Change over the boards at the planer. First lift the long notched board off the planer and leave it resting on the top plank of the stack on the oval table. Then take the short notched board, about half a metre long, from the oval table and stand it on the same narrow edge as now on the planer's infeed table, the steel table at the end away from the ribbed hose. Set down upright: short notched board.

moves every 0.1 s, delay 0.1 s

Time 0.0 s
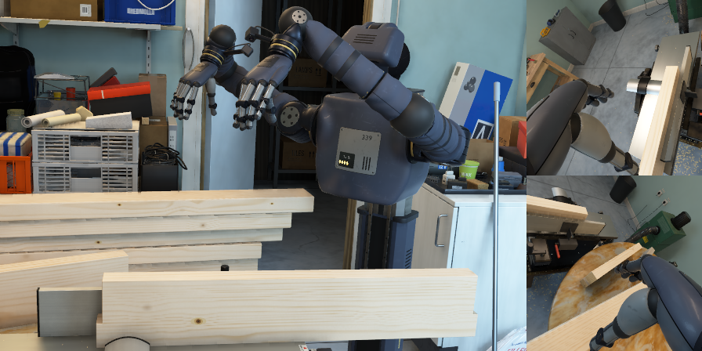C513 R462564691500600500441500419096t515488623i521606624m504606625r487607622l472604602e472544787 L499552591500600500559500581096t515512623i521394624m504394625r487393622l472396602e581547602

hold
L504502500
L510505500500501500500e515499492
L519510500499504500500e526504485
L528515500498509501500e531512480
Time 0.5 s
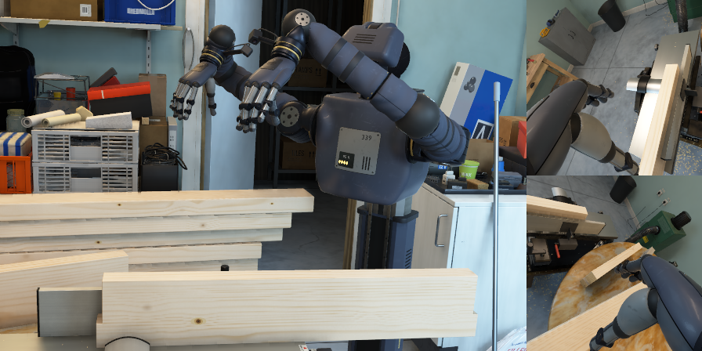C513 R461565691500600500441500419096t515488623i521606624m504606625r487607622l472604602e472544787 L503554591500600499561501579096t515512623i521394624m504394625r487393622l472396602e587548599

L531517500498514501500
L529515500497517501500
L525513501497518500500
L523513501497518500500
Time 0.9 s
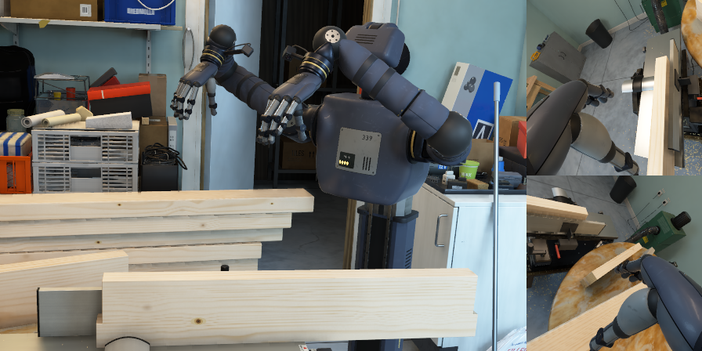C513 R462564691500600500441500419096t515488623i521606624m504606625r487607622l472604602e472544786 L516561591498600494578505562096t515512623i521394624m504394625r487393622l472396602e602557591

L522513501497518501500
L523512501497519501500
L524512500497519501500
L523512500497518501500
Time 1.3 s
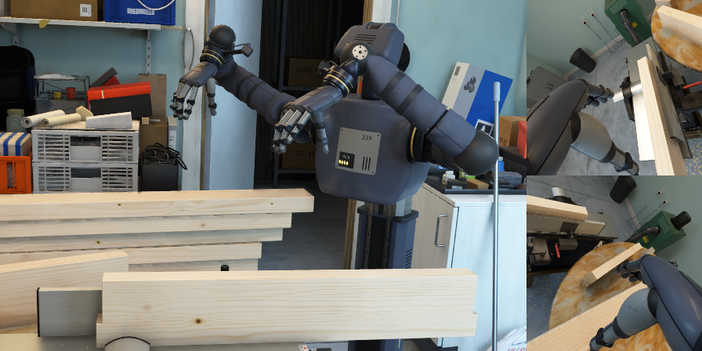C513 R462564691500600500441500419096t515488623i521606624m504606625r487607622l472604602e472544787 L526567591494599490592510537096t515512623i521394624m504394625r487393622l472396602e616565587

L522512501496518501500
L522513501496518501500e525520499
L523513500497518500500
L524513500497518500500
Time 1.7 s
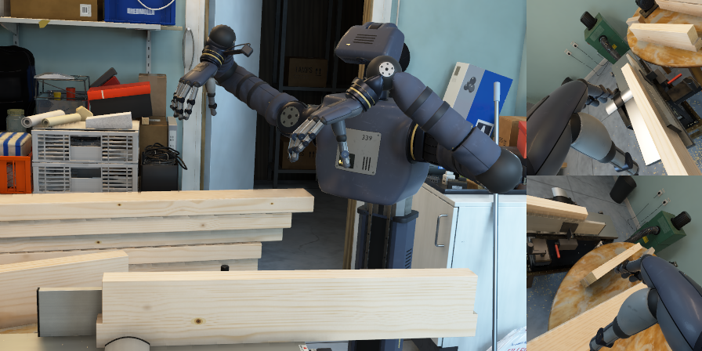C513 R461564691500600500441500419096t515488623i521606624m504606625r487607622l472604602e472544787 L536572592489598486599512510096t515512623i521394624m504394625r487393622l472396602e628574587

L523512500497519501500
L523512500497519501500
L523512501497518501500
L523513500497518501500
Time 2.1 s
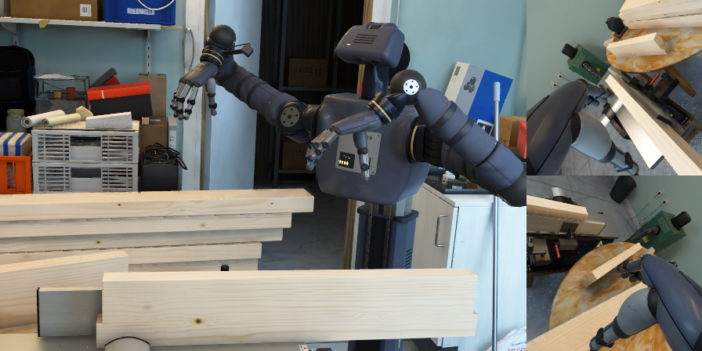C513 R462564691500600500441500419096t515488623i521606624m504606625r487607622l472604602e472544787 L546578592484597485597513481096t515512623i521394624m504394625r487393622l472396602e640580589

L523513500496518501500
L523513500496518500500
L522513500497519500500
L522513500497519501500
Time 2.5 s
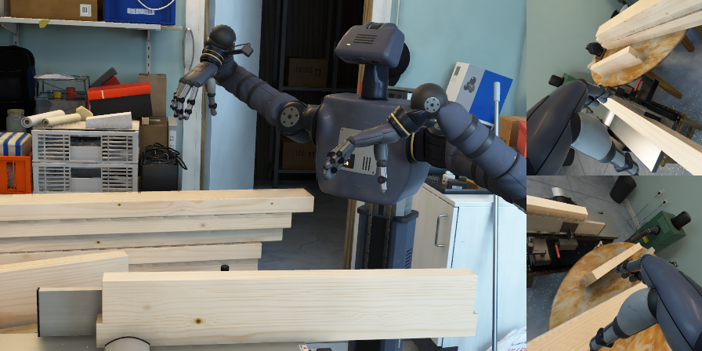C513 R462564691500600500441500419096t515488623i521606624m504606625r487607622l472604602e472544787 L556583592478596484588512454096t515512623i521394624m504394625r487393622l472396602e650585593

L522514500496518501500
L522514500496518500500
L522514500497518500500
L521515500497518501500
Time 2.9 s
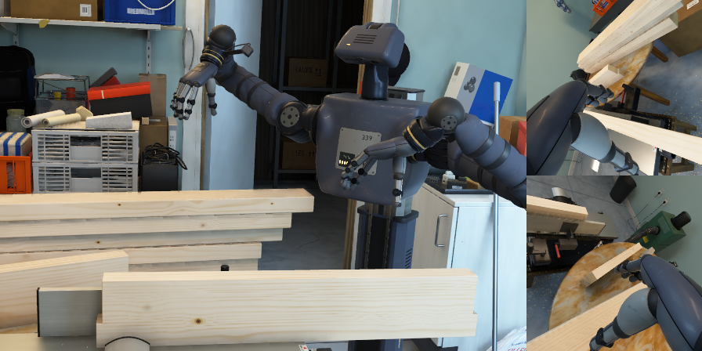C513 R462564691500600500441500419096t515488623i521606624m504606625r487607622l472604602e472544787 L565590593472595486571510431096t515512623i521394624m504394625r487393622l472396602e657588596

L520516499496519501500
L520517499496519500500e511502506
L520517500496518500500e511499506
L519518500496518501500e511498506
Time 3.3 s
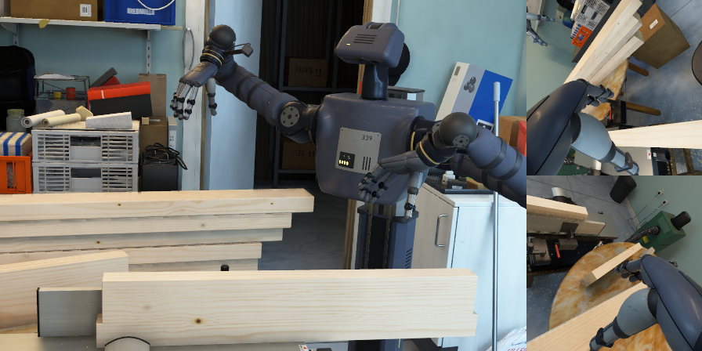C513 R462564691500600500441500419096t515488623i521606624m504606625r487607622l472604602e472544787 L574597593468594489549506413096t515512623i521394624m504394625r487393622l472396602e663589600

L518520500497518501500e509498505
L517523500497518500500
L515527499497516500500
L512531499497513501500
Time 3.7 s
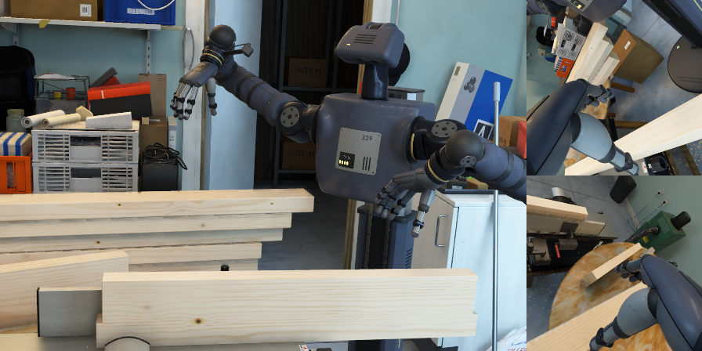C513 R462564691500600500441500419096t515488623i521606624m504606625r487607622l472604602e472544787 L581607593464593493524502403096t515512623i521394624m504394625r487393622l472396602e667589602

L508527500498509500500
L503519501499504500500
L500511500
L500504500
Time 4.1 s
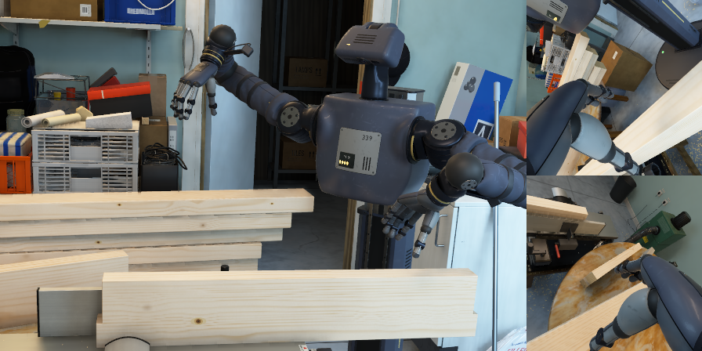C513 R462564691500600500441500419096t515488623i521606624m504606625r487607622l472604602e472544787 L583617593463593494515500401096t515512623i521394624m504394625r487393622l472396602e668591604

hold
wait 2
R501500500499500499500
R502501498498501496500
R504503497497501493500
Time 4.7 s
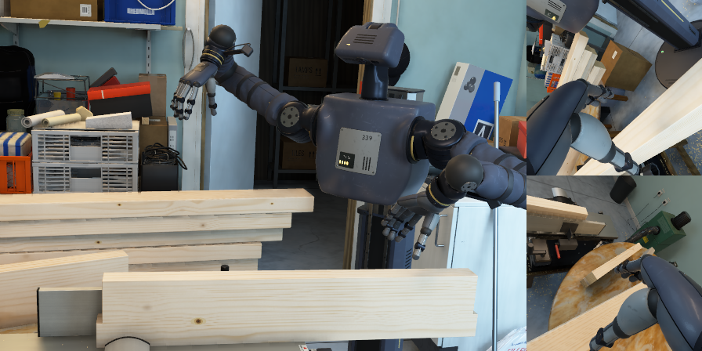C513 R462564691501600499441500419096t515488623i521606624m504606625r487607622l472604602e472544786 L583616593463593494516500401096t515512623i521394624m504394625r487393622l472396602e668591604

R506503495495501489500e497507501
R507503493493502485500e497509502
R509503491491503481500e496512501
R511502489490503477500e494516500
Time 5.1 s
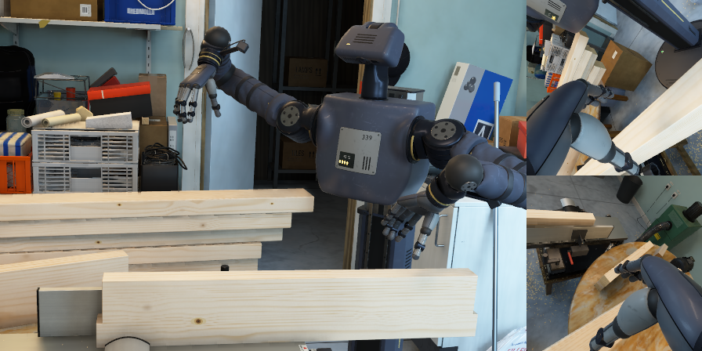C513 R466566688520597491439505421096t515488623i521606624m504606625r487607622l472604602e470549787 L583616593463593494516500401096t515512623i521394624m504394625r487393622l472396602e668591604

R512499487489504473500e492519499
R512496485489505469500e491520498
R511492484488505466500e491523498
R510488483488505462500e490526496
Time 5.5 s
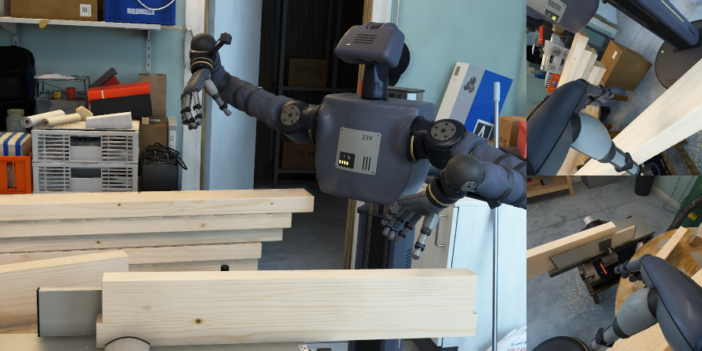C513 R472564681558577474439519423096t515488623i521606624m504606625r487607622l472604602e467557786 L583616593463593494516500401096t515512623i521394624m504394625r487393622l472396602e668591604

R508482482488505458500e489527493
R503478481489505455500e488528490
R496475480491504452500
R489473479492503448500e488529485
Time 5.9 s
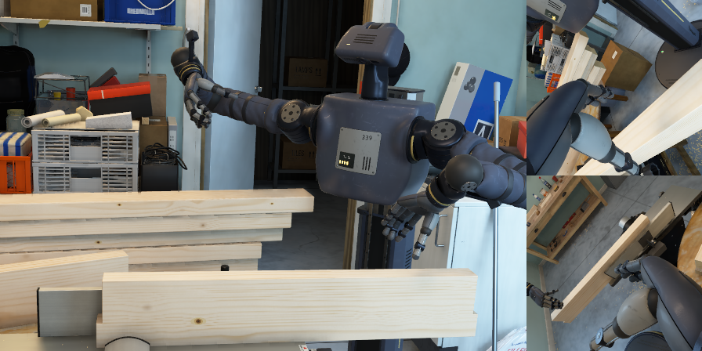C513 R476553672589521459454543422096t515488623i521606624m504606625r487607622l472604602e461571781 L583616593463593494516500401096t515512623i521394624m504394625r487393622l472396602e668591604

R481474477494503445500e489525484
R473476475497501444500e488525479
R467481473499498442500e488525475
R460489468502496440500e489525472
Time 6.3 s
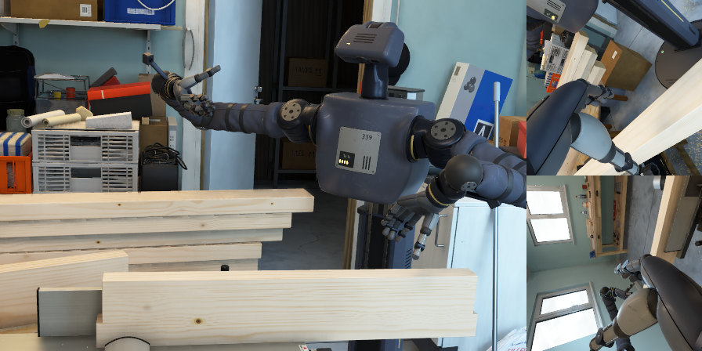C513 R466539662573446458499560420096t515488623i521606624m504606625r487607622l472604602e456582772 L583616593463593494516500401096t515512623i521394624m504394625r487393622l472396602e668591604

R456500462505494439500e490525469
R457511456508492439500e490521464
R461523449510489439500e492519464
R467534442512488440500e493515461
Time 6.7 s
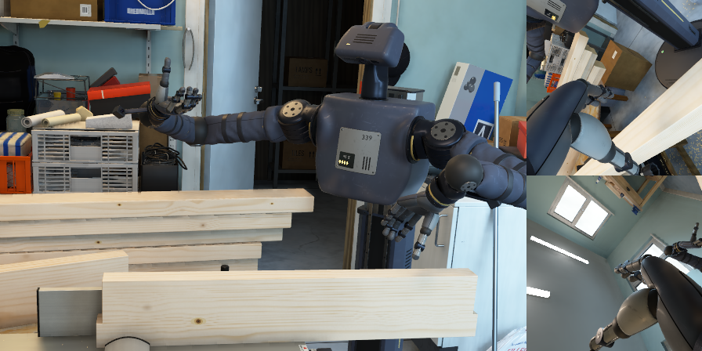C513 R443541640497413452564535432096t515488623i521606624m504606625r487607622l472604602e452592756 L583616593463593494516500401096t515512623i521394624m504394625r487393622l472396602e668591604

R476544436515486442500e494511458
R488553433517485443500e496509456
R502559432519485444500e498506456
R515563433521485447500e500503455
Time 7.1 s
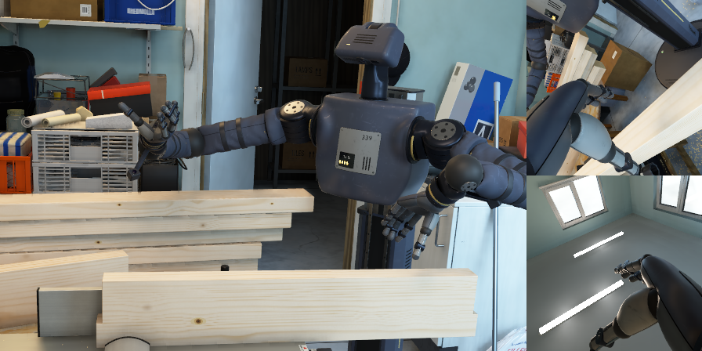C513 R436566610449456426586481452096t515488623i521606624m504606625r487607622l472604602e451596736 L583616593463593494516500401096t515512623i521394624m504394625r487393622l472396602e668591604

R526565436523485450500e502499455
R535564442524487453500e503494455
R541561449526489457500e505490456
R543556456528491462500e507486457
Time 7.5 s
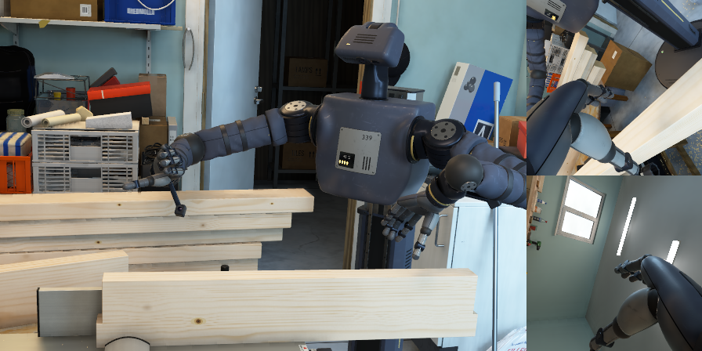C513 R451597583458524412566442452096t515488623i521606624m504606625r487607622l472604602e453594716 L583616593463593494516500401096t515512623i521394624m504394625r487393622l472396602e668591604

R542549465529494467500e508480458
R538541473530497472500e510475459
R532530480530499477500e512470460
R525519487529501482500e513465465
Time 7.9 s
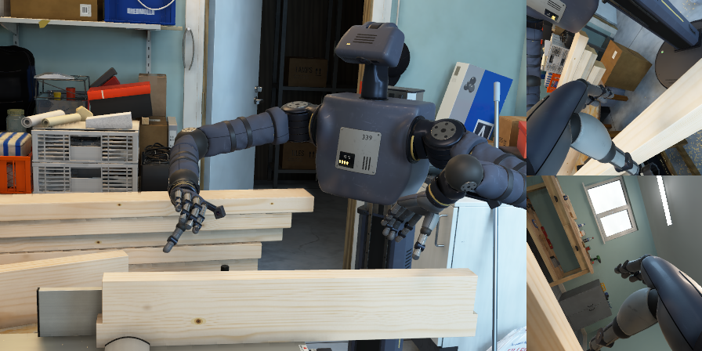C513 R467616572481569430546443432096t515488623i521606624m504606625r487607622l472604602e458583698 L583616593463593494516500401096t515512623i521394624m504394625r487393622l472396602e668591604

R518508493527502487500e515461468 Le499503500
R513499497525503490500e517460472 Le499502500
R511492500522505492500e518462476
R509489503520506494500e518467481
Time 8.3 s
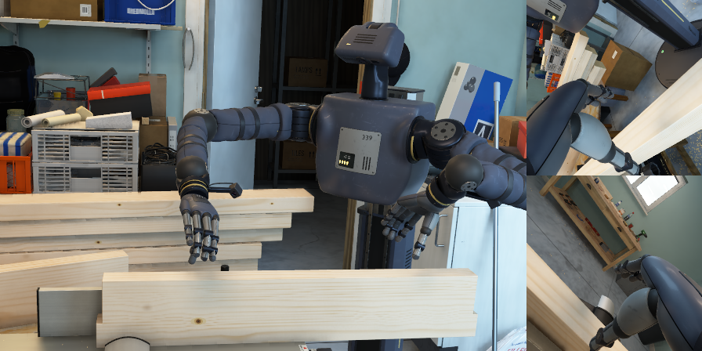C513 R475620570495593463534467412096t515488623i521606624m504606625r487607622l472604602e465567686 L583616593463593494516500401096t515512623i521394624m504394625r487393622l472396602e668591604

R508485504517506495500e519467482
R508485504514506495500e518471486
R508485504512505496500e517476489
R507486504510505497500e515481490
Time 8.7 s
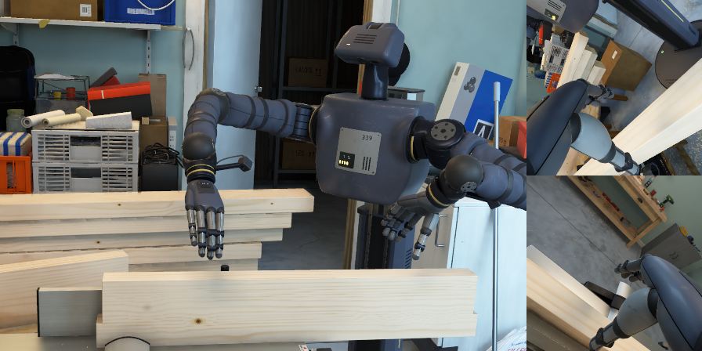C513 R479614573500599488524488404096t515488623i521606624m504606625r487607622l472604602e473555679 L583616593463593494516500401096t515512623i521394624m504394625r487393622l472396602e668591604

R505487503508505498500e513484493
R504489502506504498500e511488494
R504491502504503499500e508490496
R502494502503502499500e506493498
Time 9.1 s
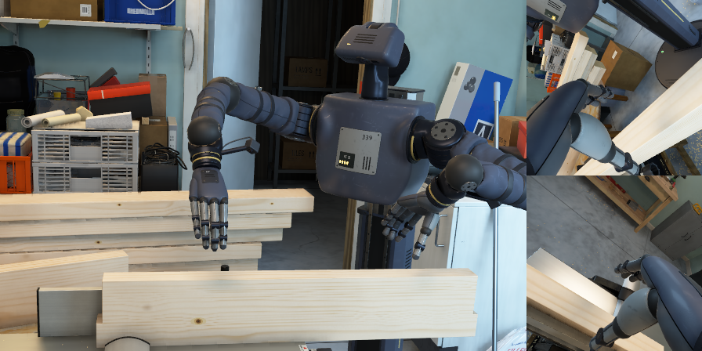C513 R482608575503600499516499401096t515488623i521606624m504606625r487607622l472604602e478549677 L583616593463593494516500401096t515512623i521394624m504394625r487393622l472396602e668592604

R501497501
hold
hold
R500507500t500506501i500494501m500493500r500493500l500495503 L500505500t500494501i500506501m500507500r500507500l500505503
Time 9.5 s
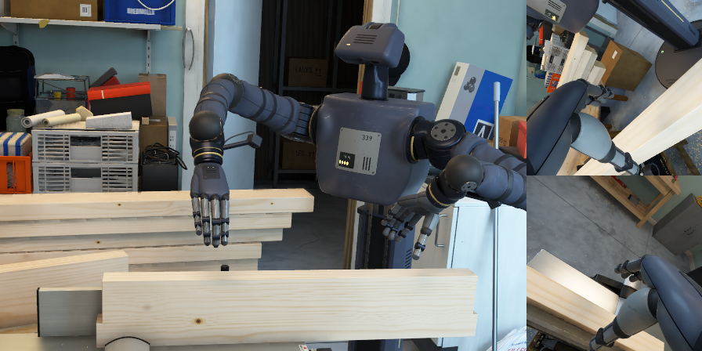C513 R482608575504600501516500401096t515488623i521606624m504606625r487607622l472604602e479548677 L583616593463593494516500401096t515512623i521394624m504394625r487393622l472396602e668592604

R500514500t500512501i500488501m500488500r500488500l500491505e494512500 L500512500t500489501i500512501m500512500r500512500l500509505e502499501
R500523500t500508501i500488501m500488500r500488500e491520501 L500520500t500492501i500507501m500512500r500512500e503500503
R500530500t500506500i500495500m500495500r500495500l501496502e493520501 L500526500t500494500i500505500m500505500r500505500l500504502
R501533501t500501500r500496500l501497501 L500529501t500495501i500502500r500502500l501502501
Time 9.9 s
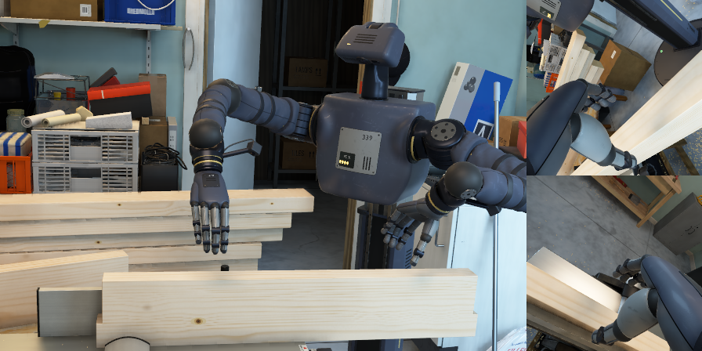C513 R482615575504600501515500401081t515498624i521594626m504595625r488595622l472596607e476555676 L583623593463593494516500401083t515503624i521404626m504405625r488405622l472404607e670592605

R500532500t500513501i500495501m500498500r500498500 L500529501t500482501i500510501m500503500r500501500
R500529500t500503500i500498500 L501526500t500496500i500501500m500501500
R500526500t500513501i500494501m500496500 L501522500t500486500i500506501m500505500
R500522501t500496499i500501499m500499500 L500518500t500509499i500496499m500499500
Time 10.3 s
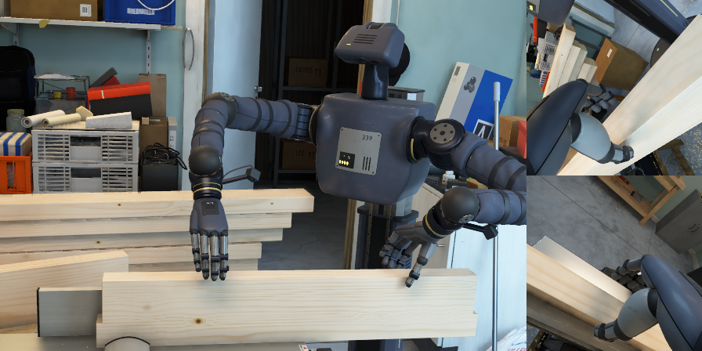C513 R482630575504600501516500401071t515505625i521590626m504592625r488593622l473594607e475562675 L584636593463593494516500401068t515492625i521409626m504408625r488406622l473405607e670595607

R500517500l500499500 L500514501m500499500
R500512500 L500510501i500496499
R501508500l499500500 L500507500
hold
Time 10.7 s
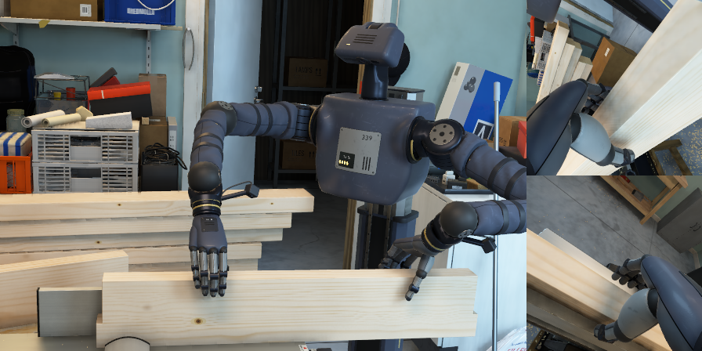C513 R482636575504600501516500401075t515502624i521591625m504592625r488593622l473593607e475566675 L583641593463593494516500401078t515499624i521407625m504407625r488406622l473405607e670597607

Rl500501500
hold
hold
Rt500507500i500494500m500495500r500495500l500490502 Lt500495500i500505500m500505500r500505500l500504502
hold
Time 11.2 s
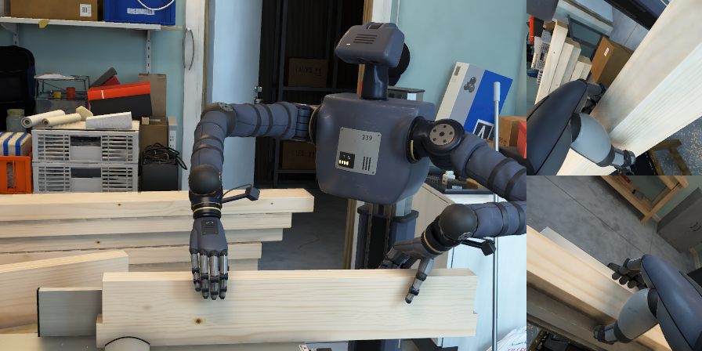C513 R483636575504600501516500401070t515505624i521589625m504590625r488590622l472589609e475566675 L583641593463593494516500401074t515498624i521409625m504409625r488409622l473407608e670597607

Ri500494500m500495500r500495500l500491501 Lt500495500i500505500m500505500r500505500
Rt500506500i500494500m500495500r500495500l500495500 Lt500495500i500505500m500505500r500505500l500507501
Rt500505500i500494500m500495500r500495500l500495500 Lt500495500i500505500m500505500r500505500
Rt500505500i500495500m500495500r500495500l500495500 Li500505500m500505500r500505500l500505500
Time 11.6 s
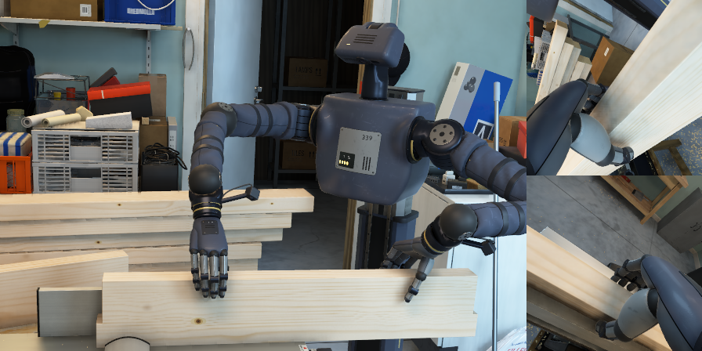C513 R483636575504600501516500401058t515511624i521582625m504584625r488585622l472581609e475566675 L583641593463593494516500401063t515492624i521415625m504414625r488414622l473415609e670597607

Rt500500501i500495500m500495500r500495500l500495500 Lt500496500i500505500m500505500r500505500l500504500
Rt500499500i500495500m500495500r500495500l500495500 Lt500496500i500505500m500505500r500505500l500504500
R500500500i500495500m500495500r500495500l500495500 Lt500496500i500505500m500505500r500505500l500505500
Ri500495500m500495500r500495500l500495500 Lt500496500i500505500m500505500r500505500l500504500
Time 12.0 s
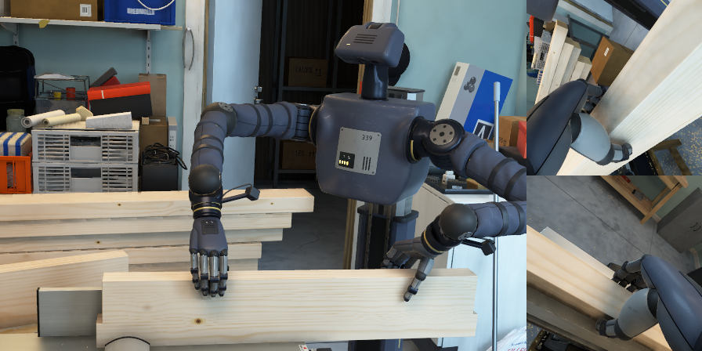C513 R483636575504600501516500401052t515510624i521576625m504578625r488579622l472575609e475566675 L583641593463593494516500401053t515488624i521421625m504420625r488420622l473419609e670597607

Ri500495500m500495500r500495500l500495500 Lt500501500i500505500m500505500r500505500l500504500
Ri500496500m500495500r500495500l500495500 Lt500501500i500505500m500505500r500505500l500505500
Ri500496500m500495500r500495500l500495500 Li500505500m500505500r500505500
Ri500501500m500495500r500495500l501500500 Li500505500m500505500r500505500l500504500
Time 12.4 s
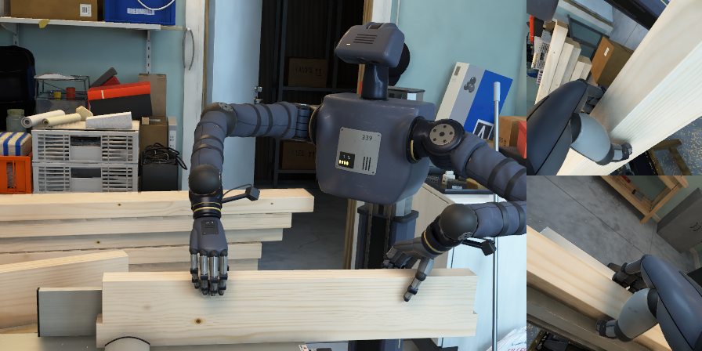C513 R483636575504600501516500401047t515510624i521571625m504572625r488573622l472570609e475566675 L583641593463593494516500401047t515489624i521427625m504426625r488426622l473425609e670597607

Ri500501500m500495500r500495500 Li500505500m500505500r500505500l500505500
Rm500495500r500495500 Li500502500m500501500r500505500l500505500
Rt501519498i500491498m500496498r500498499l500499500 Lt501481497i500507498m500504498r500502500l500504500
Rt502537492i500482495m500491496r500495499 Lt503463492i500515496m500508497r500504499
Rt504549484i499476492m500488494r500493498l500498500 Lt504451484i499522493m500512496r500506498l500503500
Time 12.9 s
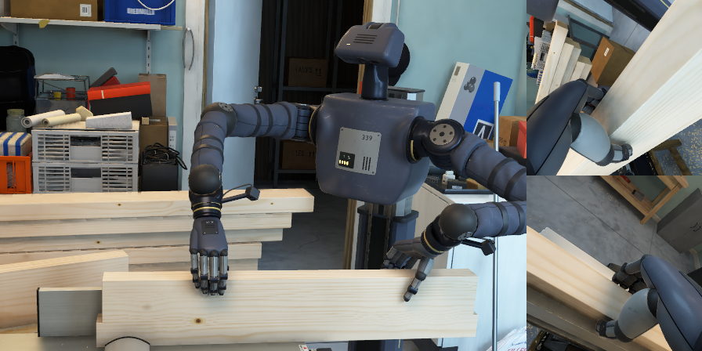C513 R483636575504600501516500401043t515512624i521570625m504570625r488570622l473570609e475566675 L583641593463593494515500401043t515488624i521430625m504429625r488429622l472430609e670597607

Ri499478493m500487495l500498500 Li499522493r500507498
Rt504548484i499476492m501485495l500497500 Lt504452483i499525492m500514496
Rm501485495r501492498 Ll501504499
Lr501507498
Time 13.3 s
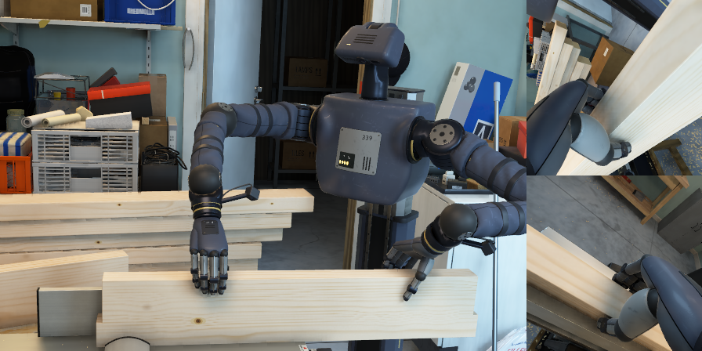C513 R483636575504600501516500401042t515513624i521569625m504570625r487570622l473570609e475566675 L583641593463593494515500401042t515486624i521430625m504430625r487429622l472430609e670597607

Lm501514495
hold
R500499500 L500499500
R500497500 L500497500
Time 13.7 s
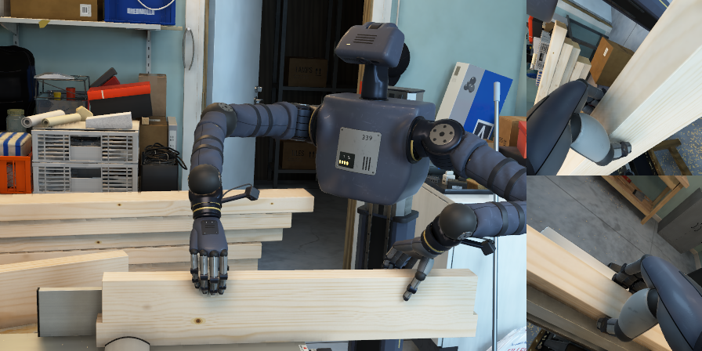C513 R483636575504600501516500401042t515513624i521569625m504570625r487569622l473569609e475566675 L583641593463593494515500401042t515486624i521430625m504430625r488429622l472430609e670597607

R500494500 L500494500
R500490500 L500490500
R500484501e501487500 L500485501
R500478501e501486501 L501480502
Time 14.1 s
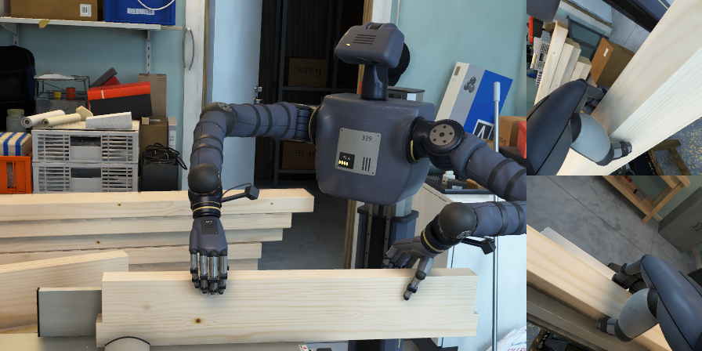C513 R482635575504600502516501401042t515513624i521569625m504570626r487570622l473569609e475564675 L583639592463593495515500401042t516486624i521430625m504430625r488429622l473430609e670596607

R501476502e500487502 L502477503
R501475502 L502480503
R501481502 L502487503
R500488501 L501493502
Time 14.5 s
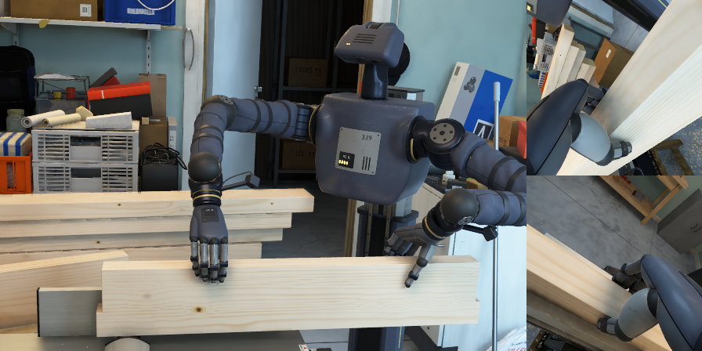C513 R483628575504600501516500401042t515513624i521569625m504570626r488570622l473569609e475561675 L583633593463593494515500401042t516487624i521430625m504430625r488429622l473430609e670594606

hold
hold
hold
R501492502499501501500
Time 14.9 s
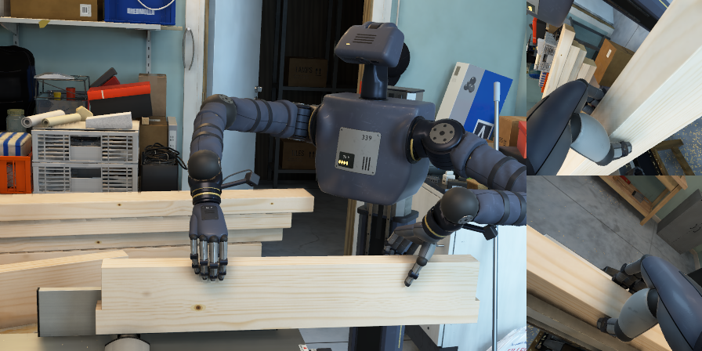C513 R482628575504600501516501401042t515513624i521569625m504570626r488570622l473569609e475561675 L583633593463593495515500401042t516487624i521430625m504430625r488429622l473430609e670594606

hold
L503495504
hold
R500494503
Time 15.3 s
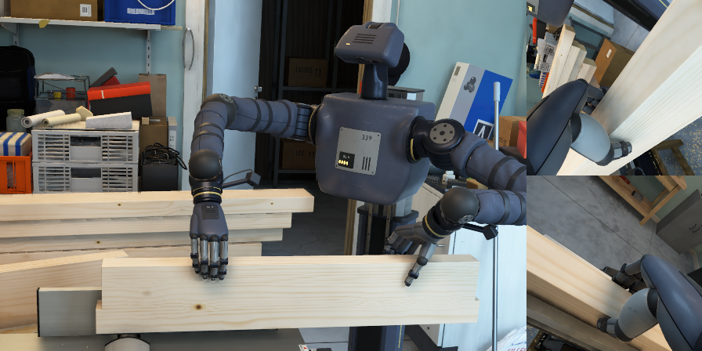C513 R483628575503600501516501401042t515513624i521569625m504570626r488570622l473570609e475560675 L583633593463593494515500401042t516487624i521430625m504430625r488430622l473430609e670594606

hold
hold
Ri499476492l501496499
R500491502 L502494503
R500486502e500491500 L502489503e502490500
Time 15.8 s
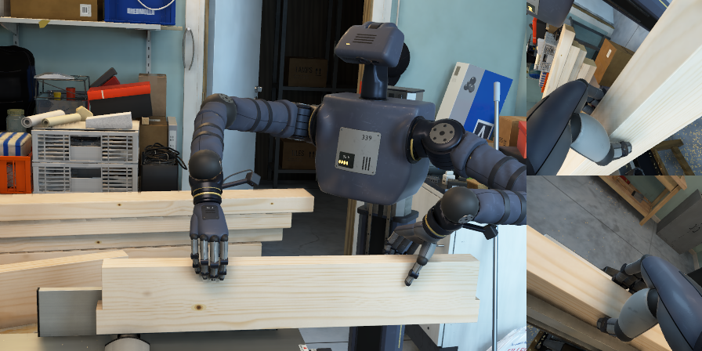C513 R483628575503600501516501401042t515513624i521569625m504569626r488570622l473569609e475560676 L583633593463593495515500401042t516487624i521430625m504430625r488430622l473430609e670594606

R500479502e500484500 L502482503e502482500
R500473502l500498500e500478500 L502475503e501478500
R500469503e500474501 L503471504e501477500
R500468503e500474501 L502470503e501477500
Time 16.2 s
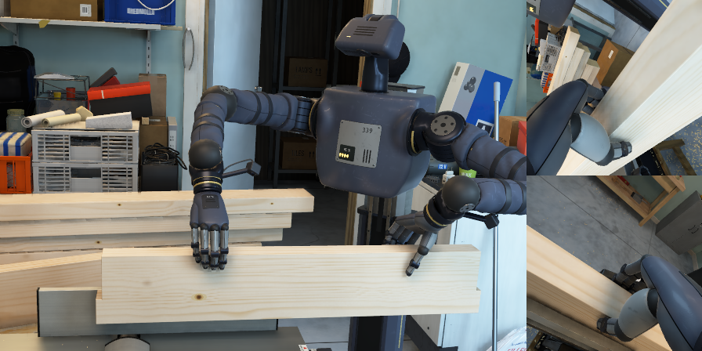C513 R482620575504600501516500401042t515513624i521569625m504569626r488570622l473570609e475553676 L583624593463593494515500401042t516487624i521430625m504430625r488430622l473430609e670586606

R500471503e500476501 L502473503e501478500
R500475502e501478500 L502477503e501479500
R500477502e501480500 L502479503e501481501
R500475502e500479500 L502478502e501481501
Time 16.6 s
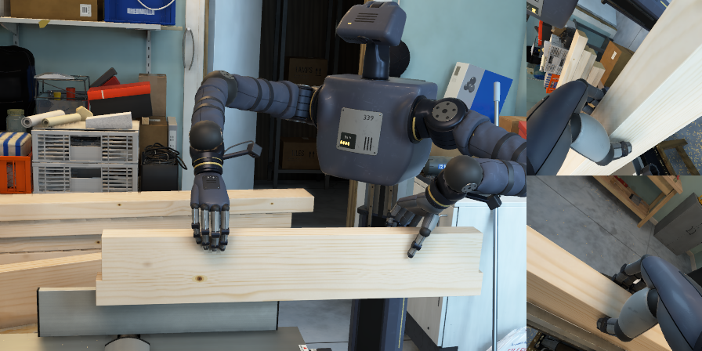C513 R482611575503600501516500401042t515513624i521569625m504569626r488570622l473570609e475544676 L583615593463593494515500401042t516487624i521430625m504430625r488430622l473430609e670577606

R500474503e500477500 L503477503e501479501
R500473503e500477500 L503475503e501478500
R500474503e500478500 L502476503t502452483i499525491e501479500
R500475502e500478500 L502477503e501479500
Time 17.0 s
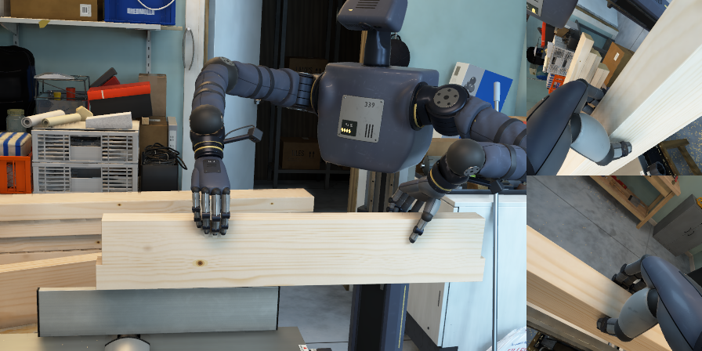C513 R482601575503600501516500401042t515513624i521569625m504569626r488570622l473570609e475535676 L583605593463593494515500401042t515487624i521430625m504430625r488430622l473430609e670569606

R500475502e501478500 L502477503e501478501
R500476503e501478500 L502478503e502478501
R500480503e500481500 L503482503e502481501
R501487503e500488499 L503489503e501488501
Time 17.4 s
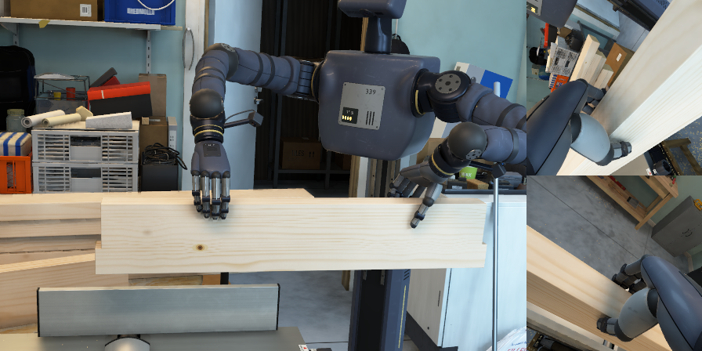C513 R482595575503600501516500401042t515513624i521569625m504569626r488570622l473570609e475527676 L583599593463593494515500401042t515487624i521430625m504430625r488430622l472430609e670561606

Re500495499
R500494502 L502496503
hold
hold
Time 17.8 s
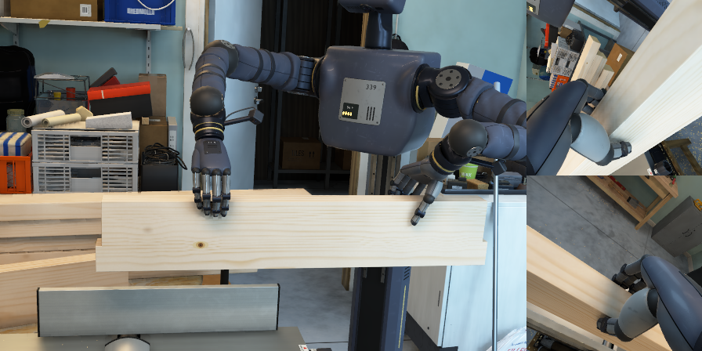C513 R482595575504600501516500401042t515513624i521569625m504569626r488570622l473570609e475527676 L583599593463593495515500401042t515487624i521430625m504430625r488430622l472430609e671560606

R499490505 L501492505
R497487507 L499489508
R493483511 L495486512
R488481515 L490484515
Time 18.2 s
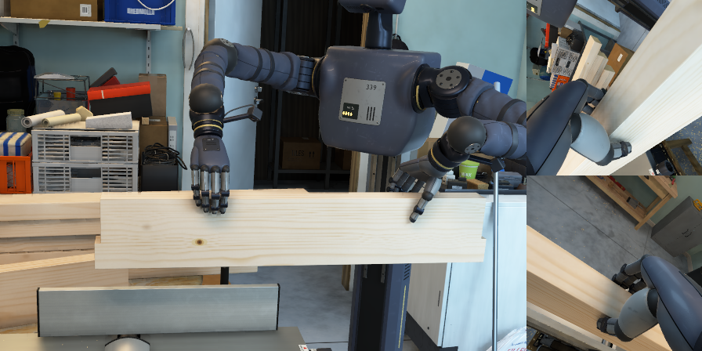C513 R481592576503600501516500401042t515513624i521569625m504569626r488570622l473570609e473525678 L582597595463593494515500401042t515487624i521430625m504430625r488430622l472430609e670560606

R483481520e487487516 L485483520
R479481524e485487520 L481483525
R474483529e482490525 L477485530
R471484532e481492528 L473487533
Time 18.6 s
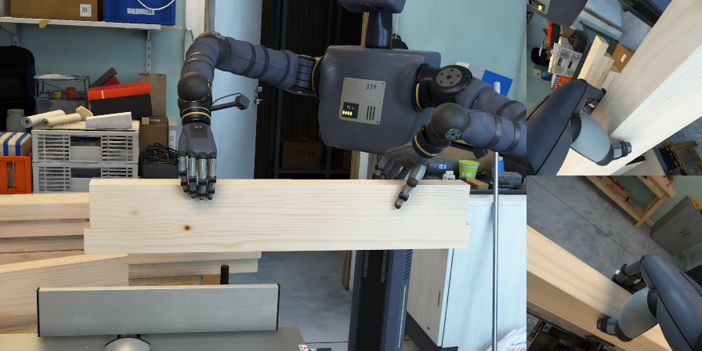C513 R472587585503600501516500401042t515513624i521569625m504569626r488570622l473570609e466522687 L573592604463593494515500401042t515487624i521430625m504430625r488430622l472430609e664563603

R469486533e482493529 L471489535
R469488533e483497528 L471490536500499500500
R470490533500500500500e485499528 L472492536
R470491532e486502527 L472494535500499501500
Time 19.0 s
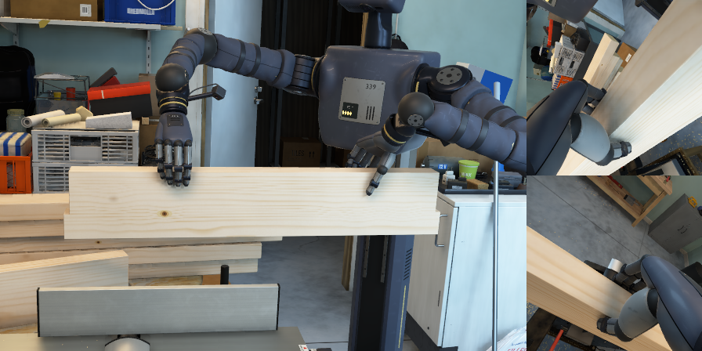C513 R458585598504600501517500401042t515513624i521569625m504569626r488570622l473570609e459521699 L559589618464593494516500401042t515486624i521430625m504430625r488430622l472430609e651568598

R470491532e488500526 L472495535
R470493532499500501500e489501526 L472495536501499501500
R470493533e490503525 L472495537
R470493533500500500500e492503525 L472495537500499501500
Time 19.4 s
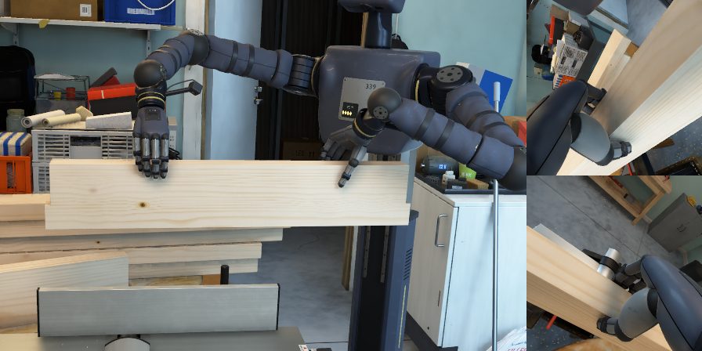C513 R443585613504600501518500402042t515513624i521569625m504569626r488570622l473570609e453523711 L543589633464593494517500401042t515487624i521430625m504430625r488430622l472430609e634573595

R470493532e493504522 L472496536500498501500
R470493532e494504522 L472495536
R470493532500500501500e495505520 L472495536
R470492532e495506517 L473495536500499501500
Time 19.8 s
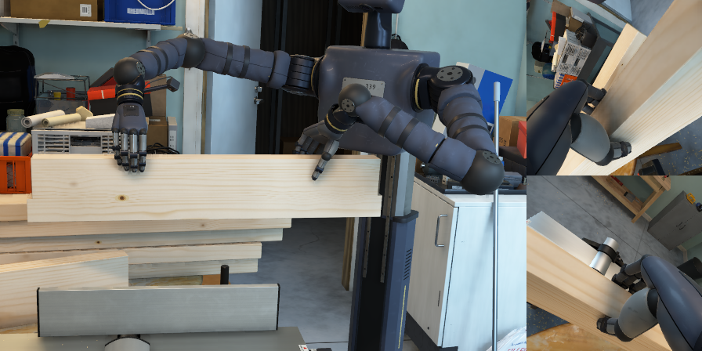C513 R430585624504600501519500402042t515513624i521569625m504569626r488570622l473570609e450526721 L531589646464593493518500402042t515487624i521430625m504430625r488430622l472430609e615575595

R471492531e497504517 L473496536
R471493531499500501500e497503514 L473495536500499501500
R471493532e497504512 L473495536
R471492532500500500500e498503508 L473495536500499501500
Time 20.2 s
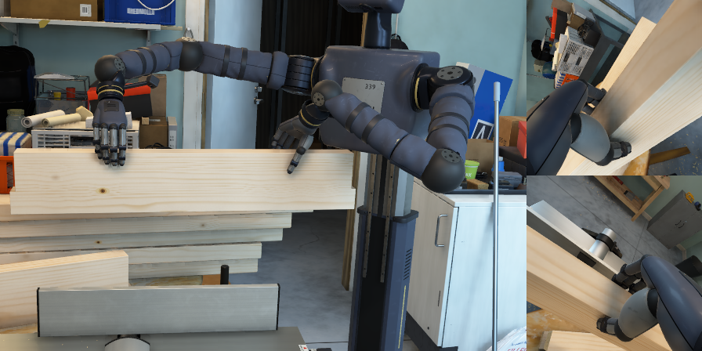C513 R415585639504600501520500402042t515513624i521569625m504569626r488569622l473570609e449529727 L515589662464593493519500402042t515487624i521430625m504430625r488430622l472430609e595575600

R471492531e499504506 L473495536
R472493531500500501500e499504505 L473495536
R473494532e498505502 L475496537501499501500
R474492533e499503501 L476496538
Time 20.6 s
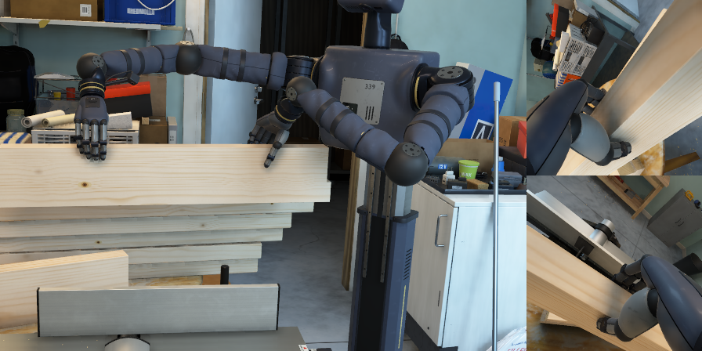C513 R401585652504600501521500402042t515513624i521569625m504569626r488569622l473569609e448531730 L501589676465593493520500402042t515487624i521430625m504430625r488430622l472430609e578574608

R476493535500500501500e500503500 L478495540500499502500e468490521
R479493535e500503500 L481495541e469476517
R483494535e500503501 L484496541500499501500e472467513
R486495536500500501500e500503503 L488497540e474467514
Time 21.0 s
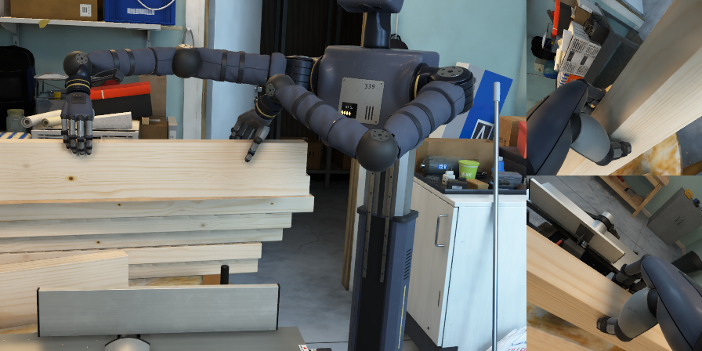C513 R391586668504600501522500402042t515513624i521569625m504569626r488569622l473569609e448533731 L490590692465593492521499402042t515487624i521430625m504430625r488430622l472430609e564565616

R490495534e500502506 L493497538e478469514
R495495530e499501509 L497498535501499501500e481471515
R499495526e500500513 L501498531e485475514
R501495523e500499514 L504497527e488485514
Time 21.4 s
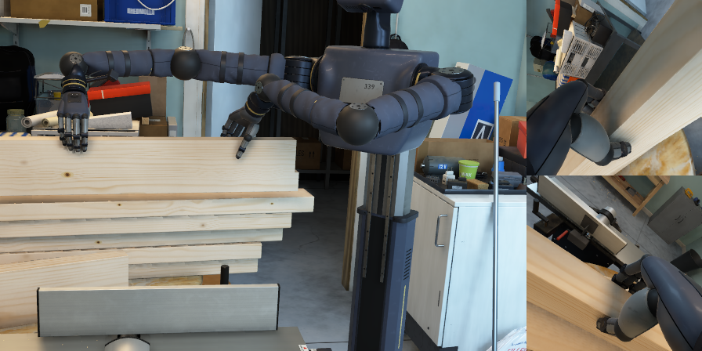C513 R387587679504600501522500403042t516513624i521569625m504569626r488569622l473569609e448535736 L487591704465593492522500402042t515487624i521430625m504430625r488430622l472430609e555554622

R503495519e501499513 L505497522e492495513
R504494514e501498511 L506497518e494498511
R504493509e500499508 L506496514
R504493506e499499505 L506496510
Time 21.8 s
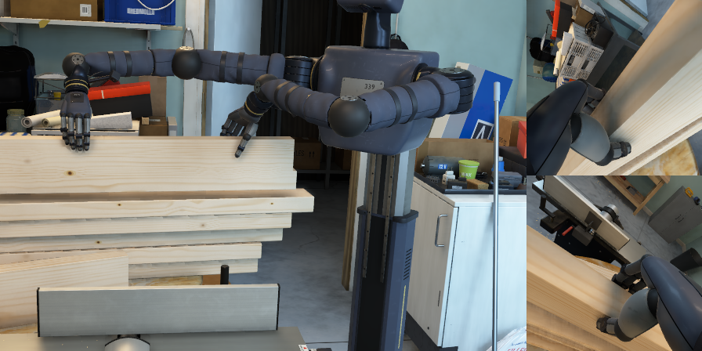C513 R387588687503600501522500403042t516513624i521569625m504569626r488569622l473569609e448535741 L486592711464593492522500402042t514487624i521430625m504430625r488430622l472430609e552553626

Re499499502
hold
hold
L506494502
hold
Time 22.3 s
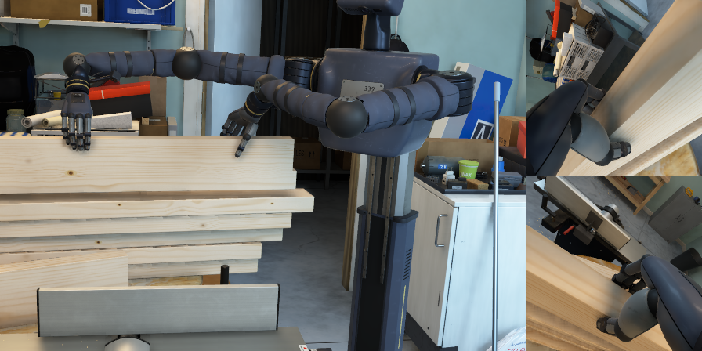C513 R387588688503600501522500403042t516513624i521569625m504569626r488569622l473569609e448535742 L486592712464593492522500402042t515487624i521430625m504430625r488430622l472430609e552553627

hold
R504495499 L506498503
R504498499 L506501502
R504501498 L505503502
R503501498 L505503502
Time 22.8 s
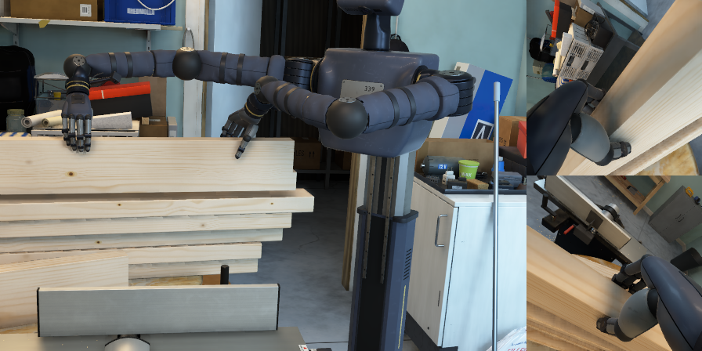C513 R387590688503600501522500402042t516513624i521569625m504569626r488569622l473569609e448536743 L486594712464593492522500402042t515487624i521430625m504430625r488430622l472430609e552554627

R503501498 L505503502
R504500499 L505502502
R504498499 L505500502
R504498499 L505498502
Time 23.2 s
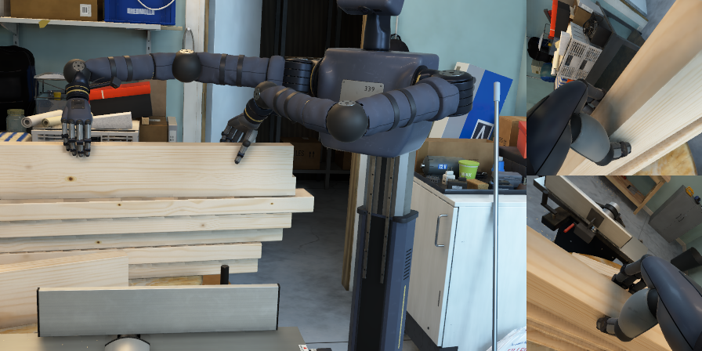C513 R387592688503600501522500402042t515512624i521569625m504569626r488569622l473569609e448537743 L486597712464593492522500402042t515487624i521430625m504430625r488430622l472430609e552556627

hold
hold
L504500502t500477496i500512497m500507498r500503499l500501500
Lt501500500i500501500m500501500r500501500l500501500
Lt500501500i500498500m500498500r500498500l500498500
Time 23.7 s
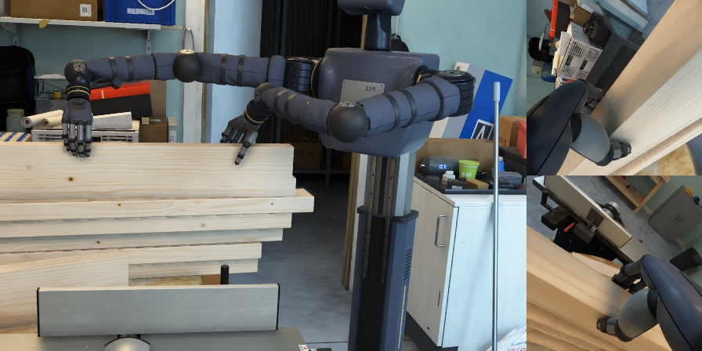C513 R387592688503600500522500402042t515512624i521569625m504569626r488569622l473569609e448537743 L486597713464593492522500402043t514488625i521430625m504430626r487429621l472430609e552556627

Rt505549483m500486495r500493498 L504500501t500502500i500497500m500497500r500497500l500497500
Lt501502500i500496500m500495500r500495500l500495500
Lt501503499i500492500m500492500r500492500l500490500
Lt501508499i500485500m500488500r500485500l500483500
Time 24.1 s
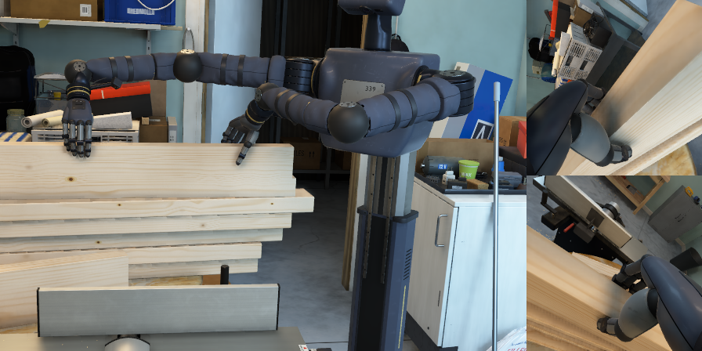C513 R387592688503600501522500402042t515512624i521569625m504569626r487569622l473569609e448537742 L487598713464593492522500402054t514492624i521424626m504423626r487423622l472422609e552556627

Lt501514499i500479500m500482500r500483501l500482498
Lt501518500i500477500m500477500r500479501l500482495
R503502499500500499500t502530494i500486496m500492497r501496499l500499500 Lt501511500i500483499m500480499r500484500l500487494
Rt500505500i500497500m500498500r500499500l500499500 Lt500508499m500486499l500491496
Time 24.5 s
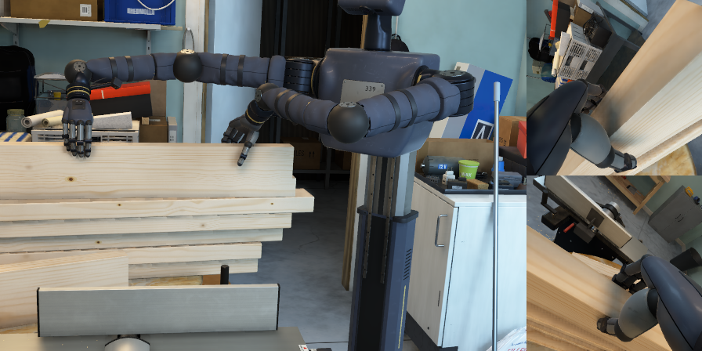C513 R387592688503600500522499403042t515512624i521569625m504569625r487569622l473569609e448538742 L487598713464593492522500402095t515509623i521398626m504400626r487401623l472402605e552557627

R503502499501500500500t500499500i500501500m500501500r500501500l500501500 Li500496499r500492499l500495498
Rt500498500i500503500m500503500r500503500l500503500
Rt501498500i500504500m500504500r500504500l500505500 Lt500501500l500498499
R501501500t501498499i500507500m500508500r500508500l500509500
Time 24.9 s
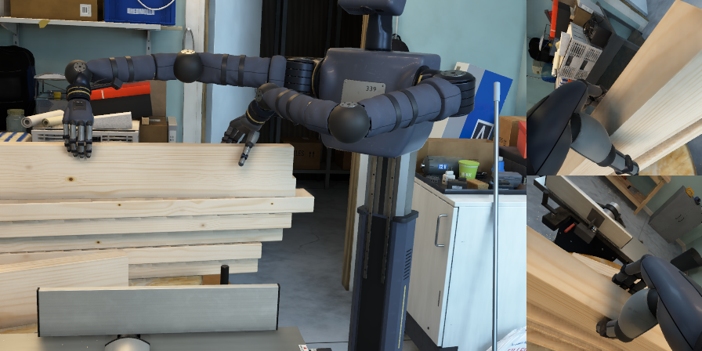C513 R388593687503600501522500403050t515508624i521572625m504572626r487573622l473573609e448538742 L487598713464593492522500403096t515513623i521395624m504394625r487393622l472397603e552557627

Rt501493499i500514500m500511500r500514500l500516500
Rt501488499i500520500m500518500r500515501l500518499
Rt500483500i500525500m500523500r500519500l500519495
R501498500t500499501i500506500m500506499r500505499l500504499 L500498500
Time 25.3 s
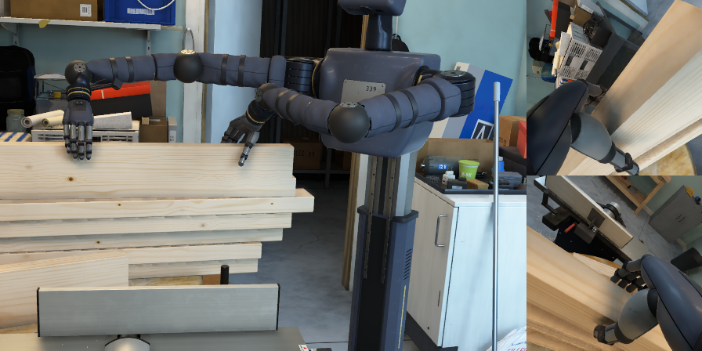C513 R388593687503600501522500403081t515496624i521593626m503590626r487589623l473592608e448538742 L487598713464593492522500403096t515512623i521395624m504394625r487393622l472395602e552557627

R500493500t499500500i500504499m501506499r500508499l500506498 L500493500
R500486500t500504500i500499499 L501486500
R501476500 L502476499e497480499
R502467498500501500500m500502500 L502467499e497464497
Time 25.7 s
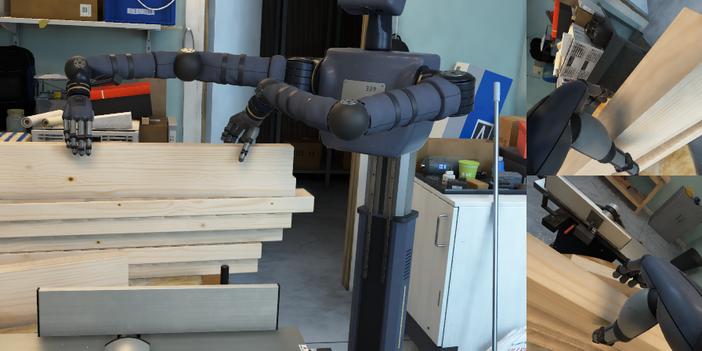C513 R388587687503600501522500403084t515497624i521597625m504596625r487596622l473598606e448536742 L487592713464593492522500402096t515512623i521395624m504394625r487393622l472395602e552552627

R506465490500506500500 L502457498
R510470482500511500500 L505454492e506440492
R511483479500515501500e504489519 L514464478e517443479
R511494478500518501500 L522477464e527473467
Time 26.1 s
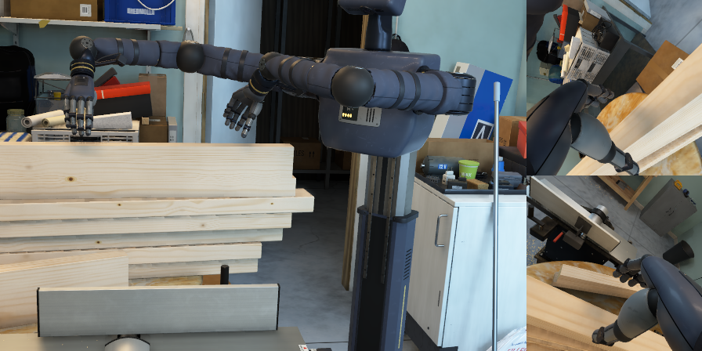C513 R391575681503600500507500400085t515497624i521597625m504597625r487597622l473598606e449530748 L490574708463593492522500403096t515512623i521395624m504394625r487393622l472395602e555530622

R511498479500519501500 L526489455
R510499479500519501500 L526497451
R510500481500519500500 L526501452
R509500483500519500500 L527501453
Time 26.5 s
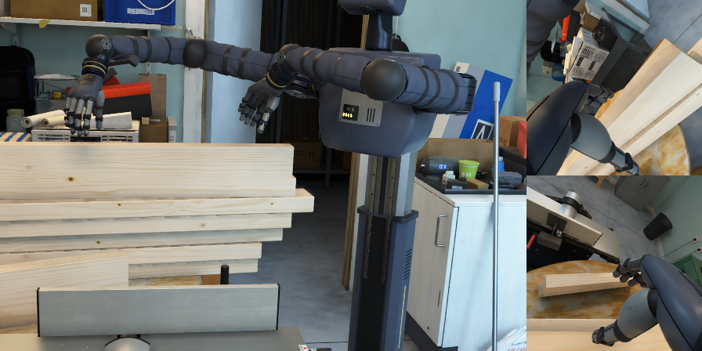C513 R396575672502600501478501402085t515497624i521597625m504597625r487597622l473598606e451528754 L502571688463593492522501402096t515512623i521395624m504394625r487393622l472395602e570531605

R509500483500519501500 L527501454e543507469
R510499482500519501500 L527501454e546505472
R510499481499519501500e500497497 L528501453e548509475
R509499481499520501500 L528501452
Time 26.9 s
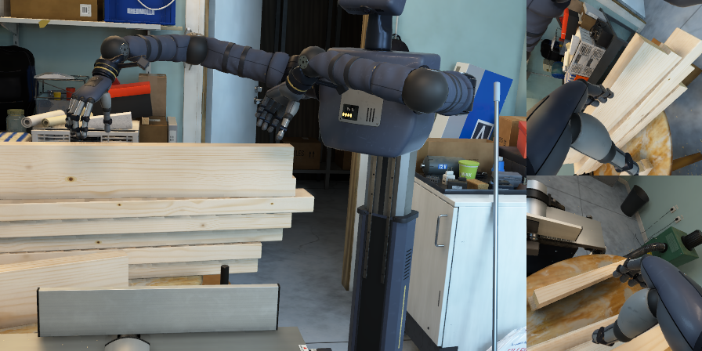C513 R400575664500600500451500413085t515497624i521597625m504597625r487597622l473598606e451526754 L514571668463593492522501402096t515512623i521395624m504394625r487393622l472395602e591535593

R509500482499520500500 L529501454
R509500483497519500500e498499492 L530501455
R509500483496519500500 L532502457
R509502484496519500500 L533502458
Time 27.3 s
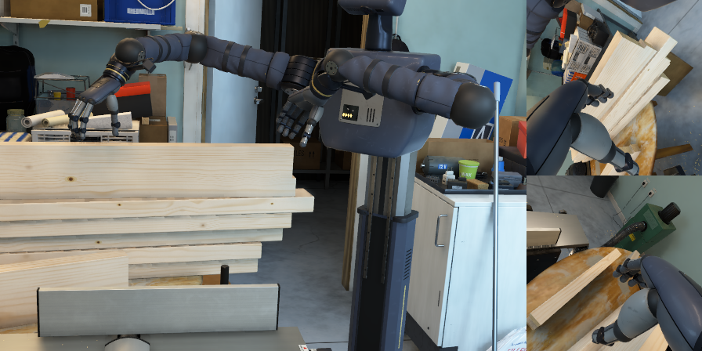C513 R403575656500600496428497431085t515497624i521597625m504597625r487597622l473598606e451524750 L528571649463593492522501402096t515512623i521395624m504394625r487393622l472395602e614540587

R509504484496519500500 L535503459e555507498
R509508485496519500500 L537503460
R508512486496519501500 L539503462
R506515489496519500500 L540503464
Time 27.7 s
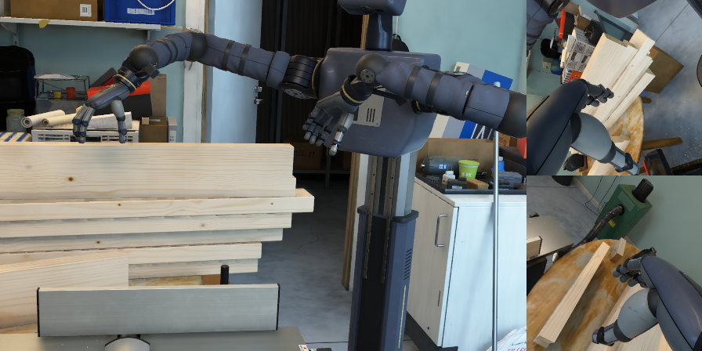C513 R407578650497600491411493455085t515497624i521597625m504597625r487597622l473598606e450523744 L545572632463593492522501403096t515512623i521395624m504394625r487393622l472395602e637544589

R504516491496519500500 L541503465
R504518493496519500500 L542504467e550499517
R504519495496519500500 L542504467
R503520497496518500500 L542504467
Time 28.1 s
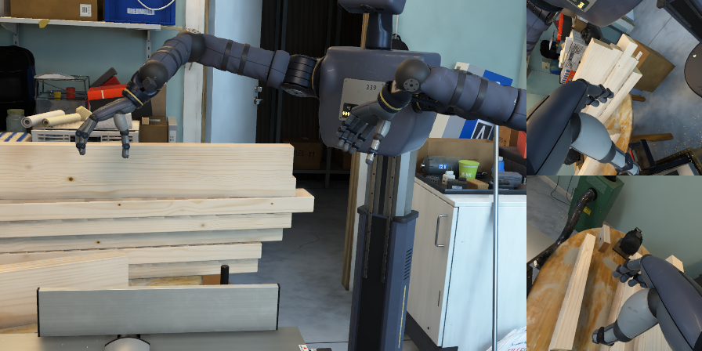C513 R409586646494599486402491483085t515497624i521597625m504597625r487597622l473598606e449523736 L563573617463593492522501402096t515512623i521395624m504394625r487393622l472395602e659544596

R502520498496518500500 L543505467
R501519499496519501500 L542504467
R501520499496519501500 L542503467
R501520499496519500500e502505479 L542503468
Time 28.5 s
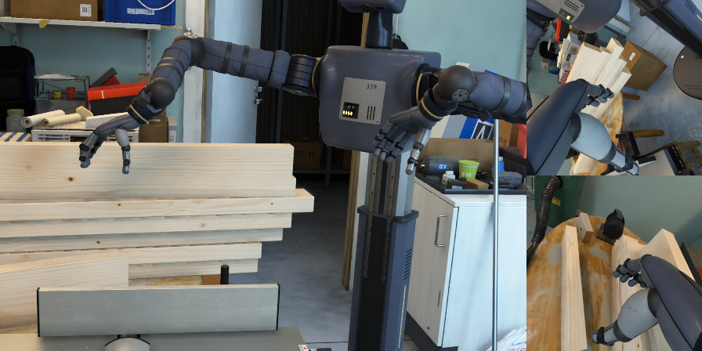C513 R409595645488598482401490511085t515497624i521597625m504597625r487597622l473598606e449526728 L582574603463593492522501402096t515512623i521395624m504394625r487393622l472395602e675543606

R500520500496519500500 L540504470
R501519500497519500500 L536503472
R501520500497519500500 L530502477
R500521500496519500500 L523502482
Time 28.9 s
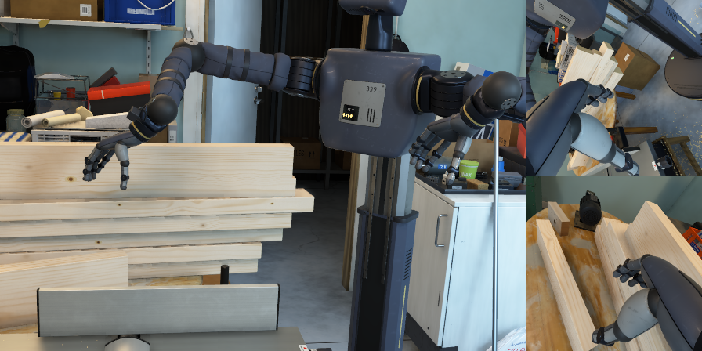C513 R410604645483597481409492540085t515497624i521597625m504597625r487597622l473598606e450530719 L599576592463593492522501402096t515512623i521395624m504394625r487393622l472395602e682542613

R500520500496519500500 L516502487
R500520500496518500500 L510501492
R501520500496518501500
R501520500497519501500e506513479 L501500499
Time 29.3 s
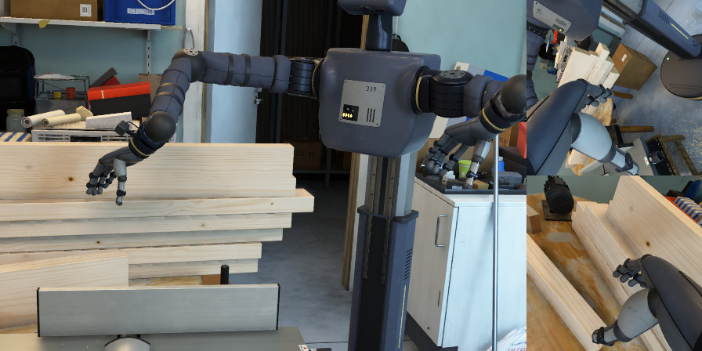C513 R409614645476595481427495568085t515497624i521597625m504597625r487597622l473598606e452537711 L604576588464593492522500402096t515512623i521395624m504394625r487393622l472395602e683541614

R501521500497519500500e507513479
R500523500496518500500
R500528500496517500500
R501530500497514500500
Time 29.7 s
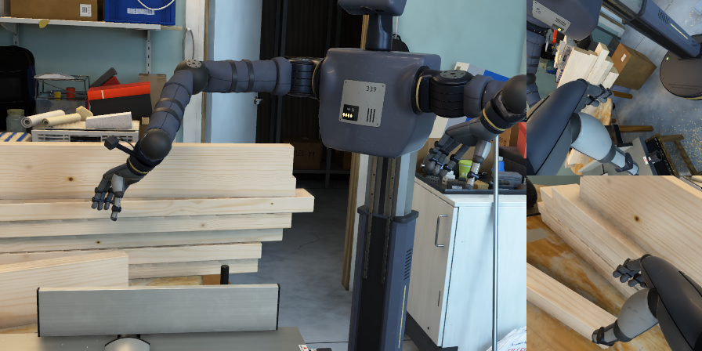C513 R409623645472594483445499584085t515497624i521597625m504597625r487597622l473598606e455545702 L604576588464593492522500403096t515512623i521395624m504394625r487393622l472395602e683541614

R501525500498509500500
R500517500
R500508500
hold
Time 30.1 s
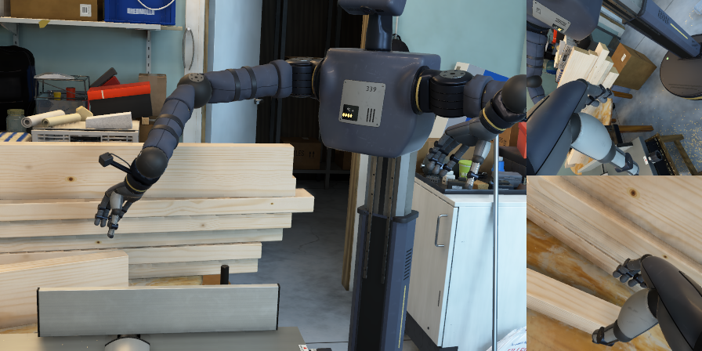C513 R410631645470594483452500588085t515497624i521597625m504597625r487597622l473598606e457551699 L604576588464593492522500403096t515512623i521395624m504394625r487393622l472395602e683541614

hold
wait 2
L500500499
L499501498
hold
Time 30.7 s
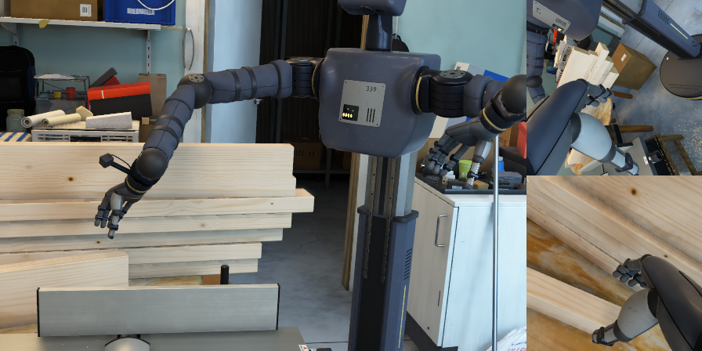C513 R410631645470594483452500588085t515497624i521597625m504597625r487597622l473598606e457551699 L604576587464593492522500403096t515512623i521395624m504394625r487393622l472395602e682542614

hold
R500501501t500501500i500499500m500499500l499502499
R500505501t500505500i500494500m500495500r500495500l500498501
R500511501l500496502
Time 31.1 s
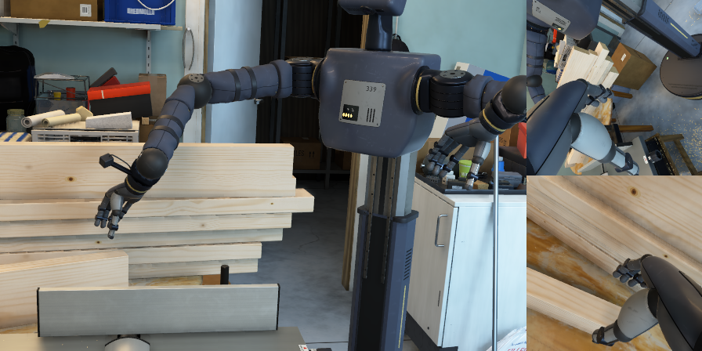C513 R410632645470594483452500588082t515498624i521595625m504595625r487596622l472599605e457551699 L603576587464593492522500403096t515512623i521395624m504394625r487393622l472395602e682542614

R499519501t500503500i500498500m500499500r500495500l500494503
R499526501t500512501i500494501m500497500e507514491
R499530501t500501500i500499500m500499500
R500529501t500511500i500493500m500496500
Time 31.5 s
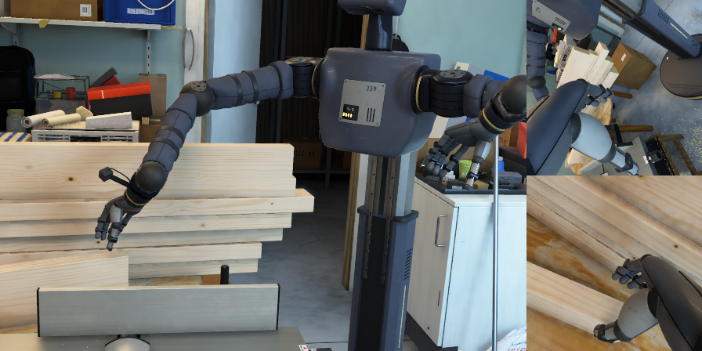C513 R409643646470594483452500588068t515507625i521589626m504591625r487591622l472593608e460558695 L603576587464593492522500403096t515512623i521395624m504394625r487393622l472395602e682541614

R500527502t500496499i500502499m500499500 L500500500
R499524502i500502500
R500520501
R500516501t500497500
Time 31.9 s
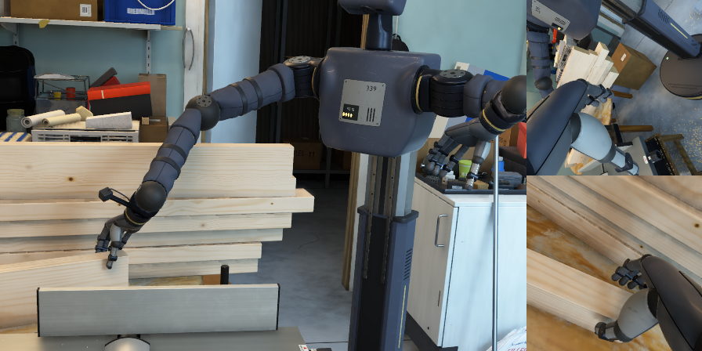C513 R409654646470594483452500588071t515504624i521590625m504590625r487591622l472593608e464566693 L603576587464593492522500403096t515512623i521395624m504394625r487393622l472395602e682541614

R500511501500499500500
R500507501
R499503500
hold
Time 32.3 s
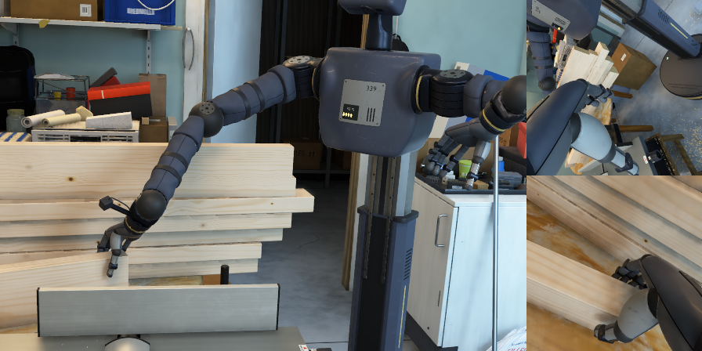C513 R409657647471594483451500587072t515503624i521591625m504590625r487591622l472593608e466569692 L603576587464593492522500403096t515512623i521395624m504394625r487393622l472395602e682541614

hold
Rt500505500i500496500m500496500r500496500l500497501
Rm500495500r500495500l500496501
Rt500505500i500496500m500495500r500495500l500496501
Rt500505500i500495500m500495500r500495500l500494500
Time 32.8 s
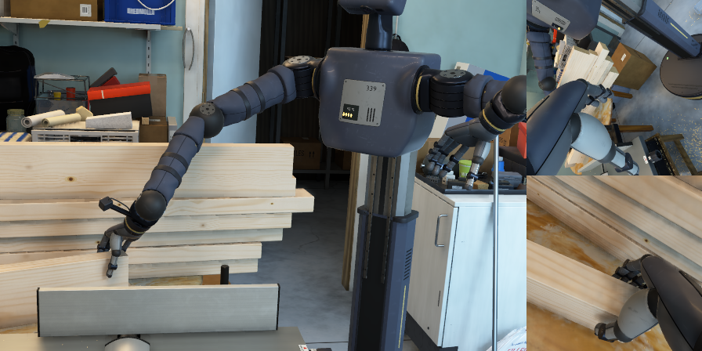C513 R409657647471594483451500587065t515507624i521587625m504586625r487587622l472589609e466569692 L603576587464593492522500403096t515512623i521395624m504394625r487393622l472395602e682541614

Rt500505500m500495500r500495500l500494500
Rt500505500i500495500m500495500r500495500l500495500
Rt500499500i500495500m500495500r500495500l500495500
Rt500499500i500495500m500495500r500495500l500495500
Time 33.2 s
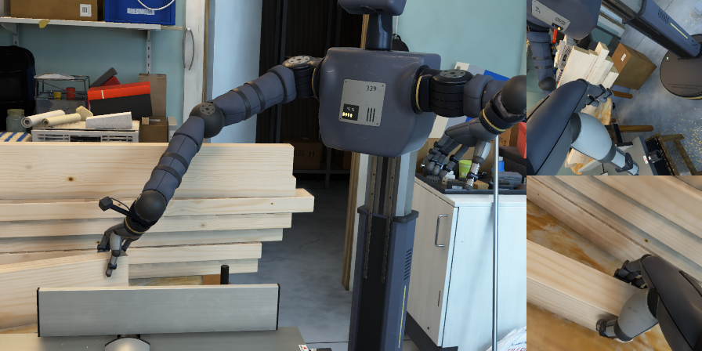C513 R409657646471594483451500587056t515511624i521582625m504581625r487582622l473583609e466569692 L603576587464593492522500403096t515512623i521395624m504394625r487393622l472395602e682541614

Ri500495500m500495500r500495500l500495500
Ri500495500m500495500r500495500l500495500
Ri500495500m500495500r500495500l500495500
Ri500495500m500495500r500495500l500495500
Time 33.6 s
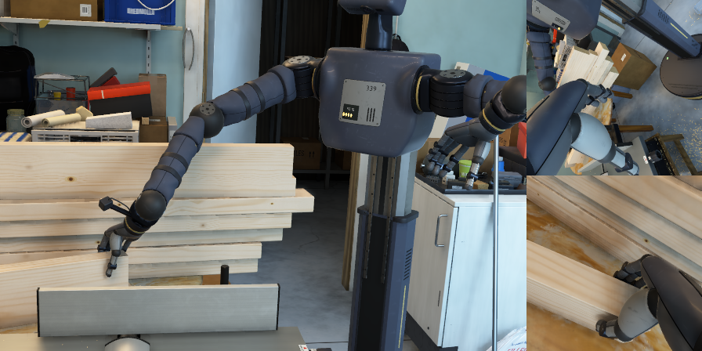C513 R409657647471594483451500587051t515510624i521576626m504574625r487576622l473576609e466569692 L603576587464593492522500403096t515512623i521395624m504394625r487393622l472395602e682541614

Ri500495500m500495500r500495500l500495500
Ri500495500m500495500r500495500l500495500
Ri500494500m499500500r500495500l500495500
Rt500504500i500499500m500499500r500494500l500496500
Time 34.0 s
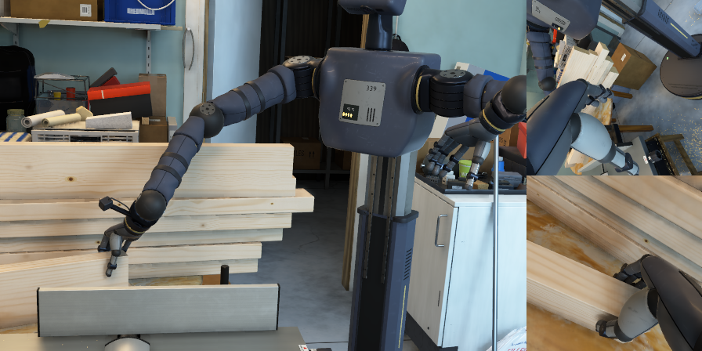C513 R409657647470594483451500587046t515509624i521570626m504570626r487570622l473570609e466569692 L603576587464593492522500403096t515512623i521395624m504394625r487393622l472395602e682541614

R501500499t501522498i500492498m500496499r500497499
Rt503539492i500484495m500490497r501495498
Rt504549484i499477491m500487495r501492498l500497500
Rr501493498
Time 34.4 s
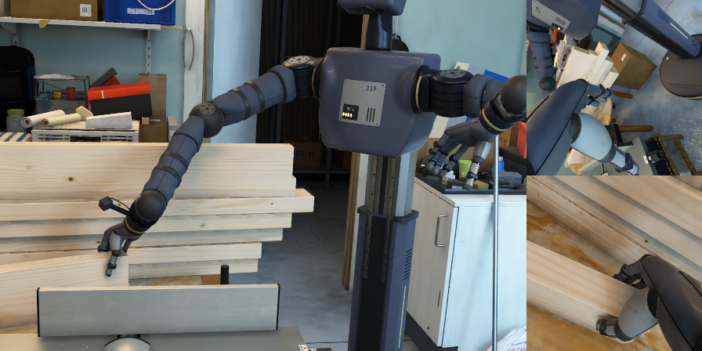C513 R409657647471594483451500587042t515513624i520569625m504570625r487569622l472569609e466569692 L603576587464593492522500403096t515512623i521395624m504394625r487393622l472395602e682541614

Rt504549483i499474491m501484495
Rr501492498l501496499
hold
R501500500
R504500501
R507500502501502498500
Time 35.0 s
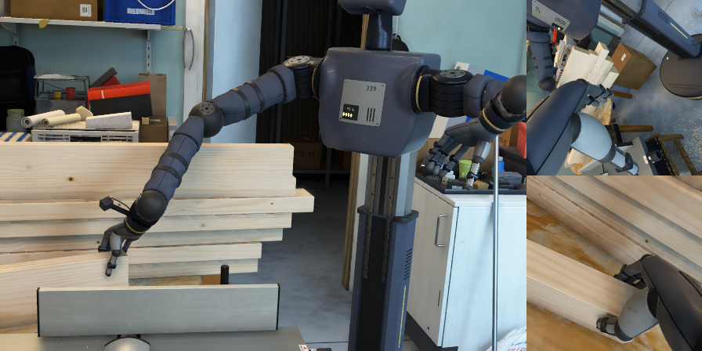C513 R409657647471594483450500587042t516513625i520569626m504569626r488569622l473568609e466568693 L603576587464593492522500403096t515512623i521395624m504394625r487393622l472395602e682541614

R514500503502503496500
R520500505503503495500
R526500507504503493500
R530500509504503491500e494492503
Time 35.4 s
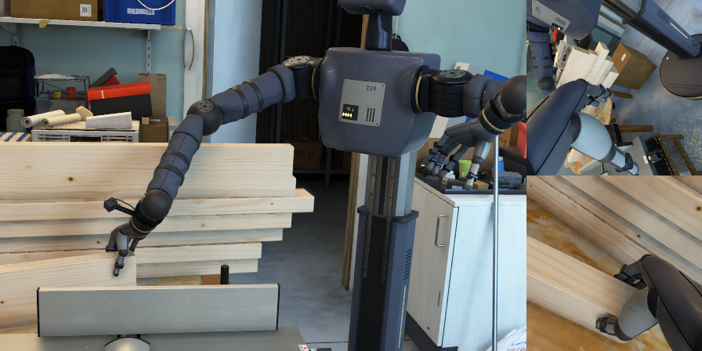C513 R416657648476596487453500588042t516513625i521569625m505569626r488569622l473568609e464567694 L603577587464593492522500403096t515512623i521395624m504394625r487393622l472395602e682541614

R533500509505503490500
R534500510505504490500
R535501510505504489500
R535501510505503489500
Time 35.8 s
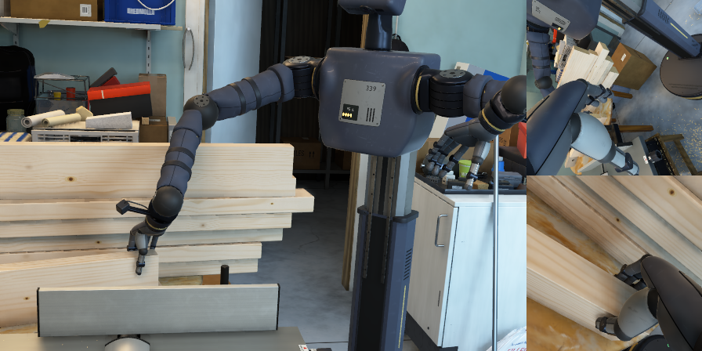C513 R431657653489599495456500590041t517513625i520569625m505569626r488569622l473568609e462564696 L603577587464593492522500402096t515512623i521395624m504394625r487393622l472395602e682541614

R536501509505503489500t501549483r500493498
R536501510506503489500
R535502510505502489500
R536502510505502488500e499501501
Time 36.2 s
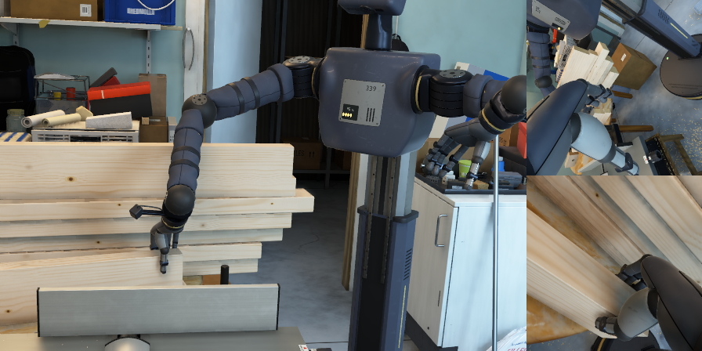C513 R446657657504600501459500591041t518513625i520569625m505569626r488568622l473567609e461564698 L603577587464593492522500402096t515512623i521395624m504394625r487393622l472395602e682541614

R537502510505503488500
R537502510505502489500
R536502509505502489500t499549482m500484493l501498500
R533502509505502490500
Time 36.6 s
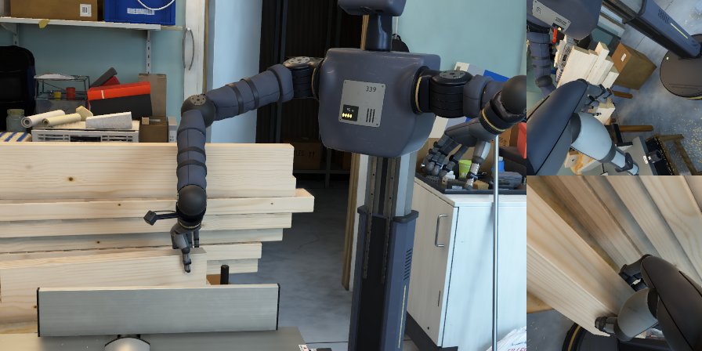C513 R462657661521598508462501593041t518513625i520569625m504569626r487568622l473567609e460565699 L603576587464593492522500403096t515512623i521395624m504394625r487393622l472395602e682542614

R527502508504501491500
R522502507503501493500
R517502505503501495500t498548483
R512502503502500496500
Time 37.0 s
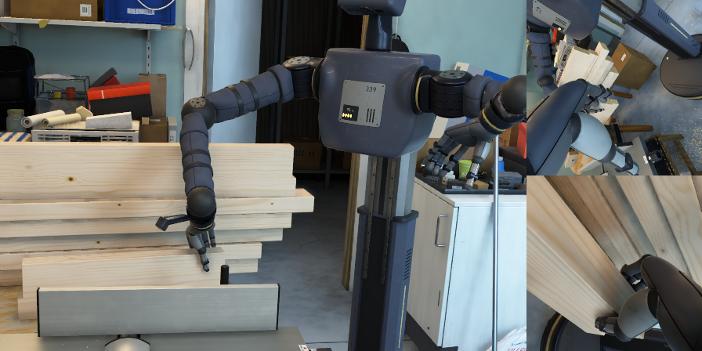C513 R471658664528595511463501593041t518513624i520569625m504569626r487568622l473568609e461567700 L603576587464593492522500403096t515512623i521395624m504394625r487393622l472395602e682542614

R507501502502500497500
hold
Rt497549483
hold
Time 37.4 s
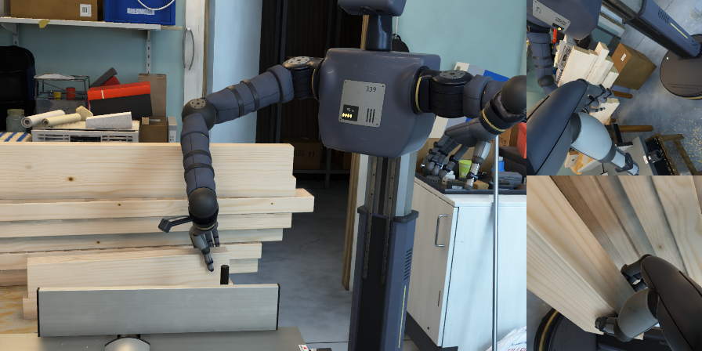C513 R471657664530595512464500593042t518512624i521569625m504568626r487568622l473567609e461567700 L603576587464593492522500403096t515512623i521395624m504394625r487393622l472395602e682542614

Rt498533491i501486496m500489496r500495499
Rt498514499i500493499m500496499r500498500l500499500
R502502501t500499500i500501500m500501500r500501500l500501500
Rt500498500i499502500m500502500r500502500l500503500
Rt500498500i499503500m500504500r500503500l500504500
Rt500497500i500504500m500504500r500505500l500505500
Rt498494499i500512499m500513499r501509500l500514500
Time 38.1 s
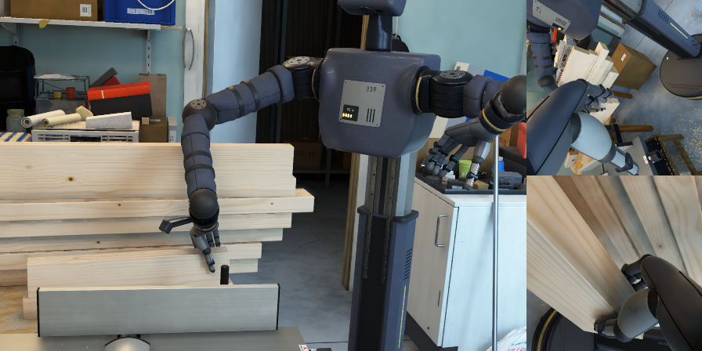C513 R472658664531594512463500593048t518509624i520572626m504571626r487570622l473570609e461568699 L603576587464593492522500403096t515512623i521395624m504394625r487393622l472395602e682542614

Rt498489499i501518500m500514500r500516500l500519500
Rt498485500i501524500m500520501r500524500l500523497
Rt499493501i501516501m500505500r500512500l500506499
R497500499t499499500i501504499m500508499r500509499l499505498
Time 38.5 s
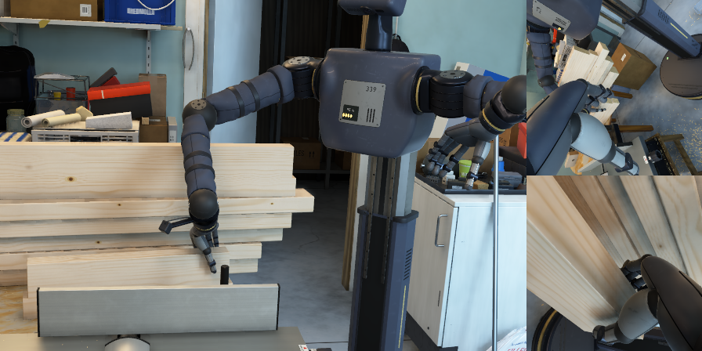C513 R472658664530594512463500593082t516495625i521594626m504590627r487591623l473593608e461568699 L603576587464593492522500403096t515512623i521395624m504394625r487393622l472395602e682542614

R492500498t499505500r500502499l499503499
R486500496499500502500i500497499
R480500494498501505500
R473499492497501508500e501495494
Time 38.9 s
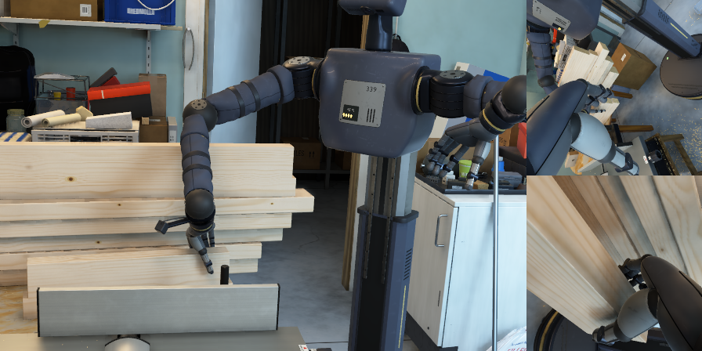C513 R467658663528595511463500593081t515499625i521594625m504594625r487595622l473595607e461568699 L603576587464593492522500403096t515512623i521395624m504394625r487393622l472395602e682542614

R467499490496501511500e501493493
R463499488495502513500
R461500488495502514500
R460500488495502515500
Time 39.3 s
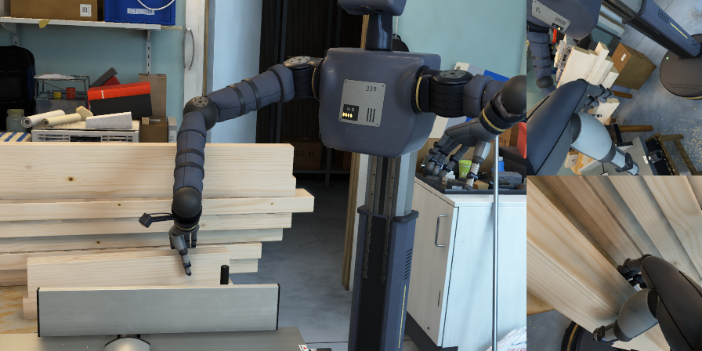C513 R452658657512599504466500594080t515499625i521594625m504594625r487595622l472596607e462566696 L603577587464593492522500403096t515512623i521395624m504394625r487393622l472395602e682542614

R461500488495502515500
R464500489496501514500
R467500490496501512500
R473501491497501509500
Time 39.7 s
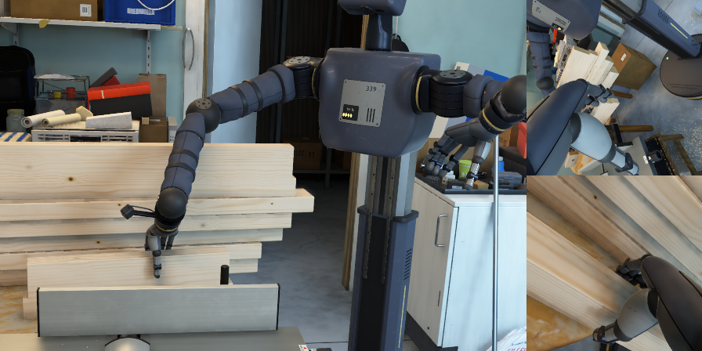C513 R433658651490599497468500595080t515499625i521594625m504594625r487595622l472596607e465567692 L603576587464593492522500403096t515512623i521395624m504394625r487393622l472395602e682542614

R478501493498501506500
R484502495499500504500
R490503498
R496503499
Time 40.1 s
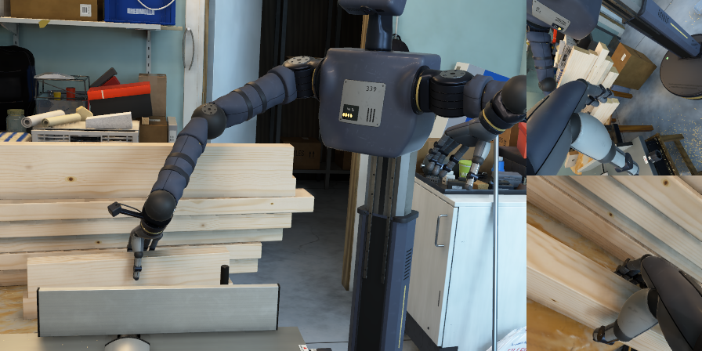C513 R425659649484599495469500595080t515499625i521594625m504594625r487595622l472596607e469570688 L603576587464593492522500403096t515512623i521395624m504394625r487393622l472395602e682542614

hold
R500500500
hold
Rt500502500i500496500m500497500r500497500l500498501
Rt500504500i500494500m500495500r500495500l500496502
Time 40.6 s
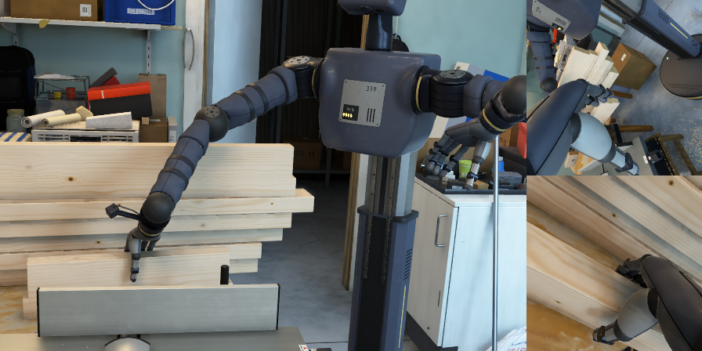C513 R425659649483598495469500595080t515499625i521594625m504594625r487595622l472596607e470571688 L603576587464593492522500403096t515512623i521395624m504394625r487393622l472395602e682542614

Ri500494500m500495500r500495500
Rt500504500i500494500m500495500r500495500l500496502
Rt500504500i500494500m500495500r500495500l500494501
Ri500494500m500495500r500495500l500494501
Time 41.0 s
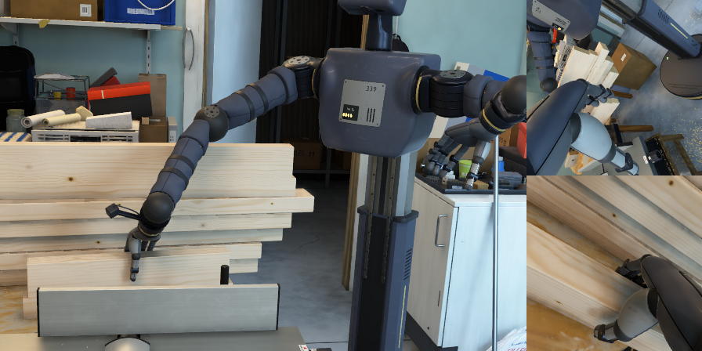C513 R425659649483598495469500595069t515504625i521587625m504588625r488589621l472591609e470571688 L603576587464593492522500403096t515512623i521395624m504394625r487393622l472395602e682542614

Rt500504500i500494500m500495500r500495500l500497500
Rt500504500i500495500m500495500r500495500l499501499
Ri500495500m500495500r500495500l499507498
Rt500504500i500495500m500495500r500495500
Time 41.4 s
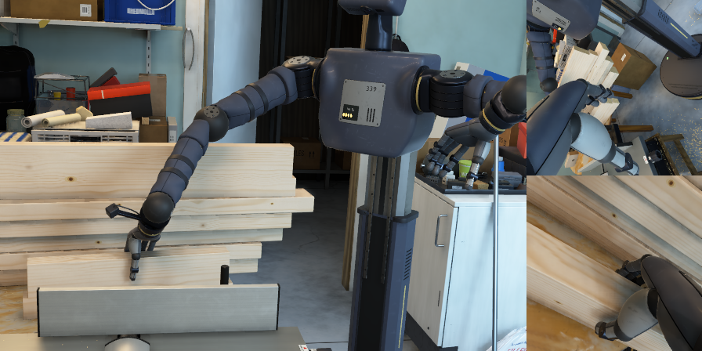C513 R425659649483598495469500595058t515508625i521579625m504582625r488583621l473583611e470571688 L603576587464593492522500403096t515512623i521395624m504394625r487393622l472395602e682542614

Rt500504500i500495500m500495500r500495500
Rt500504500i500496500m500495500r500495500
Rt500504500i500496500m500495500r500495500
Rt500505500i500496500m500495500r500495500
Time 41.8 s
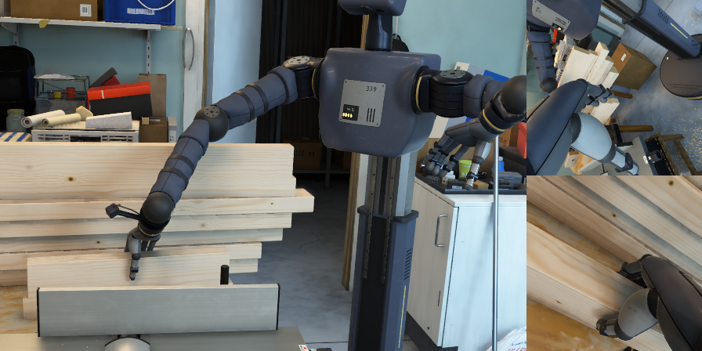C513 R425659649483598495469500595047t515512625i521574625m504575625r488576622l473588610e470571688 L603576587464593492522500403096t515512623i521395624m504394625r487393622l472395602e682542614

Rt500500499i500501500m500495500r500495500
Rt500499500i500501500m500495500r500495500
Rt501514498i500493499m500497499r500495500
Rt502533493i500484496m500493497r500497499l500501500
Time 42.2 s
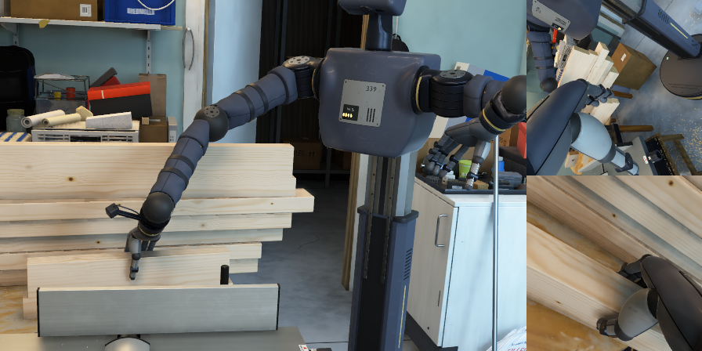C513 R424659649483598495469499595047t515511624i521574625m504572626r488572622l473588610e470571688 L603576587464593492522500403096t515512623i521395624m504394625r487393622l472395602e682542614

Rt504548484i499476493m500489496r500494499
Rr500493498l499500500
Rt504547483i499475492m501486496l500499500
hold
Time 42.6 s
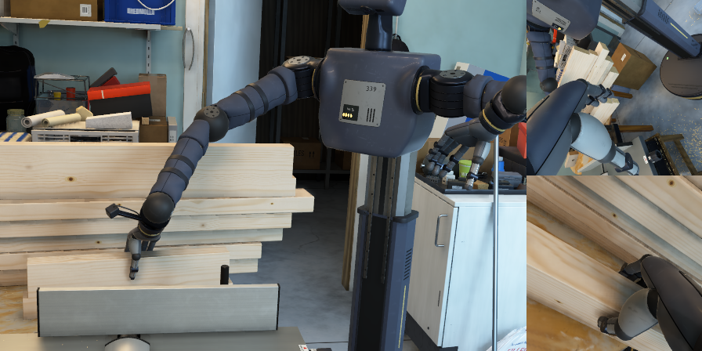C513 R425659648483598495468500595042t515515624i521572625m504572625r487572622l473588609e470571688 L603576587464593492522500403096t515512623i521395624m504394625r487393622l472395602e682542614

Rr501493498l500499500
Rl500498500
R500498500
R500495500
R499491500
R500486500l500499500
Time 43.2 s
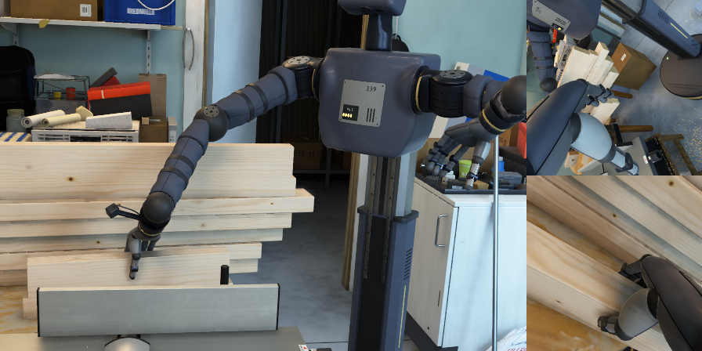C513 R425659648484599495469500595042t515515624i521572625m504572626r488572622l473586609e469570689 L603577587464593492522500403096t515512623i521395624m504394625r487393622l472395602e682542614

R500479500e490482505
R501473500
R501465501
R502464501l500499500
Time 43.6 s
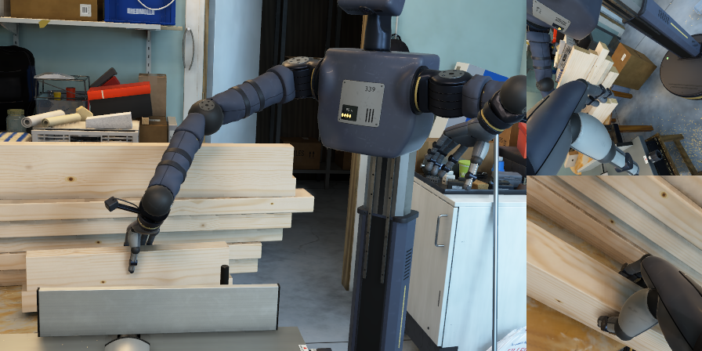C513 R424652648484599495469499595042t515515624i520572625m504572626r488572622l473585610e464563691 L603576587464593492522500403096t515512623i521395624m504394625r487393622l472395602e682542614

R501464500
R501464500
R501463500
R502464500e492477508
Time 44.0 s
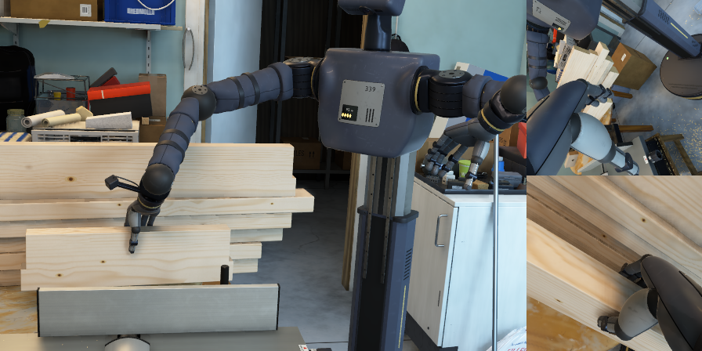C513 R424637648483598495469499595042t515516624i520572625m504572626r488572622l473584610e460555695 L603576587464593492522500403096t515512623i521395624m504394625r487393622l472395602e682542614

R502471501e494481506
R502479501e496488505
R502487501e498493503
Re499496502
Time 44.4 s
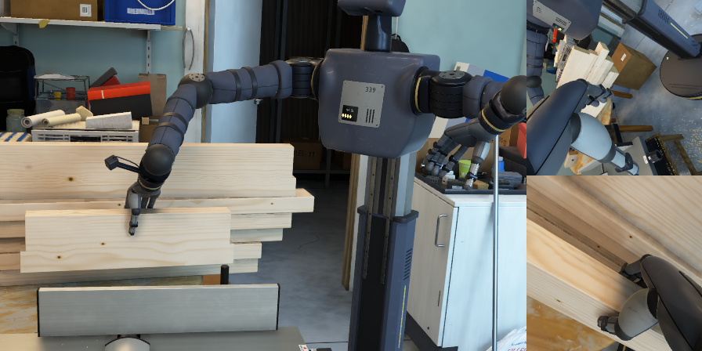C513 R424630649483599495469499595042t515516624i520572625m504572626r488572622l473584610e458549697 L603576587464593492522500403096t515512623i521395624m504394625r487393622l472395602e682542614

hold
hold
hold
hold
R502493500499500500500
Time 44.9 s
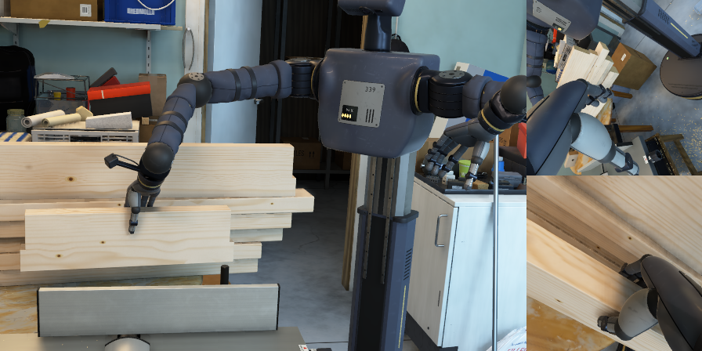C513 R424629648484599495469500595042t515516624i520572625m504572626r488572622l473584610e458550697 L603577587464593492522500403096t515512623i521395624m504394625r487393622l472395602e682542614

R503493500
R503493501
hold
hold
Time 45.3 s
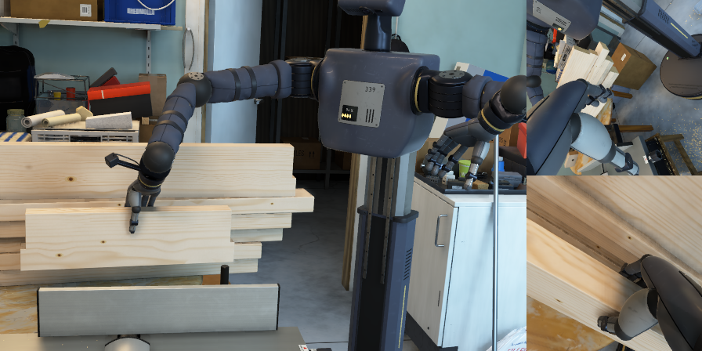C513 R424629648484599495469500595042t515516624i520572625m504572626r488572622l473584610e458549697 L603577587464593492522500403096t515512623i521395624m504394625r487393622l472395602e682542614

R502493500
R503491500500499500500
R504487499500498500500
R505481498500496500500m500485494l500499500
R506474496499493500500
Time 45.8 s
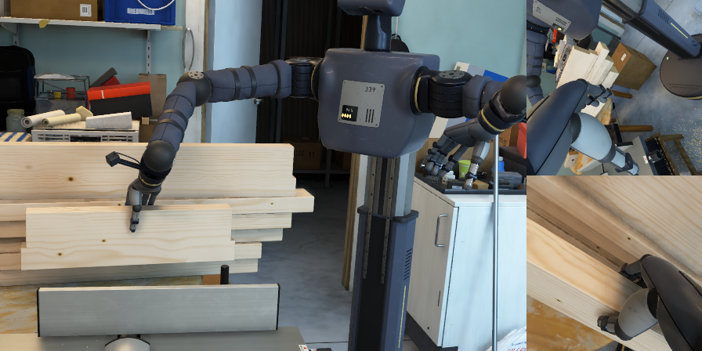C513 R425627648484599495467500594042t515516624i520572625m504572626r488572622l473584610e457548698 L603577587464593492522500403096t515512623i521395624m504394625r487393622l472395602e682542614

R508468493499491500500
R510463490500489500500e499478502 Le500499500
R514461486500486500500e499475502
R518460482500484500500e501475500
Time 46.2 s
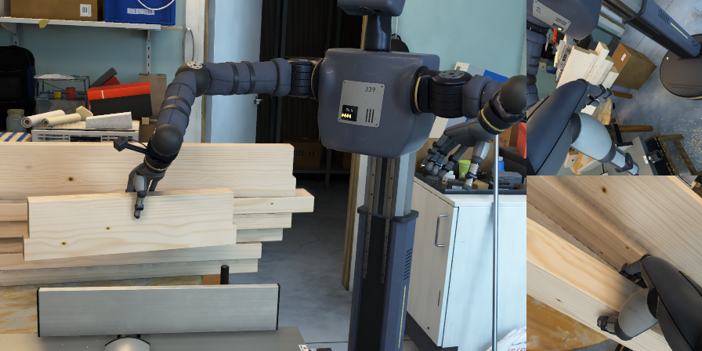C513 R428615644485599492453500588042t516516624i520572625m504572625r488571621l473583610e456539699 L603576587464593492522500402096t515512623i521395624m504394625r487393622l472395602e682541614

R522463478500482500500e503478497
R525468476500481500500e504482495 L502499501500500501500
R527474473499481500500e506487489 L502499501
R528480471499481500500e508490486
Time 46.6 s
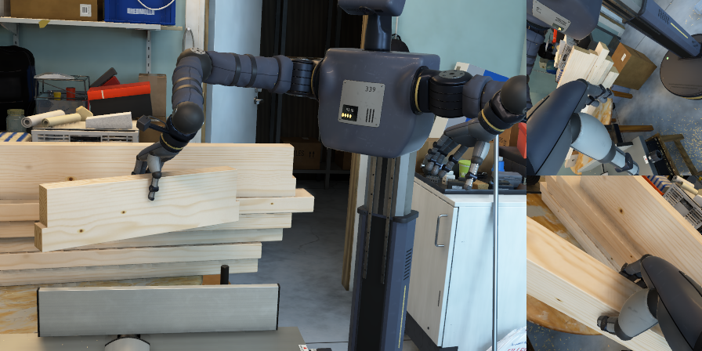C513 R438602633488599488430500572042t516515624i520572625m504572625r488571621l473583610e458532697 L603576587463593492522500402096t515512623i521395624m504394625r487393622l472395602e682541614

R530486470499481500500e509494484
R530489470499481500500t502546483l500499500e510494483
R531493471500481500500e511495483
R531494471499481500500e511497483
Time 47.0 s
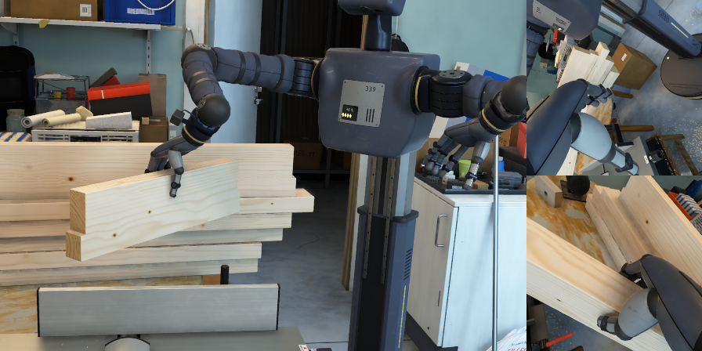C513 R450599620492599485413500549042t515515624i520572625m504572625r488571621l473582610e463530689 L603577587463593492522500402096t515512623i521395624m504394625r487393622l472395602e682542614

R532495472499481500500e511498484
R532496473499481500500e512498483
R530497474499481500500e511500485
R530497476500481500500e511500486
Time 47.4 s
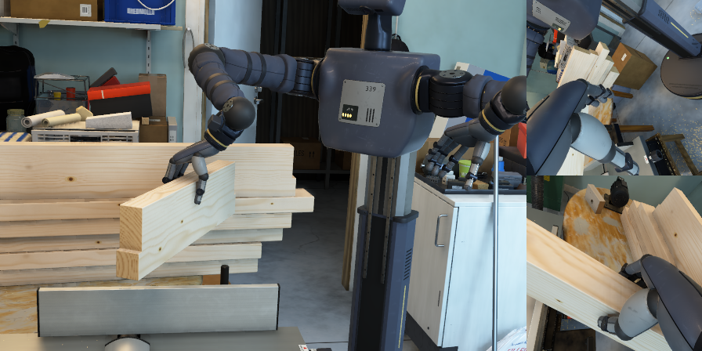C513 R464600607496599483402500521042t515515624i520572625m504572625r488571621l473582610e468530683 L603577587463593492522500402096t515512623i521395624m504394625r487393622l472395602e682542614

R529497478500481500500e510499488
R529497479499481500500e509500489
R528498480499482500500e509500490
R527498481499482499500e509499490
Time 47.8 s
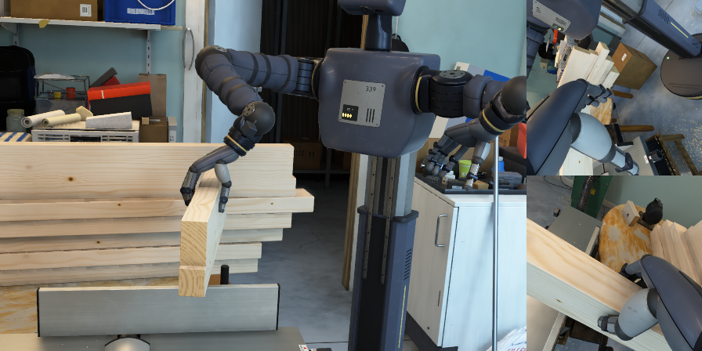C513 R479602595502599483401500489042t515515624i520572625m504572625r488571621l473582610e473531677 L603577587463593492522500402096t515512623i521395624m504394625r487393622l472395602e682542614

R526497482499481500500e507501492
R525498483499481500500e506502493
R525499485499481499500e506501493
R523498486500481500500e505499496
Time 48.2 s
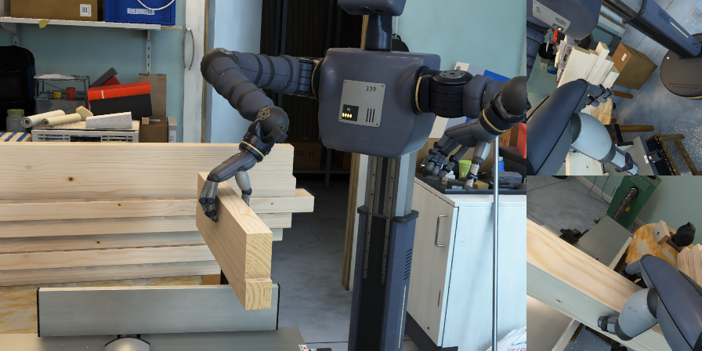C513 R489604588506599484407500464042t515515624i520572625m504572625r488572621l473582610e476532674 L603577587463593492522500402096t515512623i521395624m504394625r487393622l472395602e682541614

R523498487500481500500e505501495
R521497487499481500500e503501497
R520497487499481500500e503502497
R519497488500481500500e503503497
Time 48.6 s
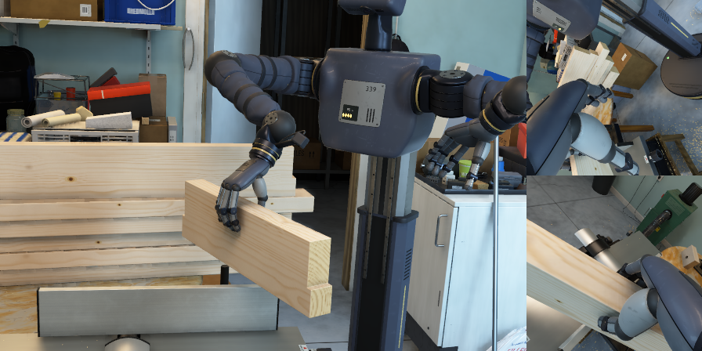C513 R498606581510599486421500439042t515515624i520572625m504572625r488572621l473582610e478534672 L603577587463593492522500402096t515512623i521395624m504394625r487393622l472395602e682542614

R518497489500481499500e502503498
R517497490499481499500e502501498
R516497491499481500500
R515495492499481500500
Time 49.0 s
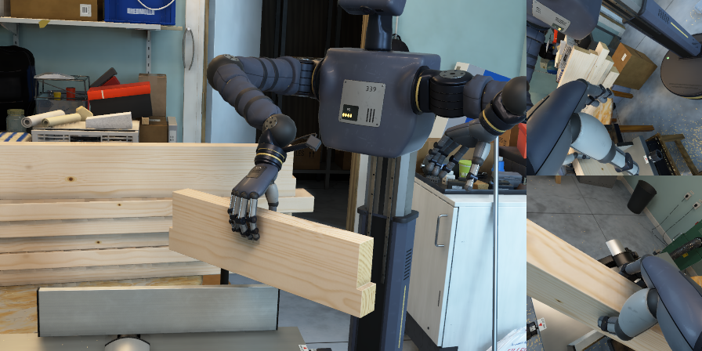C513 R506607576514599490443500418042t515515624i520572625m504572625r488572621l473582610e480536671 L603577587463593492522501402096t515512623i521395624m504394625r487393622l472395602e682542614

R514496493500482500500
R513496493500482500500
R512496493499481499500
R511495494499481499500
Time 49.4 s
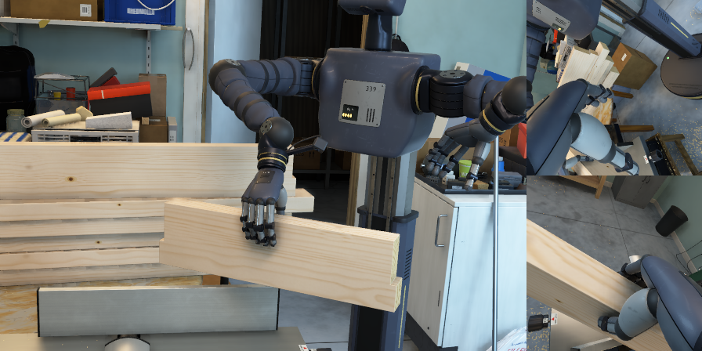C513 R512608572516599495468500405042t515515624i520572625m504572625r488571621l473582610e481540670 L603577587463593492522500402096t515512623i521395624m504394625r487393622l472395602e682542614

R509495496500481500500
R509495496499481500500
R508495497499482500500
R507495498500484500500
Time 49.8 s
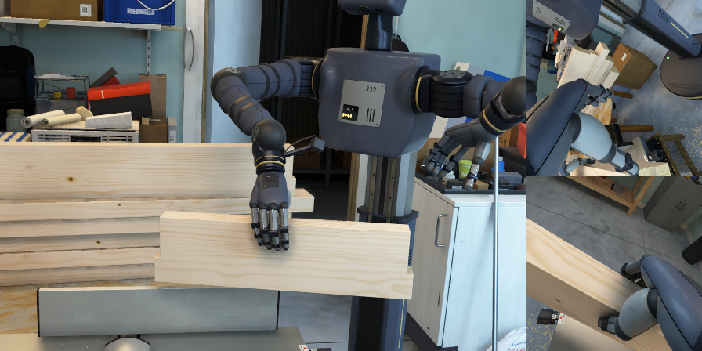C513 R516609569518598499497500400042t515515624i520572625m504572625r488572621l473582610e483546669 L603577587463593492522500402096t515512623i521395624m504394625r487393622l472395602e683542614

R505494499500487500500
R504494500499490500500
R503494500499493501500
R502494501500496501500
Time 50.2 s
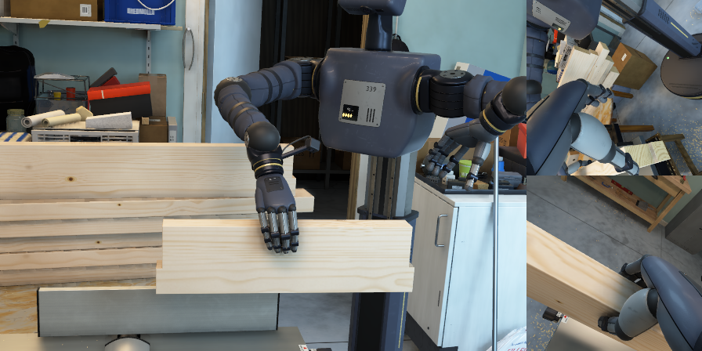C513 R518609568518598502515500401042t514515624i520572625m504572625r488572621l473582610e485550667 L603577587463593492522501402096t515512623i521395624m504394625r487393622l472395602e683542614

Re501495499
hold
hold
hold
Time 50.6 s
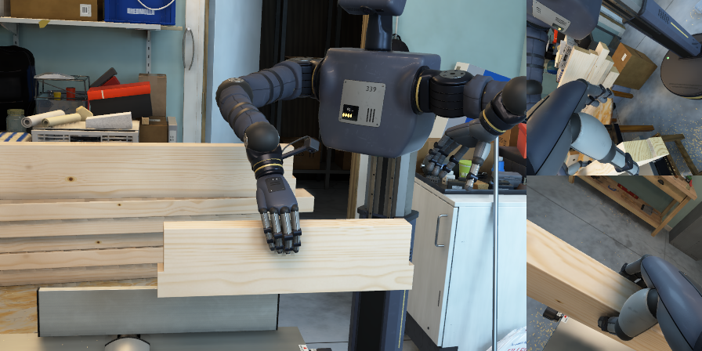C513 R519609568517598503518500402042t514515624i520572625m504572625r488572621l473582610e485549667 L603577587463593492522501402096t515512623i521395624m504394625r487393622l472395602e682542614

hold
hold
R500494502
R499494503
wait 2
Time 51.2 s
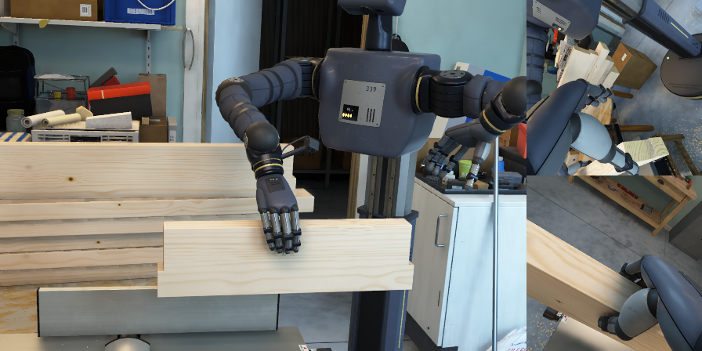C513 R518609568517598503517500402042t514515624i520572625m504572625r488572621l473582610e485549667 L603577587463593492522501402096t515512623i521395624m504394625r487393622l472395602e682542614

hold
R501499502
R501505502
R501514502
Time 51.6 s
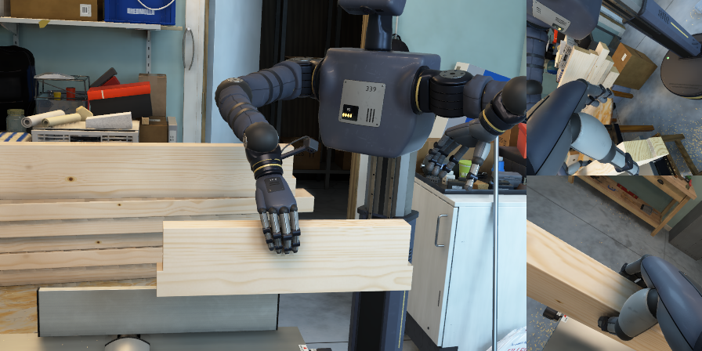C513 R518611568517598503517500402042t514515624i520572625m504572625r488572621l473582610e485551667 L603577587463593492522501402096t515512623i521395624m504394625r487393622l472395602e682542614

R500520501
R500523502
R500522502500500501500
R501520502
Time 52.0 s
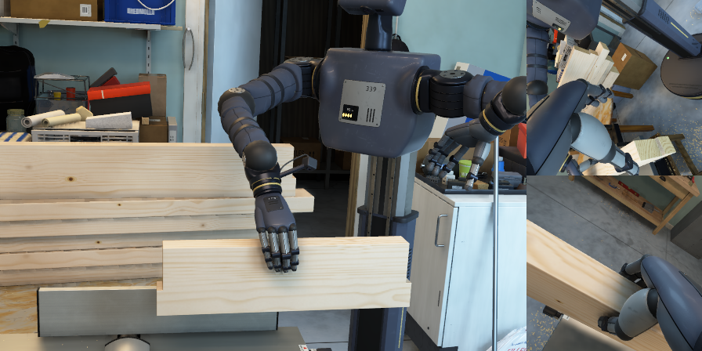C513 R518622569517598503517500402042t514515624i520572625m504572625r488572621l473582610e488558667 L603577587463593492522501402096t515512623i521395624m504394625r487393622l472395602e682542614

R501518502
R500516501
R500514501
R501512502
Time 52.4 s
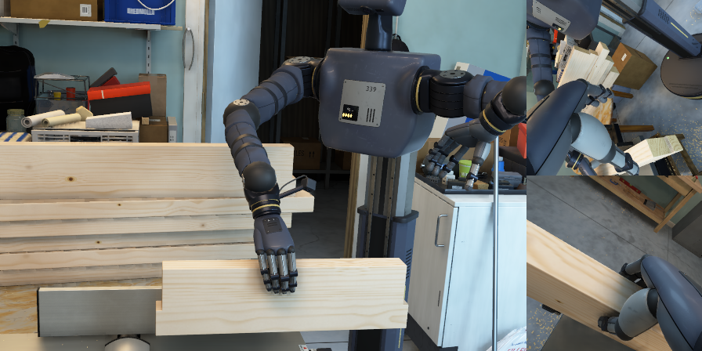C513 R518633569517599503517500402042t514515624i520572625m504572625r488572621l473582610e492565667 L603577587463593492522500402096t515512623i521395624m504394625r487393622l472395602e682542614

R500511502
R500508501
R500506501
R501504501r500494499l500499500
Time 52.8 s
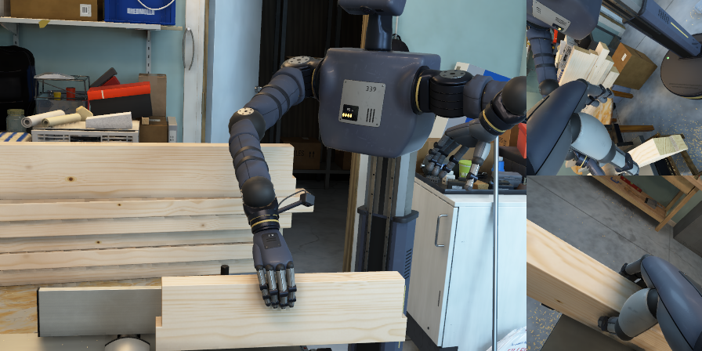C513 R518641569517599503517500402042t514515624i520572625m504572625r488572621l473582610e495569666 L603577587463593492522501402096t515512623i521395624m504394625r487393622l472395602e682542614

R501503501
R500500501499499501500
R500498501
hold
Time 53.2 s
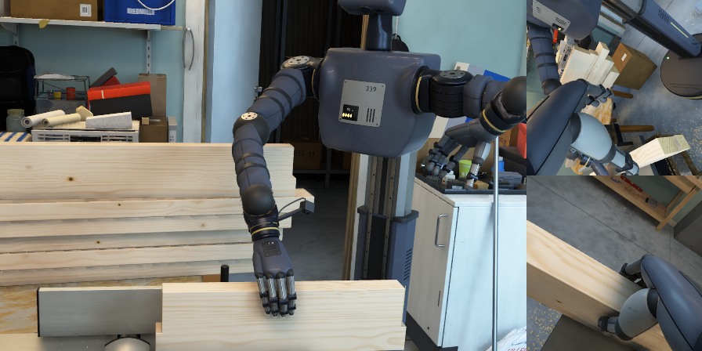C513 R518643569516599503518500402042t514515624i520572625m504572625r487572622l473581610e497571666 L603577587463593492522500402096t515512623i521395624m504394625r487393622l472395602e682542614

hold
hold
R500502502t500522495i501488497m500492497r500497499
Rt500501500i500500501m500499500r500500501
Rt500499500i500502500m500502500r500502500l500502500
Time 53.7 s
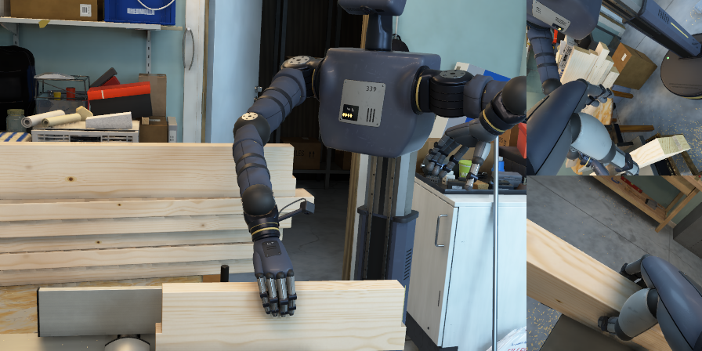C513 R518643569516599502518499402042t515515624i521572625m503572625r487572621l473581610e497571666 L603577587463593492522500402096t515512623i521395624m504394625r487393622l472395602e682541614

Rt500497500i499502500m500503500r500503500l500503500
Rt500497500i500503500m500503500r500503499l500504500
Rt500494500i500507500m500506500r500507500l500505500
Rt500489500i501516500m500512500r500515500l500511497
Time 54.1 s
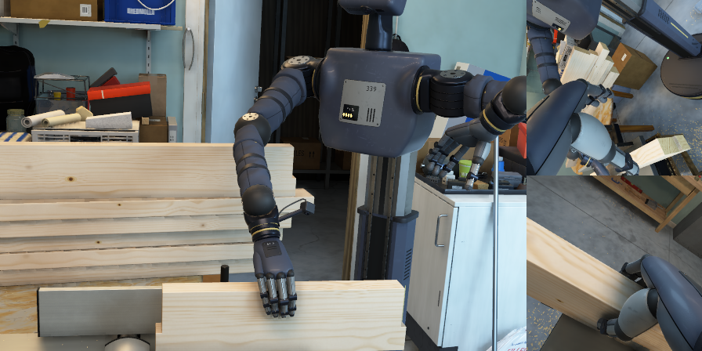C513 R518643569516599502518500402050t515511624i520576626m503576626r487575621l472585610e497571666 L603577587463593492522500402096t515512623i521395624m504394625r487393622l472395602e682542614

Rt501485500i501520500m501520500r500519500l500515495
R500500500t501483499i501524498m501519501r501521500l500513494
R500498500t501487499m501517500r500519500l500509496
R500495500t500491498m500512499l500505497
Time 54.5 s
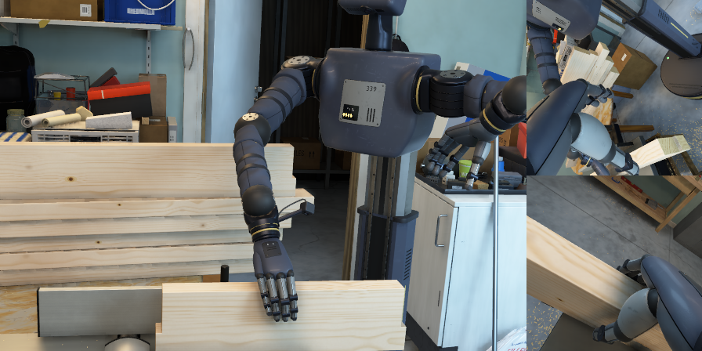C513 R518644569516599503518500402090t515494624i521601625m504597626r487598622l472600605e497571666 L603577587463593492522500402096t515512623i521395624m504394625r487393622l472395602e682542614

R499490500t500496499
R500484500i500500501
R500477500
R500472500i499500500
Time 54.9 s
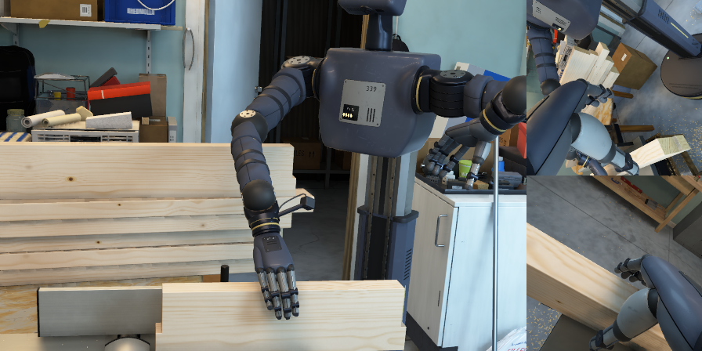C513 R518638569516599503518500402096t515488623i521606624m504606625r487607622l473602603e493567667 L603577587463593492522500402096t515512623i521395624m504394625r487393622l472395602e682542614

R500466501
R500460501i500502499
R500456502e485472502
R501454506e483470504
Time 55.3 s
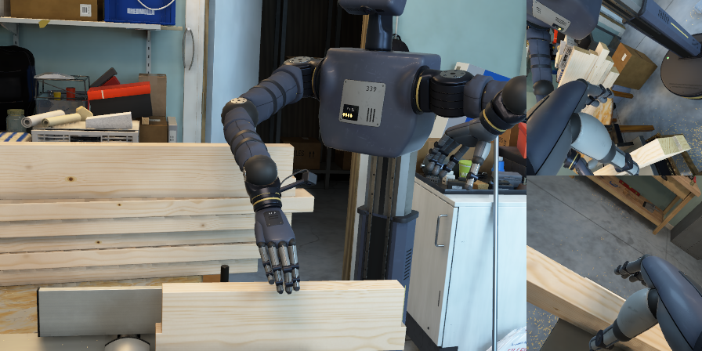C513 R518620569516599502518499402096t515488623i521602625m504606625r487607622l473602603e486557668 L603576587463593492522500402096t515512623i521395624m504394625r487393622l472395602e682541614

R502455513e479472510
R502458520e476472515
R502462524
R502469524
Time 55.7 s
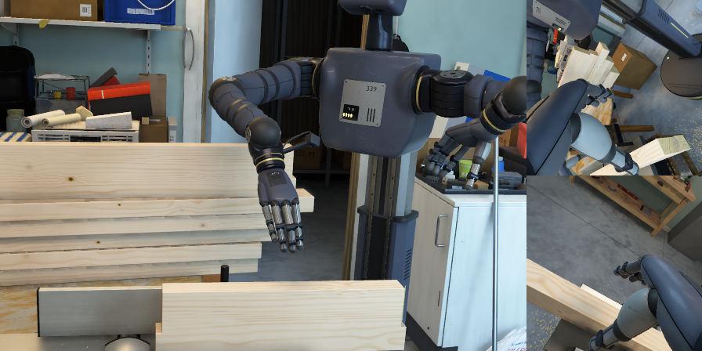C513 R519603576516599502518499402096t515488623i521602625m504606625r487607622l473602603e476545673 L603577587463593492522500402096t515512623i521395624m504394625r487393622l472395602e682542614

R502476520
R502484513
R501491507
hold
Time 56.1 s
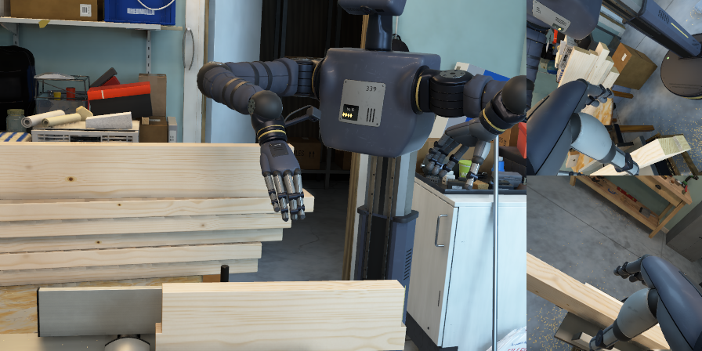C513 R520594583516599502518499402096t515488623i521602625m504606625r487607622l473603603e471540678 L603576587463593492522500402096t515512623i521395624m504394625r487393622l472395602e682542614

hold
hold
R500500501
hold
hold
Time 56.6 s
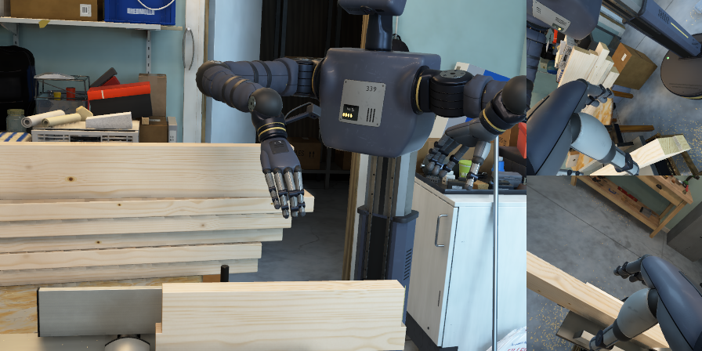C513 R520594584516599503518500402096t515488623i521602625m504606625r487607622l473603603e471540678 L603576587463593492522500402096t515512623i521395624m504394625r487393622l472395602e682542614

hold
hold
hold
hold
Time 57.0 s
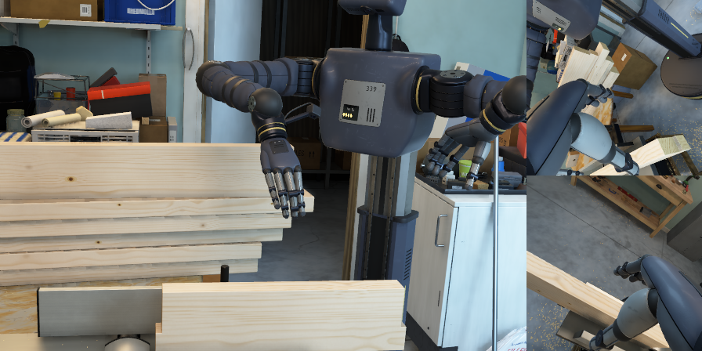C513 R520594584516599503518500402096t515488623i521602625m504606625r487607622l473603603e471540678 L603576587463593492522500402096t515512623i521395624m504394625r487393622l472395602e682542614

hold
hold
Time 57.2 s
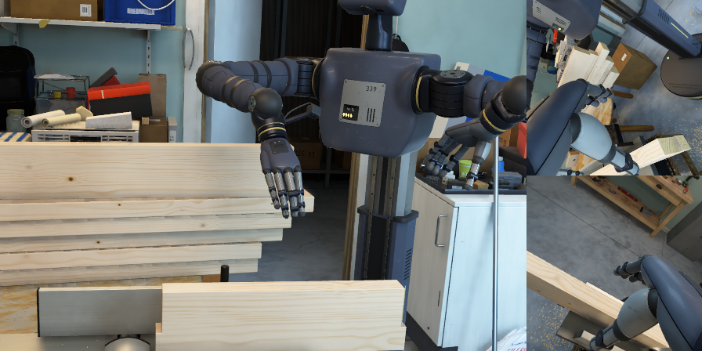C513 R520594584516599503518500402096t515488623i521602625m504606625r487607622l473603603e471540678 L603576587463593492522500402096t515512623i521395624m504394625r487393622l472395602e682542614

hold
hold
hold
hold
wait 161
done
